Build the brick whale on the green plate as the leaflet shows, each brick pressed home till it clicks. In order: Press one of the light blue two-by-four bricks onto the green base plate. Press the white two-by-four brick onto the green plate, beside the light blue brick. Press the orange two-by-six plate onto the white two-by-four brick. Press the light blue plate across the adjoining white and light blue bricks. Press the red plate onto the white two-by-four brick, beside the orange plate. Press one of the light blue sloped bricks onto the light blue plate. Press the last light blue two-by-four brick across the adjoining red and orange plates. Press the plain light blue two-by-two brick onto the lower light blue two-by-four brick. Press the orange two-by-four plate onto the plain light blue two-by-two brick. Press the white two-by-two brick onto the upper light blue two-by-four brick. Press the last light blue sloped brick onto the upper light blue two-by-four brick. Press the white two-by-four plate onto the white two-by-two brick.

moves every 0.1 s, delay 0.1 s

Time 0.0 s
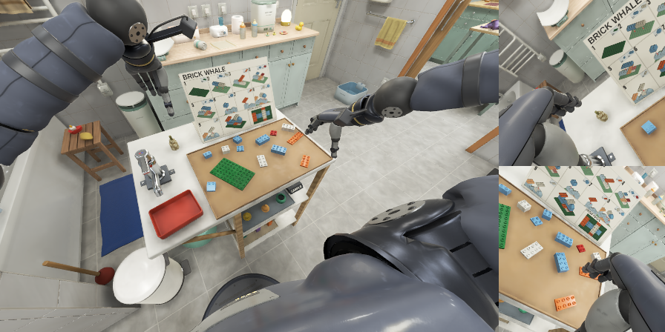C551 R553593345500600500456500590096t515488623i521606624m504606625r487607622l472604602e606498274 L441564355500600500544500410096t515512623i521394624m504394625r487393622l472396602e402545276

hold
B500500506
B500500520
R499500500 L499500500 B500500539
L497500499 B500500554
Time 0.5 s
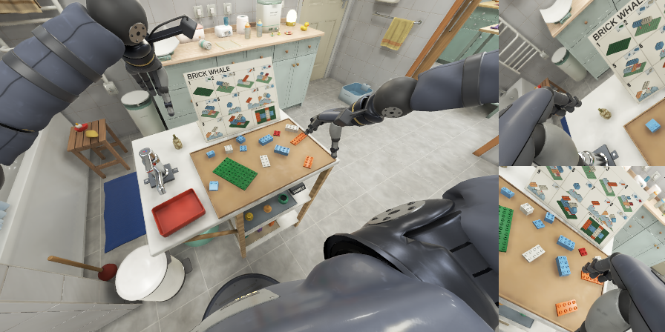C551 R553593345500600500456500590096t515488623i521606624m504606625r487607622l472604602e606498272 L441564355500600500544500410096t515512623i521394624m504394625r487393622l472396602e402545278

R497499500 L496500499 B500500561
B500500560
B500500551
B500500536
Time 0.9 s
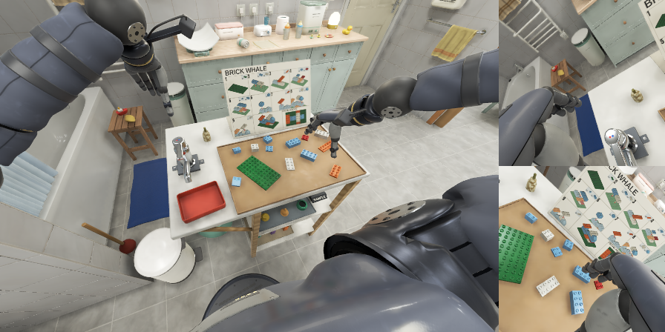C551 R553593345500600500456500590096t515488623i521606624m504606625r487607622l472604602e608498272 L441564355500600500544500410096t515512623i521394624m504394625r487393622l472396602e403545278

B500500517
L503500500
R502500500
hold
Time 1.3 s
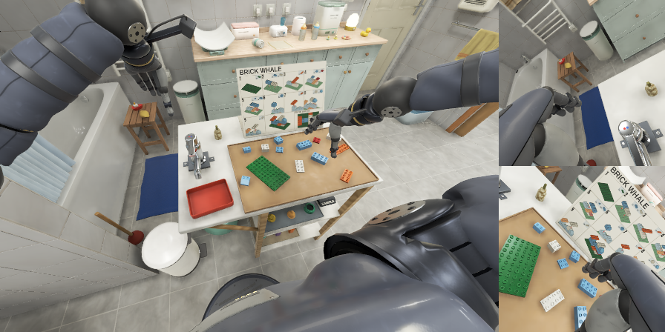C551 R553593345500600500456500590096t515488623i521606624m504606625r487607622l472604602e606498274 L441564355500600500544500410096t515512623i521394624m504394625r487393622l472396602e401545276

hold
L499500500
hold
hold
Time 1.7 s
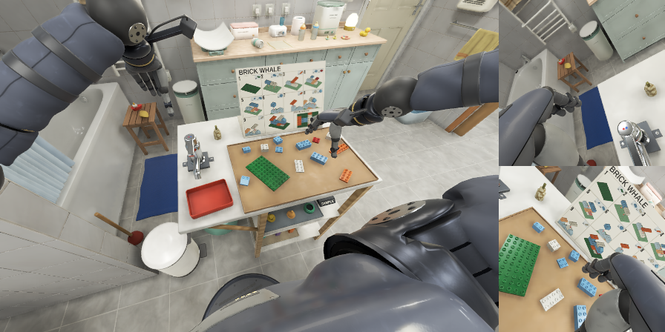C551 R553593345500600500456500590096t515488623i521606624m504606625r487607622l472604602e606498274 L441564355500600500544500410096t515512623i521394624m504394625r487393622l472396602e402545276

hold
Ri499500500m500496500
Ri497500500m500476497r500484501l500495502
Ri496500500m501450480r500456492l502471507
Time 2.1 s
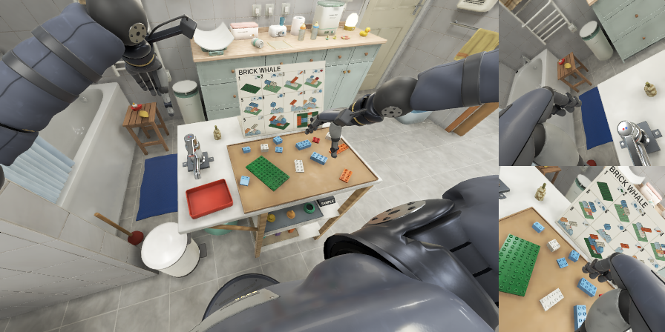C551 R553593345500600500456500590096t515488623i520606624m504603625r487606622l472604602e606498274 L441564355500600500544500410096t515512623i521394624m504394625r487393622l472396602e401545276

Ri496500500m502447456r502439465l506443491
Ri497500500m502468458r503455448l507443463
Rm501489476r502481460l504469453
Rl500495471
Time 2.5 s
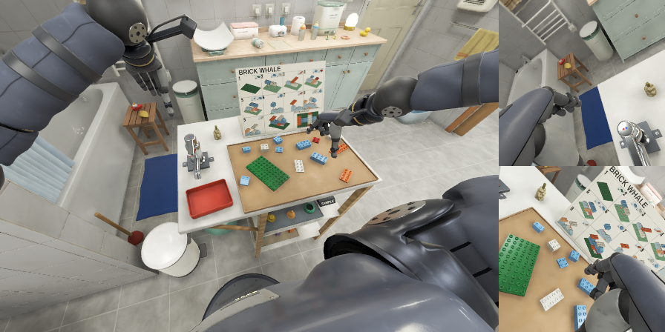C551 R553593345500600500456500590073t515488623i516605624m506545581r490540578l479539580e606498274 L441564355500600500544500410096t515512623i521394624m504394625r487393622l472396602e402545276

Rm500499495r500500496l500502489
Rt500502501i500498501r500501496l501501496
R501502501500501500500t500510501i500489501r500501496
R501504502500502500500t500512501i500488501
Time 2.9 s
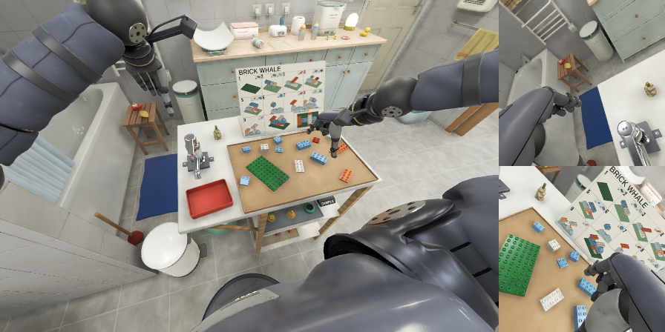C551 R553593345500600500456500590069t515489623i515602625m506544575r490540568l479539560e606498274 L441564355500600500544500410096t515512623i521394624m504394625r487393622l472396602e402545276

R504510504500506500500t500513501i500488496
R507516508500511500500i500489488
R510521511500515500500i501488483
R512522514500517500500t500501497i501490487
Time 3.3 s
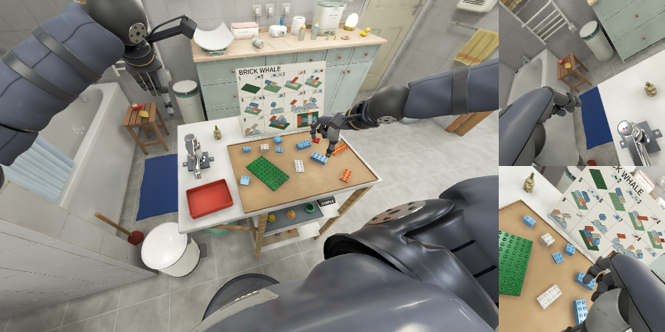C551 R556598348500600500467500594044t515504626i516583617m506543575r490540566l479539559e610503277 L441564355500600500544500410096t515512623i521394624m504394625r487393622l472396602e402545276

R512522515501518500500t500505493i501490494
R512523514501518500500t500510485i500497499
R511523514500519499500t500510484i500496500
R512522514500519499500t500509489
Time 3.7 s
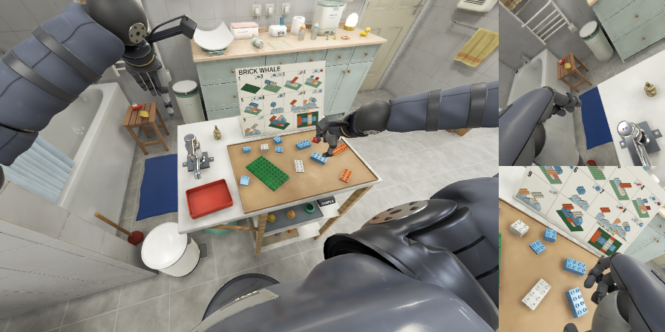C551 R561608354499600500493500600030t516513614i517573608m506543575r490540566l479539559e617518284 L441564355500600500544500410096t515512623i521394624m504394625r487393622l472396602e402545276

R512523514500518500500t501507496i500499500
R512523514500518500500t500502500i501495498m500500499r500500499
R512523514500519500500t500498500i500499500m500500499r501500500
R512523514500519499500t501503499m501500500r500500501
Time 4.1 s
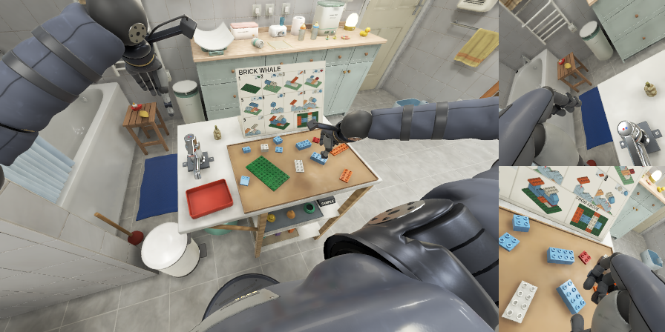C551 R566620361499600500524501597022t516519608i517569607m506543574r490540566l479539559e619536292 L441564355500600500544500410096t515512623i521394624m504394625r487393622l472396602e401545276

R512522514500518499500t501506498i501497499m500500499r500500499l500500499
R512523513500518500500t500501499i500501500m500500501r499500500l500499500
R511522512501517500500t500501500l500500501
R509520511501514499500m500500501l500500501
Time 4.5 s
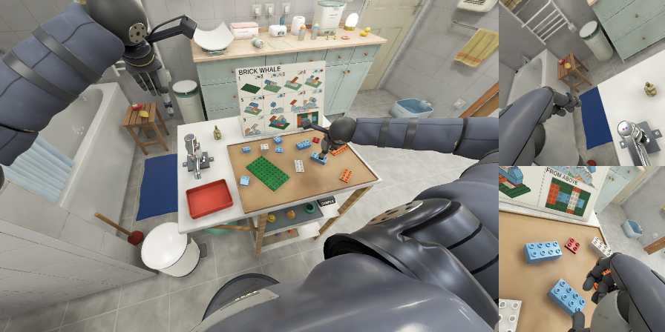C551 R571628366499600500547501589019t517522606i517569607m506543574r490540566l479539559e619549296 L441564355500600500544500410096t515512623i521394624m504394625r487393622l472396602e402545276

R506515508500510499500
R503509504500505500500
R501503501500502500500
hold
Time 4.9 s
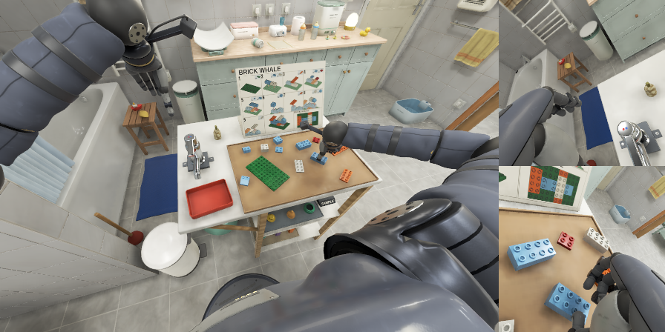C551 R573634369500600500557500582019t517523606i517570607m506543575r490540566l478539560e617560298 L441564355500600500544500410096t515512623i521394624m504394625r487393622l472396602e402545276

hold
hold
R500503500
R500506501
R499507501
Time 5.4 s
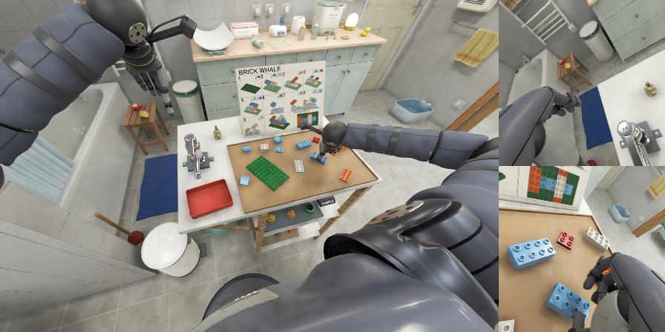C551 R573634369500600500557500582019t517523606i517570607m506543575r490540566l478539560e617561298 L441564355500600500544500410096t515512623i521394624m504394625r487393622l472396602e402545276

R499506500
hold
R500501500
hold
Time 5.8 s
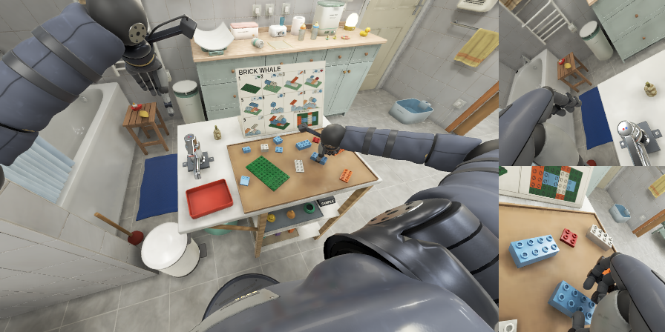C551 R573637370500600500557500582019t517523606i517570607m506543575r490540566l478539560e617563298 L441564355500600500544500410096t515512623i521394624m504394625r487393622l472396602e402545276

hold
R500502500t500504500i500496500
R500504500t501505500
R500505499i501495500
R500504500i501495500
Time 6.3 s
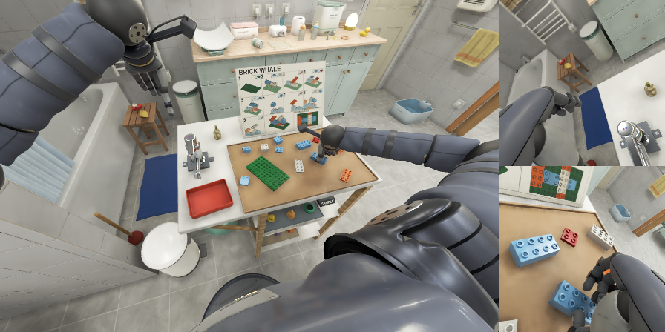C551 R573638370500600500557500582014t517526606i517567608m506543575r490540566l478539560e617563298 L441564355500600500544500410096t515512623i521394624m504394625r487393622l472396602e402545276

Rt500502500i500495500
Rt500502500i500495500
Rt500503500i500495500
Rt500501500i500497500
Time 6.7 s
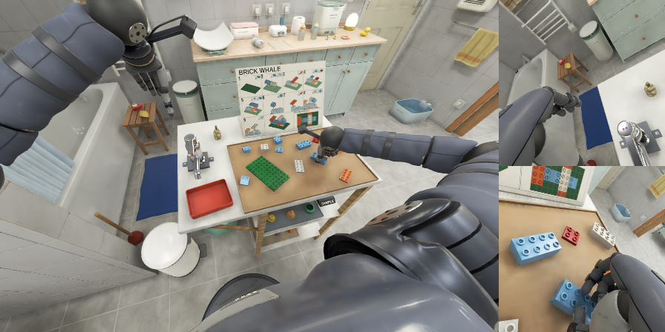C551 R573639370500600500557500582008t517529607i518561608m506543575r490540566l478539560e617564298 L441564355500600500544500410096t515512623i521394624m504394625r487393622l472396602e402545276

Rt500502498i500497498m500500499r500500499l500500499
R499499499t500505497i501495497m500500497r500500497l501500497
Rt500503498i501496498
R500497500t500502499i501496498m500500497r500500497l501501497
R498493500m500500497r500500497
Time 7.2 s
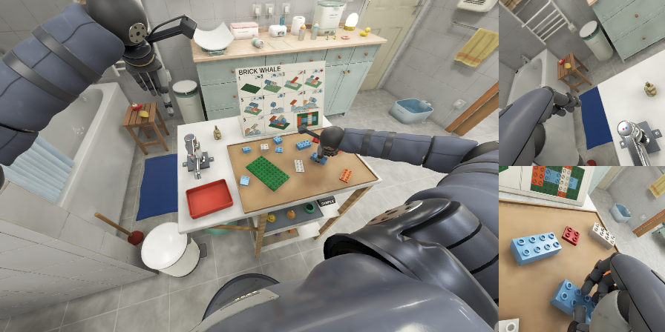C551 R573638369500600500557500582008t518530607i518562608m506543572r490540564l479539557e617564298 L441564355500600500544500410096t515512623i521394624m504394625r487393622l472396602e402545276

R493489499500501500500m500500497l500500498
R481487497500502500500m500500497r500500497l500500498
R469487495500502500500
R457491495500503500500t500502498m500500497r500501498l500501498
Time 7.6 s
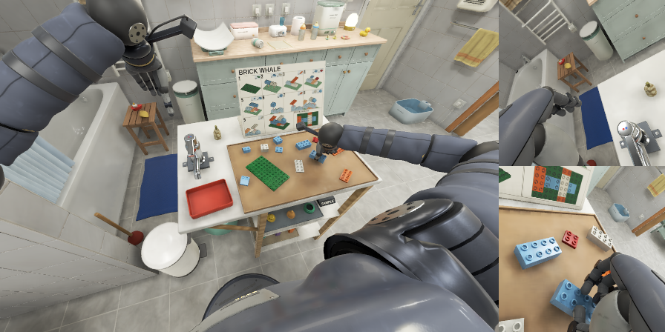C551 R567634369500600500559500581008t518530607i518562608m506544568r490540560l479540554e614569300 L441564355500600500544500410096t515512623i521394624m504394625r487393622l472396602e401545276

R449497494500504500500m500501498
R446500493500504500500i501495497m500501498r500501499
R446500493500505500500i501496498r500501499
R445500492500505500500
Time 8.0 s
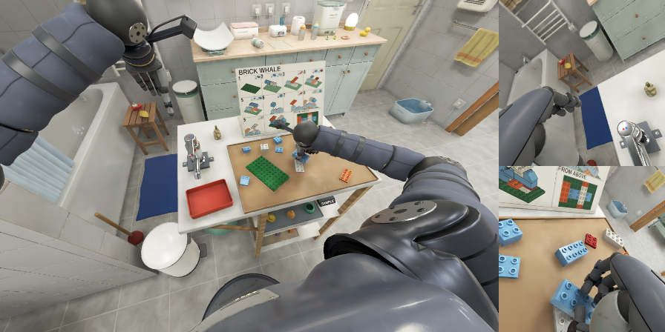C551 R549632366500600500563500578008t518530607i518562608m506544565r490541559l478541553e604585306 L441564355500600500544500410096t515512623i521394624m504394625r487393622l472396602e401545276

R446500492500504499500r500501499
R450500493500503500500t500501499e457508525
R454501494500503500500e467482533
R459500495500504500500t500502498i501495497e471471534
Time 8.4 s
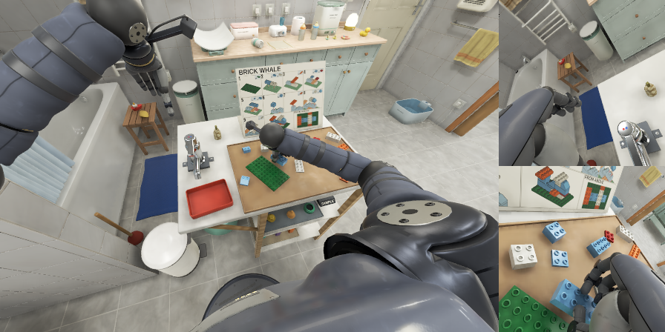C551 R526632363500600500567500574008t518530607i518562608m506545565r490542558l478541553e584596316 L441564355500600500544500410096t515512623i521394624m504394625r487393622l472396602e402545276

R464501495500504500500t500503498i501494497m500500499r500501499l500501499e470475528
R472503496t500504498e476483518
R483505498t500505497i501493496m500500498r500501499l500501499e485492509
R493505499e494497503
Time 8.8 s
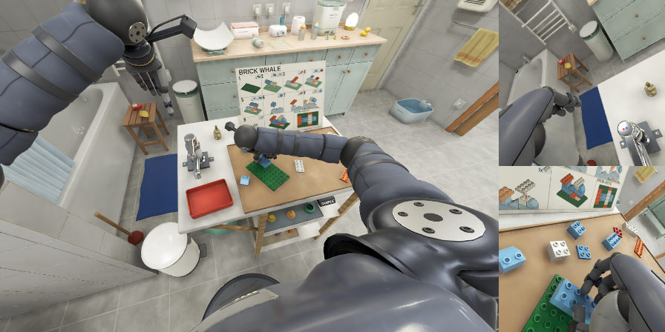C551 R511633361501600501571499570008t518530607i518562608m506545564r490543557l478542552e571586327 L441564355500600500544500410096t515512623i521394624m504394625r487393622l472396602e402545276

R498504499r500500499e498499501
R500501500500501501500t500503498i501495497
Rt499501498i500496498m500500501
Rr500500501l501499500
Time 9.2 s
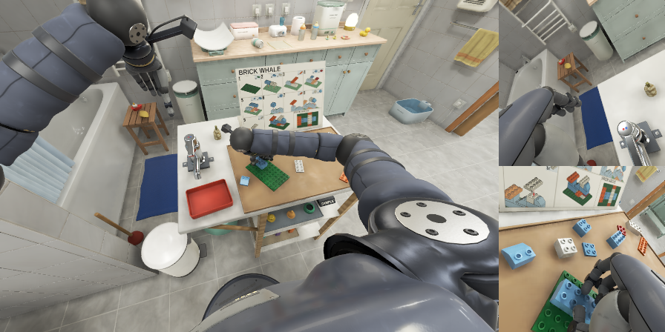C551 R508635361500600500571500570008t518530607i518562608m506545563r490543556l478542551e569586328 L441564355500600500544500410096t515512623i521394624m504394625r487393622l472396602e401545276

R500500499499499500500m500500502l501499501
R499502499498498501500i501496498
R499503500
R500503500
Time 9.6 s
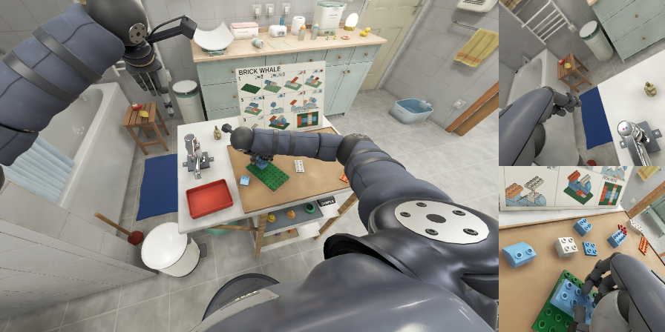C551 R508635361499600499571501571008t518530606i518562608m506545565r490543557l478541552e570586328 L441564355500600500544500410096t515512623i521394624m504394625r487393622l472396602e402545276

R500503500
R500504500
R500507499
R499513499
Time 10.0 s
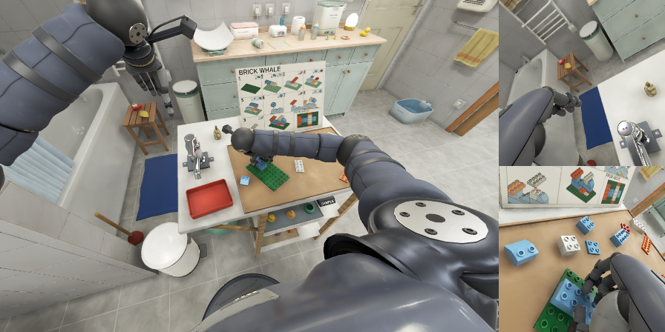C551 R508636361499600499570502571009t518530606i518562608m506545565r490543557l479541552e570586328 L441564355500600500544500410096t515512623i521394624m504394625r487393622l472396602e402545276

R499517499t500502499
R500519498t500503500i501494499m500500499
R500516499t500504499r500500499l500501499
R500511500t500504499i501492499m500500498
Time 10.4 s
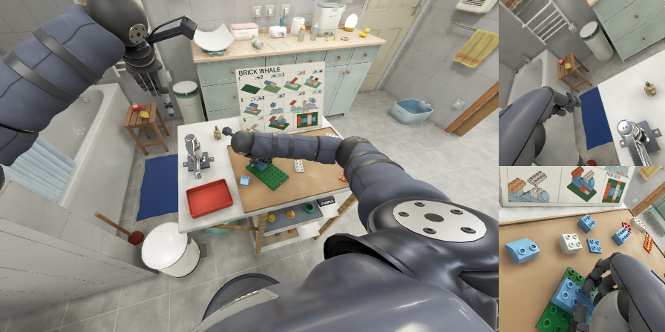C551 R508638362498600501571501571008t518530605i518563606m506545565r490543557l479541552e569588329 L441564355500600500544500410096t515512623i521394624m504394625r487393622l472396602e401545277

R501506500t500505499
R501501500t500506498i501491498
R501499500
R501499500r499501499
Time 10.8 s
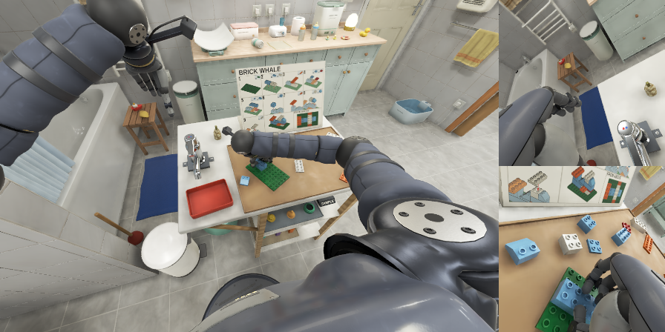C551 R508638361499600499570501571008t518530606i518562607m506545563r490543557l478542551e570587328 L441564355500600500544500410096t515512623i521394624m504394625r487393622l472396602e402545276

hold
Rt500504498i501494498m500501500
Rt500502498i501496499
Rt500501499i500498499m500500501
Rt500500499i500500499m500499500
Rt500498500i500502500
Rt500497500i500503500
Rt499496500i499505500r500500501
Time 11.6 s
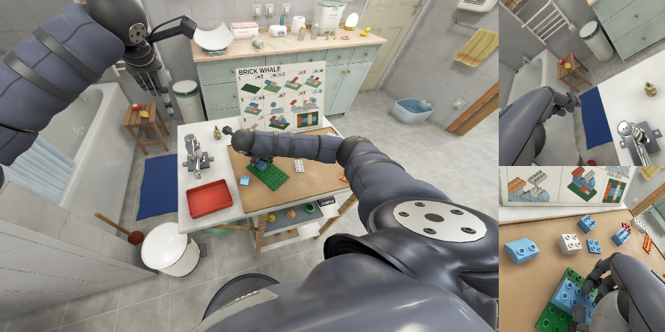C551 R508637361499600499570502571009t518530606i518562607m506544563r489543556l478542551e570587328 L441564355500600500544500410096t515512623i521394624m504394625r487393622l472396602e402545276

Rt499495500i499507500m500499505r500500503l500500503
Rm500498507r500498506l501498505
Rm500499507r501496505l501497504
Rm500501506r500498505l501498503
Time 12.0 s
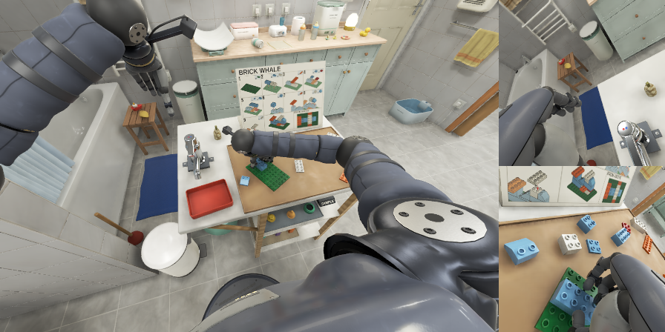C551 R508637361499600499570502571018t517524607i517570607m506543568r490542561l478541555e570587328 L441564355500600500544500410096t515512623i521394624m504394625r487393622l472396602e402545276

Rm500501504r500499503l501499503
R500496500m500501503l500500502
R502489501r500500502l500500502
R510484504500499500500
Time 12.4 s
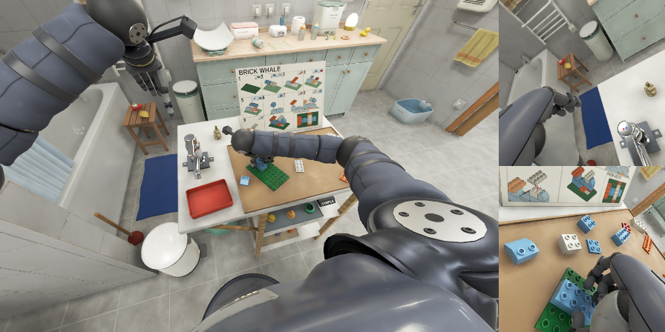C551 R508637361499600499570502571019t517523607i517570607m506544573r490540564l479539558e570587328 L441564355500600500544500410096t515512623i521394624m504394625r487393622l472396602e402545276

R522483509500498500500
R535486516500497500500e533481495
R547492522500496500500e541479489
R554498524500495500500e544480483
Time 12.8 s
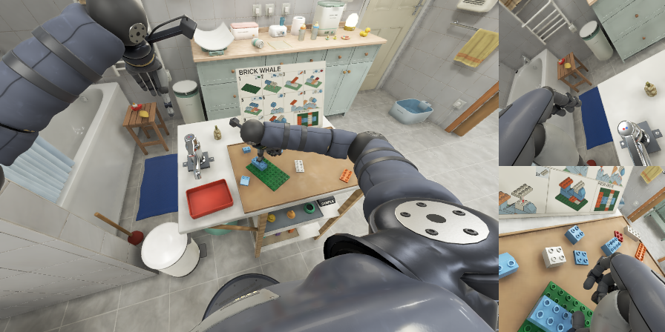C551 R517630365499600499568502573019t517523607i517570607m506544574r490540566l479539559e578581327 L441564355500600500544500410096t515512623i521394624m504394625r487393622l472396602e402545276

R556500525501495500500e543480480
R556500525501495500500
R556500525500495500500
R556500526500496500500
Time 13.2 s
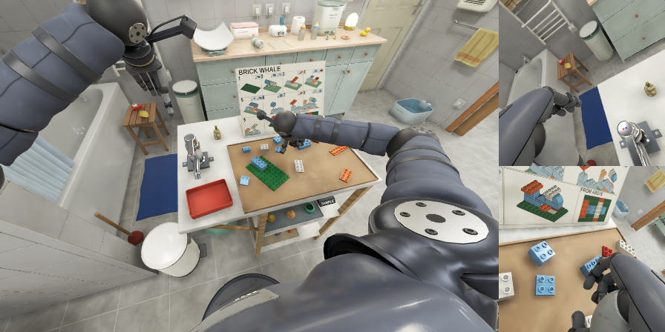C551 R544630377499600499562501578019t517523607i517570607m506544574r490540566l479539559e600571316 L441564355500600500544500410096t515512623i521394624m504394625r487393622l472396602e402545276

R556500526501496500500
R556499526501495499500
R556499525501495499500
R555499525501495500500
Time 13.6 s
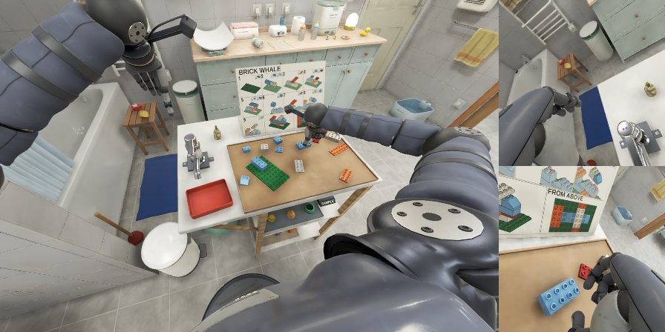C551 R565630387500600499557501582019t517523607i517570607m506544574r490540566l479539559e607566310 L441564355500600500544500410096t515512623i521394624m504394625r487393622l472396602e401545276

R556500525501496500500
R553505523501496500500
R546512521501496500500
R534515516501497500500
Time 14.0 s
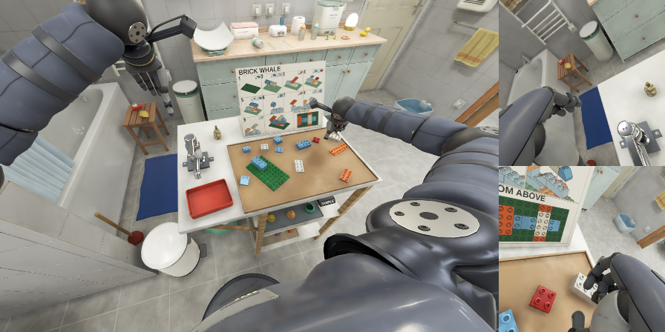C551 R591631399500600500551500586019t517523607i517570607m506544574r490540566l479539559e611563306 L441564355500600500544500410096t515512623i521394624m504394625r487393622l472396602e401545276

R519514509
R507509504
R501504501500500499500
R500501499
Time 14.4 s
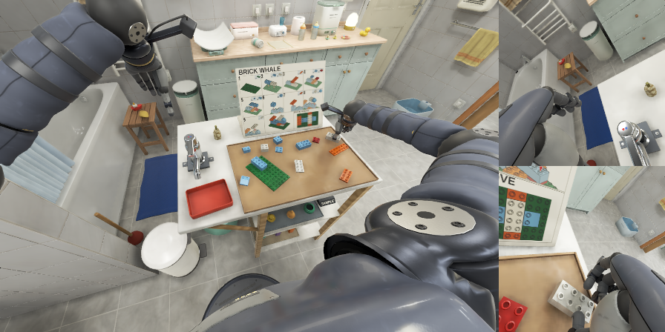C551 R599636403500600500549500587019t517523607i517570607m506544574r490540566l479539559e611564307 L441564355500600500544500410096t515512623i521394624m504394625r487393622l472396602e401545276

hold
hold
R500503501500501500500t501505500i501495501e498498503
R500506501500502500500
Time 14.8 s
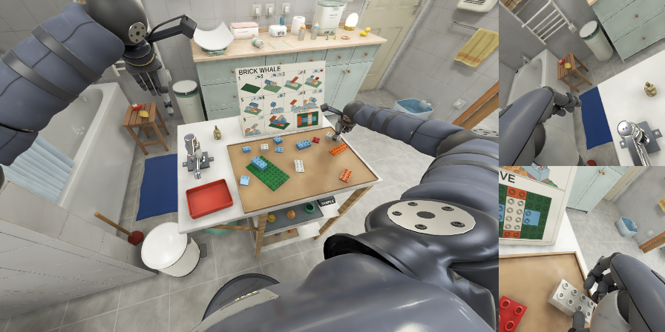C551 R599636403500600500549500587019t517523607i517570607m506544574r490540566l479539559e610565307 L441564355500600500544500410096t515512623i521394624m504394625r487393622l472396602e402545276

R499506502i500495500
R500505501500501500500i500494500
R500502500t500501500
Rt500502500i501495500
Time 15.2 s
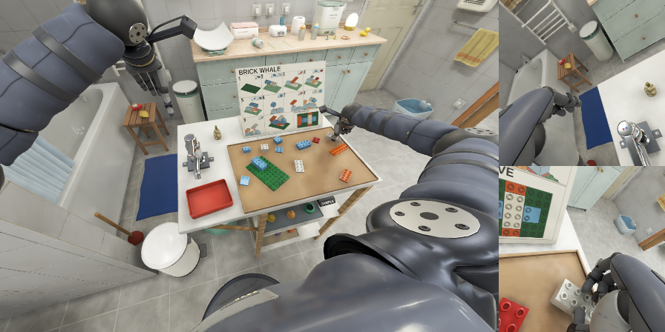C551 R599639403500600500551500586011t518528607i518564608m506544574r490540566l479539559e609565308 L441564355500600500544500410096t515512623i521394624m504394625r487393622l472396602e402545276

Rt500503500i500500499
hold
Rt500502498i501496498
R500499500t500504497i501492497m500500497r500500497l500500498
R500498500t500506496i501490496l501500497
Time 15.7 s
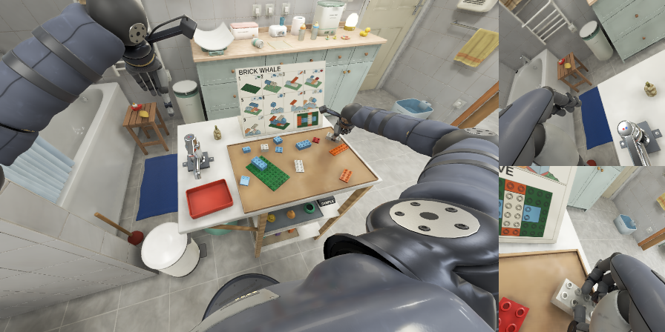C551 R599639403500600500551500586008t518530607i518562608m506544574r490540566l479539559e609565308 L441564355500600500544500410096t515512623i521394624m504394625r487393622l472396602e402545276

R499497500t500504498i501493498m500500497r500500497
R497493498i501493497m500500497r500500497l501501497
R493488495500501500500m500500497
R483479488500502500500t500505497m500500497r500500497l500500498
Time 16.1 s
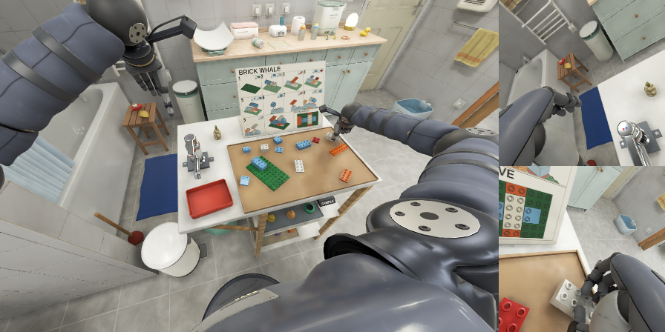C551 R598637403500600500551500586008t518530607i518561609m507544569r490540561l479540555e610564307 L441564355500600500544500410096t515512623i521394624m504394625r487393622l472396602e401545276

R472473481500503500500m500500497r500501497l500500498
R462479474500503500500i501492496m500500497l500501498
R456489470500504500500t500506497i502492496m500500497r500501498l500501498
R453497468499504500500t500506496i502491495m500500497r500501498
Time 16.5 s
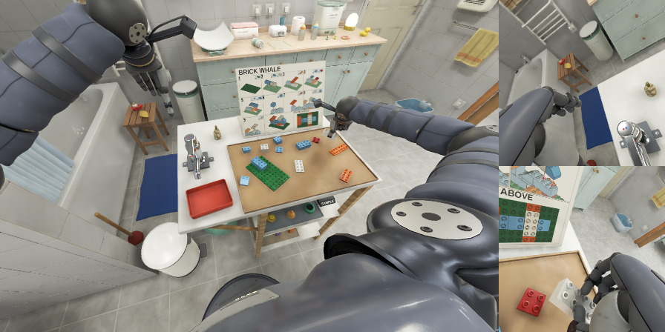C551 R587628395500600501554499584008t518530607i518561609m507544566r490541558l479540553e612561305 L441564355500600500544500410096t515512623i521394624m504394625r487393622l472396602e401545276

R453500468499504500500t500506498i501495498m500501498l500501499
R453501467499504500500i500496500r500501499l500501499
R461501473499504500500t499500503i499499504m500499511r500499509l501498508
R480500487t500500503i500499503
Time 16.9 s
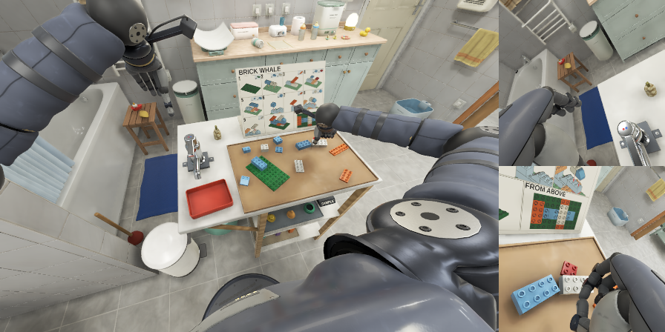C551 R565628380501600500560499580000t518539604i520551605m507545564r490542557l478541552e610564308 L441564355500600500544500410096t515512623i521394624m504394625r487393622l472396602e402545276

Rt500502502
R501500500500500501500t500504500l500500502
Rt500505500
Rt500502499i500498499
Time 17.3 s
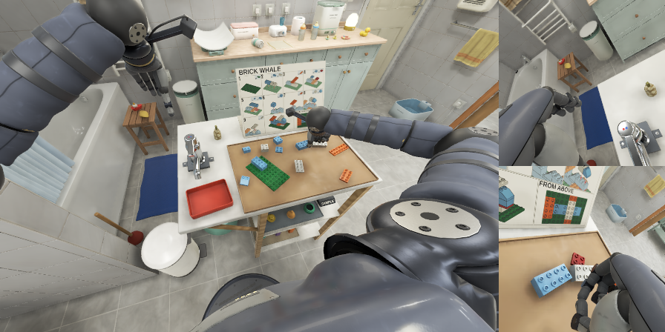C551 R562628378500600500561500579000t518539606i519551608m507543574r490541566l479539560e610564308 L441564355500600500544500410096t515512623i521394624m504394625r487393622l472396602e402545276

Ri500497498m500500498r500500498l500500498
R501500501501499500500t500499499i500500499
R503500502501497500500t500492500i499509500m499500500r499500500l500500499
R509500506503490499500t500488499i498517500r500500502l500500501
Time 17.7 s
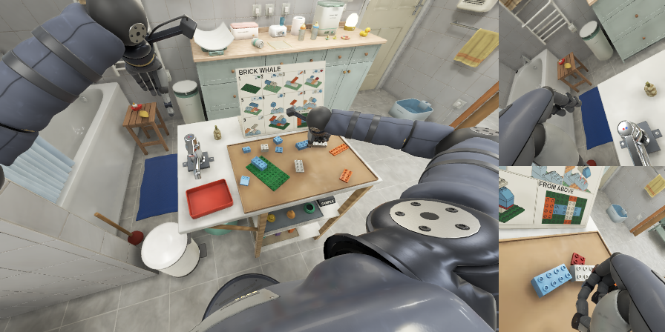C551 R563627378500600501560499580000t517539606i519551607m507543573r490541564l479539558e610564308 L441564355500600500544500410096t515512623i521394624m504394625r487393622l472396602e402545276

R516499512506483499500t500486501i498517500m500500502
R522500517509476498500t500490502
R526503520510471497500t499495500
R526510520510471496500t500498499
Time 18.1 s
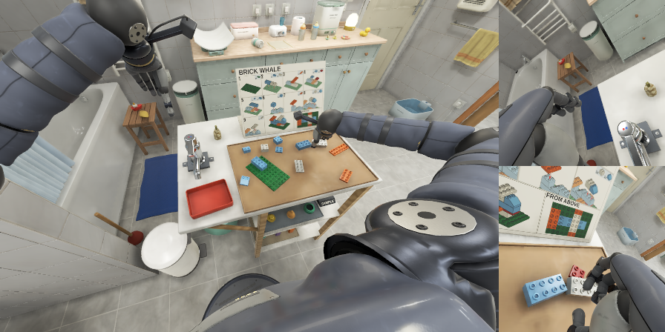C551 R569628383501600509540492591017t517525607i517570607m506543574r490541566l479539559e615559302 L441564355500600500544500410096t515512623i521394624m504394625r487393622l472396602e402545276

R522518518509475496500t500500499
R515519513507482497500
R509515507504490498500
R504508502502496499500
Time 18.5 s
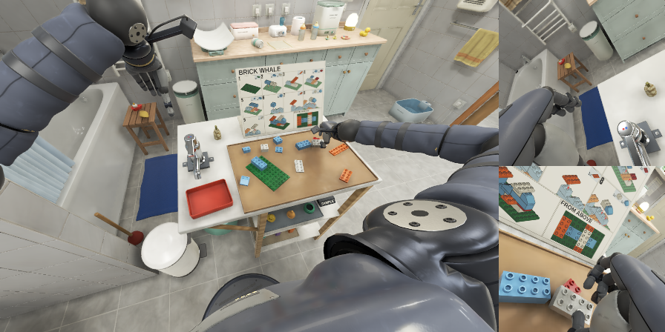C551 R578634391501598521505479598019t517523606i517571607m506543575r490541566l479539559e618556298 L441564355500600500544500410096t515512623i521394624m504394625r487393622l472396602e401545276

R501503500
hold
hold
R500503500t500501500i500499500
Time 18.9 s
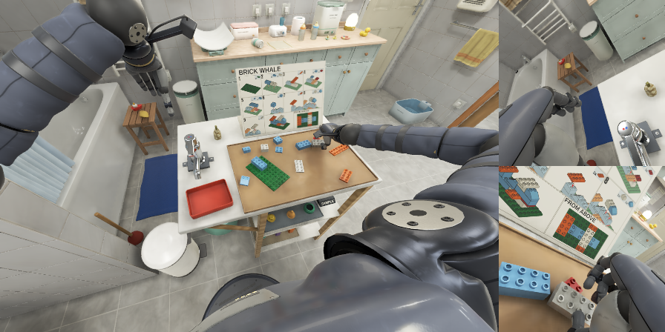C551 R579636392501597523501477597019t517524606i517571607m506543575r490541566l479539559e618556298 L441564355500600500544500410096t515512623i521394624m504394625r487393622l472396602e402545276

R500505501499500500500t500505500i500495500
R500506501
R500504500i500495500
Ri500495500
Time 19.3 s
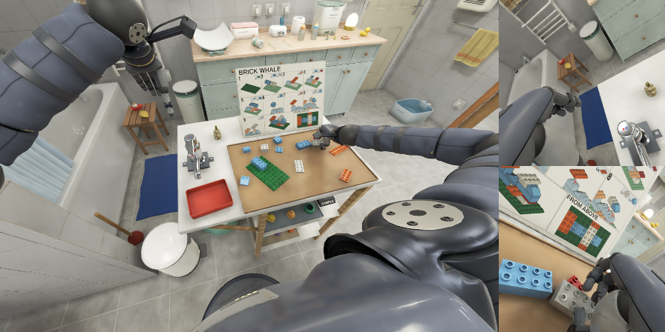C551 R579638392501598522501478598012t517528606i517566608m506543575r490541566l479539559e617557298 L441564355500600500544500410096t515512623i521394624m504394625r487393622l472396602e402545276

R500500500t500501500i500495500
R500500500t501502500i501495500
Rt500503500i500501500
Rt500504500i500501500
R500499500t500501499i500497499m500500499r500500499
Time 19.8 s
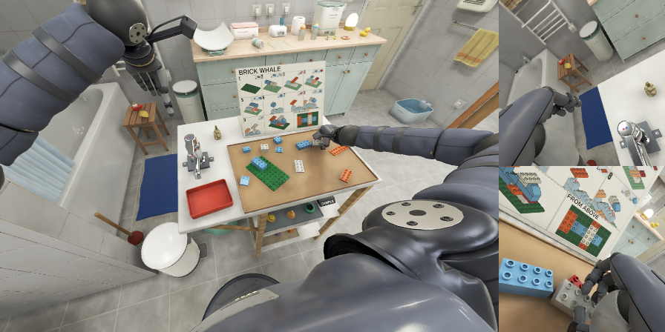C551 R579638392501598522501478598008t518530607i518562608m506543575r490541566l479539559e617558299 L441564355500600500544500410096t515512623i521394624m504394625r487393622l472396602e402545276

R500498500t501503498i501493497m500500497r500500497l500501498
R500497500t501504497i502492496l501500497
R500494500t500504498i501494498m500500497r500500497l501501497
R499488499t500505498i501493498m500500497r500500497l501501498
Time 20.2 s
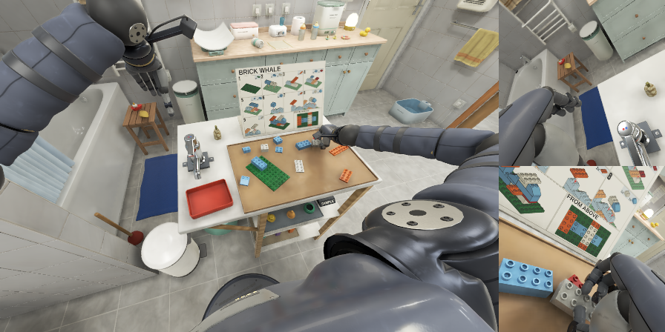C551 R579638392501598522501478598008t518530607i518562608m507543572r490541564l479540557e617557298 L441564355500600500544500410096t515512623i521394624m504394625r487393622l472396602e401545276

R495480496500502501500t500505497i501493497m500500497l500500498
R490475493499504501500t500506497m500500497r500500497l500500498
R479481485497508501500m500500497l500500498
R468491477496511502500i501493496m500500497r500500497l500501498
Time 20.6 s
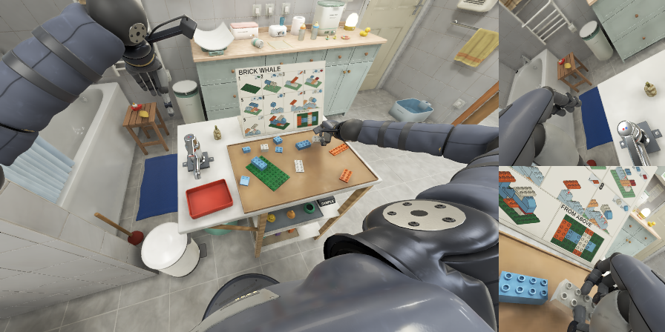C551 R577630391501598521504479598008t518530607i518562608m507544568r491541560l479540554e618554297 L441564355500600500544500410096t515512623i521394624m504394625r487393622l472396602e401545276

R459497472496514503500i501492496m500500497l500501498
R455499469496516503500t500507496m500500497r499501498l500501498
R454500467495517503500t500508496i502491496m500501498
R454500467495517503500l500501499
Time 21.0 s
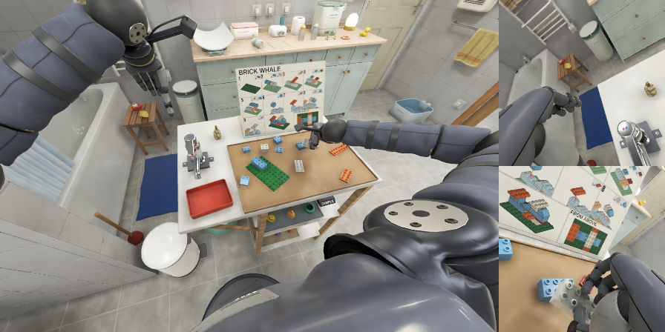C551 R561628379501599516524485596007t518530607i518562608m507544564r490541557l479541552e616558300 L441564355500600500544500410096t515512623i521394624m504394625r487393622l472396602e402545276

R454500468495517502500m500501499r500501499e473527529
R453501467494517501500
R453500467494517501500
R454500468495517501500
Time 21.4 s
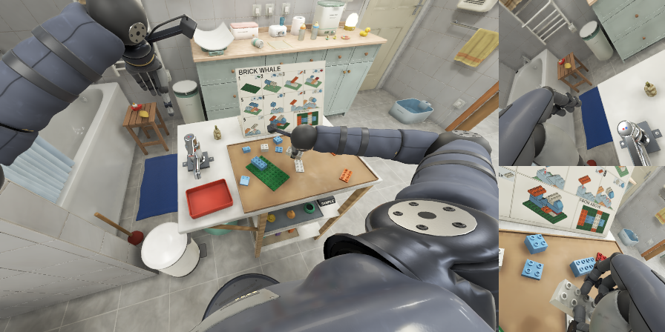C551 R542627365500600509548492587008t518530607i518562609m507545563r490542556l478542551e605570312 L441564355500600500544500410096t515512623i521394624m504394625r487393622l472396602e401545276

R460501472495515501500
R466502477496512501500e461509523
R474506482497509500500e469492522
R483513488498507500500e478491516
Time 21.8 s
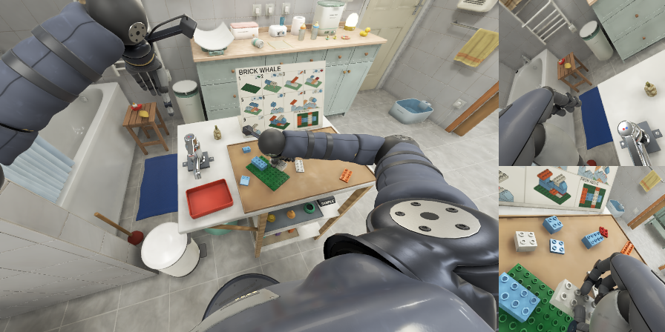C551 R525628352500600502566499575008t518530607i518562609m507545563r490542556l478542551e588580322 L441564355500600500544500410096t515512623i521394624m504394625r487393622l472396602e402545276

R491517493498504500500e487498508
R496514497
R499508500
hold
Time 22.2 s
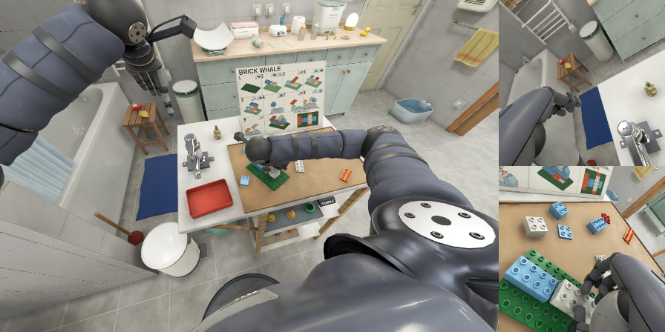C551 R520634348500600500571500570008t518530607i518562609m507545563r490542556l478542551e581578327 L441564355500600500544500410096t515512623i521394624m504394625r487393622l472396602e402545276

hold
hold
R499502500501500499500
R499503501501500497500e494497504
R499503501e494494505
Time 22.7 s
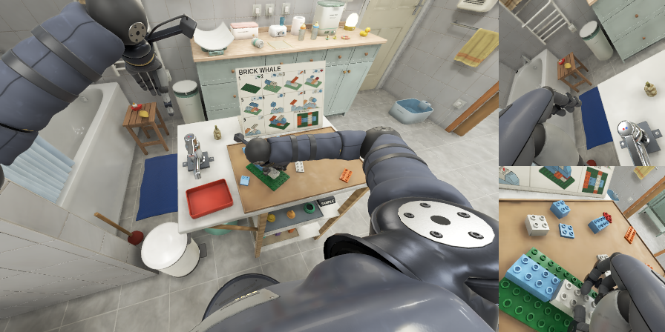C551 R519634349501600500571499571008t518530607i518562609m507545563r490542556l478542551e581579327 L441564355500600500544500410096t515512623i521394624m504394625r487393622l472396602e402545276

R500503501e497494503
R500504500
R501505499
R500510499
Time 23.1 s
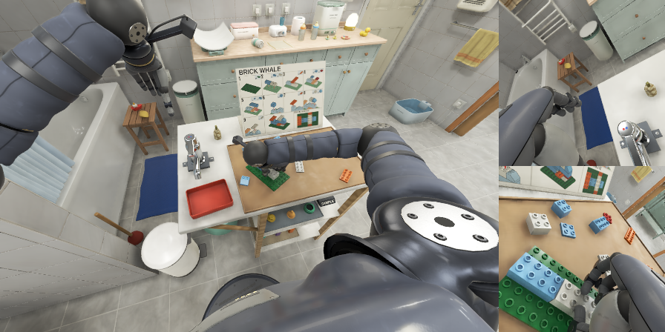C551 R519636349503600501571497571008t518530607i518562609m507545563r490542556l478542551e579577328 L441564355500600500544500410096t515512623i521394624m504394625r487393622l472396602e402545276

R499516499
R499519498
R500518499
R500514499
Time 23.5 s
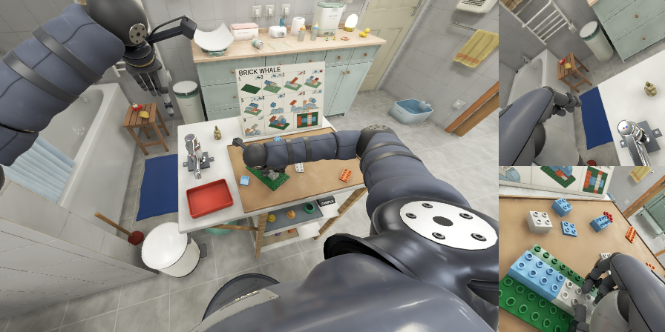C551 R519638350502600503571497570008t518531605i518563607m507545563r490542556l478542551e579578329 L441564355500600500544500410096t515512623i521394624m504394625r487393622l472396602e402545277

R501508500
R501503500
R501499500
R501499500
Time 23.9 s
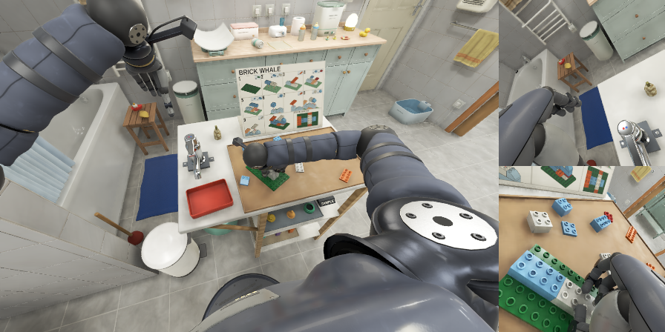C551 R519637349502600501571497570008t518531606i518562608m507545563r490542556l478542551e579578328 L441564355500600500544500410096t515512623i521394624m504394625r487393622l472396602e402545276

hold
hold
R500500499
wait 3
Rt500504498i500495498
R500500500t500500499i500499500
Rt500498500i500502500
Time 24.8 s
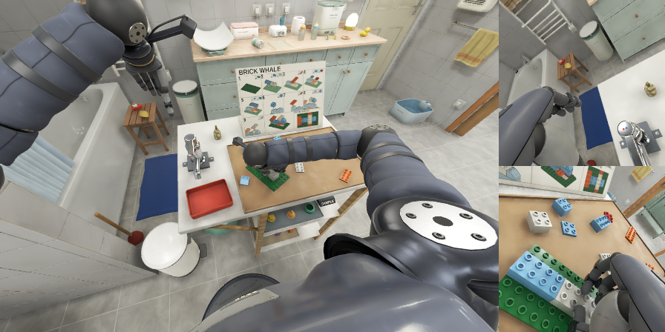C551 R519637349503600501571498571008t518530607i518562609m507545563r490542556l478542551e579578328 L441564355500600500544500410096t515512623i521394624m504394625r487393622l472396602e402545276

Rt500497500i500503500
Rt500496500i500505500
Rt499493501i499509500m500499503r500499502l500499501
Rt499496500i499509499m500499507r500497503l501498505
Ri499505499m500498507r500499506l500499503
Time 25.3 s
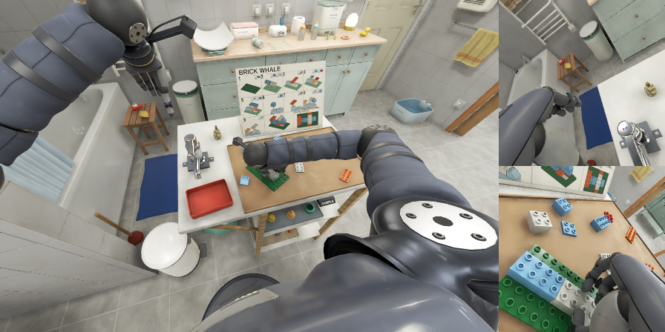C551 R519637349503600501571498571016t518525607i518567608m507544563r490542557l478542551e579578328 L441564355500600500544500410096t515512623i521394624m504394625r487393622l472396602e402545276

Rt500500499i500500499m500500506r500500504l501498503
Ri500498500m500500505r500500503l501498503
R501496500r500500502
R502490501500499500500r500500502l500500502
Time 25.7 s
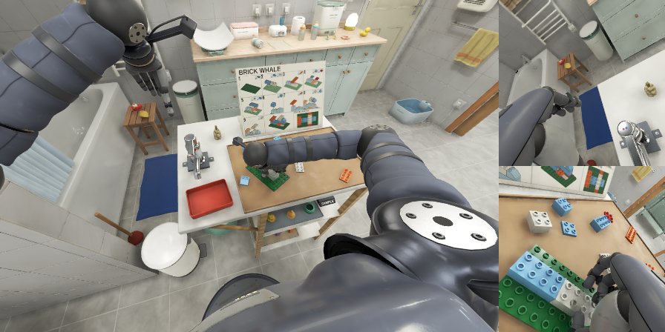C551 R519637349503600501571498571019t517523606i517571607m507543572r490540562l479539556e579578328 L441564355500600500544500410096t515512623i521394624m504394625r487393622l472396602e402545276

R510487504500495500500r500500502l500500502
R523490510500489500500r500500502
R537494516499482500500r500500502e547475479
R549498521499477501500l500501501e558468467
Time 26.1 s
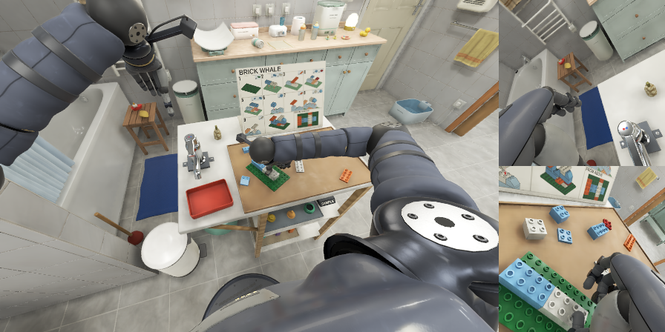C551 R524633351503600501565498576019t517523606i517571608m507543574r490540565l479538559e586574326 L441564355500600500544500410096t515512623i521394624m504394625r487393622l472396602e402545276

R556499524499474501500
R558500524500472501500
R558500525500471501500
R558500525500471500500
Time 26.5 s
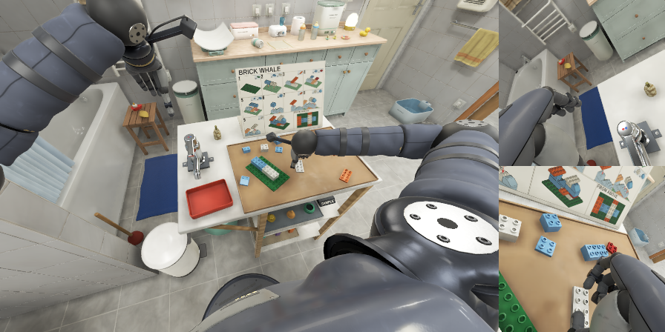C551 R546633361502600500533500595019t517523606i517571608m507543574r490540566l479539560e610561309 L441564355500600500544500410096t515512623i521394624m504394625r487393622l472396602e401545276

R556500524500473500500
R551500523500475501500
R547500521500477501500
R540499518500480501500
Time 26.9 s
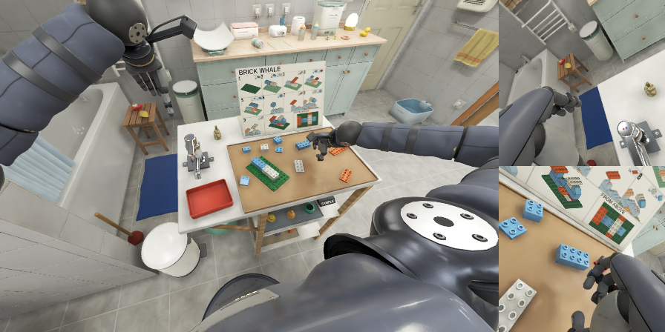C551 R570633371501600499493501600019t517523606i517571608m507543574r490540566l479539560e621552292 L441564355500600500544500410096t515512623i521394624m504394625r487393622l472396602e401545276

R533499515500483501500
R530500514500485500500
R530502514500485500500
R530508513500485500500
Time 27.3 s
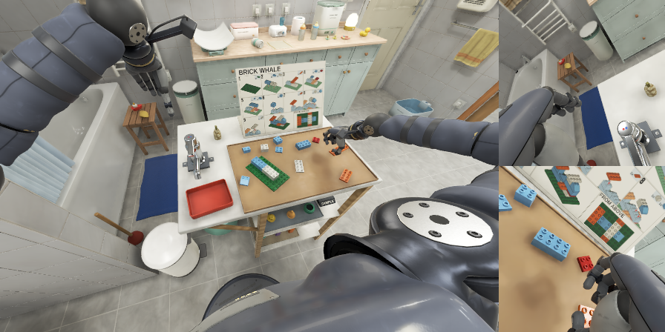C551 R586633378500600499467501595019t517523606i517571608m507543574r490540566l479539560e622550290 L441564355500600500544500410096t515512623i521394624m504394625r487393622l472396602e401545276

R530513513500485500500
R524514511501486501500
R516512508501490501500
R508509504501495500500
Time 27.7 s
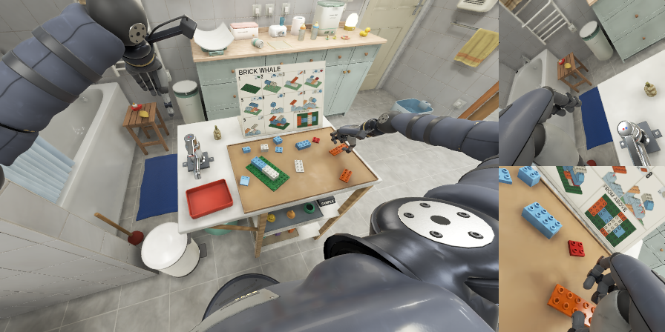C551 R599638384500600500447500585019t517523606i517571608m507543574r490540566l479539560e619554296 L441564355500600500544500410096t515512623i521394624m504394625r487393622l472396602e401545276

R502504501
hold
hold
R500500500
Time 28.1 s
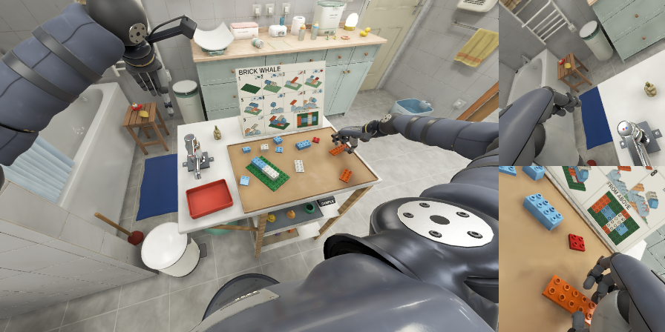C551 R600640385500600500445500583019t517523606i517571608m507543574r490540566l479539560e619555297 L441564355500600500544500410096t515512623i521394624m504394625r487393622l472396602e402545276

R500501500t500505500i500495500
R500504500
R500506500500501500500i500495500
R500506500i500495500
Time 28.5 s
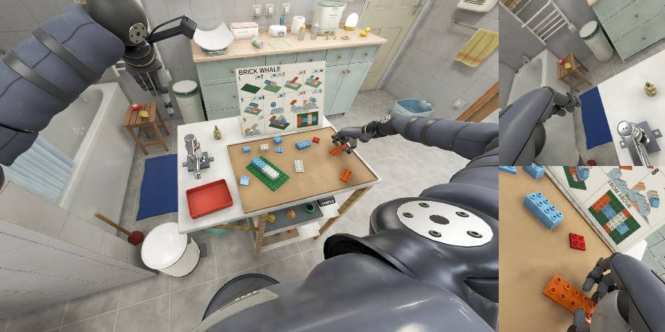C551 R600641385500600500445500583013t517527606i517566608m507543574r490540566l479539560e618555297 L441564355500600500544500410096t515512623i521394624m504394625r487393622l472396602e402545276

R500504500t500501500i500495500
R500502500t501502500i501495500
Rt500503500i500497500
Rt500504500i500501500
Rt500502499i500497499r500500499
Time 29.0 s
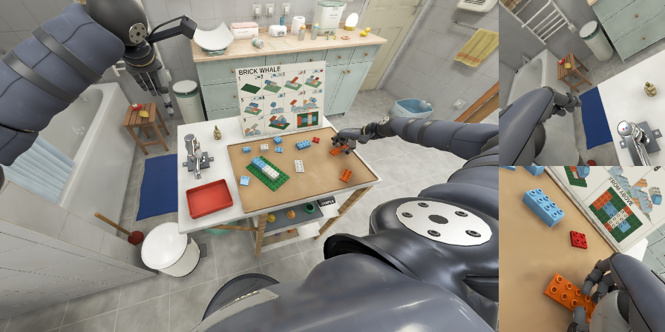C551 R600642386500600500445500584008t517529607i518561608m507543574r490540566l479539560e618556298 L441564355500600500544500410096t515512623i521394624m504394625r487393622l472396602e402545276

R500500500t501504497i501494497m500500497r500500497l500500498
R500499500l501500497
R500498500t501502498i501496498m500500497r500500497
R498495499t500501499m500500497r500500497l501500498
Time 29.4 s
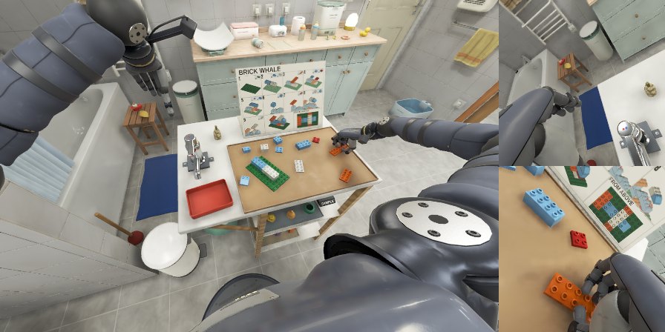C551 R600642385500600500445500584007t518530606i518562608m507543572r490540564l479539558e618556297 L441564355500600500544500410096t515512623i521394624m504394625r487393622l472396602e401545276

R495490498m500500497r500500497l500500498
R486483494500499500500m500500497r500500497l500500498
R472475488500498500500
R460475482500497500500m500501498r500501498l500501498
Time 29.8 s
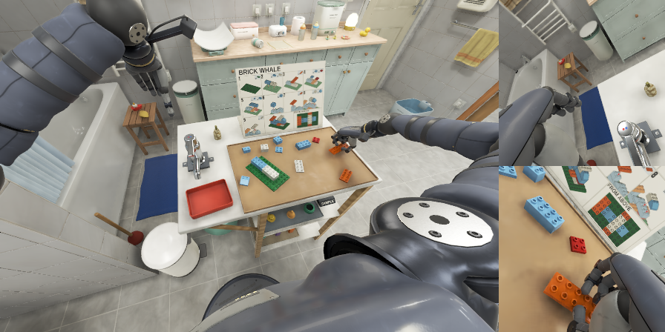C551 R596637383500600500445500583008t518530607i518562608m507543567r490540560l479540555e620553293 L441564355500600500544500410096t515512623i521394624m504394625r487393622l472396602e401545276

R450484478500497500500t499502498m500501498
R445494476499496500500t499503498i501495498m500501498
R444499476499496500500t500504498i501494497m500501498r499501499l500501498
R444500476500496500500i501493497m500500498r499501498
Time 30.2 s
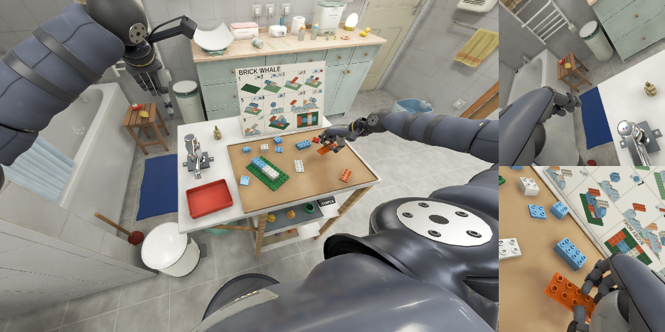C551 R578631375500600500441500581008t518530606i518562608m507544565r490541559l479540553e622550291 L441564355500600500544500410096t515512623i521394624m504394625r487393622l472396602e402545276

R444500476500496500500t499505497i501492496
R444500476500496501500t500506497i502491496m500500499r500501499
R444500476500496501500i502492496
R444500476499496500500t500508496i502490496r500502499
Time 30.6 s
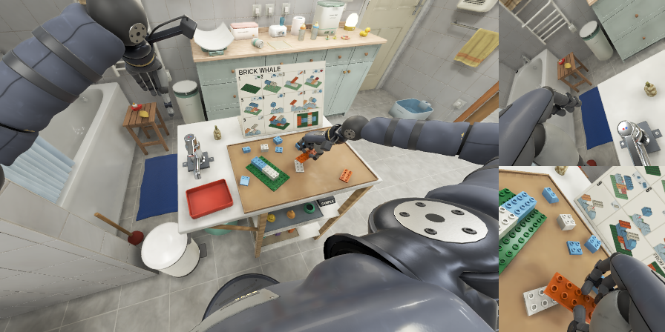C551 R554631365500600500436500577008t518530607i518562608m507545563r490542557l478541551e620552293 L441564355500600500544500410096t515512623i521394624m504394625r487393622l472396602e402545276

R445500476499496500500t500507496i501491496
R448500477500497500500t500506497i501492496e485514524
R453501479500497500500t500503498i501494497e483512524
R463501485t499503498e485511520
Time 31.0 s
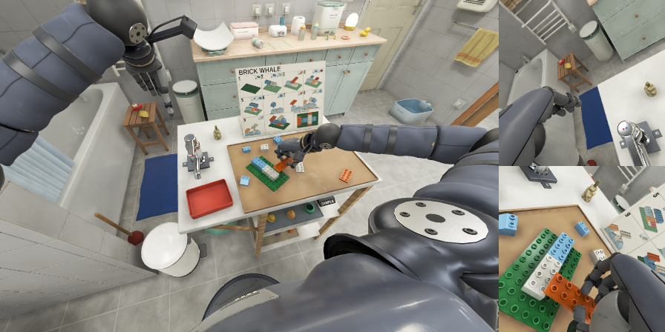C551 R528631353500600500431500573008t518530607i518562609m507545563r490543556l478541551e613559305 L441564355500600500544500410096t515512623i521394624m504394625r487393622l472396602e402545276

R478505490500498501500m500500501r500500501e490508512
R490506495r500499501l500500501
R497504498r500499501
Rm500500501
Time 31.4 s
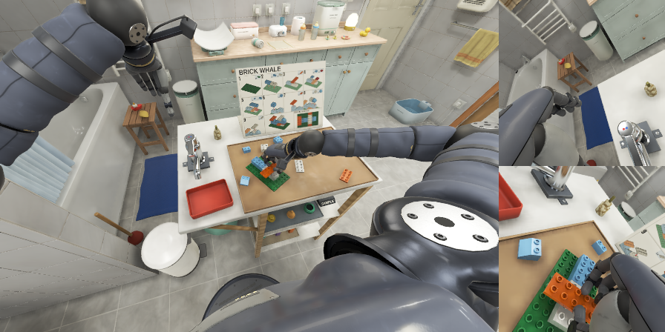C551 R519632350500600500430500571008t518530607i518562609m507545564r490543557l478541552e610561308 L441564355500600500544500410096t515512623i521394624m504394625r487393622l472396602e402545276

hold
hold
R500501500500499500500
R500502500
R500503500500499499500
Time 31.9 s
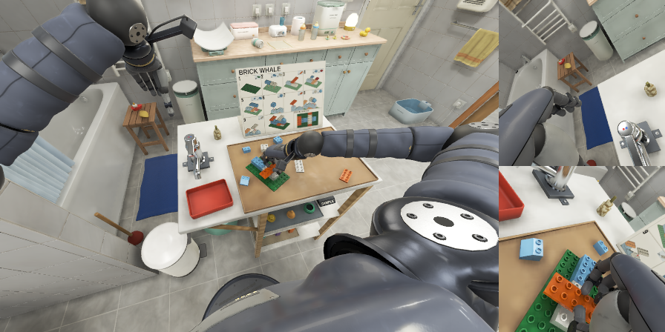C551 R519633349499600500429500570008t518530607i518562609m507545565r490542557l478541552e610561308 L441564355500600500544500410096t515512623i521394624m504394625r487393622l472396602e402545276

R500503500
R500503500
R500504500
R501507500
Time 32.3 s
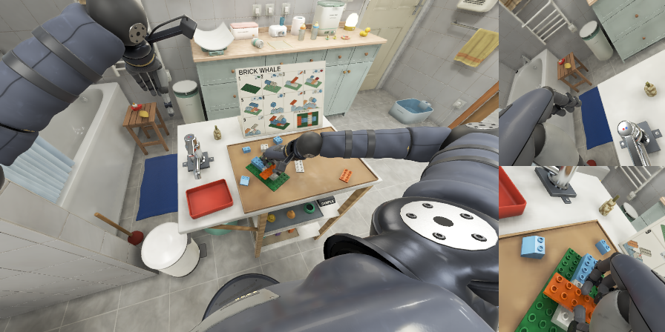C551 R519635350500600500428500570008t518530607i518562609m507545565r490542557l478541552e610562309 L441564355500600500544500410096t515512623i521394624m504394625r487393622l472396602e402545276

R501511499
R501513499t499504498i501493497
R501512499t499505498m500500499r500501499l501500499
R501509500t500506498i501492498
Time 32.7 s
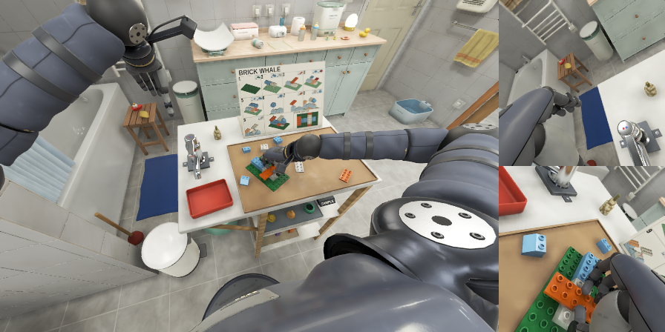C551 R519636350500600501428499570008t518530606i518562607m507545565r490542557l478541552e609563309 L441564355500600500544500410096t515512623i521394624m504394625r487393622l472396602e401545277

R501505500t500507497i501491497m500500498
R500502500i502490497
R500499500
hold
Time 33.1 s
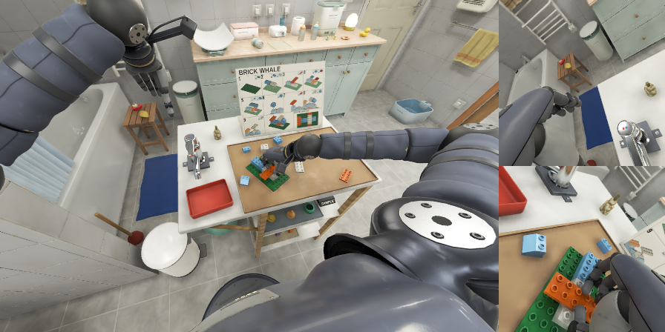C551 R519636350500600500428500570008t518530607i518562608m507545563r490543556l479541551e610562309 L441564355500600500544500410096t515512623i521394624m504394625r487393622l472396602e402545276

Rt500508496r500500499
Rt500507496i501492496
Rt500508496i501491496
Rt500506497i501493497
Rt501502499i501498499
Rt500499500i500501500
Rt500497500i500502500
Rt500496501i500504500
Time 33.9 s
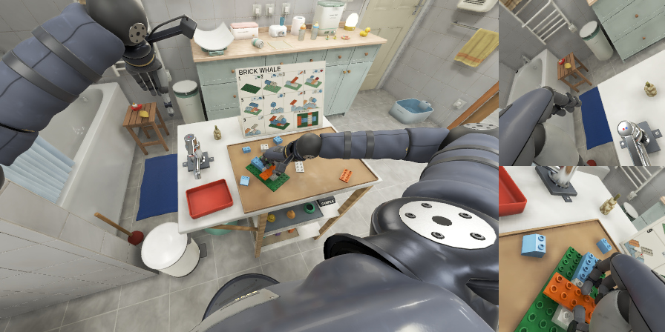C551 R519636350500600500428500570008t518530607i518562608m507545563r490543556l479541551e609562309 L441564355500600500544500410096t515512623i521394624m504394625r487393622l472396602e402545276

Rt500495500i500505500
Rt499493501i499509500m500499505r500498504l500500503
Rt499493501i499506500m500499506r500499504l500499503
Rt499499499i499503500m500500506r500498507l501498506
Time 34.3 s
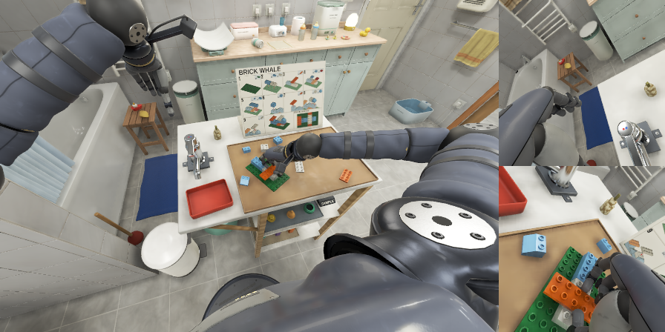C551 R519636350500600500428500570017t518524608i518568608m507544564r490542557l479541552e609562309 L441564355500600500544500410096t515512623i521394624m504394625r487393622l472396602e402545276

R500499500m500500506l500498504
R500498500m500500505r500499505l500500503
R501494501500499500500r500500502l500500502
R501490503500498500500m500500502r500500502
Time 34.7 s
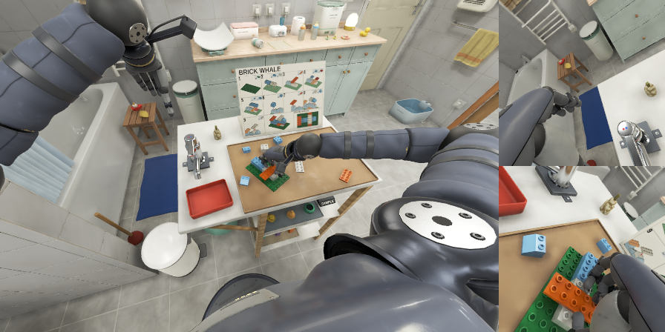C551 R519635350500600500428500570020t517523607i517571608m507544572r490540564l478539557e610562309 L441564355500600500544500410096t515512623i521394624m504394625r487393622l472396602e402545276

R504490511500494500500
R508492521500490500500l500500501
R511495531500485500500
R514498538500481500500
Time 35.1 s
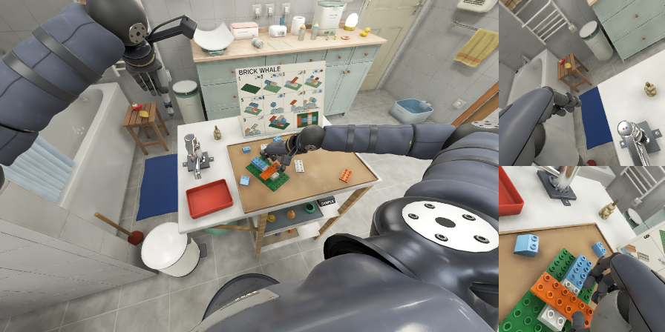C551 R521632354500600500423501563020t517523607i517571608m507544574r490540566l478539559e610561308 L441564355500600500544500410096t515512623i521394624m504394625r487393622l472396602e402545276

R515502542500478500500
R515505543500478500500
R514509540500479501500
R513516536500480501500
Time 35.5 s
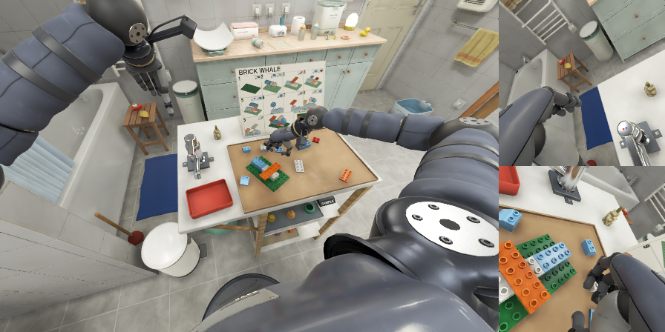C551 R527632372501600499408501538020t517523607i517571608m507544574r490540566l478539559e606562313 L441564355500600500544500410096t515512623i521394624m504394625r487393622l472396602e401545276

R510520529501484500500
R506515517501490500500
R503508507
R502503502501499500500
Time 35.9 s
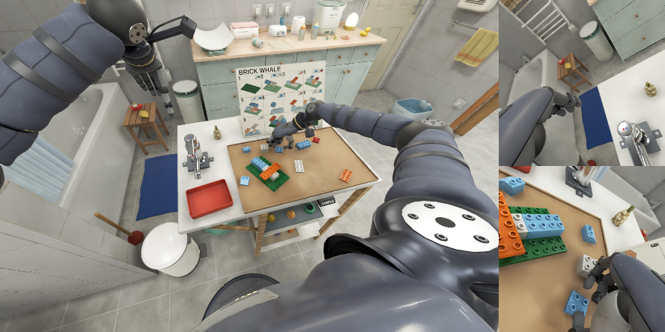C551 R531639384500600499401500516020t517523607i517571608m507544574r490540566l478539560e596568320 L441564355500600500544500410096t515512623i521394624m504394625r487393622l472396602e402545276

hold
hold
hold
R499503501t501505500i501495500
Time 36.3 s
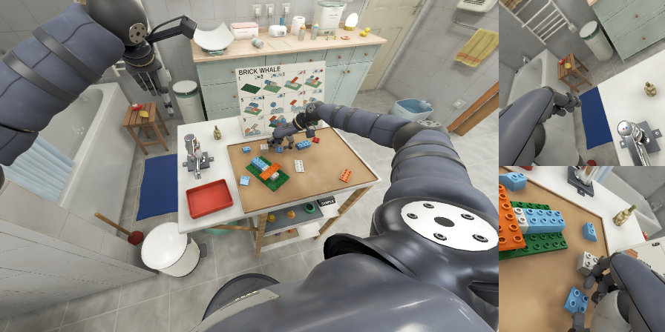C551 R532640385500600500401500515020t517523607i517571608m507544574r490540566l478539560e596569320 L441564355500600500544500410096t515512623i521394624m504394625r487393622l472396602e401545276

R499505501
R499505501i500495500
R500503501t500502500i500495500
R500502500i501495500
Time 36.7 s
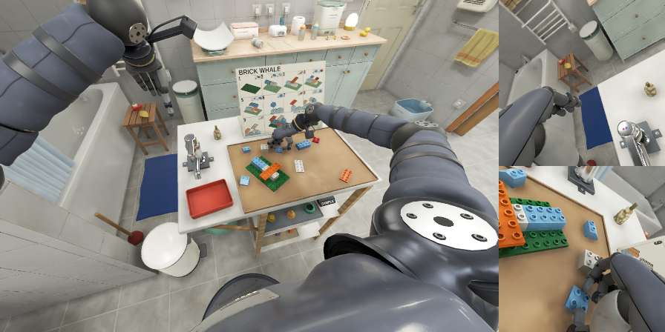C551 R531642385500600500401500515013t518527607i518566608m507544574r490540566l478539560e595570321 L441564355500600500544500410096t515512623i521394624m504394625r487393622l472396602e402545276

Rt500502500i501495500
Rt500503500i500500499
Rt500504500i499501500
R500500500t500501499i500497499
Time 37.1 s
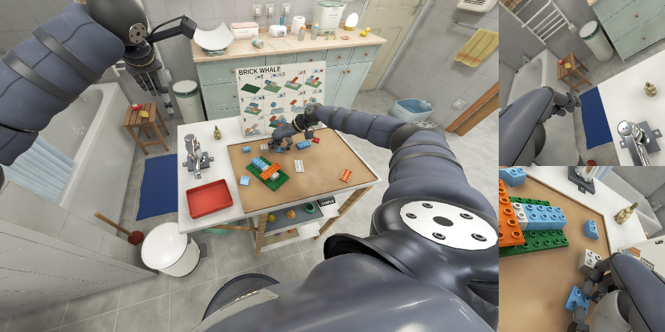C551 R531642385500600500401500515008t518530607i518562608m507544574r490540566l478539560e595570321 L441564355500600500544500410096t515512623i521394624m504394625r487393622l472396602e402545276

R500499500t500503498i501494498m500500497r500500498l501500498
R500498500t500504497i501493497r500500497
R500497500t501503498i501496498m500500497l501500497
R499494499500499500500m500500497r500500497e500494502
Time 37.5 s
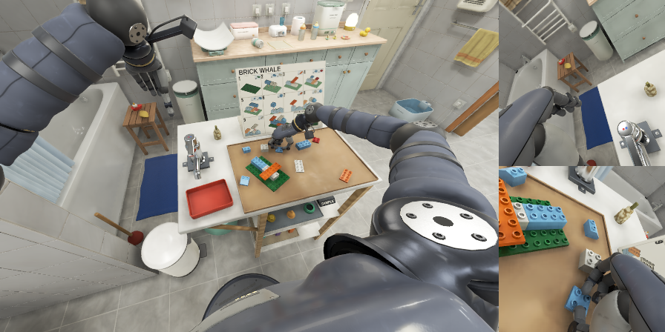C551 R532642385500600500401500515008t517530607i518562608m507544572r490540564l479539558e595570321 L441564355500600500544500410096t515512623i521394624m504394625r487393622l472396602e402545276

R497489496500496500500t500502498m500500497r500500497l500500498
R492479489500490500500m500500497r500500497l500500498
R487472480500482500500m500500497r500500497l500500498
R480475469500472500500m500500497l500501498
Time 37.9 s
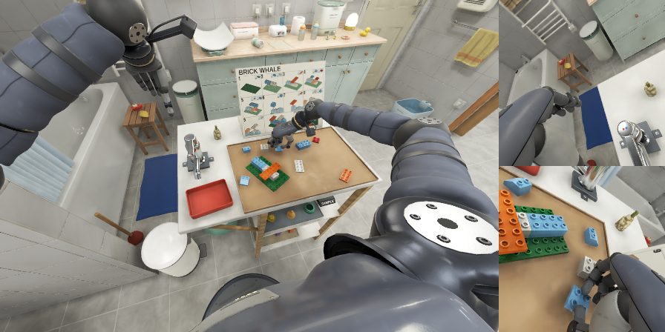C551 R530637383500600500400500508008t518530607i518562608m507544568r491540561l479539555e596567321 L441564355500600500544500410096t515512623i521394624m504394625r487393622l472396602e401545276

R474484460500465500500i501495498m500500497r499501498
R471492457499461500500t500503498i501494497m500501498l500501498
R472499458499462499500t500504498i501493497m500501498r500501498e480503513
R477504466500468500500t500505497i501492496l500501498e482502511
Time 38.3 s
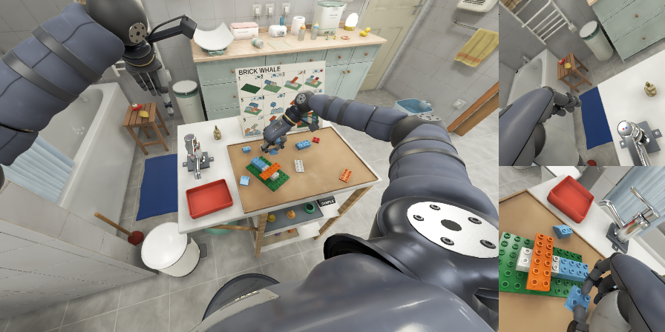C551 R520629368500600500408500461008t518530607i518562608m507544564r490541558l478541553e593567323 L441564355500600500544500410096t515512623i521394624m504394625r487393622l472396602e401545276

R483506474500476500500r500501499
R491508485499487500500t500506497m500500499
R496509493499495500500r500501499
R499506498r500501499
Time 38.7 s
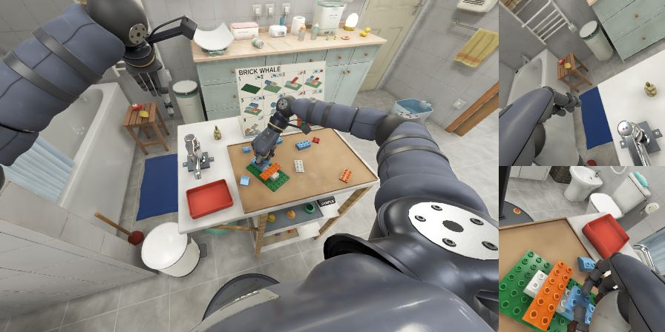C551 R513632356500600500428500431008t518530607i518562608m507545563r490542557l478541551e587568327 L441564355500600500544500410096t515512623i521394624m504394625r487393622l472396602e402545276

R500502500500499500500
hold
hold
R500501499500498500500
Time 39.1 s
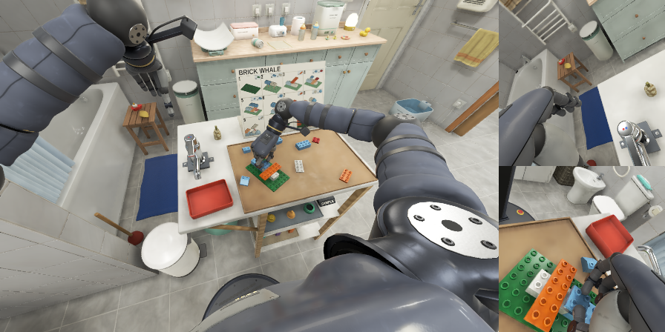C551 R512633356500600500429500429008t518530607i518562608m507545563r490542556l478542551e586569327 L441564355500600500544500410096t515512623i521394624m504394625r487393622l472396602e401545276

R500503498500496500500
R500504499
R500504500
R500504500
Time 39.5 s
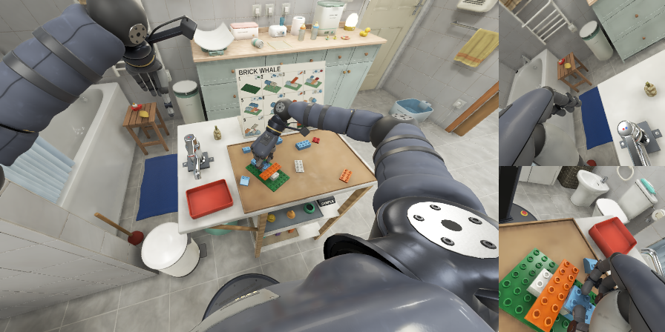C551 R512634355500600500432500427008t518530607i518562608m507545563r490542556l478542551e585570327 L441564355500600500544500410096t515512623i521394624m504394625r487393622l472396602e401545276

R500504499
R500507500
R501511500t499506497i502491496r499501500
R501513500
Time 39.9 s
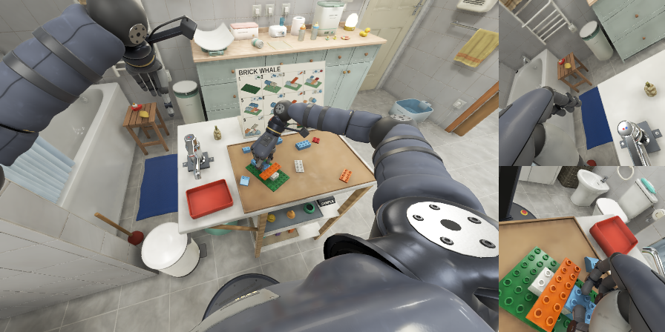C551 R512635356500600500432500427008t518530607i518562608m507545563r490542556l478542551e585570327 L441564355500600500544500410096t515512623i521394624m504394625r487393622l472396602e401545276

R501512500
R501510500t499506497i501491497
R501506499
R500503499
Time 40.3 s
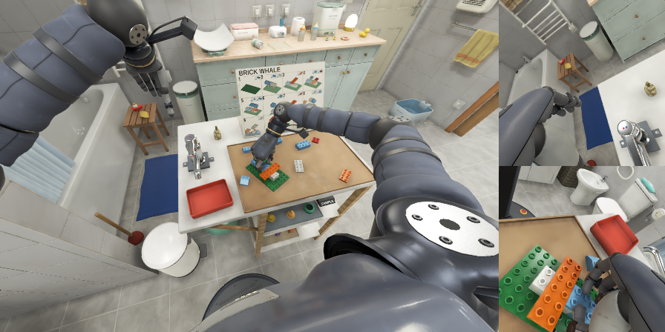C551 R512636356499600500431500427008t519530606i518562607m507545563r489543556l478542551e584571328 L441564355500600500544500410096t515512623i521394624m504394625r487393622l472396602e401545277

R500500499
R500499499
hold
hold
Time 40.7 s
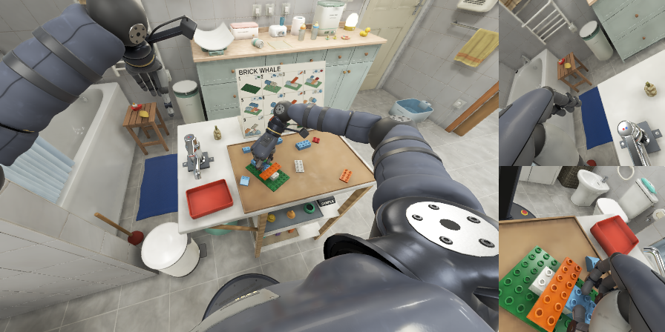C551 R512636355500600500432500427008t518530607i518562608m507545563r489543556l478542551e585571327 L441564355500600500544500410096t515512623i521394624m504394625r487393622l472396602e402545276

Rt500503498i501496498
Rt500500499i500500499
Rt500498500i500502500
R500500500t500496501i500503500
Rt500496500i500504500
Rt498490500i498511500m500499505r500498503l500499504
Rt497489501i498511500m500499506r500499503l500499503
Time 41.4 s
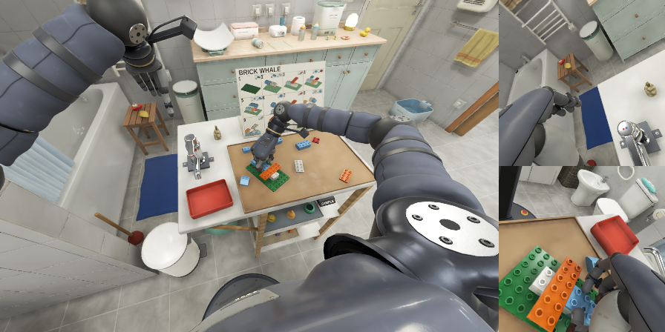C551 R513636355500600500432500427017t518524607i517568608m507544564r489542557l478541552e585571327 L441564355500600500544500410096t515512623i521394624m504394625r487393622l472396602e402545276

Rt498493500m500500506r500498506l501498506
Rt500499499m499500506r500500504l501500503
Rt500501499m499500505r500500504l500500503
R501497501l500500502
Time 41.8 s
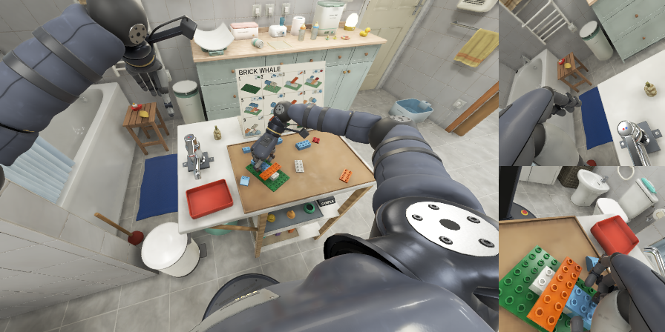C551 R512636355500600500432500427027t516518607i516576608m506544571r490541562l478540557e585571327 L441564355500600500544500410096t515512623i521394624m504394625r487393622l472396602e402545276

R504491503500502500500m500500502r500500502
R512488508500507500500l501500501
R523490515500513500500r500499501l501500501
R534494523500519500500
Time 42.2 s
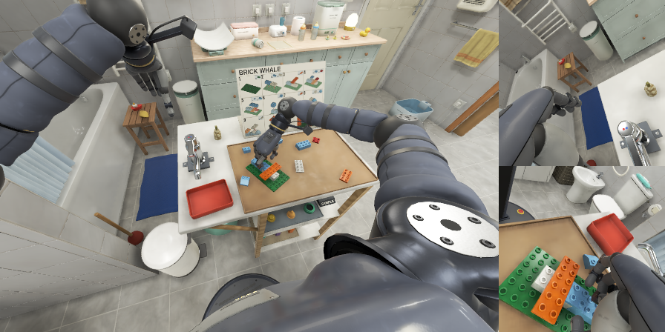C551 R518632359500600500425500434027t516518606i516576608m506544574r490541565l479540559e589569325 L441564355500600500544500410096t515512623i521394624m504394625r487393622l472396602e402545276

R543498530500523500500r500499501l500499501e523492486
R547499533500526500500e522491486
R548500534500527500500e519492487
R548500534500527500500
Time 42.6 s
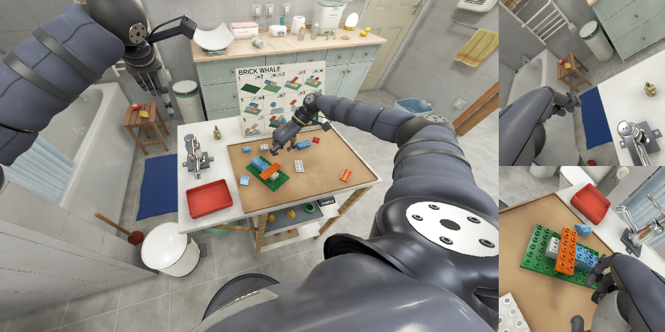C551 R534631371500600500408500462027t516518606i516576608m506544574r490540566l478539560e596566321 L441564355500600500544500410096t515512623i521394624m504394625r487393622l472396602e401545276

R548500534500527500500
R548500534501526500500
R548500533501526500500
R547501533500527499500
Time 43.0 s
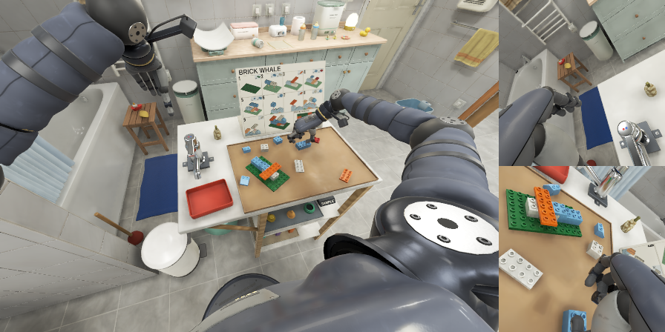C551 R558631388499600500400499506027t516518606i516576608m506544574r490540566l478539560e602565316 L441564355500600500544500410096t515512623i521394624m504394625r487393622l472396602e401545276

R546502533500526499500
R540508529501523500500e495502504
R532517523501518500500
R521519516500512499500
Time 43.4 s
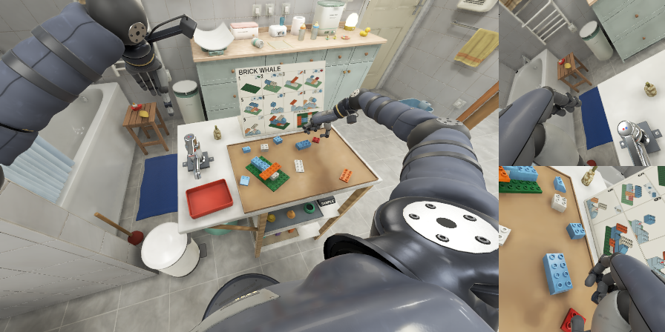C551 R574634399499600500407499536027t516518606i516576608m506544574r490540566l478539560e601565317 L441564355500600500544500410096t515512623i521394624m504394625r487393622l472396602e402545276

R510515508500506499500
R503508503
hold
R500500499500500500500
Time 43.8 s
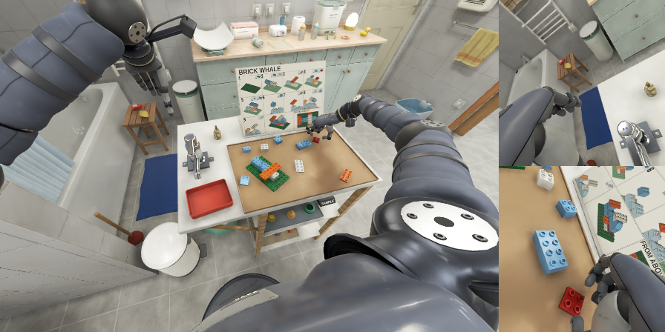C551 R578639402500600500410500544027t516518606i516576608m506544574r490540566l478539560e597569320 L441564355500600500544500410096t515512623i521394624m504394625r487393622l472396602e402545276

R500500499
hold
R500503500
R500508501
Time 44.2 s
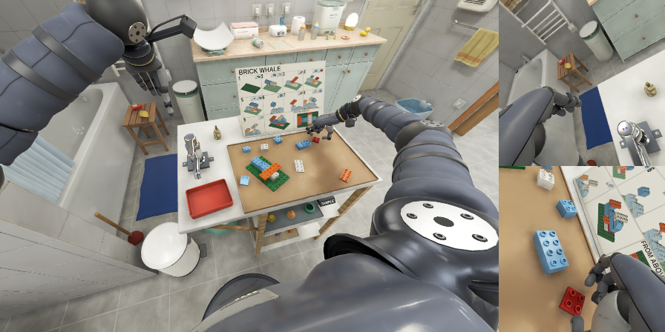C551 R578639402500600500410500544027t516518606i516576608m506544574r490540566l478539560e597569320 L441564355500600500544500410096t515512623i521394624m504394625r487393622l472396602e402545276

R499511501
R499511501
R500508500
hold
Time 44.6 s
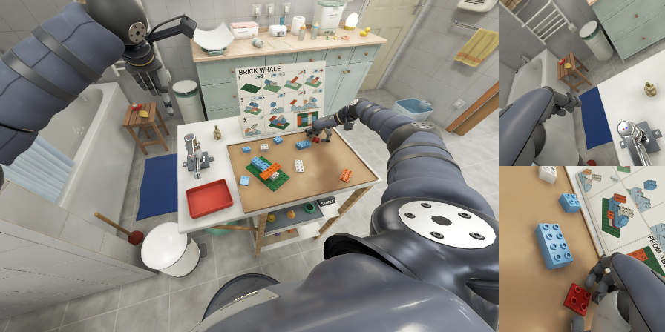C551 R578643403500600500410500544026t516518606i516575607m506544574r490540566l478539560e594571321 L441564355500600500544500410096t515512623i521394624m504394625r487393622l472396602e402545276

hold
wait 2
Rt501505500i501495501
R500501500
hold
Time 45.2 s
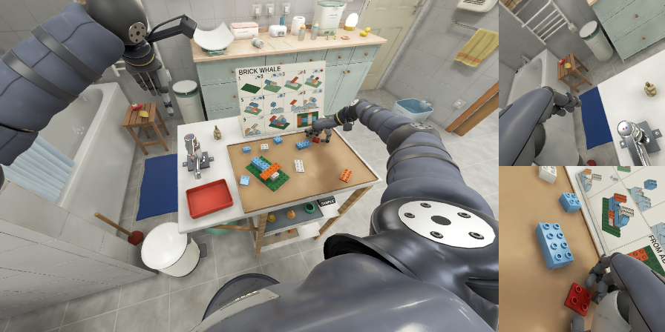C551 R578644403500600500410500544025t516519606i516575607m506544574r490540566l478539560e594572321 L441564355500600500544500410096t515512623i521394624m504394625r487393622l472396602e402545276

R501501499i500495500
Ri500495500
Rt500502500i500495500
Rt500503500i500495500
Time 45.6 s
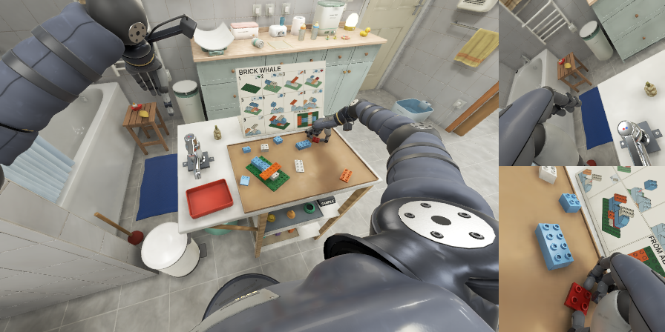C551 R578644403500600500410500544018t517524606i517569608m506544574r490540566l478539560e594572321 L441564355500600500544500410096t515512623i521394624m504394625r487393622l472396602e402545276

Rt500502500i500499500
Rt500501499i500497499m500500499l501500499
Rt500504498i501495498m500500497r500500497l501501497
Rt500506498i501492497
Rm500500497r500500497l501500497
Rt501507498i502491497m500500497r500500497l501500498
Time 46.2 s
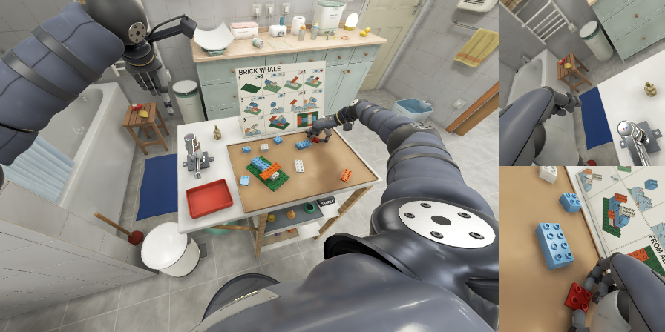C551 R578644403500600500410500544016t517525606i517568607m506544571r490540563l479539557e594571321 L441564355500600500544500410096t515512623i521394624m504394625r487393622l472396602e402545276

Rm500500497l501500498
Rm500500497r500500497l500500498
hold
Ri501491497m500500497r500501497l500500498
hold
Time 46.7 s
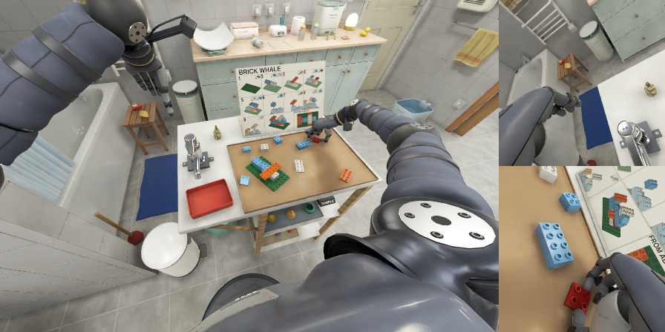C551 R578644403500600500410500544016t517525606i518568608m506544567r490540559l479539554e594571321 L441564355500600500544500410096t515512623i521394624m504394625r487393622l472396602e402545276

R500500500m500500497r500501498l500501498
R500499500
R500495499
R499491498500499500500m500501499r500501499l500501499
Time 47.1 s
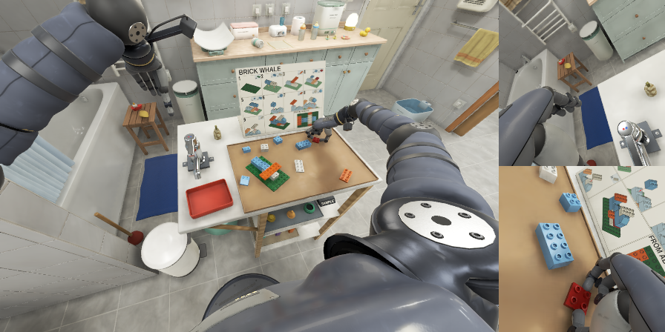C551 R578643403500600500410500544016t517525607i518567608m506544564r490541557l478540552e594571321 L441564355500600500544500410096t515512623i521394624m504394625r487393622l472396602e402545276

R493482493500496500500
R485472485500491499500
R476472475500485499500r500502499l500501500
R467481465500479499500
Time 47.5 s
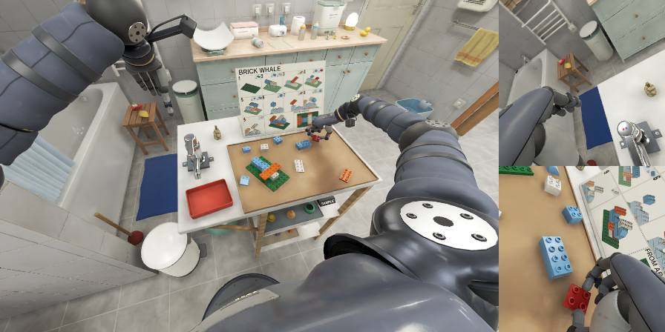C551 R575636399501600500407501538016t518525607i518567608m506545563r490542556l478541551e599567318 L441564355500600500544500410096t515512623i521394624m504394625r487393622l472396602e401544276

R462490460499476499500e513490488
R460497458499475499500e508492493
R459500458499475500500e504495497
R459501457498475500500
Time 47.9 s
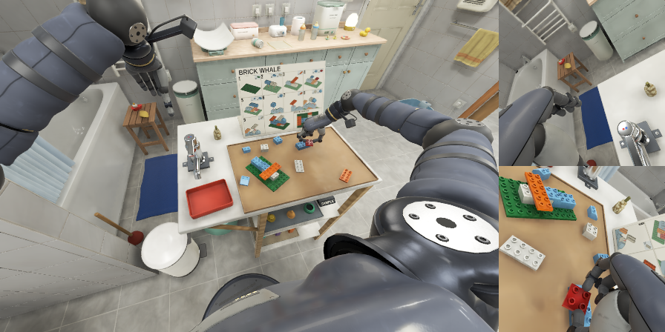C551 R560631383503600500400503506016t518525607i518567608m506545563r490543556l478542551e606563313 L441564355500600500544500410096t515512623i521394624m504394625r487393622l472396602e401545276

R460500458498475499500
R459500458498475499500
R459500458498475499500
R459500458498475499500
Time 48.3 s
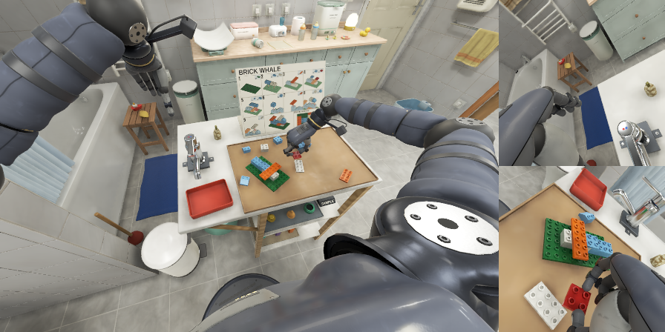C551 R543631365505600500405504469016t518525607i518567608m506545563r490543556l478542551e605563314 L441564355500600500544500410096t515512623i521394624m504394625r487393622l472396602e401545276

R462501461498477499500
R467502466498480499500e485503513
R476505475498485500500
R486507486499491500500
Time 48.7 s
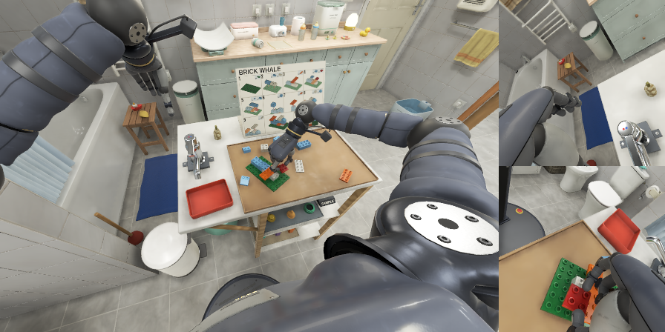C551 R527632348507600499421505438016t518525607i518567608m506545563r490543556l478542551e600565318 L441564355500600500544500410096t515512623i521394624m504394625r487393622l472396602e402545276

R495508493499496500500
hold
hold
hold
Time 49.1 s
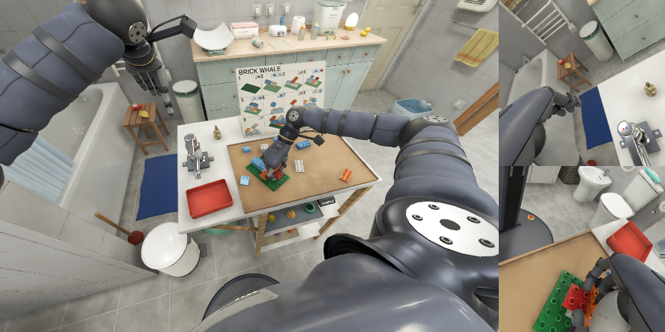C551 R523634344507600498427504432016t518525607i518567608m506545563r490543556l478542551e597566320 L441564355500600500544500410096t515512623i521394624m504394625r487393622l472396602e401545276

R499500500
R499500500499500499500
R499500500496501496500
R499501501494501494500
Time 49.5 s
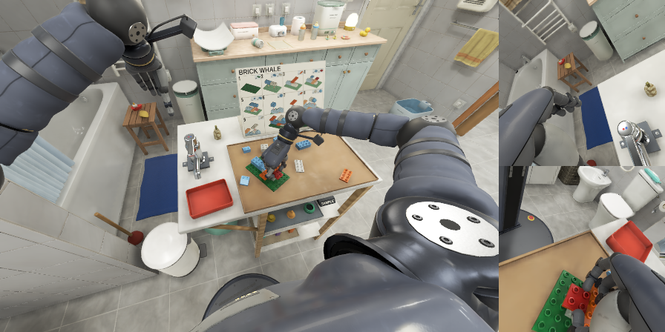C551 R523634344509599496427504432016t518525607i518567608m506545563r490543556l478542551e595567321 L441564355500600500544500410096t515512623i521394624m504394625r487393622l472396602e401545276

R499501501494500494500
R500500500496500496500
hold
hold
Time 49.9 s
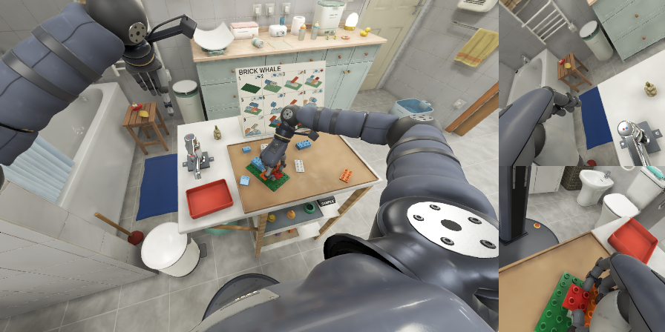C551 R523634344515598490427504432016t518525607i518567608m506545563r490543556l478542551e593567323 L441564355500600500544500410096t515512623i521394624m504394625r487393622l472396602e402545276

R500500500
hold
hold
R499501501
R499502501
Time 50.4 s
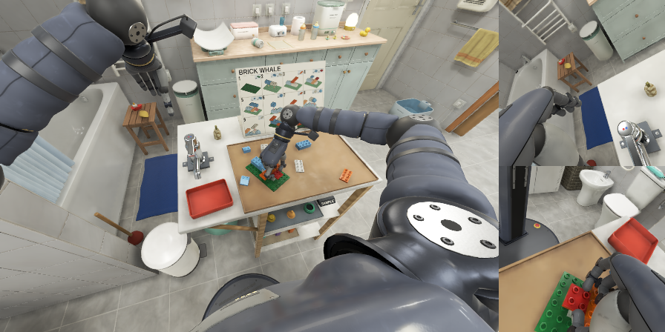C551 R523634344515598490427504432016t518525607i518567608m506545563r490543556l478542551e592568323 L441564355500600500544500410096t515512623i521394624m504394625r487393622l472396602e402545276

R500503500
R500504500
R500504500
R500503500
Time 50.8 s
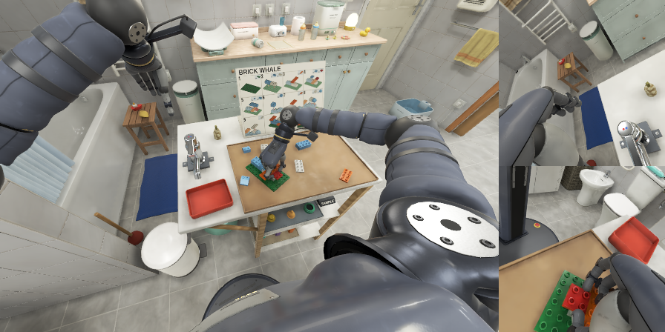C551 R523636344515598490427504432016t518525607i518567608m506545563r490543556l478542551e592568324 L441564355500600500544500410096t515512623i521394624m504394625r487393622l472396602e402545276

hold
hold
hold
R500502500t500509496i501490496
R500503500t500510496
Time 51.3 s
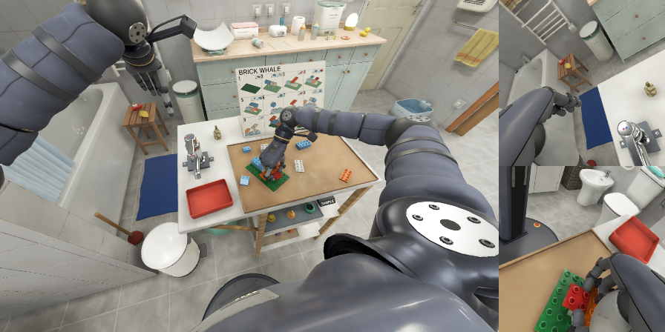C551 R523636344515598490427504432016t518525607i518567608m506545563r490543556l478542551e592568324 L441564355500600500544500410096t515512623i521394624m504394625r487393622l472396602e402545276

R500507499502499498500
R499510499504499496500
R499510499503499496500
R499510499
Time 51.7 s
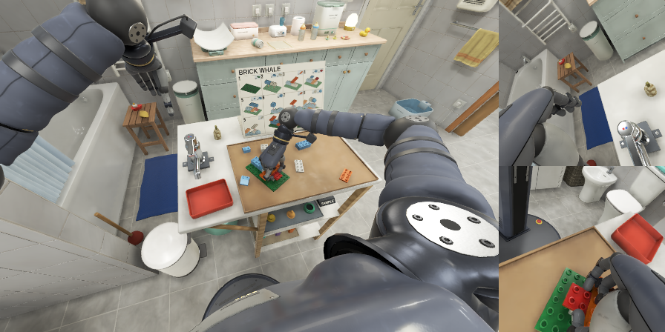C551 R523637345517598493427508432016t518525606i517567607m506545563r490543556l478542551e591568324 L441564355500600500544500410096t515512623i521394624m504394625r487393622l472396602e401545276

R500510499
hold
hold
R500507499t500505499i501495499
R500504499t499500500i500499500
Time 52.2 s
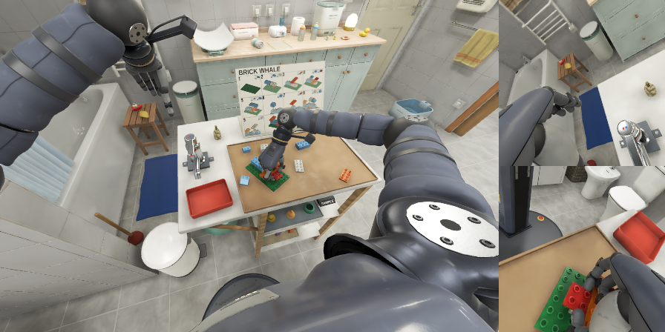C551 R523638345518598495428510431016t518525606i518566606m506545563r490543556l478542551e591568325 L441564355500600500544500410096t515512623i521394624m504394625r487393622l472396602e401545277

R500501499t500498500i500501500
R500499499t500497500i500503500
R500494499t499496501i499504500
R499488501t499495500i499507500m500500502r500499502l500499501
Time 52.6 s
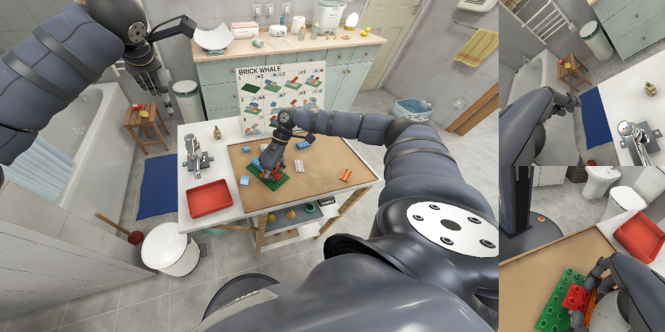C551 R523637344519598494428510431019t518523606i518569606m506545563r490543556l478542551e591568324 L441564355500600500544500410096t515512623i521394624m504394625r487393622l472396602e402545276

R495484507501502501500t498496500i499506501m500499507r500496504l501498505
R490484514502505502500m500498508r500499505l501499503
R482489525502508503500m500499507r500499503l501498503
R474496535503510504500m500500504r499501504l501498503e479501512
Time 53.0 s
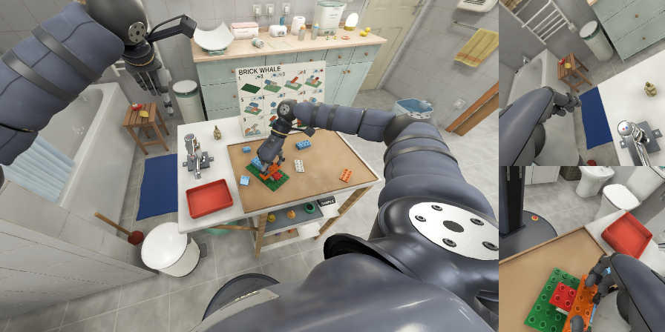C551 R520631349517598495425510435026t516518606i516575607m506543570r490541560l478540555e591567325 L441564355500600500544500410096t515512623i521394624m504394625r487393622l472396602e402545276

R470500542503513505500m500501503e474502514
R468500545504514506500r500501503
R468500546504514506500m500500501r500500502l500500502
R468501545504513506500
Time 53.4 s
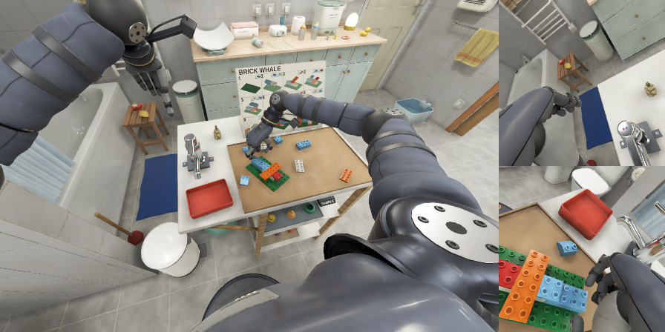C551 R505630369507600497412505453027t516518606i516575607m506544574r490542564l479538558e576569331 L441564355500600500544500410096t515512623i521394624m504394625r487393622l472396602e402544276

R472507539503512506500r500499501
R478513532502510505500r500499501l500501501
R486514520502506503500
R493510510502503501500
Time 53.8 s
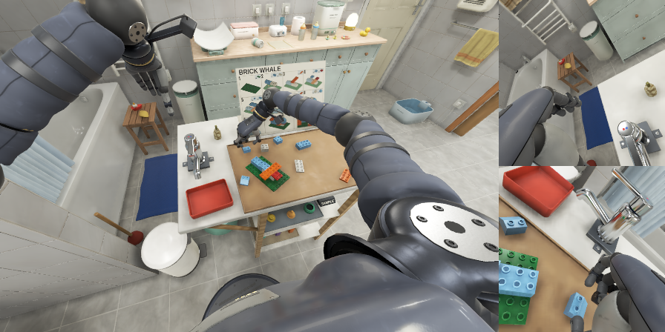C551 R495634383500600499406500466027t516518606i516575607m506544574r490541566l478539560e564573334 L441564355500600500544500410096t515512623i521394624m504394625r487393622l472396602e402544276

R498506503
hold
hold
hold
R502493497500499500500t501508500i501492500e506495499
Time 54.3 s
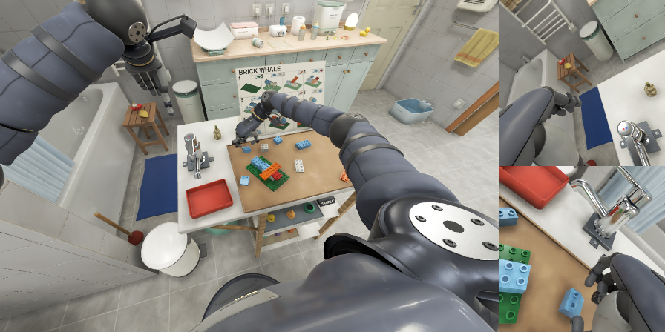C551 R494636384500600500406500467027t516518606i516575607m506544574r490540566l478539560e562574334 L441564355500600500544500410096t515512623i521394624m504394625r487393622l472396602e402545276

R505487492500498500500t501511500i501488500e513490499
R514487482500495501500t501510500i501488500
R522491470500491501500i501495500
R530496460500487500500t500504500i500497500
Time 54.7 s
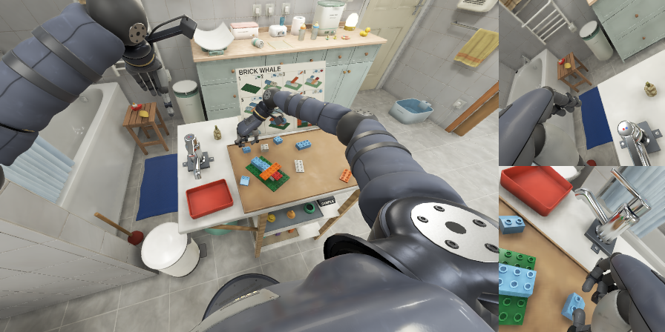C551 R497632380500600500407500464012t517528606i518564608m506543574r490540566l478539560e569571334 L441564355500600500544500410096t515512623i521394624m504394625r487393622l472396602e402545276

R533498454500486500500t499496500
R535500451499485500500t500498499i501494498m500500498r500500499l501500498e541494481
R534500451499485500500t500502500i500499500m500500501r500500501l501500500e538490480
R531500456499487500500t501504500m500500501r500500501
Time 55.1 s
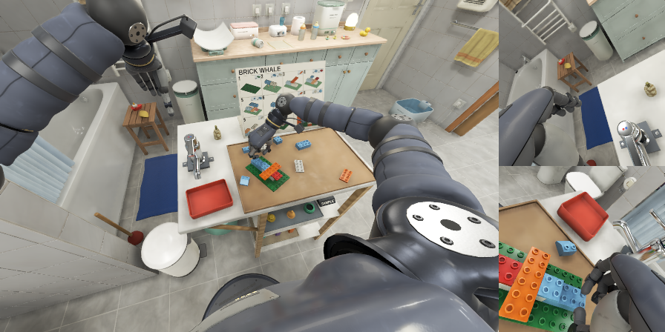C551 R510631362500600501416500446010t517528606i518561607m506543573r490540565l479539559e586569326 L441564355500600500544500410096t515512623i521394624m504394625r487393622l472396602e401545276

R526500464499489500500l500500501
R517502476499492500500t501502499i501497499m500500499r500500499l500500499
R508502488t500501500i500500501m500501500r500499500l500499500
R503502496499498499500i500501500r500499500l501500500
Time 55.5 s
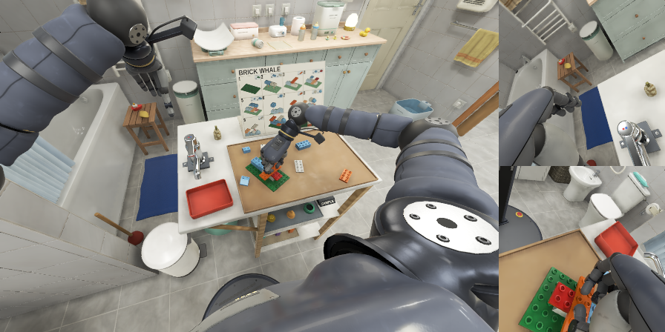C551 R521632346499600501426500433005t518532606i518561607m506543574r490540566l479539560e598567319 L441564355500600500544500410096t515512623i521394624m504394625r487393622l472396602e401545276

Rm500500501r500500501l500500501
R500500500500500500500
hold
hold
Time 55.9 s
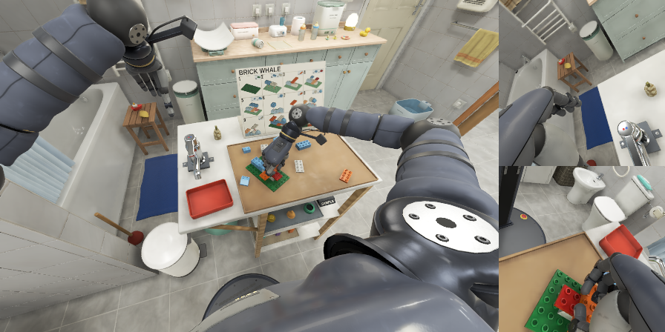C551 R522632345500600500427500432005t518533606i518561608m506544574r490540566l479539560e599567319 L441564355500600500544500410096t515512623i521394624m504394625r487393622l472396602e402545276

R500501500
R500503500l500500499
R500509500
R501514500
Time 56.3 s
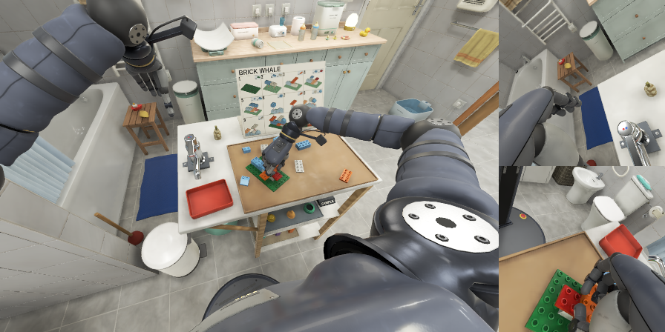C551 R522633345500600500427500432005t518533606i518561608m506543574r490540567l478539560e599567319 L441564355500600500544500410096t515512623i521394624m504394625r487393622l472396602e402545276

R501513500
R501509501
R501506500t500501500i500500501r500500499
R500502500t500503499i500497500m500500497r500500497l501500498
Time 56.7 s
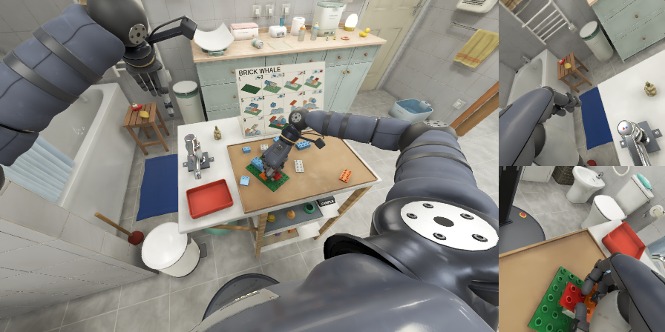C551 R522636346499600500427500432005t518533605i519561606m506543574r490540567l478539559e598568320 L441564355500600500544500410096t515512623i521394624m504394625r487393622l472396602e402545277

R500499500t500506498i500495499
R500496500m500500497r500500497l501501497
R500495499t500497502i499503502m500500502r500500502l500500502
Rm500500502r500500502l500500502
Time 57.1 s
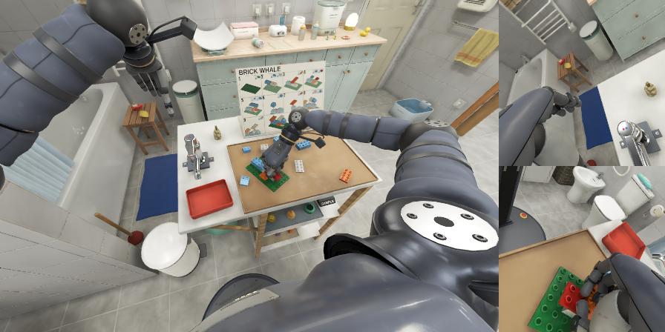C551 R522635345500600500427500432000t518538603i519557605m506543571r490540564l479539557e598568319 L441564355500600500544500410096t515512623i521394624m504394625r487393622l472396602e401545276

Rm500500502
Rt500498501i500501501m500500501r500500501l500500501
Rt500495501i500504500
Rt499487501i499512500
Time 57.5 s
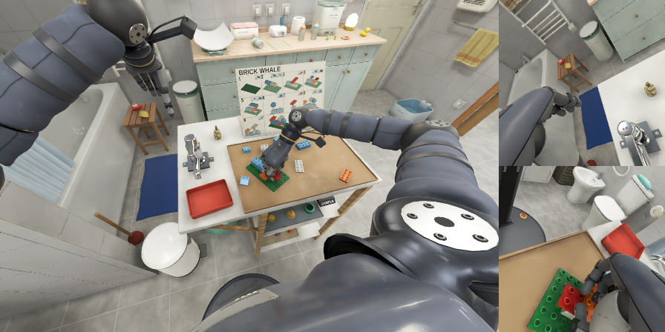C551 R522634345500600500427500432004t518533606i518561608m506543574r490540566l479539559e598568319 L441564355500600500544500410096t515512623i521394624m504394625r487393622l472396602e402545276

Rt499487500i498513500
Rt499491500
hold
hold
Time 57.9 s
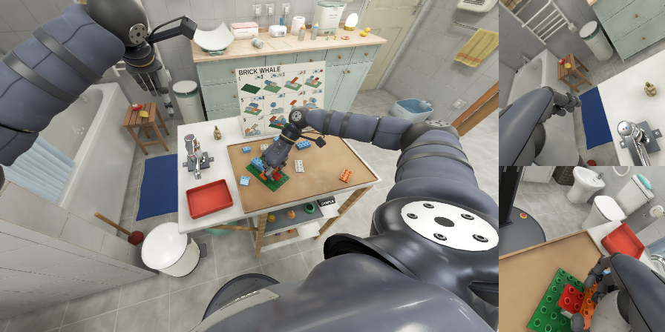C551 R522634345500600500427500432024t517520607i516574608m506543574r490540566l478539560e598568319 L441564355500600500544500410096t515512623i521394624m504394625r487393622l472396602e402545276

R499499500
R497495503500501500500
R494490507500502500500
R487492518500506500500
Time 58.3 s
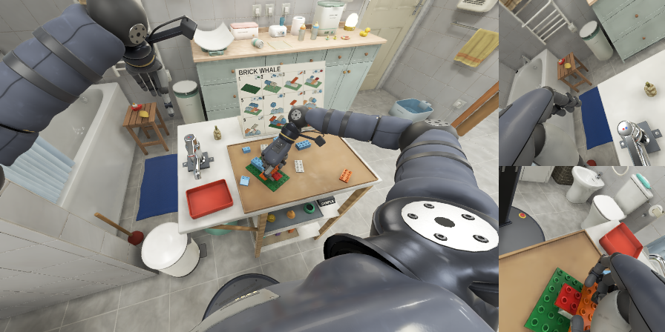C551 R521633346500600500426500433026t516519607i516575608m506543574r490540566l478539560e598568319 L441564355500600500544500410096t515512623i521394624m504394625r487393622l472396602e401545276

R478496530500509500500e478503516
R471499540500512500500e469504521
R466500546500514500500e463505522
R464500548500515500500
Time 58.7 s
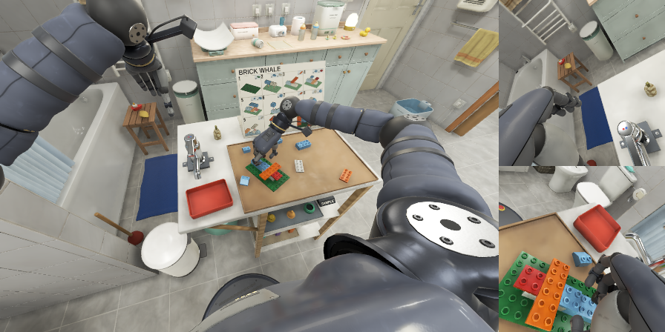C551 R509631362500600500416500446026t516519607i516575608m506543574r490540566l478539560e585569327 L441564355500600500544500410096t515512623i521394624m504394625r487393622l472396602e402545276

R465501548500515500500
R468505543501513500500
R474510535501511500500
R483512523501507500500
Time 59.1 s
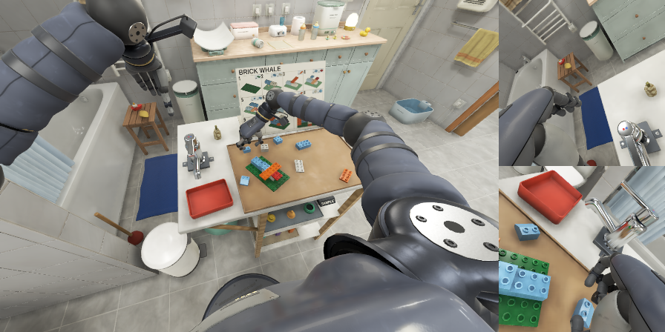C551 R497632379500600499408500462026t516519607i516575608m506543574r490540566l478539560e571571333 L441564355500600500544500410096t515512623i521394624m504394625r487393622l472396602e402544276

R492511512501504500500
R497506504
R500502501
hold
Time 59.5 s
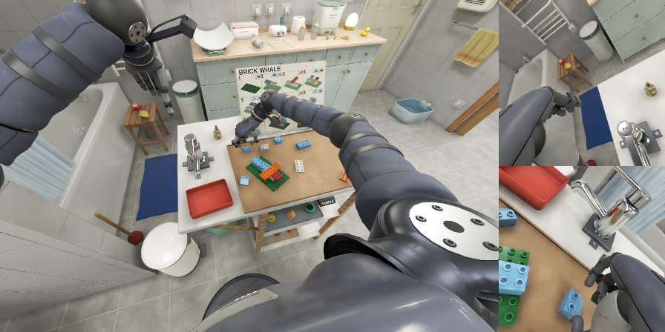C551 R494636384500600499406500467026t516519607i516575608m506543574r490540566l478539560e562574334 L441564355500600500544500410096t515512623i521394624m504394625r487393622l472396602e402545276

hold
R500504500
R500508500
R500510500
R500510500
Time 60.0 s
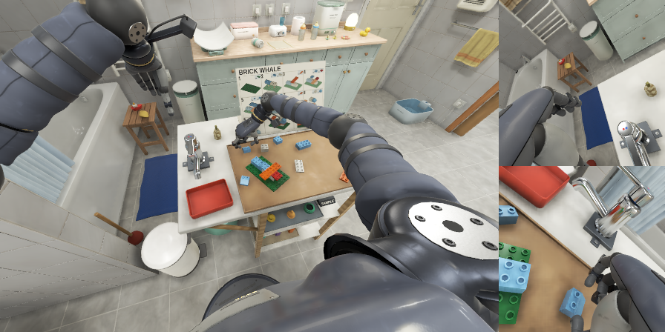C551 R494638384500600500406500467026t516519607i516575608m506543574r490540566l478539560e562575334 L441564355500600500544500410096t515512623i521394624m504394625r487393622l472396602e402545276

R500508500e498500500
R500506500
hold
hold
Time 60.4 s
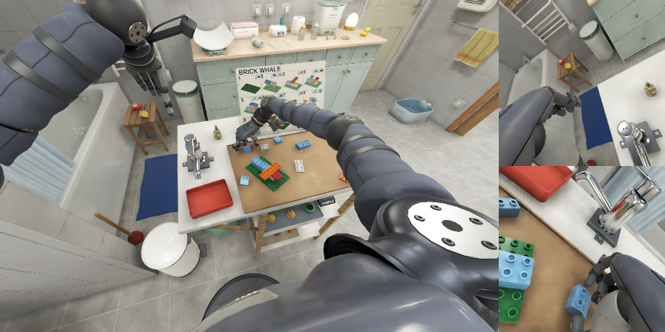C551 R494641384500600500406500467026t516519607i516575608m506543574r490540566l478539560e561575334 L441564355500600500544500410096t515512623i521394624m504394625r487393622l472396602e402545276

hold
Rt501505500i501495500
R500500499
Ri500495500
Ri501495500
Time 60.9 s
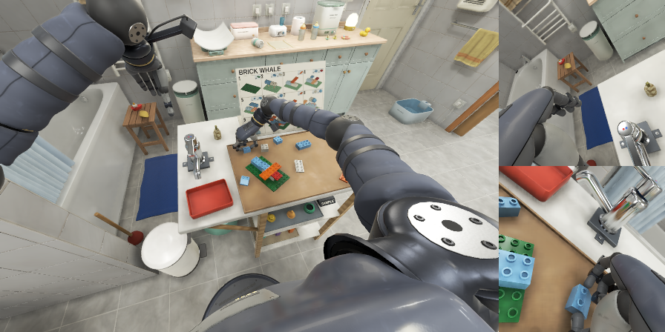C551 R494642384500600500406500467020t517522607i517571608m506543574r490540566l478539560e561576334 L441564355500600500544500410096t515512623i521394624m504394625r487393622l472396602e402545276

Ri501495500
Rt500502500i500497500
Rt500501499i500498499r500500499
Rt500504498i501496498m500500497r500500497l501500498
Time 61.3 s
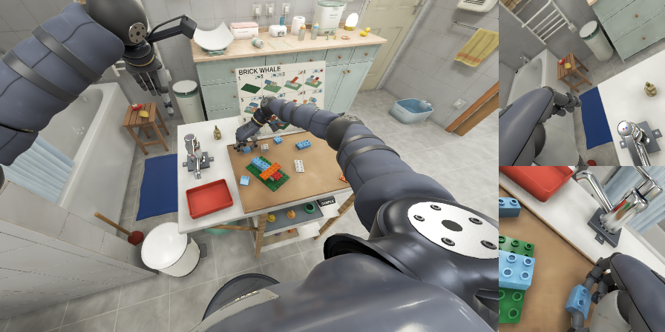C551 R494642384500600500406500467017t517523607i517567608m506543574r490540566l478539560e561576334 L441564355500600500544500410096t515512623i521394624m504394625r487393622l472396602e402545276

Rt500507497i501493496
Rm500500497r500500497l501500497
Rt500508498i501491497m500500497r500500497
Rm500500497r500500497l501500497
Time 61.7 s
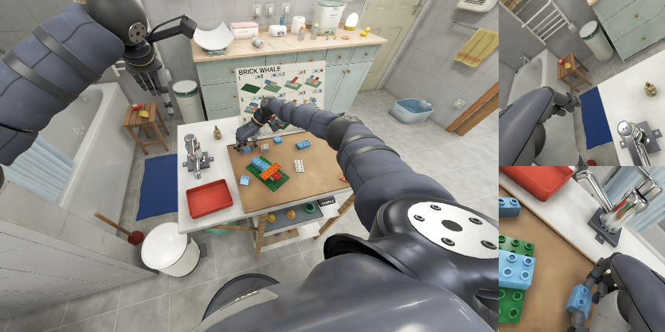C551 R494642384500600500406500467016t517525606i517567607m506543571r490540563l479539557e561576334 L441564355500600500544500410096t515512623i521394624m504394625r487393622l472396602e402545276

Rm500500497r500500497
Rm500500497r500500497l500500498
R500499500m500500497r500501497l500500498
hold
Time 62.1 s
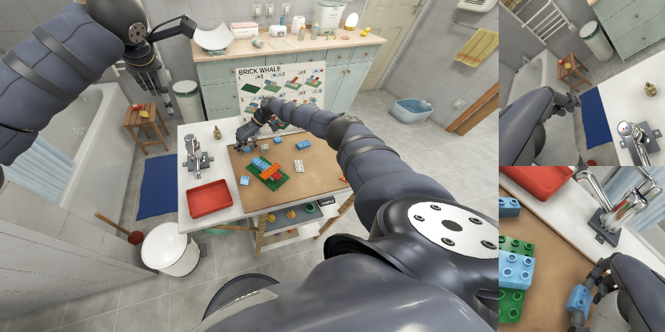C551 R494642384500600500406500467016t517525607i517567608m506543567r490540560l479539554e561576334 L441564355500600500544500410096t515512623i521394624m504394625r487393622l472396602e402545276

R501496498500499500500m500501497l500501498
R503491495500498500500
R509482487500495500500r499501499l500501499
R517472475500490500500
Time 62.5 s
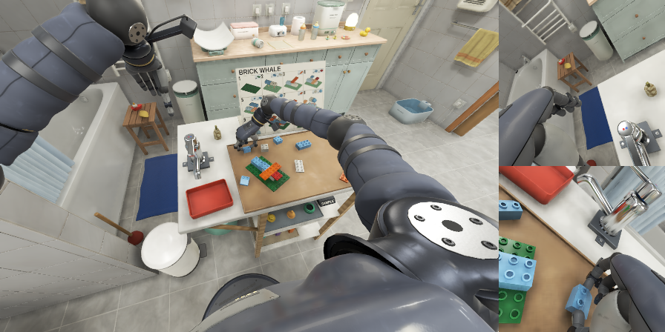C551 R495639382500600500406500465016t517525607i517567608m506544563r490541557l479540552e565574334 L441564355500600500544500410096t515512623i521394624m504394625r487393622l472396602e402545276

R524471463500485500500
R529480455500482500500r500501499l500501499e541487488
R530491454500482500500
R527498458499483500500
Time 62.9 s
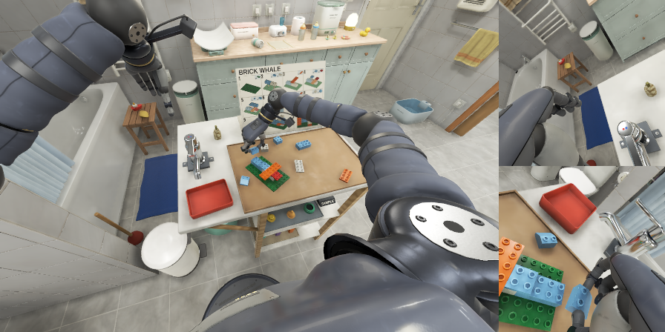C551 R504629369500600501415501448016t517525607i517567608m506544563r490541557l478541551e578570331 L441564355500600500544500410096t515512623i521394624m504394625r487393622l472396602e401545276

R520503468499487500500
R512507481499492500500
R505507492
hold
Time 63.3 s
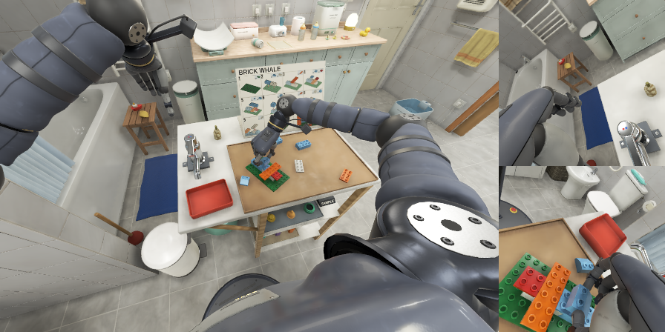C551 R513630355500600501426500432016t517525607i517567608m506544563r490542556l478541551e588569326 L441564355500600500544500410096t515512623i521394624m504394625r487393622l472396602e401545276

hold
hold
R500501500499500499500
R500503500498500498500
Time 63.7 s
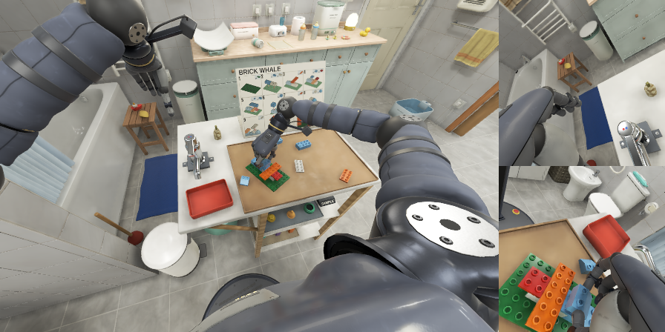C551 R513631355500600500426500432016t517525607i517567608m506544563r490542556l478541551e588569326 L441564355500600500544500410096t515512623i521394624m504394625r487393622l472396602e402545276

R499504500
R499504500
R500504499
R500504499
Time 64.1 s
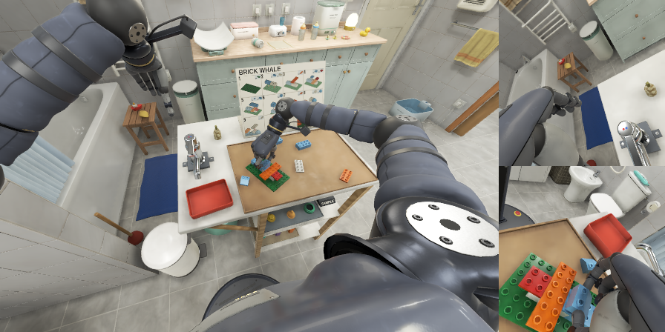C551 R513632355502600498426500432016t517525607i517567608m506544563r490542556l478541551e587570326 L441564355500600500544500410096t515512623i521394624m504394625r487393622l472396602e402545276

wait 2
R500502500
hold
Rt501509497i502490496r500501500
Rt502513495i503486494
R500504500i503486493m500501500
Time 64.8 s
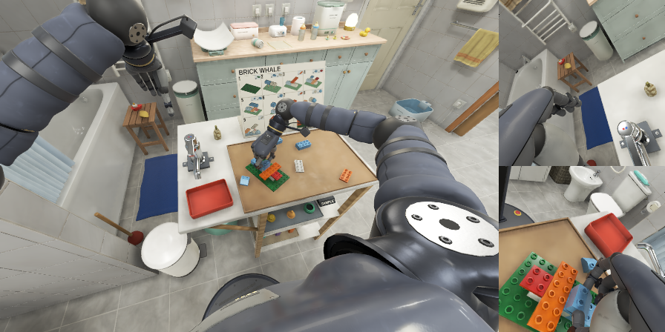C551 R513633355501600499426500432016t517525607i517567608m506544563r490542556l478541551e587570326 L441564355500600500544500410096t515512623i521394624m504394625r487393622l472396602e402545276

R500508499t501514495i502485493
R501513499
R501514499
R501514500
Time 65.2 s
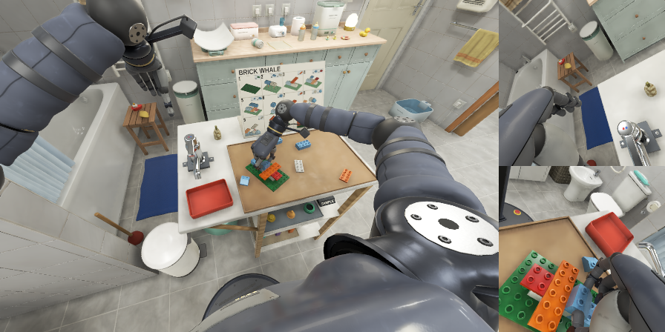C551 R513634355501600499426500432017t518525606i517567607m506545563r490543556l478541551e586571327 L441564355500600500544500410096t515512623i521394624m504394625r487393622l472396602e401545277

R500510500
R500506500
R500503499
R500501499
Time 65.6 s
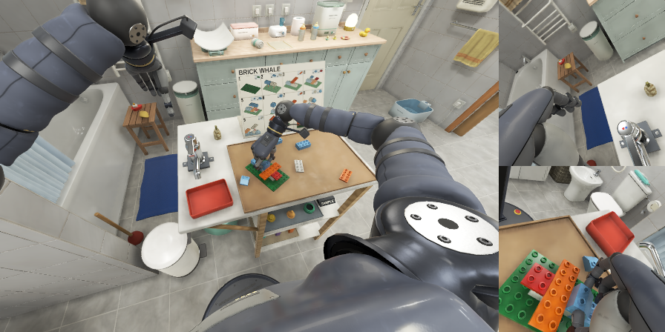C551 R513635355501600499426500432017t518525606i517567607m506545563r490543556l478541551e586571327 L441564355500600500544500410096t515512623i521394624m504394625r487393622l472396602e401545276

R500500500
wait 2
Rt500508497i501492497
Rt500500499i500499500
Rt500498500i500501500
Rt500497500i500503500
Rt499496501i499504500
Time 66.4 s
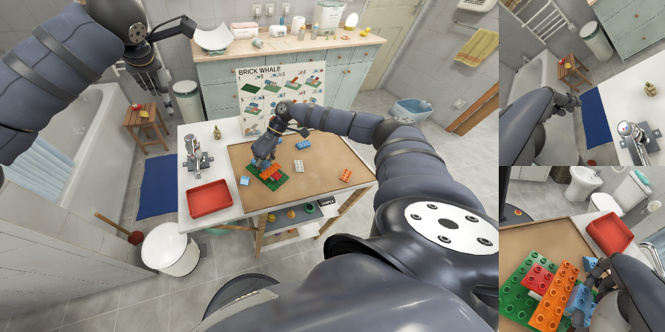C551 R513634355502600499427500432018t518524606i517568608m506545563r490543556l478541551e586571326 L441564355500600500544500410096t515512623i521394624m504394625r487393622l472396602e402545276

Rt499496500i499506500m500499503r500499502l500499501
Rt499498500i499504500m500498506r500499504l501498505
R500500499m500498507
Rt500501500m500500506r500499506
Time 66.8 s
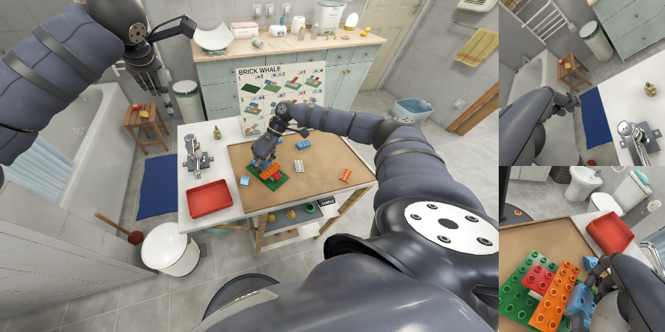C551 R513635355502600499426500432025t517519607i516574608m506544566r490542558l478540553e586571326 L441564355500600500544500410096t515512623i521394624m504394625r487393622l472396602e402545276

Rm500500505r500499505l500500502
R500496500r500499505l500500502
R501490500r500500502
R504484503500504500500r500500501l500500502e506490499
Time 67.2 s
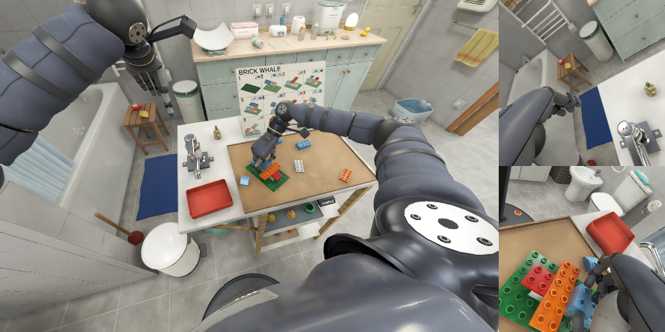C551 R513634355502600499426500432024t517520607i516574608m506543574r490540565l478539557e587570326 L441564355500600500544500410096t515512623i521394624m504394625r487393622l472396602e402545276

R508480506500510500500
R516482512501519500500l500500502
R526491519501529500500l501500501
R533498524501536500500
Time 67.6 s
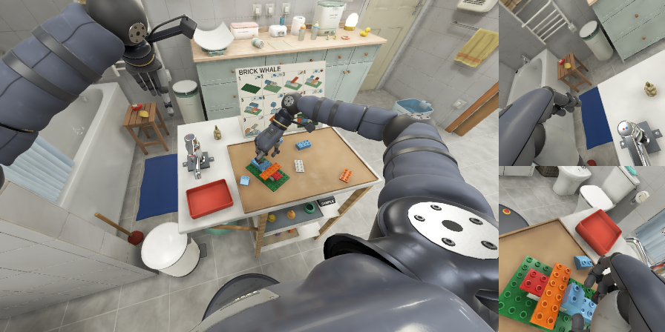C551 R517627358502600499417501444023t517520607i516574608m506543574r490540566l478539559e592567324 L441564355500600500544500410096t515512623i521394624m504394625r487393622l472396602e402545276

R535500526501540500500
R536500527501541500500
R536500527501541500500
R536499527501541500500
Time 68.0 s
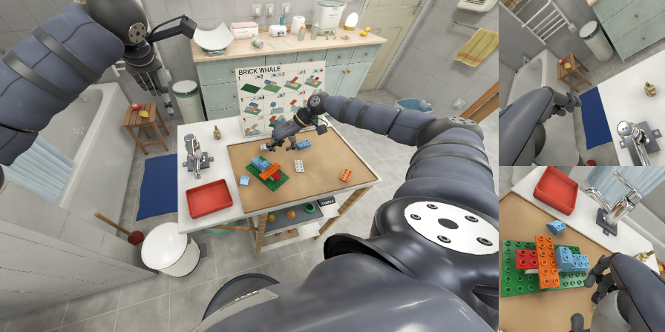C551 R533626370501600499400501506023t517521607i516574608m506543574r490540566l479539559e607562312 L441564355500600500544500410096t515512623i521394624m504394625r487393622l472396602e401545276

R536500527501541500500
R536503527501542500500
R535507527501542500500
R533514525501538500500
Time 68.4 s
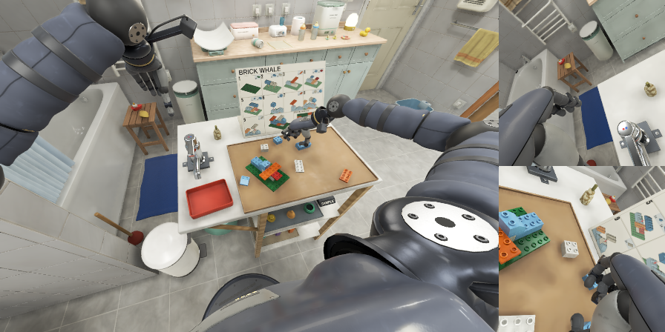C551 R547627381501600499418501557023t517521607i516574608m506543574r490540566l479539559e612559307 L441564355500600500544500410096t515512623i521394624m504394625r487393622l472396602e401545276

R529523522501533500500
R521524517500525500500e496501506
R512517510500515500500e496501505
R505508505
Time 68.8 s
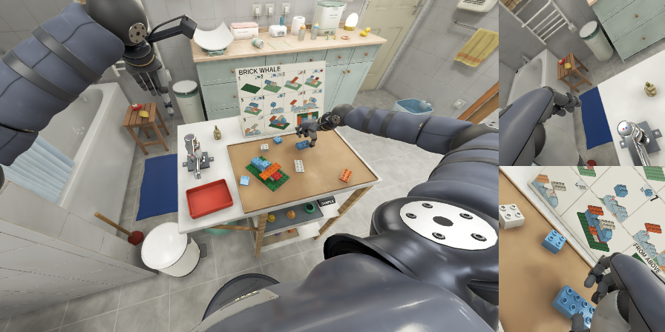C551 R559635390500600499454500589023t517521607i516574608m506543574r490540566l479539559e612559306 L441564355500600500544500410096t515512623i521394624m504394625r487393622l472396602e401545276

R501504500500502499500
hold
hold
hold
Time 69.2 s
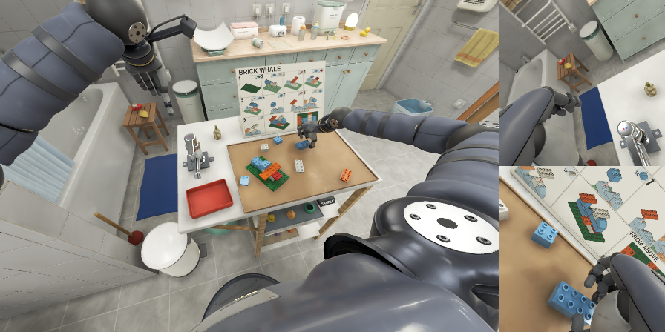C551 R560637391500600500459500591023t517521607i516574608m506543574r490540566l479539559e611560307 L441564355500600500544500410096t515512623i521394624m504394625r487393622l472396602e402545276

R500502499t500505500i501494500
R500504499
R500504499i501494500
R500503499i500494500
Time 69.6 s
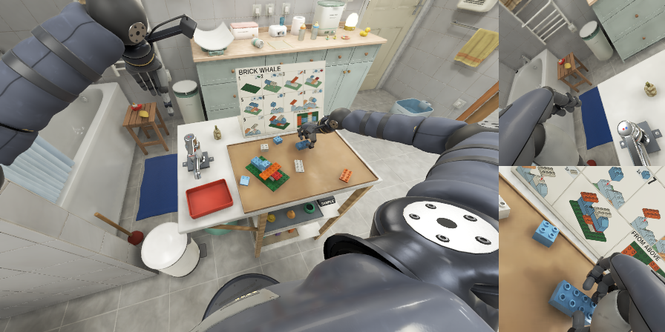C551 R560638391500600500459500591017t517525607i517569608m506543574r490540566l479539559e611560307 L441564355500600500544500410096t515512623i521394624m504394625r487393622l472396602e402545276

R500503499t500501500i500495500
Rt501502500i501494500
R500501500t501503500i501494500
Rt500504500i500499500
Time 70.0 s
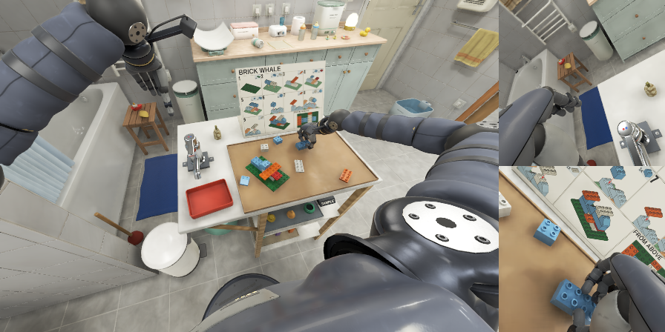C551 R560639391500600500459500591011t517527607i518562608m506543574r490540566l479539559e611560307 L441564355500600500544500410096t515512623i521394624m504394625r487393622l472396602e402545276

Rt500504499
Rt500502499i500499499
R500500500i501495498
R500499500t500504498i501492497m500500497r500500497l500500498
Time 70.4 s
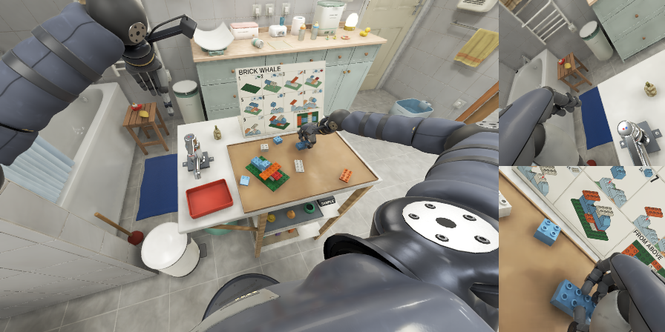C551 R560639391500600500459500591008t517530607i518562608m506543574r490540566l479539559e611560307 L441564355500600500544500410096t515512623i521394624m504394625r487393622l472396602e402545276

R500498500t501507497i502491496
R500497499500499500500m500500497r500500497l501500497
R498494498500497500500t501508496i502490496m500500497r500500497
R495488495501493500500t500507496i501491496m500500497r500500497l501501498
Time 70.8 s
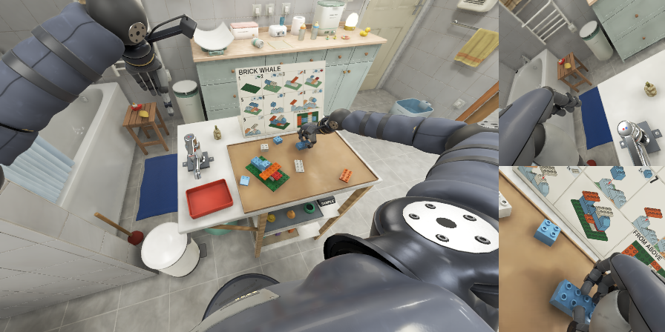C551 R560638391500600500458501591008t518530607i519561608m506543570r490540562l479539556e611560307 L441564355500600500544500410096t515512623i521394624m504394625r487393622l472396602e402545276

R488475487500484501500t500504497i501493497m500500497r500500497l500500498
R481464478500474500500t500503498i501494497m500500497r500500497l500500498
R474464471500465500500m500500497r500501498l500500498
R470473466500459500500t499504497i501493496m500501498r499501498l500501498
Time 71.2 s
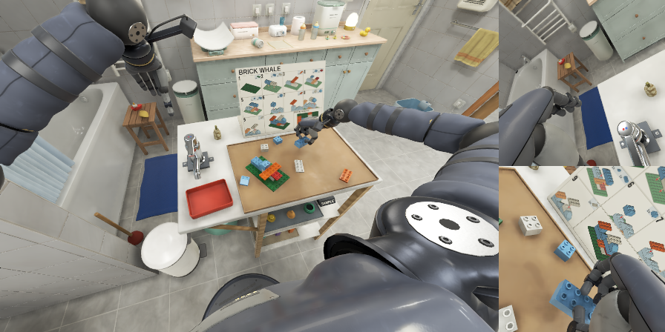C551 R554627384501600500434500575008t518530607i518561609m506543566r491540559l479540554e614557304 L441564355500600500544500410096t515512623i521394624m504394625r487393622l472396602e401545276

R468485465499456500500t499505497i501492496m500501498
R468494465499455500500t500506497m500501498r500501498l500501499
R468499465499455501500t500507496i502491495l500501499
R469500464499456501500t500508496i502490495r500501499
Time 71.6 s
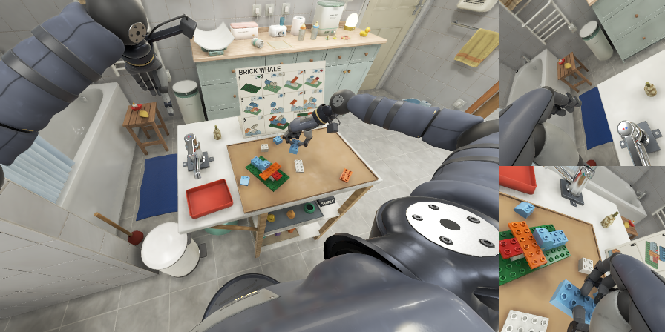C551 R541621369501600501402501521008t518530607i518561609m506545563r490542557l478541552e613557305 L441564355500600500544500410096t515512623i521394624m504394625r487393622l472396602e402545276

R468500464499456500500r499501499l500501499
R468500465499457500500e479506523
R471501468500459500500
R475502471500464500500
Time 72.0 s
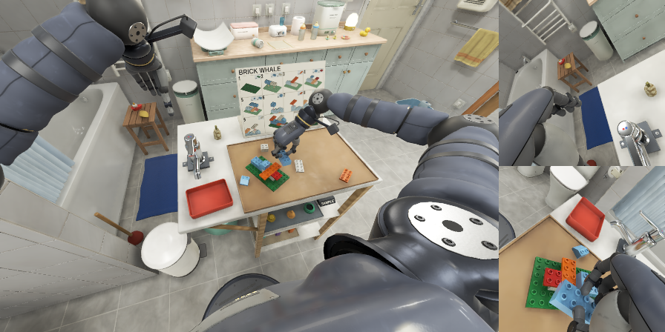C551 R528621354500600500409500458008t518530608i518561609m506545563r490542556l478542551e606560313 L441564355500600500544500410096t515512623i521394624m504394625r487393622l472396602e402544276

R482509479499474500500
R489515487499485500500
R495516494499493500500
R499512498
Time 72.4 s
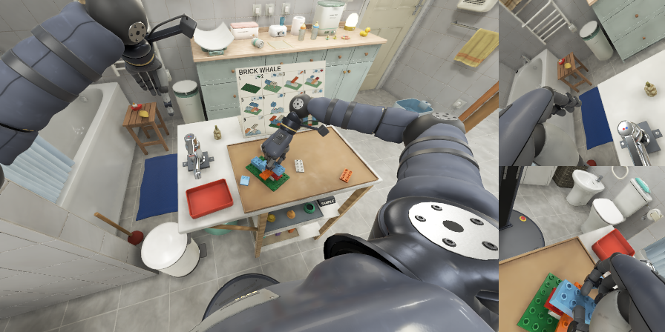C551 R521625346500600500428500430008t518530608i518561609m506545563r490542556l478542551e598564320 L441564355500600500544500410096t515512623i521394624m504394625r487393622l472396602e402544276

R500507500
hold
R500500500
hold
hold
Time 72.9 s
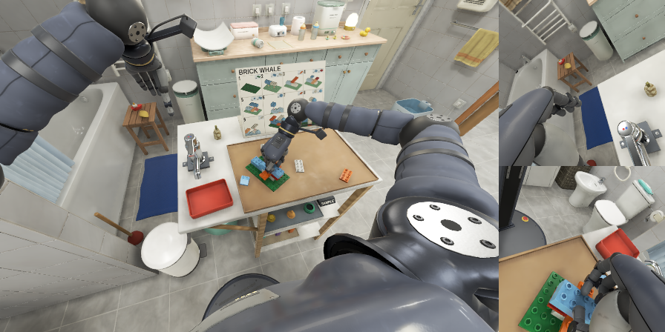C551 R521628346500600500429500430008t518530608i518561609m506545563r490542556l478542551e597565320 L441564355500600500544500410096t515512623i521394624m504394625r487393622l472396602e402544276

R499500501501499500500
R498501501501498500500
R498502500
R499503500
R500504500
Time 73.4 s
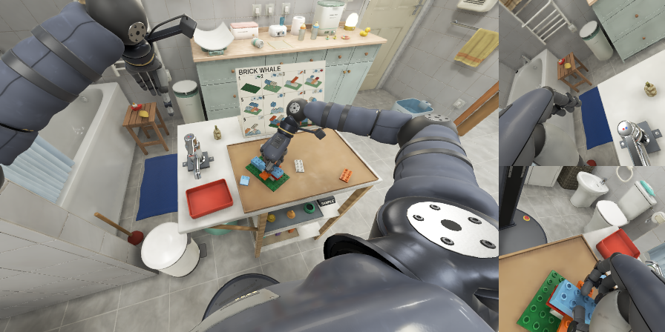C551 R521628346500600500430500428008t518530608i518561609m506545563r490542556l478542551e597565321 L441564355500600500544500410096t515512623i521394624m504394625r487393622l472396602e402544276

R500505500
R500508501498500499500
R500513501497500498500
R500517502498500498500
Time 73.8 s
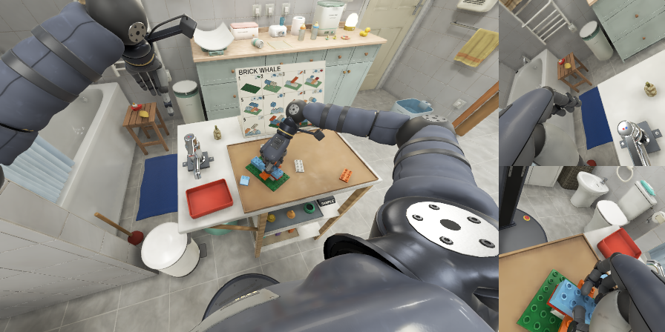C551 R520630347500600499430500428008t518530607i518561608m506545563r490542556l478542551e596566321 L441563355500600500544500410096t515512623i521394624m504394625r487393622l472396602e401545276

R500519502499500498500
R500520502
R500521502
R500516501500500499500
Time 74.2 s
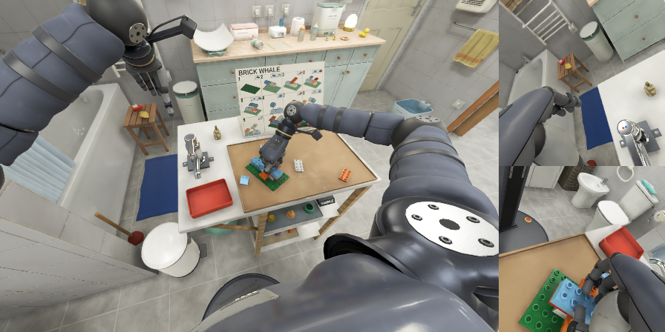C551 R520631348501600498430500428008t518530606i518562607m506545563r490542556l478542551e594567323 L441563355500600500544500410096t515512623i521394624m504394625r487393622l472396602e401545278

R500510500500500500500
R500504499500500501500
R500499499501500501500
R500498499
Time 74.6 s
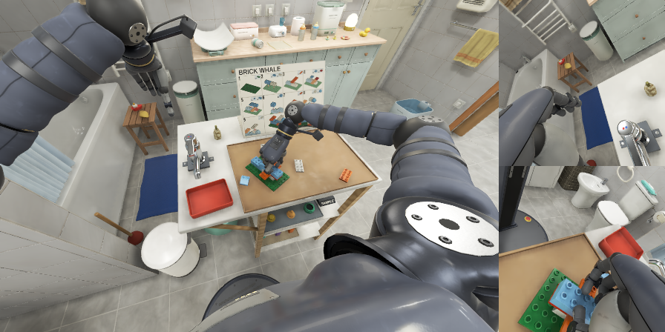C551 R520631347501600499430500428008t518530606i518561608m506545563r490542556l478542551e595567322 L441564355500600500544500410096t515512623i521394624m504394625r487393622l472396602e401545276

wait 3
Rt500506496i501493496
Rt500502499i500497499
Rt500499500i500501500
Rt500497500i500502500
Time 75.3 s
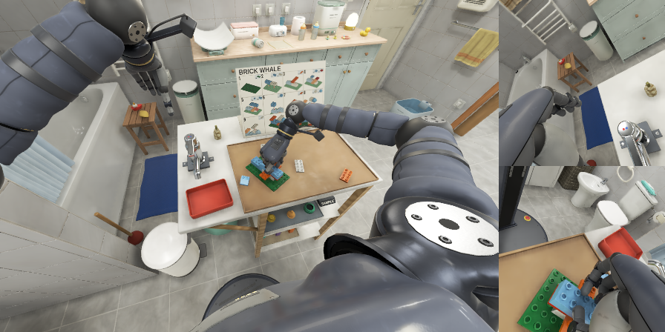C551 R521630346500600500430500428008t518530608i518561609m506545563r490542556l478542551e596567321 L441564355500600500544500410096t515512623i521394624m504394625r487393622l472396602e402544276

Rt500496501i500504500
Rt499494501i499508500m500500502r500499501l500499501
Rt499496499i499508499m500499506r501497503l500500503
Rt499497498m500500506r500498506l500499504
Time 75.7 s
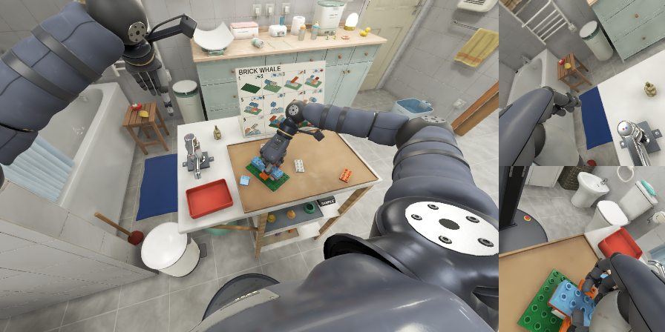C551 R520630346500600500430500428017t517524608i517567609m506544564r490542557l478542551e596567321 L441564355500600500544500410096t515512623i521394624m504394625r487393622l472396602e402544276

Rm500500506l501498506
Rm500500505r500500503
R500499500m500499504r500500502l500500502
R501494502500503500500t500501500r500500502l500500502
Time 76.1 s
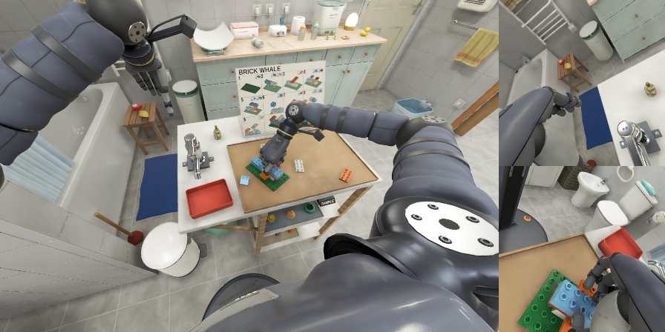C551 R521630346500600500430500428020t517523606i517571608m506544572r490540562l478540558e596567321 L441564355500600500544500410096t515512623i521394624m504394625r487393622l472396602e402544276

R501489506500507500500r500500502
R503489516500515500500r500500502
R506493526500525500500r500500502
R508497535500534500500l501499500e511492492
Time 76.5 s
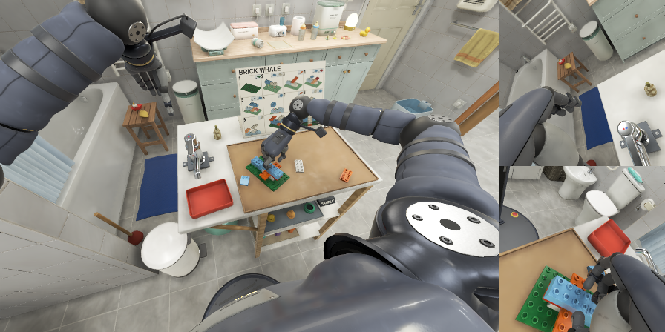C551 R522626353500600500416500446019t517523606i517571608m506543574r490540565l478540559e599565319 L441564355500600500544500410096t515512623i521394624m504394625r487393622l472396602e402544276

R509499540501540500500
R509499542501542500500
R509500542500542500500m500500501
R509500543500543500500
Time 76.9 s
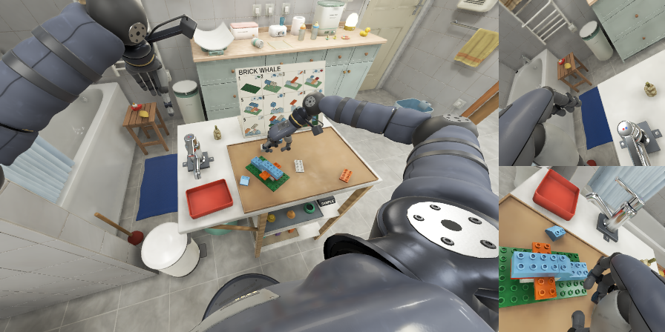C551 R525626368500600500400500495019t517524606i517571608m506543574r490540566l479539559e601563317 L441564355500600500544500410096t515512623i521394624m504394625r487393622l472396602e401545276

R510501543501543500500
R510505542501543500500
R509510541501542500500e493497507
R507518537501537500500
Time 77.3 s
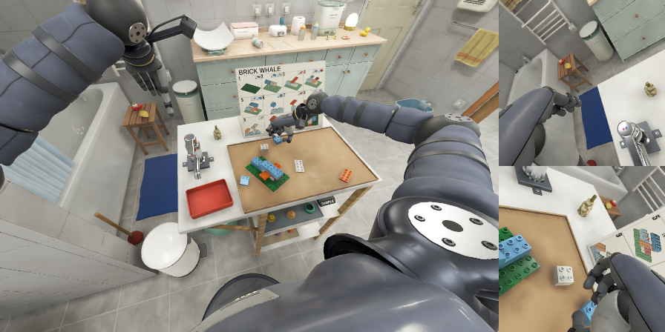C551 R530628389500600499421501562018t517524606i517571608m506543575r490540566l479539559e601562318 L441564355500600500544500410096t515512623i521394624m504394625r487393622l472396602e401545276

R505523532501531500500
R503521520501520499500
R502514510501510499500
R501507503501504499500
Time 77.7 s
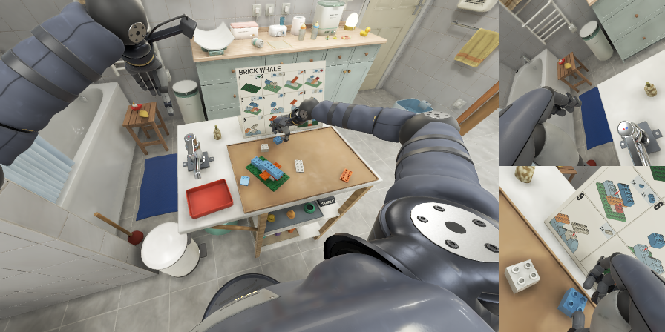C551 R532635398500600499444500583018t517524606i517571608m506543575r490540566l479539559e597564321 L441564355500600500544500410096t515512623i521394624m504394625r487393622l472396602e402544276

hold
hold
R500500499500500500500
R500500500t500504500i500496500
R500503500t501505500i501495500
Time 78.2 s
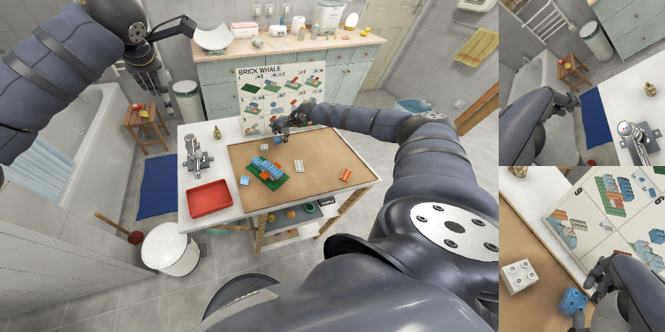C551 R532637399500600500446500584018t517524606i517571608m506543575r490540566l479539559e596565321 L441564355500600500544500410096t515512623i521394624m504394625r487393622l472396602e402545276

R500505500i501495500
R500505500t500502500i500495500
R499504500t500501500i500495500
Rt500501500i501495500
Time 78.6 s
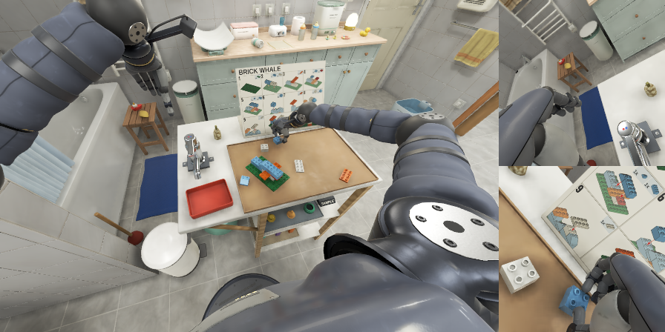C551 R532638399500600500446500584011t518529606i518565608m506543575r490540566l479539559e596565321 L441564355500600500544500410096t515512623i521394624m504394625r487393622l472396602e402545276

Rt500503500i501495500
Rt500504500i500500499
Rt500501499i500498499m500500499
Rt500504497i501495497m500500497r500501498l500501498
R500499500i501493497r500500497l501500497
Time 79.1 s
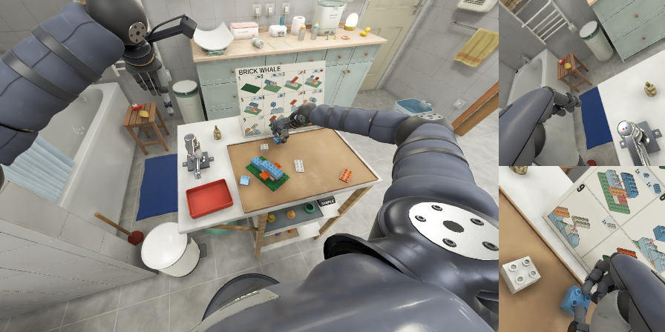C551 R532639399500600500446500584008t517530607i518562608m507543574r490540566l479539559e595566322 L441564355500600500544500410096t515512623i521394624m504394625r487393622l472396602e402545276

R500498500t500502498i500496498m500500497r500500497l501500497
R500497500i501496498m500500497r500500497l500500498
R498493497m500500497r500500497l500500498
R494488493500499500500t500502499m500500497r500500497l500501498
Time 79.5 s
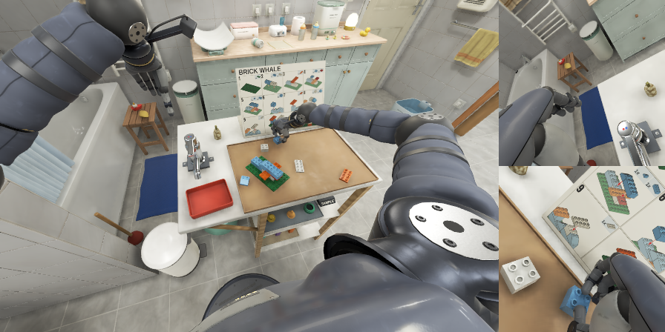C551 R532638399500600500446500584008t518530606i518562608m507543570r490540562l479539556e596565321 L441564355500600500544500410096t515512623i521394624m504394625r487393622l472396602e402545276

R486478482500497500500m500500497r500501498
R478471471500495500500
R471476462500493500500i501495498m500501498r500501499l500501499
R467487456500492500500t500503498i501494497m500501498r500501498l500501498
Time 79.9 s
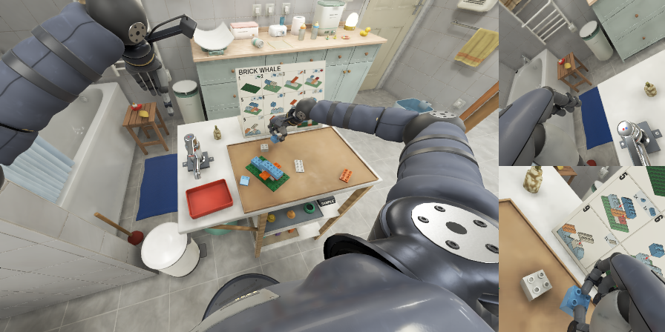C551 R525628389500600500441500581008t518530607i518562608m507543566r490541559l479540554e599562319 L441564355500600500544500410096t515512623i521394624m504394625r487393622l472396602e402545276

R464495454500492500500t500504498m500501498
R466499456499493500500t500505497i501493496m500501498r500501498l500501498e495499504
R471502463499494500500i501492496
R478504472500495500500t500506497m500500499r499501499
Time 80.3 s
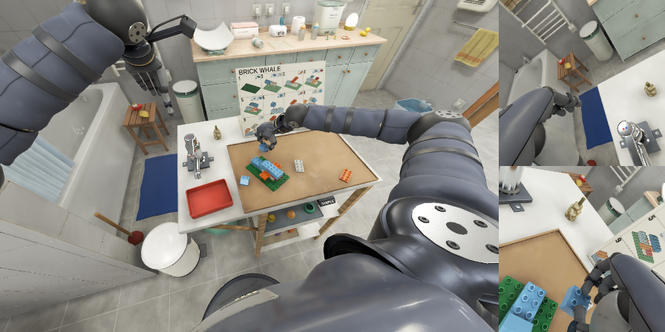C551 R512626372500600500434500575008t518530607i518562608m507545564r490542557l478541552e599562319 L441564355500600500544500410096t515512623i521394624m504394625r487393622l472396602e402545276

R487508483t500505497i501493497r499501499
R495509493499499500500t500502498i501495498m500500499
R499506498i501496498m500500501
Rr500500501l501499501
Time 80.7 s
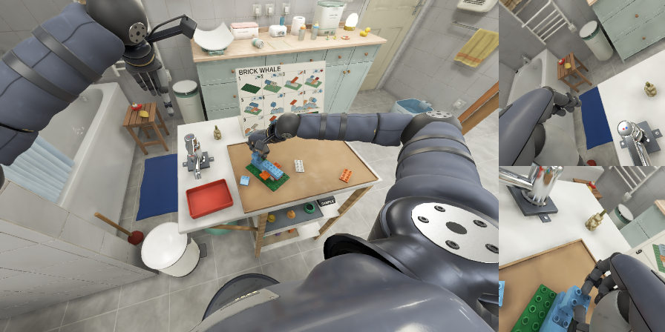C551 R505629364500600500430500572008t518531607i518562608m507545563r490543556l478542551e597564321 L441564355500600500544500410096t515512623i521394624m504394625r487393622l472396602e402545276

Ri501495498
Rm500500501
hold
R500502500501498502500
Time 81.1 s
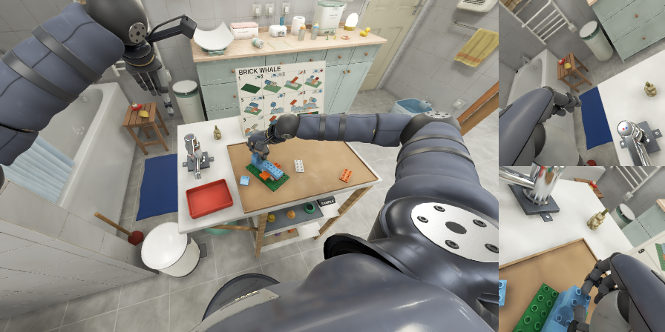C551 R505629364500600500430500572008t518531607i518562608m507545564r490542557l479541552e597564321 L441564355500600500544500410096t515512623i521394624m504394625r487393622l472396602e402545276

R500503500501497503500
R501504499
R500503500
R500504500
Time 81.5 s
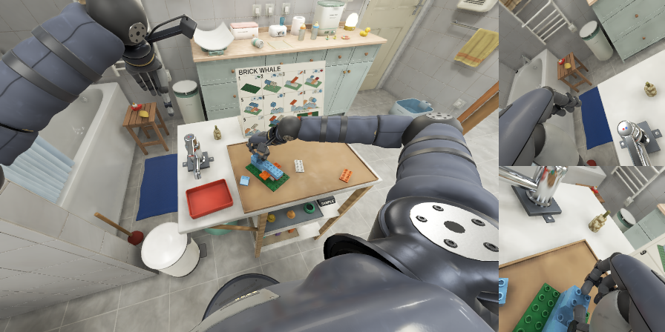C551 R505631364498600500428498570008t518531607i518562608m507545565r490542557l479541552e598564320 L441564355500600500544500410096t515512623i521394624m504394625r487393622l472396602e401545276

R500505500
R500507499
R501511499t499502499
R501513499500500500500t499503499i501494497m500500499
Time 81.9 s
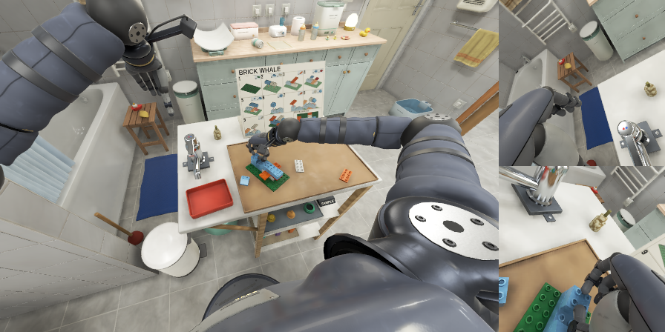C551 R505632364497600501428497570008t518531606i518562608m507545565r490542557l479541552e597565320 L441564355500600500544500410096t515512623i521394624m504394625r487393622l472396602e401545277

R501513500i501493497r500500499
R500509500t499504498i501492497r500501499l500501499
R500506500t500505498m500500499
R500502500t500506498i501491497
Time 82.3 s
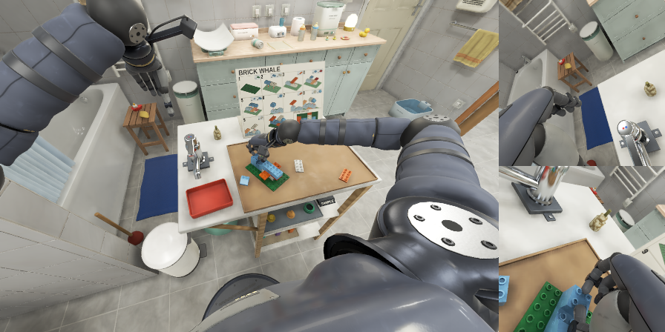C551 R505633365497600502428496570008t518531606i518563607m507545564r490543557l478542551e597565321 L441564355500600500544500410096t515512623i521394624m504394625r487393622l472396602e401545277

R500500500r500500499
R500499500
hold
Rt500505497i501493496
Rt500503498i501495498
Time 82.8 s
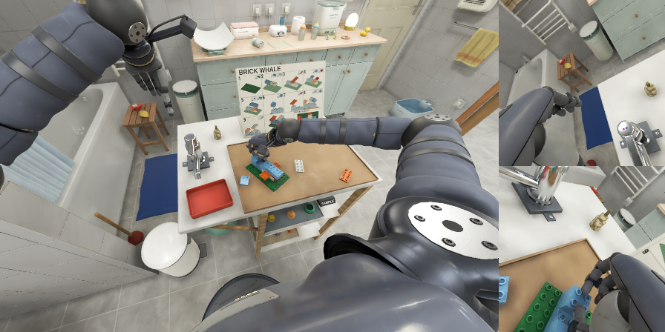C551 R505632364497600501428497570008t518531607i518562608m507545563r490543556l478542551e598565320 L441564355500600500544500410096t515512623i521394624m504394625r487393622l472396602e402545276

Rt500501499i501497499
Ri500499500
Rt500499500i500501500
Rt500497500i500502500
Rt500496501i500504500
Rt499495500i499505500
Rt499495500i499507500m500499505r500498504l501498502
Rt499495500m500498507r500499503l500499503
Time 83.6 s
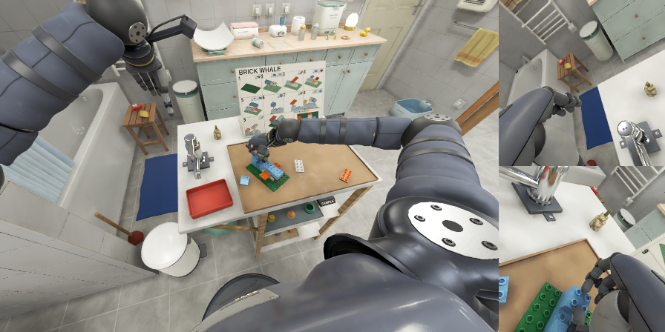C551 R505632364497600501428497570014t518527607i518566608m507545563r490543556l478542551e598565320 L441564355500600500544500410096t515512623i521394624m504394625r487393622l472396602e402545276

Rt499496500m500499507r500498507l500498506
Rm500500506r500499505l500499503
R500499500t500498500r500500504
R500494500t500498500i500499499r500500502l500500502
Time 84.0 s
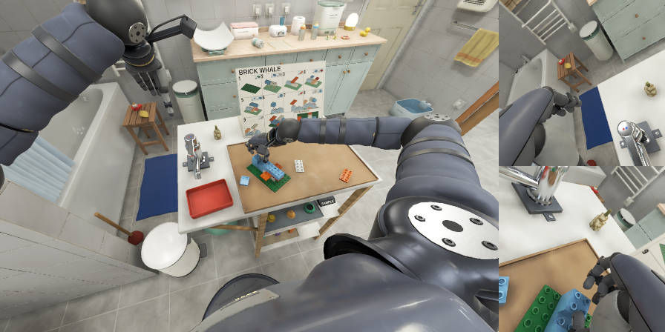C551 R505632364497600501428497570020t517523606i517571608m507543572r490540563l478540556e598565320 L441564355500600500544500410096t515512623i521394624m504394625r487393622l472396602e402545276

R502488499r500500502
R510485498t500501500m500500501
R520486496500499500500t500502500r500500501l501500501
R535491493500498499500l501500501
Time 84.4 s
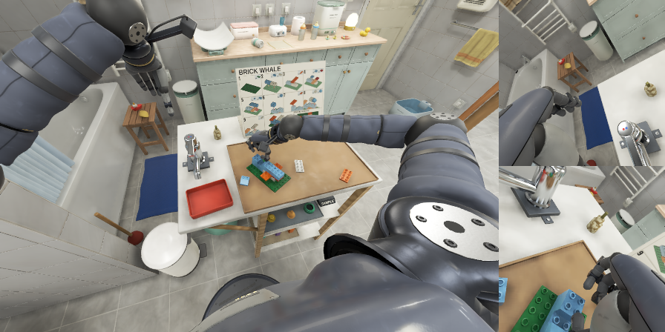C551 R508628364497600501428497570020t517522606i517570607m507543574r490540565l478540558e602562317 L441564355500600500544500410096t515512623i521394624m504394625r487393622l472396602e402545276

R548497492500498499500
R556500490500498500500l500500501
R558500489499497500500
R558500490499497499500
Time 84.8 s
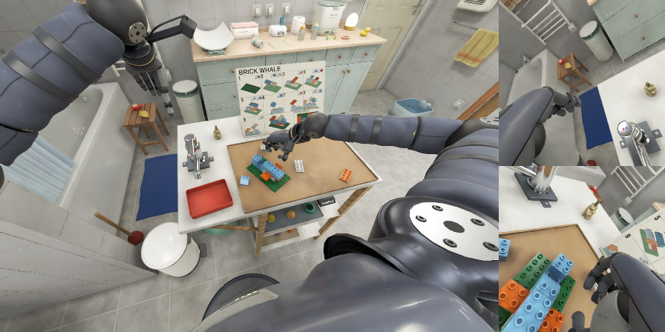C551 R529626360498600501426498567019t517523606i517570607m507543574r490540566l479539559e616556301 L441564355500600500544500410096t515512623i521394624m504394625r487393622l472396602e401545276

R558500490500497499500
R558500490500497500500
R559500490499497500500e516486461
R559501490499497499500e513492463
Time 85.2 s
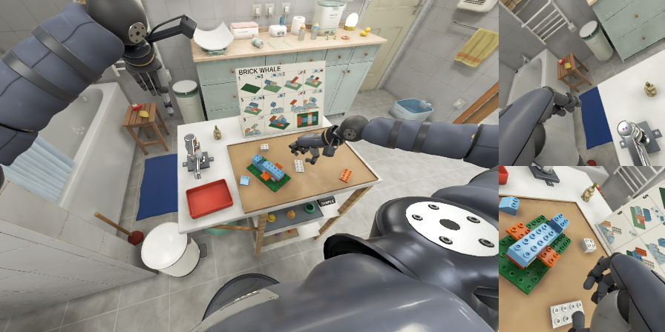C551 R554626356498600501423498564019t517523606i517570607m507543574r490540566l478539559e624549284 L441564355500600500544500410096t515512623i521394624m504394625r487393622l472396602e402545276

R558503490500497499500
R558511489500497499500
R557519490500497499500
R550526491500497500500
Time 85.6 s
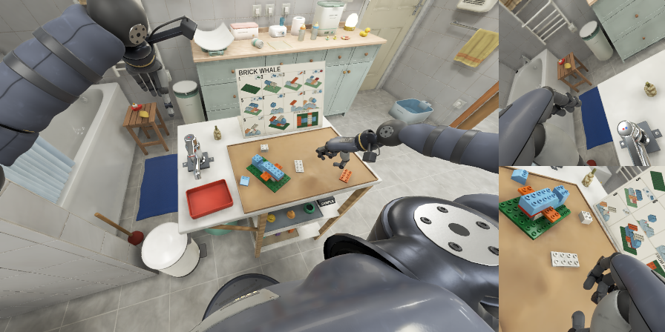C551 R577628352499600501421499562019t517523606i517570607m507543574r490540566l478539559e627548274 L441564355500600500544500410096t515512623i521394624m504394625r487393622l472396602e401545276

R542529493500497500500
R527522496
R513512498500499499500
R504505499
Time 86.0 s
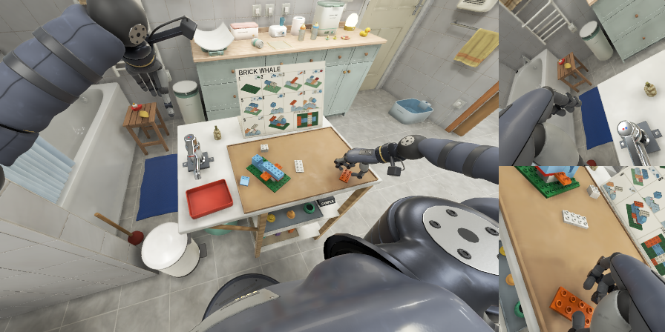C551 R594639349499600501419499559019t517523606i517570607m507543574r490540566l478539559e628551270 L441564355500600500544500410096t515512623i521394624m504394625r487393622l472396602e401545276

hold
hold
hold
R499502500t501504500i501496500
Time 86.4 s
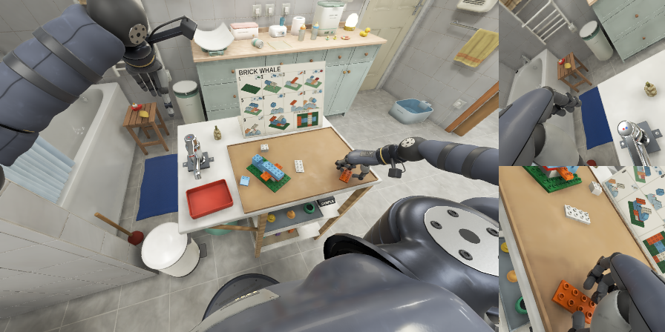C551 R596640349500600500419500559019t517523606i517570607m507543574r490540566l478539559e628551271 L441564355500600500544500410096t515512623i521394624m504394625r487393622l472396602e401545276

R499505500t501505500
R499505500i500496500
R499503500i500496500
R500502500t500502500i500496500
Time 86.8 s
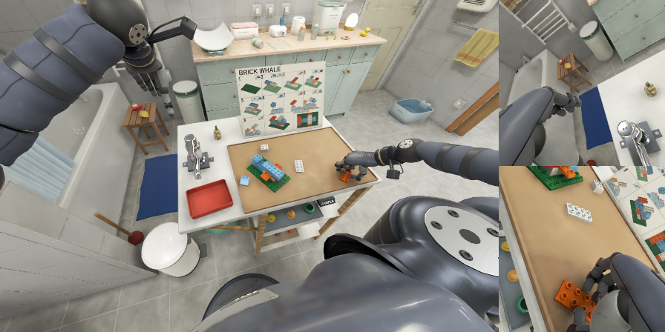C551 R595642349500600500419500559012t518528606i517566607m507543574r490540566l478539559e628551272 L441564355500600500544500410096t515512623i521394624m504394625r487393622l472396602e401545276

Rt500502500i501496500
Rt500503500i500496501
Rt500499500i500500501
R500500500t500502499i500498499m500500499r500500499l501500499
R500499500t500505497i501495497m500500497r500500497l501500497
Rt500507497i501493497
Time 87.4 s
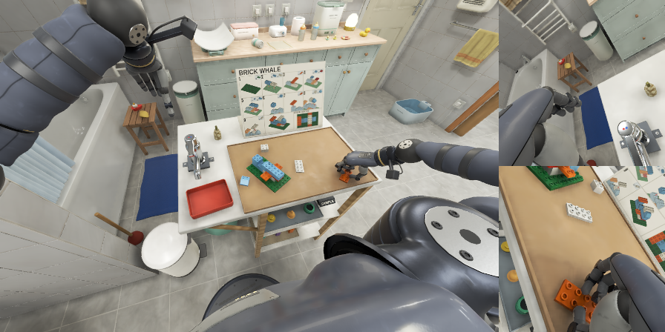C551 R595642349500600500419500559008t518530606i518562608m507543574r490540566l479539559e628552272 L441564355500600500544500410096t515512623i521394624m504394625r487393622l472396602e402545276

R499497500t501504498i501495498m500500497r500500497l501500497
R497494500t500503499i501496499m500500497r500500497
R492489501500501500500i501496498m500500497l500500498
R479477503m500500497r500500497l500500498
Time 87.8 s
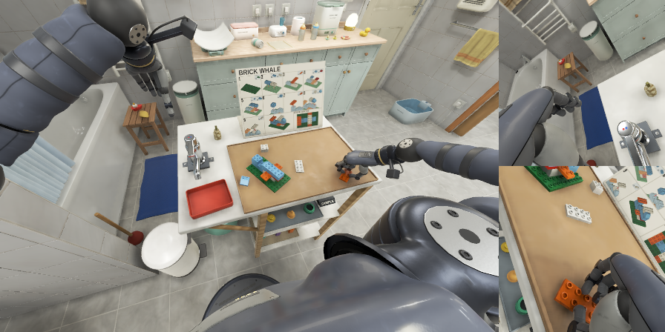C551 R595641349500600500419500559008t518530607i518562608m507544570r490540562l479540556e628551271 L441564355500600500544500410096t515512623i521394624m504394625r487393622l472396602e401545276

R466466506500502500500m500500497r500501498l500501498
R454465507500503500500
R446472509499503500500
R443484510499503500500t500503498m500501499r499501499
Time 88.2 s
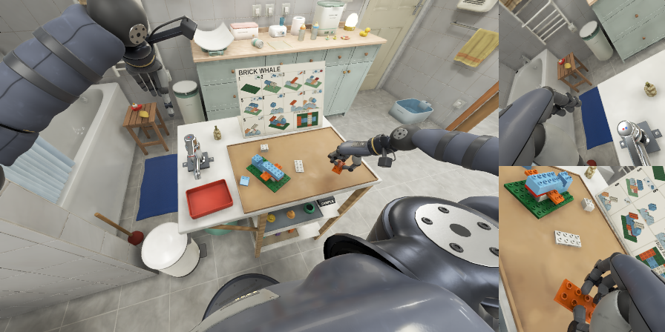C551 R582629351500600501421500561008t518530607i518562608m507544566r490541559l479540553e627547272 L441564355500600500544500410096t515512623i521394624m504394625r487393622l472396602e401545276

R443494510500503500500
R444499510500503500500
R444500510500503501500
R443500509500503501500
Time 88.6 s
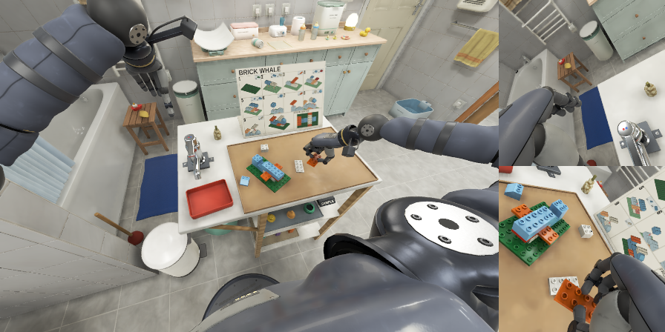C551 R554625356500600500424501565008t518531607i518562608m507545565r490541558l479541553e622550288 L441564355500600500544500410096t515512623i521394624m504394625r487393622l472396602e401545276

R443499509500503500500
R444499510501504500500
R444499510501504500500
R444500509500503500500e469516540
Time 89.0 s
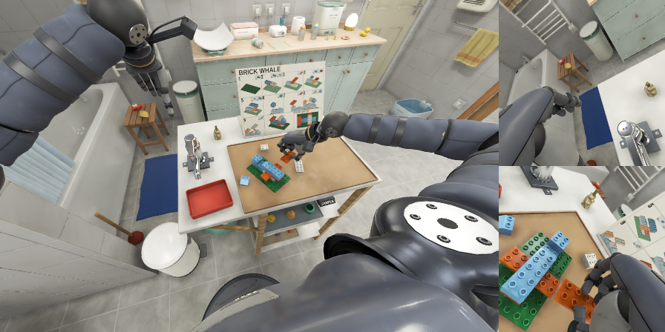C551 R533625359500600500426500567008t518531607i518562608m507545565r490541558l479541553e616556301 L441564355500600500544500410096t515512623i521394624m504394625r487393622l472396602e401545276

R446500509500503500500
R456502508
R467506505500502500500
R482508503
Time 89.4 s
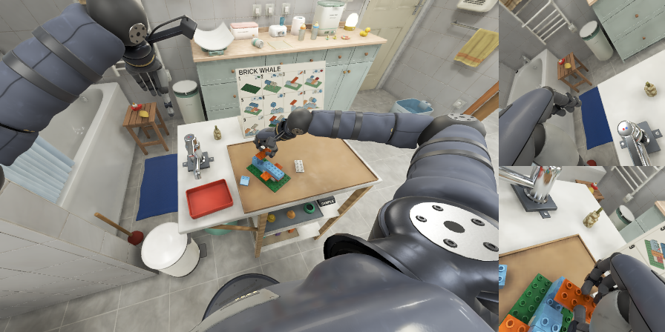C551 R510625363500600500429500570008t518531607i518562608m507545565r490541558l479541553e602562317 L441564355500600500544500410096t515512623i521394624m504394625r487393622l472396602e402545276

R492509501
R499506500
hold
hold
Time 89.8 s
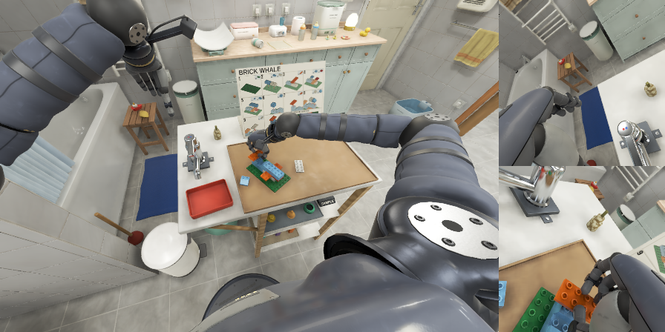C551 R505628364500600500430501571008t518531607i518562608m507545565r490541558l479541553e597565320 L441564355500600500544500410096t515512623i521394624m504394625r487393622l472396602e401545276

hold
R502501498
R503503498
R503504498
R501503499
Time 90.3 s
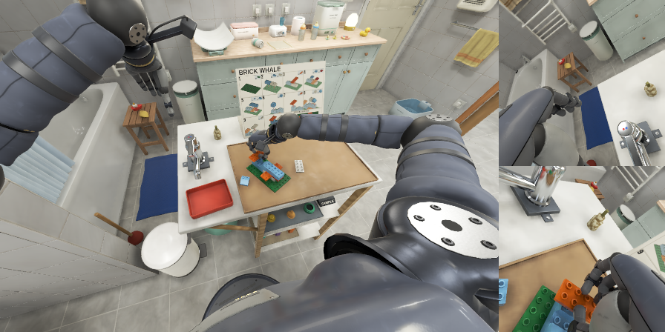C551 R506629363500600500430500571008t518531607i518562608m507545565r490541558l479541553e598565320 L441564355500600500544500410096t515512623i521394624m504394625r487393622l472396602e401545276

R500503500
R500505500
R500508499
R501511499500499500500i501495498
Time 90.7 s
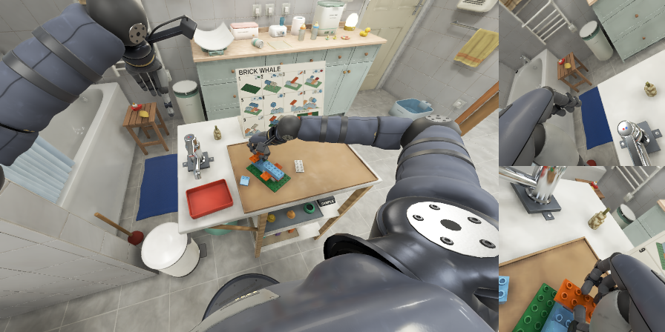C551 R506630363500600500430500571008t518531607i518562608m507545565r490541558l479541553e598566320 L441564355500600500544500410096t515512623i521394624m504394625r487393622l472396602e402545276

R501513499t500504498m500500499r500501499l500501499
R501512499i501493498m500500498r500501498
R500509499t500506498l500501499
R500506500i501492498l500500499
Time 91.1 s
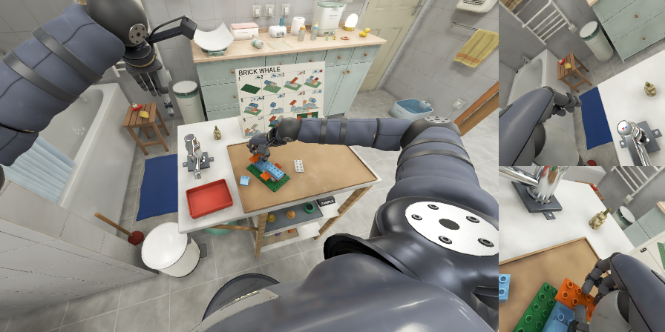C551 R506631364499600501429499570008t518531606i518563607m507545564r490542557l478542552e598566320 L441564355500600500544500410096t515512623i521394624m504394625r487393622l472396602e401545277

R500502500t501507497i502491497r500501499
R500500500
R500499500m500501499
hold
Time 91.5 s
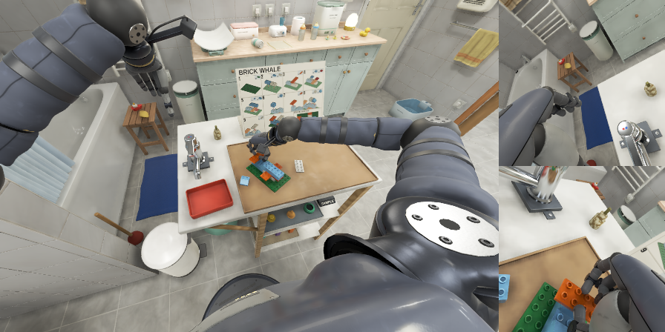C551 R506631363500600500429500570008t518531606i519562607m507545563r490543556l478542551e598566319 L441564355500600500544500410096t515512623i521394624m504394625r487393622l472396602e401545276

Rt500506497i501493497
Rt499504498i500495498
Rt500502499i500497499
Rt500501500i500499500
Rt500499500i500501500
Rt500497500i500502500
Rt500496500i500504500
Rt500493500i500507500m500499503r500499502l500499501
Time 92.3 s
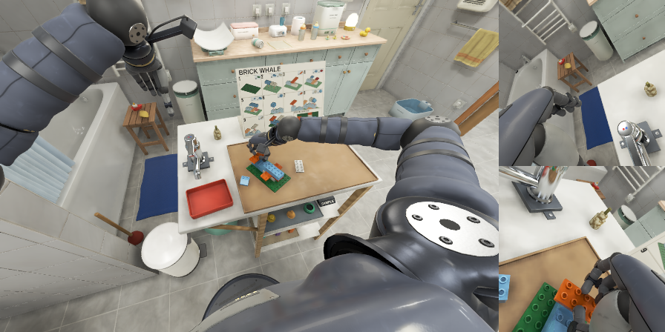C551 R506631363500600500429500570010t518529607i518563608m507545562r490543556l478542551e598566320 L441564355500600500544500410096t515512623i521394624m504394625r487393622l472396602e402545276

Rt499495500i499506500m500498507r500500504l500499504
Rm500498507r500499504l500499503
R500499500500501500500m500499507l501499505
R501494502500503500500r500497504
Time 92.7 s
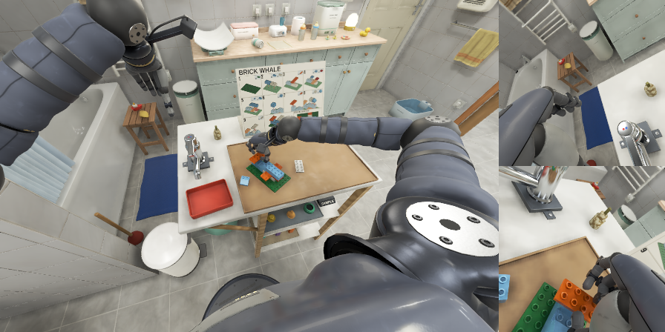C551 R506631363500600500429500570019t517523607i517570608m507543569r490542560l478540554e598566320 L441564355500600500544500410096t515512623i521394624m504394625r487393622l472396602e402545276

R503488507500506500500m500501503r500498504l501499504
R508486518500516500500r500499504l500500502
R512489529500526500500e495497505
R515500537500533500500l500500501e488502509
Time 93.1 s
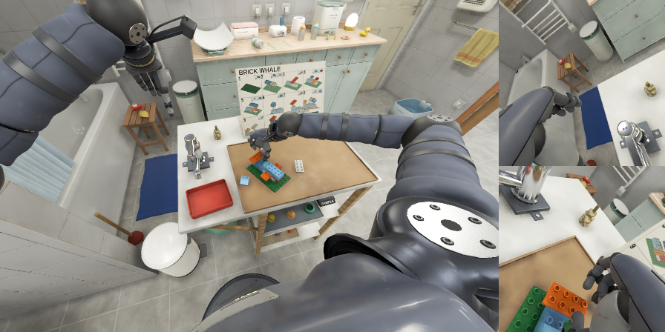C551 R508627367500600500438500579019t517523607i517570608m507544573r490540564l479539559e598565320 L441564355500600500544500410096t515512623i521394624m504394625r487393622l472396602e402545276

R516511540501535500500m499500501e483508511
R513522532501529500500
R509526522500520500500
R505521511500511499500
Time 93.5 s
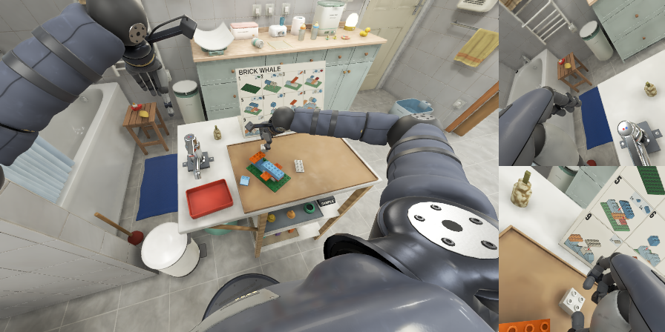C551 R514632383499600500484500599019t517523607i517570608m506544574r490540566l478539560e590569324 L441564355500600500544500410096t515512623i521394624m504394625r487393622l472396602e402545276

R502513504
hold
R500502500
hold
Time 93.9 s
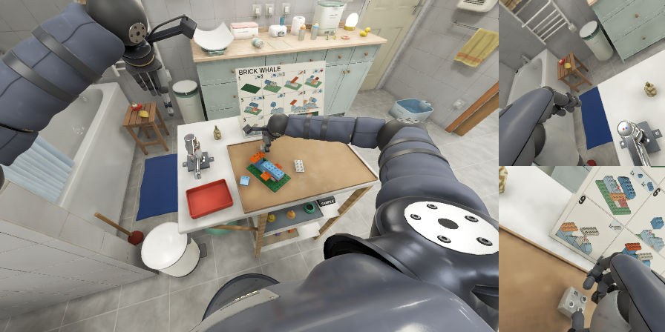C551 R515637386500600500490500599019t517523607i517570608m506544574r490540566l478539560e589571325 L441564355500600500544500410096t515512623i521394624m504394625r487393622l472396602e402545276

hold
R500502499t500505500i500496500
R500505499i500495500
R500505499i500495500
R500503500t500502500i500495500
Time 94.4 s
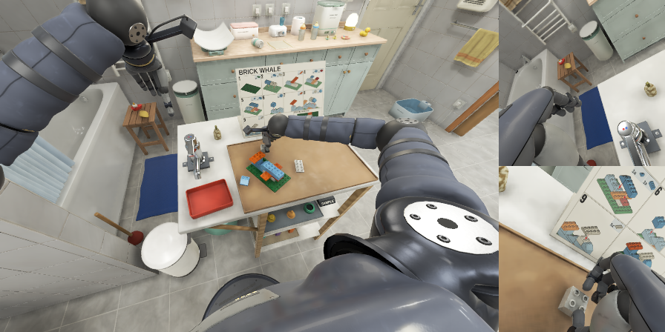C551 R515638386500600500490500599015t517526607i517567608m506544574r490540566l478539560e589571325 L441564355500600500544500410096t515512623i521394624m504394625r487393622l472396602e402545276

R500502500i501495500
Rt501502500i501495500
Rt501503500i501495500
Rt500504500i500499500
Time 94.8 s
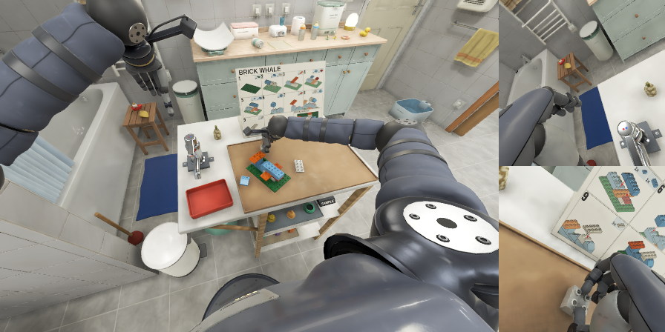C551 R515639386500600500490500599009t517529607i518562608m506544574r490540566l478539560e588571325 L441564355500600500544500410096t515512623i521394624m504394625r487393622l472396602e402545276

R500500499t500500499i500499499
Rt500502498i500496498m500500499r500500499l501500499
R500499500500501500500t500505496i501493496m501500497r500500497l501500497
R500497500t500505497i501494497
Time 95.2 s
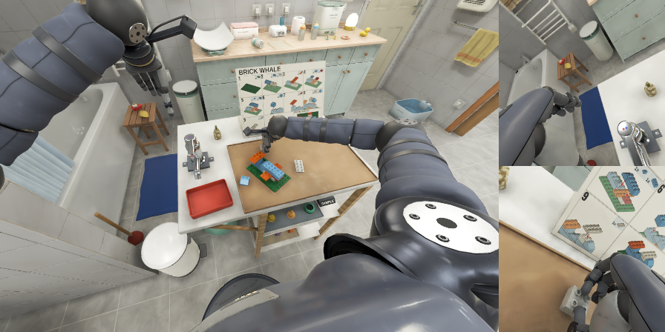C551 R515639385500600500490500599008t518530607i518561608m506544574r490540565l479539559e588571325 L441564355500600500544500410096t515512623i521394624m504394625r487393622l472396602e402545276

R499493500t500502498i501496498m500500497r500500497l501500497
R500488499500499500500m500500497r500500497
R501475494500496500500m500500497l500500498
R502464486500492500500m500500497r500501498l500500498
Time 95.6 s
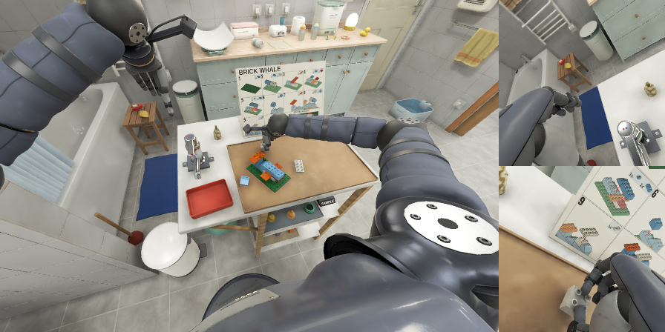C551 R515635385500600500489500599008t518530606i518562608m506544569r490540561l479539556e589571325 L441564355500600500544500410096t515512623i521394624m504394625r487393622l472396602e402545276

R503463471500485500500
R505470457500478500500i501495498m500500497r500501498l500501498
R507483448500473500500
R507493445499470500500t500503498i501494497m500501498r500501498
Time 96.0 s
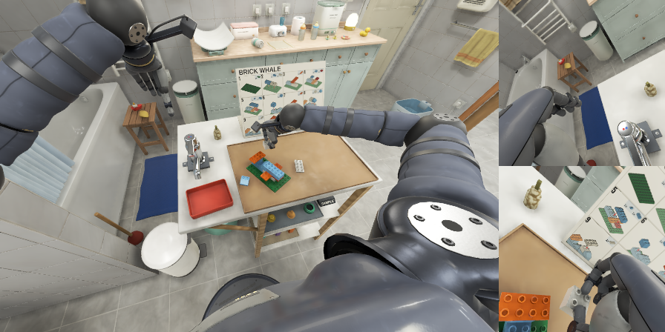C551 R517621371500600501465499594008t518530606i518562608m506544566r490541559l479540553e599564319 L441564355500600500544500410096t515512623i521394624m504394625r487393622l472396602e402545276

R506501448499472500500t500504498i501493497m500501498l500501499
R504504456499477500500t500505498
R502507471499485500500t500506497i501492496r499501499l500501499
R501509486499492501500i502491496m500500499l500501499
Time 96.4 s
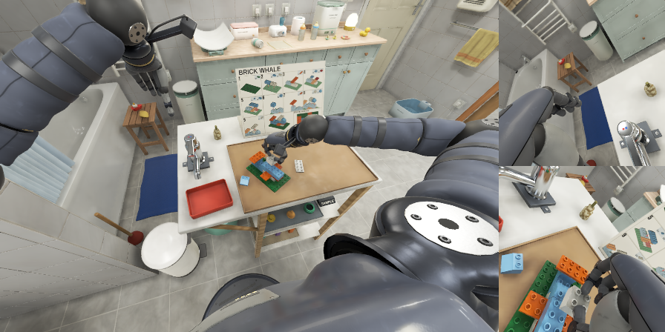C551 R520621350500600501432500573008t518530607i518562608m506545564r490542557l478541552e611559307 L441564355500600500544500410096t515512623i521394624m504394625r487393622l472396602e401545276

R501507495t500505497i502492496r500501499
R501503499499499500500t500503498i501495498r500501499
Rt499502498
Rm500500501r500500501l501499501
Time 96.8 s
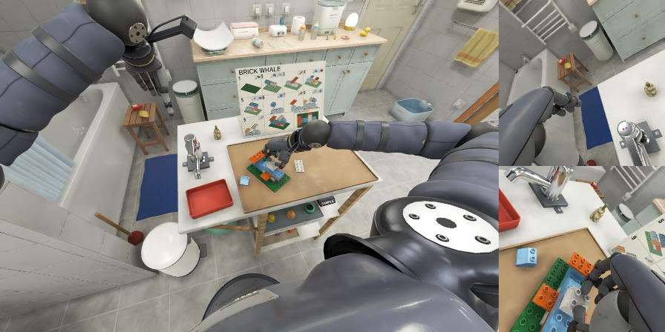C551 R520623349500600500430500571008t518530607i518562608m506545563r490543556l478542551e612559306 L441564355500600500544500410096t515512623i521394624m504394625r487393622l472396602e401545276

Rm500500502
R499502500
R499504501501499500500
R500504501
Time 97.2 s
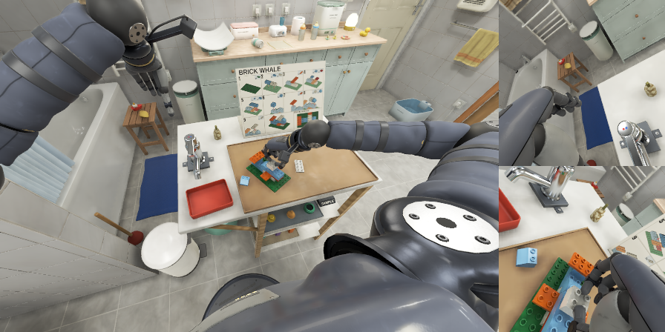C551 R520624349500600500430500571008t518530607i518562608m506545565r490542557l479541552e612559306 L441564355500600500544500410096t515512623i521394624m504394625r487393622l472396602e402545276

R500503500
R500503500
R500504500
R500507500
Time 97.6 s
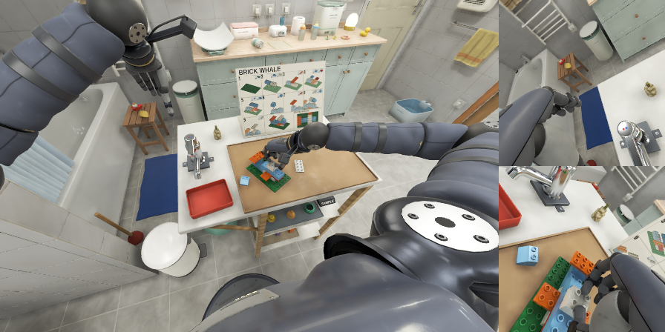C551 R520625349500600500429500570008t518530607i518562608m506545565r490542557l479541552e612559306 L441564355500600500544500410096t515512623i521394624m504394625r487393622l472396602e402545276

R500511500t500503498
R501513500i501494497m500500499
R501513500t500504498i501493497r500500499l500501499
R500510500t500506498m500500498
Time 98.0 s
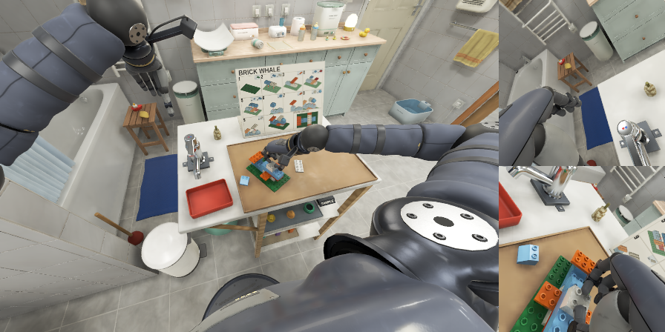C551 R519627350499600501429498570008t518530606i518562607m506545564r490542557l479541552e611560307 L441564355500600500544500410096t515512623i521394624m504394625r487393622l472396602e401545277

R500506500i501491498r500501499
R500503501i501491497
R500500501t501507497
R500500501
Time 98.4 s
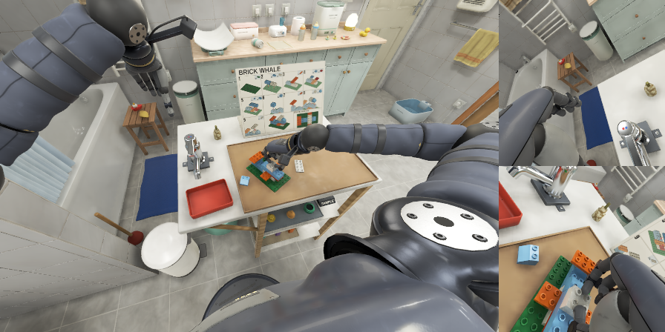C551 R520626349500600500429499570008t518530607i518562608m506545563r490543556l478542551e612560306 L441564355500600500544500410096t515512623i521394624m504394625r487393622l472396602e401545276

hold
Rt500506497
R500500500t500507496
Rt500505497i501494497
Rt500502499i500498499
Rt500499500i500501500
Rt500497500i500502500
Rt500496500i500504500
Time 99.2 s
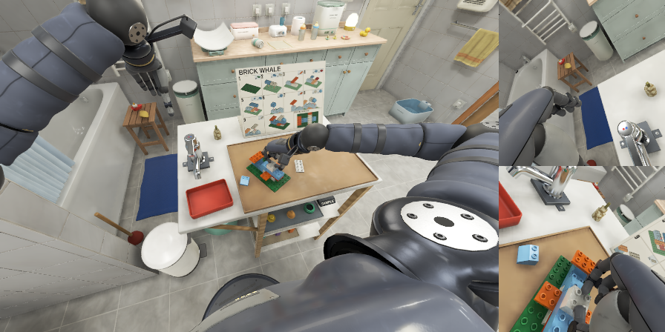C551 R520626349500600500429500570009t518530607i518562608m506545563r490543556l478542551e612560306 L441564355500600500544500410096t515512623i521394624m504394625r487393622l472396602e402545276

Rt499495500i499505500
Rt499490501i498514500m500499505r500498503l501498502
Rt499492500i498514499m500499506r500499503l500499503
Ri499508499m500500506r500498506l500498505
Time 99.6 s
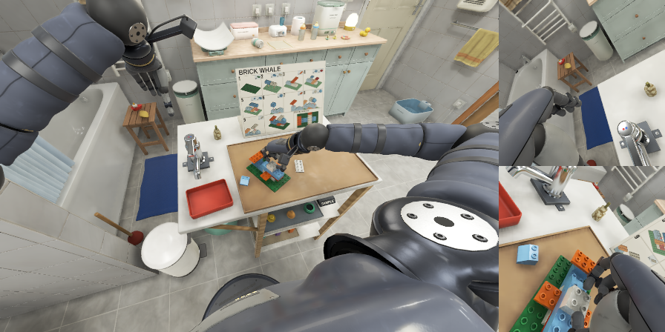C551 R520626349500600500429500570023t517521607i516573608m506544566r490542558l479541553e612560306 L441564355500600500544500410096t515512623i521394624m504394625r487393622l472396602e402545276

Ri500501500m500500506l500499503
R499499500i500498501m500500505r500500504
R496494499500498500500r500500502l500500502
R491488497500495500500m500500502r500500502e497495505
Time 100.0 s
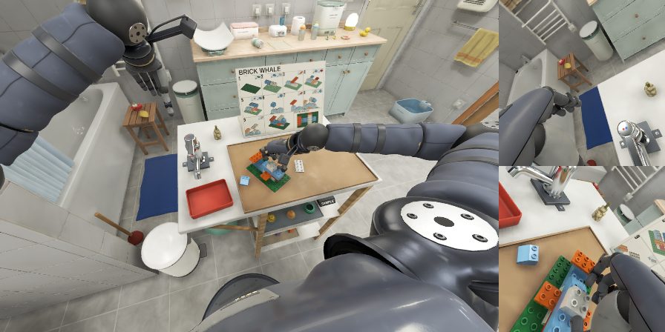C551 R519625349500600500428500570027t517518607i516576608m506544573r490541564l478540557e611560307 L441564355500600500544500410096t515512623i521394624m504394625r487393622l472396602e401545276

R478488494500487500500i500499500
R465493491500479500500r500500502l501500502
R455508488500474500500
R452521488500472500500
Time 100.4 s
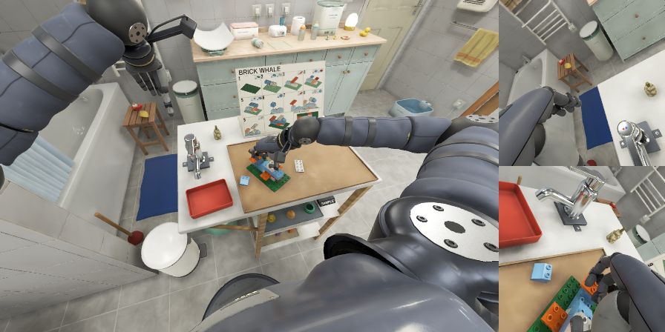C551 R508622346500600500415500552027t516518607i516575608m506544574r490541566l479540559e607560312 L441564355500600500544500410096t515512623i521394624m504394625r487393622l472396602e401545276

R461530489500477500500
R473531492500484500500
R487522495500492500500
R496512498500497500500
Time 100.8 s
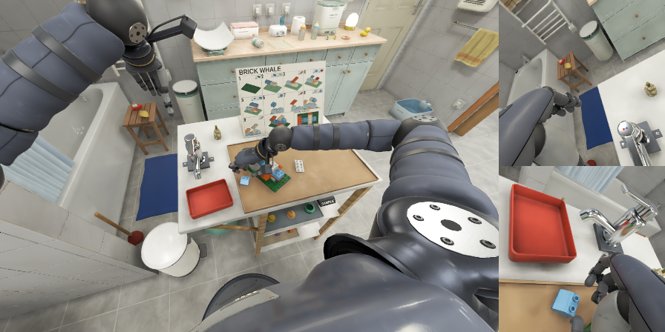C551 R494634342500600500403500524027t516518607i516575608m506544574r490541566l479540559e594567322 L441564355500600500544500410096t515512623i521394624m504394625r487393622l472396602e402545276

R500505500
hold
R500500500
hold
R500500500
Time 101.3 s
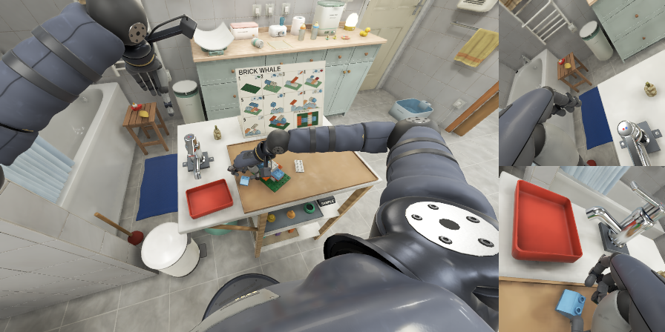C551 R493636342500600500403500523027t516518607i516575608m506544574r490541566l479540559e593569323 L441564355500600500544500410096t515512623i521394624m504394625r487393622l472396602e402545276

R500506499
R500512499
R501513499
R500510500
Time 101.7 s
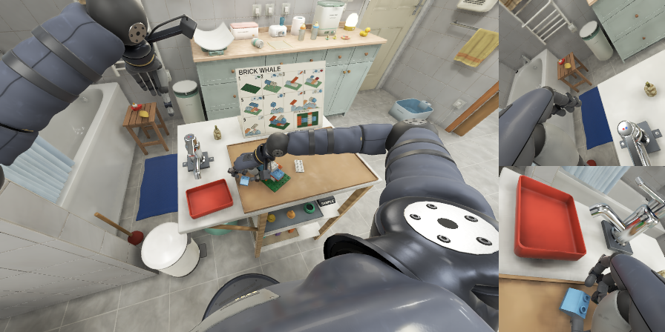C551 R493640341500600500403500523027t516518607i516575608m506544574r490541566l479540559e592570323 L441564355500600500544500410096t515512623i521394624m504394625r487393622l472396602e402545276

R500506500
hold
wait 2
R500499500t501505500i501495500
hold
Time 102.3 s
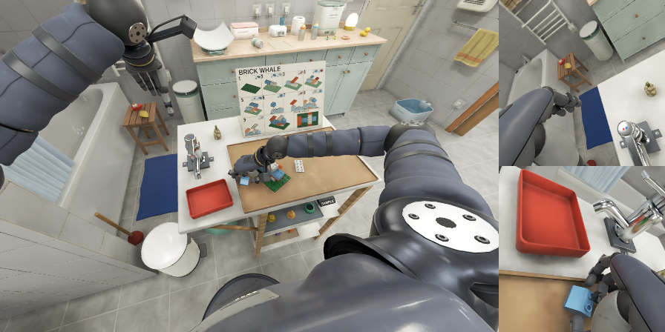C551 R493642341500600500403500523026t516518607i516575608m506544574r490541566l479540559e592571323 L441564355500600500544500410096t515512623i521394624m504394625r487393622l472396602e402545276

Rt500504500i500495500
Ri501495500
Ri501495500
Rt501503500i501495500
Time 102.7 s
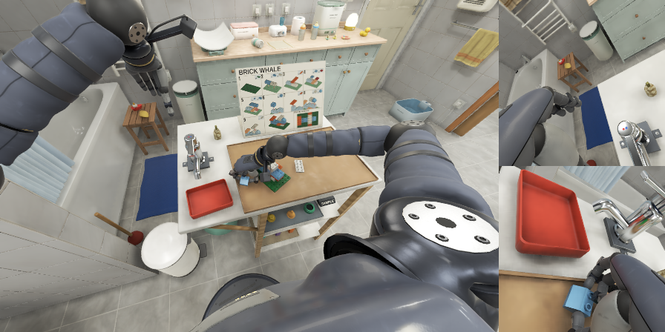C551 R493642341500600500403500523018t517523607i517569608m506544574r490541566l479540559e592571323 L441564355500600500544500410096t515512623i521394624m504394625r487393622l472396602e402545276

R500499500t500501499i500499499
R500498500t500504498i500497498m500500498r500500498l500500498
R501494500t500507497i501494496m500500497r500500497
R503487500500498501500i501493497m500500497l500500497
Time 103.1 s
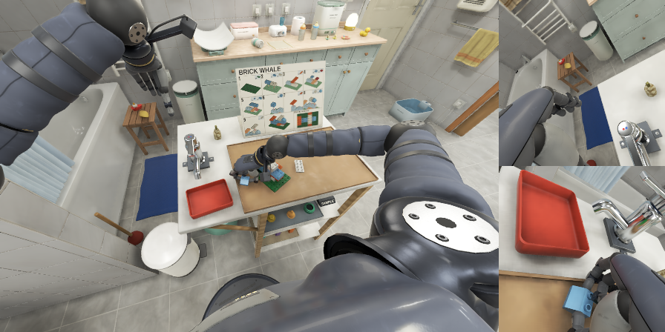C551 R493641341500600500403500523017t517524606i517567608m506544574r490541566l479540559e592571323 L441564355500600500544500410096t515512623i521394624m504394625r487393622l472396602e402545276

R511472500500490500500t500507498i501491497m500500497r500500497
R520460500500482499500m500500497l501501498
R528460500500475500500m500500497r499500497l501501498
R533466500499470500500m500500497r499500497l500501498
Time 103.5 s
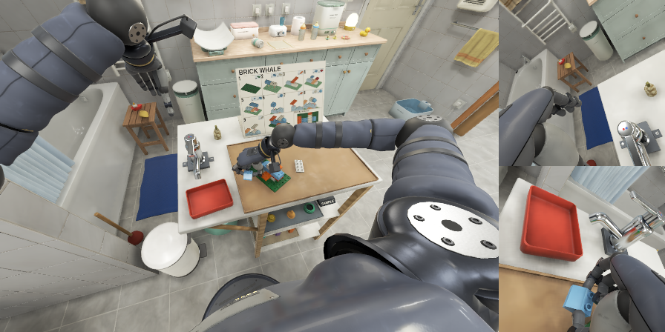C551 R498630342501600500400500510016t517525607i517567608m506544570r491541562l479540556e597565321 L441564355500600500544500410096t515512623i521394624m504394625r487393622l472396602e402545276

R538473501499465500500
R543484502499460500500m500500497r500501497l500500498
R543497502499460500500
R535510501499468500500m500500497r500501498l500501498e499500501
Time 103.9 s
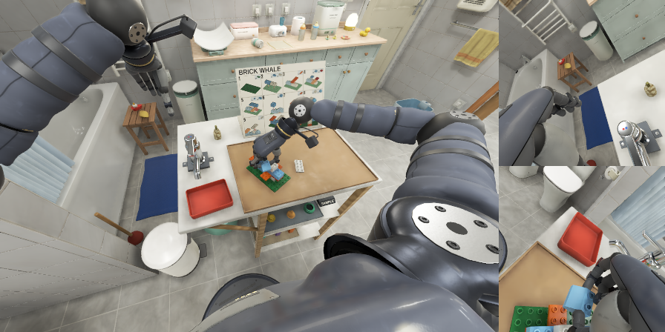C551 R514619342500600501408500461016t517525607i517567608m507544566r490541559l478541553e603561316 L441564355500600500544500410096t515512623i521394624m504394625r487393622l472396602e402545276

R523518500499478500500
R511518500500489499500m500501498r500501498l500501499
R504513500500496499500
hold
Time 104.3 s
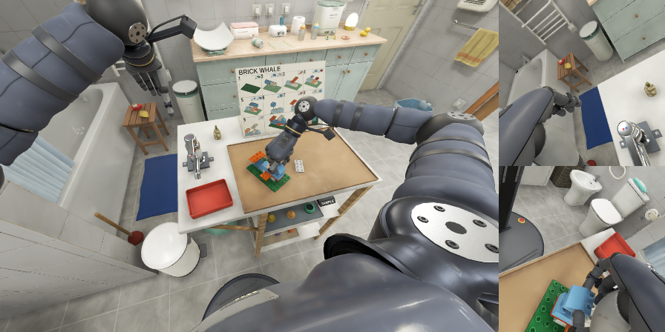C551 R524625342499600500426500432016t517525607i517567608m507544563r490542557l478542551e602562317 L441564355500600500544500410096t515512623i521394624m504394625r487393622l472396602e401545276

hold
hold
R499502501500501500500
R498503502
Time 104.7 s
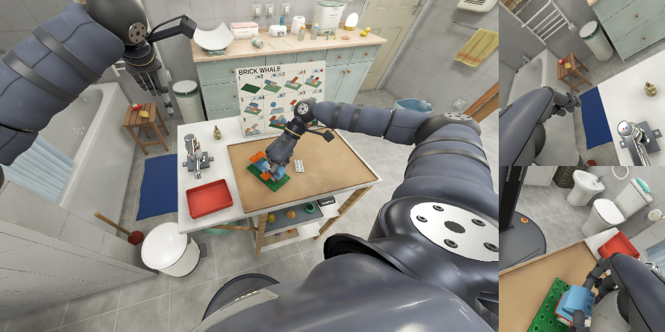C551 R525626343500600500427500432016t517525607i517567608m507545563r490542556l478542551e602562317 L441564355500600500544500410096t515512623i521394624m504394625r487393622l472396602e402545276

R499503502
R500503501
R500504500
R500504500
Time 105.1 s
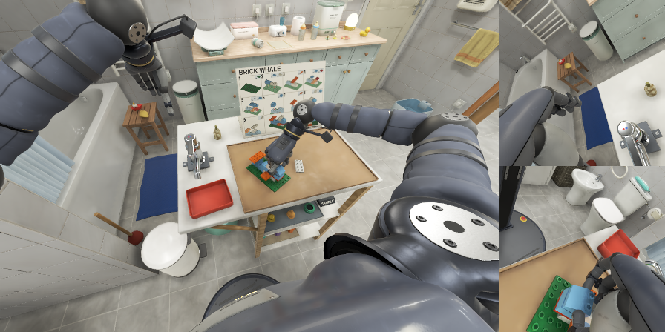C551 R524628343500600500426500432016t517525607i517567608m507545563r490542556l478542551e601563317 L441564355500600500544500410096t515512623i521394624m504394625r487393622l472396602e402545276

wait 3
Rt500511496i502487494
R500504500t501513495i503485493r500501500
R500508500
R500513499
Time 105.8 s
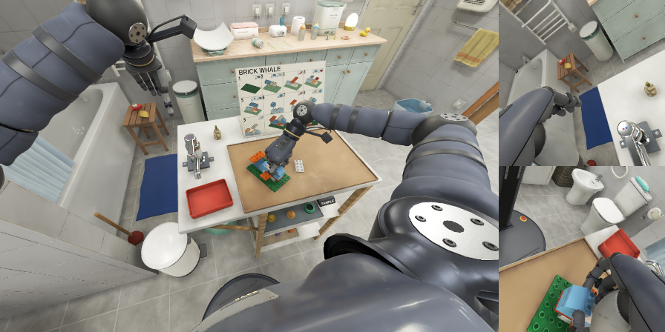C551 R524628344500600500426500432016t517525607i517567608m507545563r490543556l478542551e601563318 L441564355500600500544500410096t515512623i521394624m504394625r487393622l472396602e402545276

R500515499
R500511500
R500508499
R500505499
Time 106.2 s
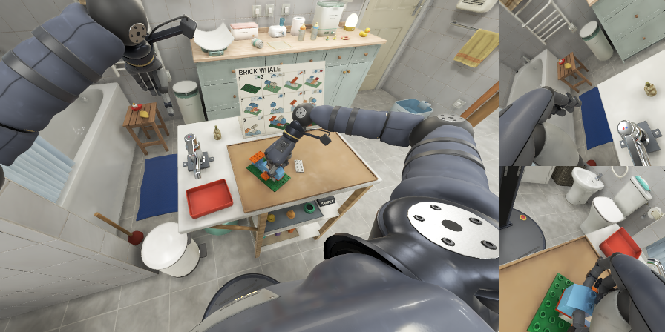C551 R524630344499600501426500432016t517525606i518567607m507545563r490543556l478542551e601564318 L441564355500600500544500410096t515512623i521394624m504394625r487393622l472396602e401545277

R500502499
R500500499
R500499499
hold
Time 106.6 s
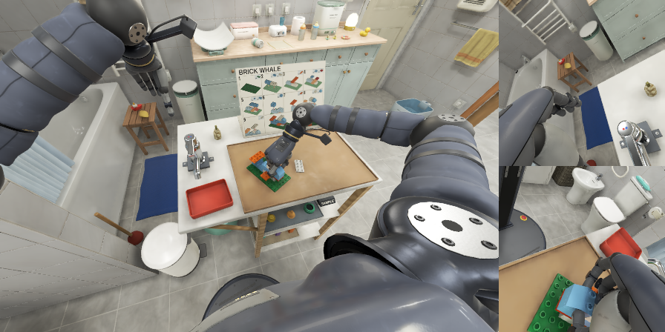C551 R524630343500600500426500432016t517525606i518567608m507545563r490543556l478542551e601563317 L441564355500600500544500410096t515512623i521394624m504394625r487393622l472396602e402545276

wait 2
Rt500510496i501489495
Rt500504499i500496499
R500500500t500499500i500501500
Rt500497500i500502500
Rt500496501i500503500
Rt500495501i500504500
Rt500498500i500505500m500499505r500498503l501498502
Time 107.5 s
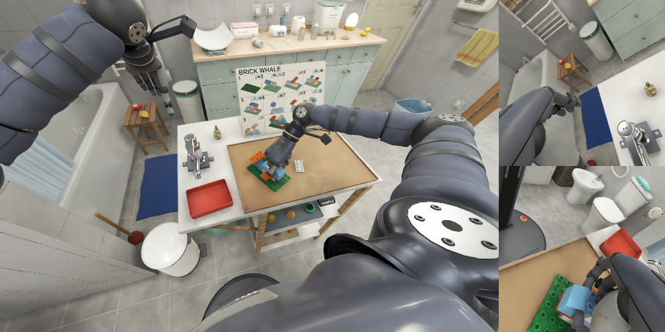C551 R524630343500600500426500432020t517522607i517569608m507545563r490543556l478542551e601563317 L441564355500600500544500410096t515512623i521394624m504394625r487393622l472396602e402545276

Rm500499506r500497504l500499503
Ri499501500m500500506r500498506l500498505
Rm500500506l500499503
R500499500m500500505
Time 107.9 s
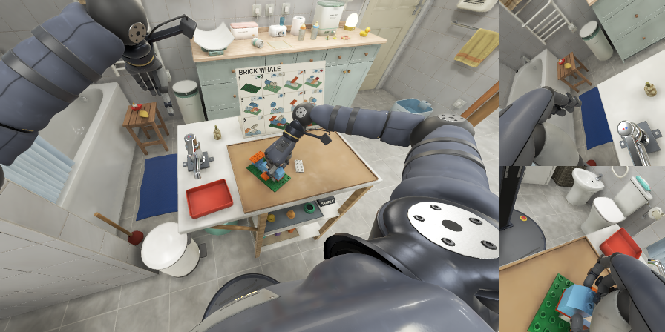C551 R524630343500600500426500432024t517520607i517574608m507544569r490540561l478540555e601563317 L441564355500600500544500410096t515512623i521394624m504394625r487393622l472396602e402545276

R501492500500501500500t500500499m500500504r500500502l501500502
R503485501500502500500r500500502
R510480506500509500500r500500502
R521479513500517500500r500500502l500500502
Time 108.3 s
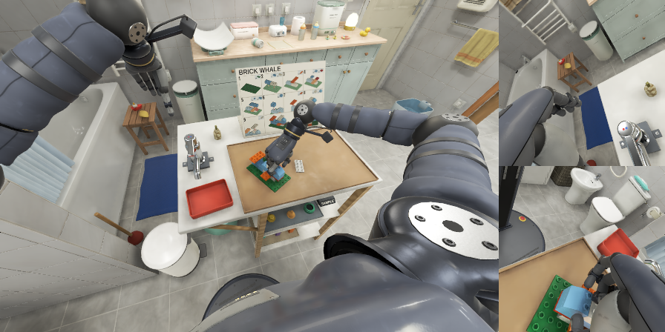C551 R525626343500600500425500433024t517520606i516573608m507544574r490540564l479540558e602562317 L441564355500600500544500410096t515512623i521394624m504394625r487393622l472396602e402545276

R534489523500528500500
R544503529500536500500
R546520530500538500500
R540531527500533500500
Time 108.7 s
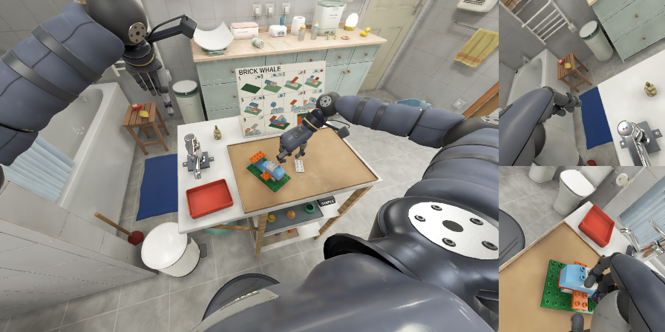C551 R538622353500600500406500466024t517520606i516573608m507544574r490540566l479540559e611558307 L441564355500600500544500410096t515512623i521394624m504394625r487393622l472396602e402545276

R526536518500522500500
R514535510501512500500
R504525504501505500500
R501514500
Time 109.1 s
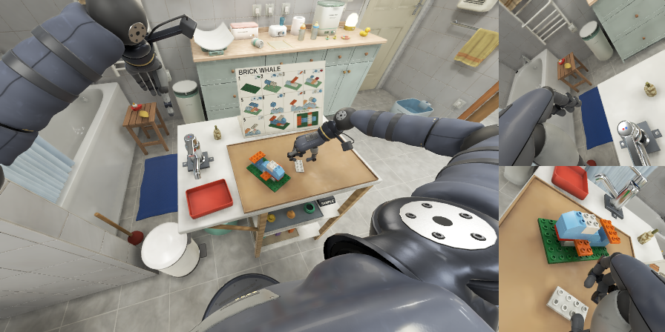C551 R550636361499600500400499501024t517520606i516573608m507544574r490540566l479540559e614558303 L441564355500600500544500410096t515512623i521394624m504394625r487393622l472396602e401545276

R500506499
hold
hold
hold
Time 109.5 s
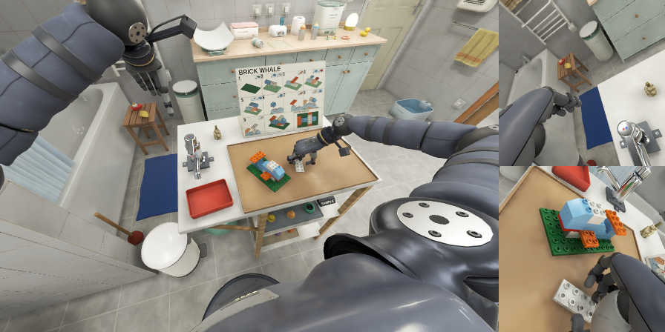C551 R551640361500600500400500503024t517520606i516573608m507544574r490540566l479540559e614559304 L441564355500600500544500410096t515512623i521394624m504394625r487393622l472396602e402545276

R499501500t500504500i501495499
R499503500
R498504500t500504500i501495500
R498503500t500503500i500495500
R499503500i500495500
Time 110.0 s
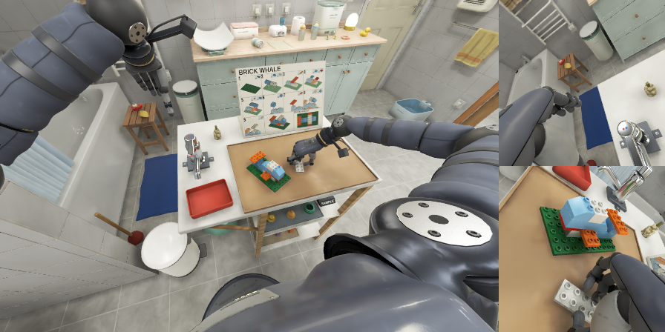C551 R550641361500600500400500502017t517524606i517568608m507544574r490540566l479540559e613560304 L441564355500600500544500410096t515512623i521394624m504394625r487393622l472396602e402545276

Rt500502500i500495500
R500501500t500503500i500495500
Rt501504500i501495500
Rt501504500i501495500
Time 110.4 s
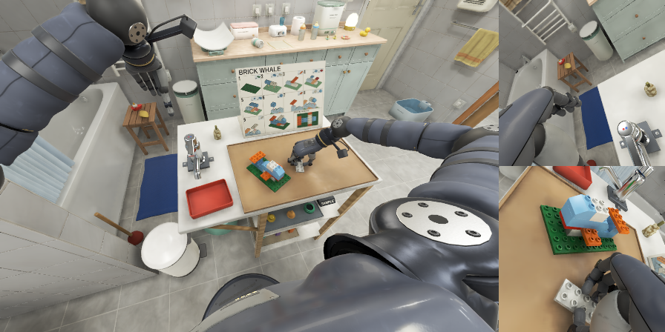C551 R550642361500600500400500502010t517528606i518561608m507544574r490540566l479540559e613560305 L441564355500600500544500410096t515512623i521394624m504394625r487393622l472396602e402545276

Rt500501500i500499500
Rt499502498i500497498m500500499r500500499l500500499
R500499499t500505497i501494496m500500497r500500497l500500498
Rt500507497i501493496l501500497
R500497500m500500497r500500497
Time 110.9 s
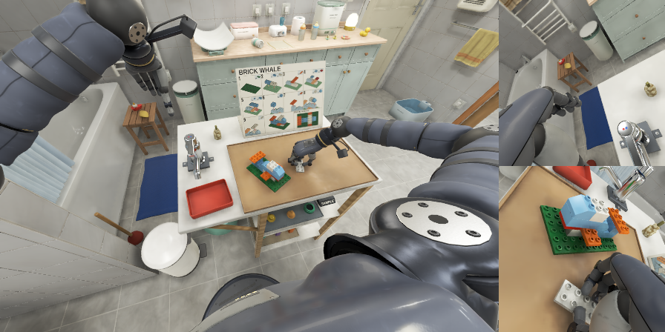C551 R550642361500600500400500503008t518530607i518561608m507544572r490540564l478540558e613560304 L441564355500600500544500410096t515512623i521394624m504394625r487393622l472396602e402545276

R500495500t500507497i502491496m500500497r500500497l501501498
R499490500t500507496m500500497r500500497l500500498
R496478498500503500500m500500497r500500497l500500498
R490466496500507499500
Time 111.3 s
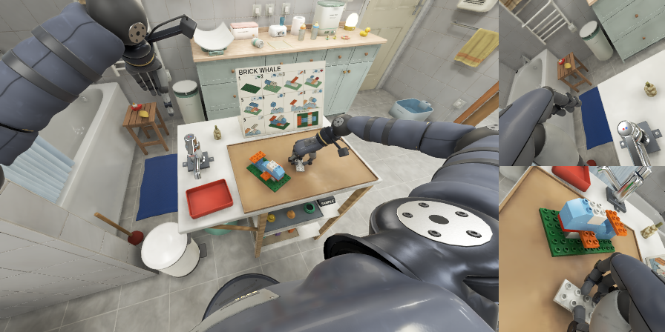C551 R550640361500600500400500502008t518530607i518561608m507544569r490540561l479540555e614559304 L441564355500600500544500410096t515512623i521394624m504394625r487393622l472396602e402545276

R479460491500516499500t500506497i501491496m500500497r500501497l500501498
R469460487500523500500t499502498i500494497m500500497l500501498
R465471485500526500500i501494497
R465483486499526500500t499503498i501493497m500501498r499501499l500501499
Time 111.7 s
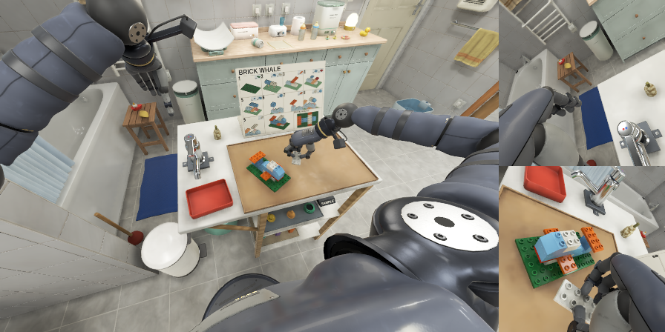C551 R540622357501600501404500528008t518530607i518561609m507544565r491541557l479541552e618554298 L441564355500600500544500410096t515512623i521394624m504394625r487393622l472396602e402545276

R466491487499525501500t500504497l500501499
R466497487500525501500t500505497i502492496r499501499
R467502487500525500500t500506496i502491495r500502499e489506519
R476505491500519501500t500507496i502490495
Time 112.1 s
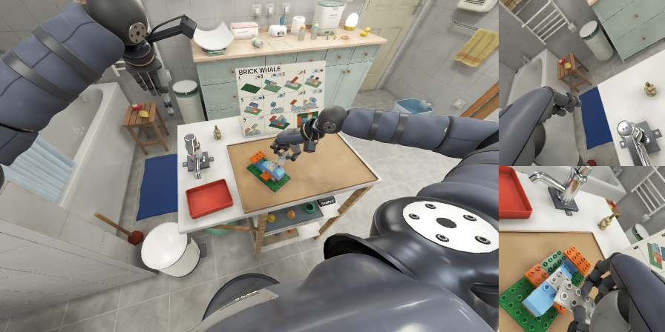C551 R527619352500600500418500557008t518530607i518561609m507545563r490542557l478542552e616556301 L441564355500600500544500410096t515512623i521394624m504394625r487393622l472396602e402545276

R487506497501510501500
R496506499500504500500
R499502500
hold
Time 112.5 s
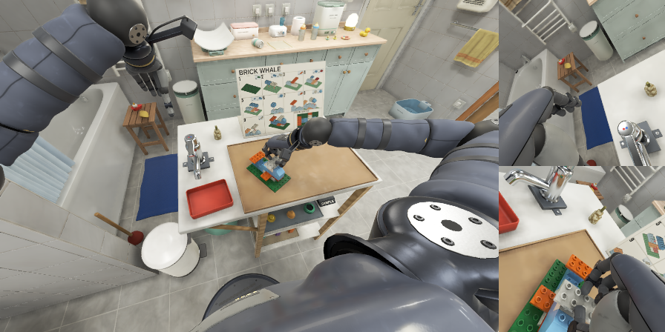C551 R520622349500600500430500571008t518530607i518561609m507545563r490543556l478542551e612558306 L441564355500600500544500410096t515512623i521394624m504394625r487393622l472396602e402545276

hold
R500501499
R500503499500499500500
R501504499
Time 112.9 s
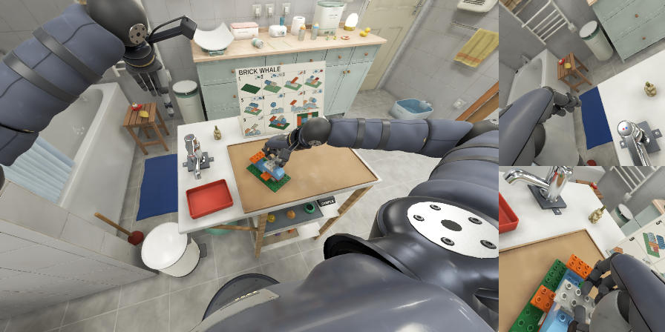C551 R520622349500600500430500571008t518530607i518561609m507545563r490543556l478542551e612558306 L441564355500600500544500410096t515512623i521394624m504394625r487393622l472396602e402545276

R501504500
R500504500
R499504500
R500508499
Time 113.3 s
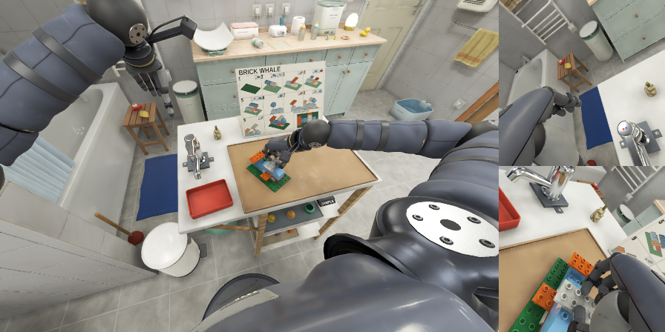C551 R520623349500600500429500570008t518530607i518561609m507545563r490543556l478542551e612558306 L441564355500600500544500410096t515512623i521394624m504394625r487393622l472396602e401545276

R500511499
R501513499
R500512499
R500510499
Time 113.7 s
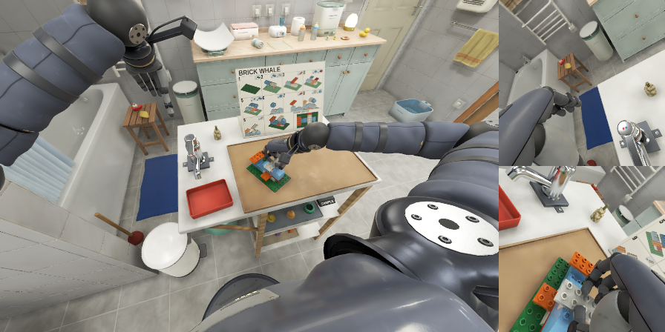C551 R520625350499600501429499570008t518530606i518562608m507545563r490543556l478542551e612559307 L441564355500600500544500410096t515512623i521394624m504394625r487393622l472396602e401545277

R500506500
R500502500
R500500500
R500499500
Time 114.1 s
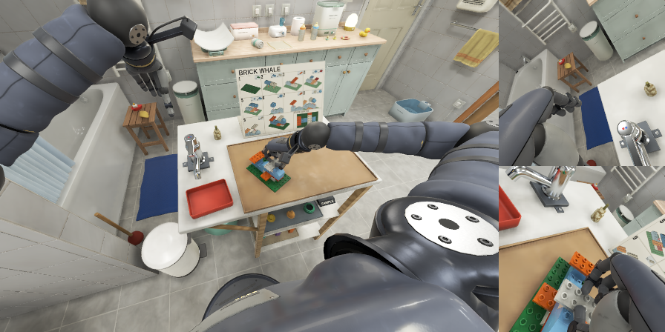C551 R520625349499600500429499570008t518530607i518562608m507545563r490543556l478542551e612559306 L441564355500600500544500410096t515512623i521394624m504394625r487393622l472396602e401545276

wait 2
Rt500504498i501495498
Rt500500499i500500499
Rt500498500i500502500
Rt500497501i500503500
Rt500496500i500504500
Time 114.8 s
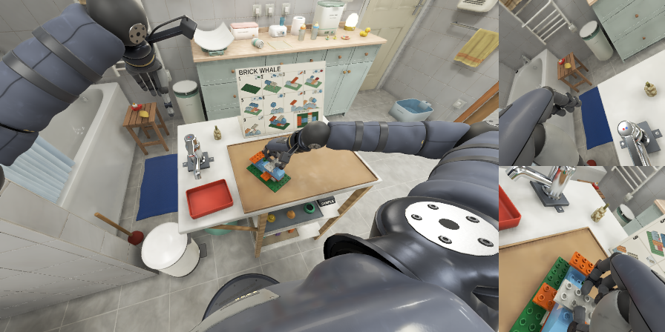C551 R520624349500600500429500570010t518529607i518562608m507545563r490543556l478542551e612559306 L441564355500600500544500410096t515512623i521394624m504394625r487393622l472396602e402545276

Rt499490500i499512500m500499505r500498503l501498502
Rt497488500i498513499m500500506r500499503l500499503
Rt497492499m500500506r500498506l500498505
Rt499497499m500500505r500499504
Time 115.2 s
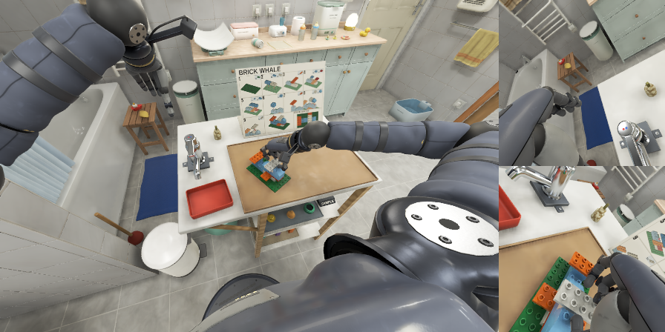C551 R520624349500600500429500570028t516517607i517575608m507545568r490542559l478541554e612559306 L441564355500600500544500410096t515512623i521394624m504394625r487393622l472396602e402545276

Rm500499504r500500502l500500502
R501498499t501500500m500499503r500500502l501500502
R502493498
R508483496r500500502
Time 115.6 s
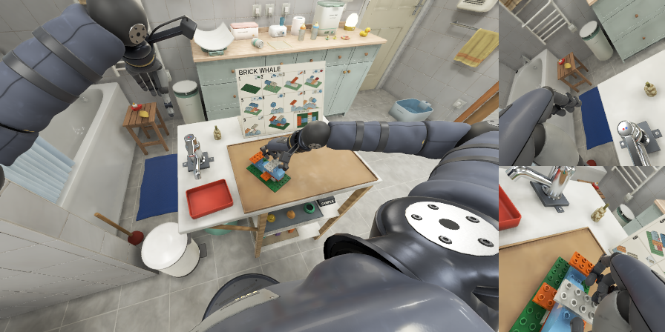C551 R520624349500600500429500570029t516516607i516577607m507544573r490541563l478540558e612558306 L441564355500600500544500410096t515512623i521394624m504394625r487393622l472396602e402545276

R515470493r500500502l500500502
R520461490m500500501
R522458489
R518465491r500499501
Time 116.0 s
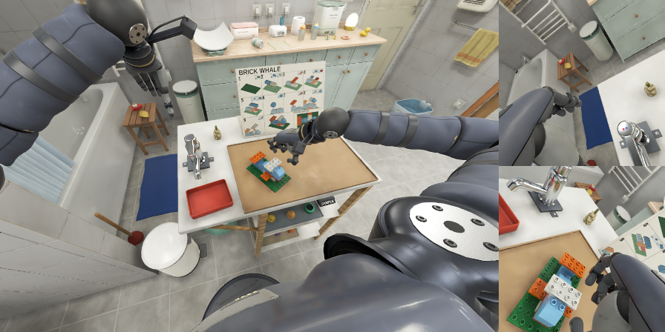C551 R527611346500600500429500571029t516516607i516577607m507543574r490541565l478539560e617554299 L441564355500600500544500410096t515512623i521394624m504394625r487393622l472396602e401545276

R511478494
R504490498
R501497500
hold
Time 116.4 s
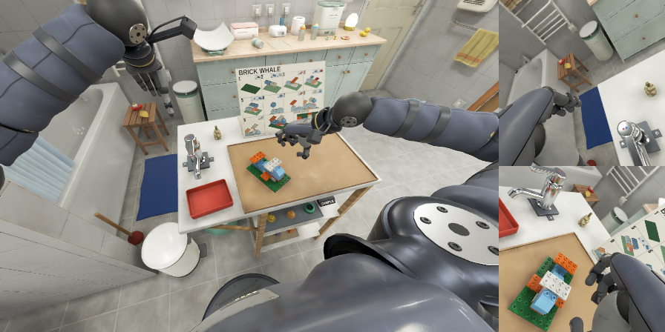C551 R531602344500600500429500570029t516516607i516577607m507543574r490540566l478539560e621551292 L441564355500600500544500410096t515512623i521394624m504394625r487393622l472396602e401545276

hold
hold
hold
hold
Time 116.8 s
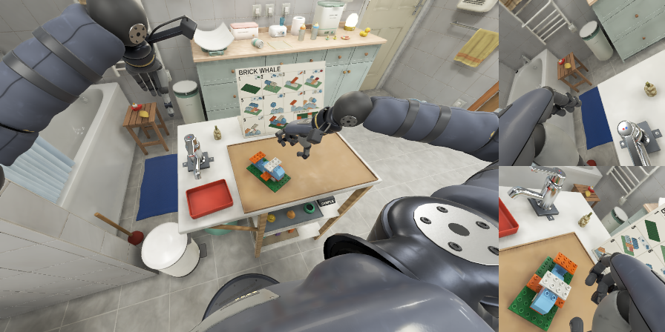C551 R531602344500600500429500570029t516516607i516577607m507543574r490540566l478539560e621551292 L441564355500600500544500410096t515512623i521394624m504394625r487393622l472396602e401545276

hold
hold
hold
hold
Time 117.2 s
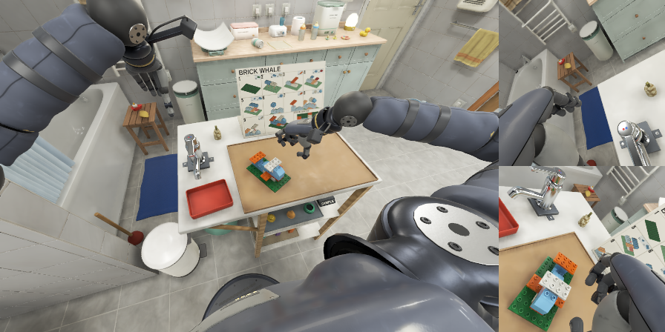C551 R531602344500600500429500570029t516516607i516577607m507543574r490540566l478539560e621551292 L441564355500600500544500410096t515512623i521394624m504394625r487393622l472396602e402545276

done
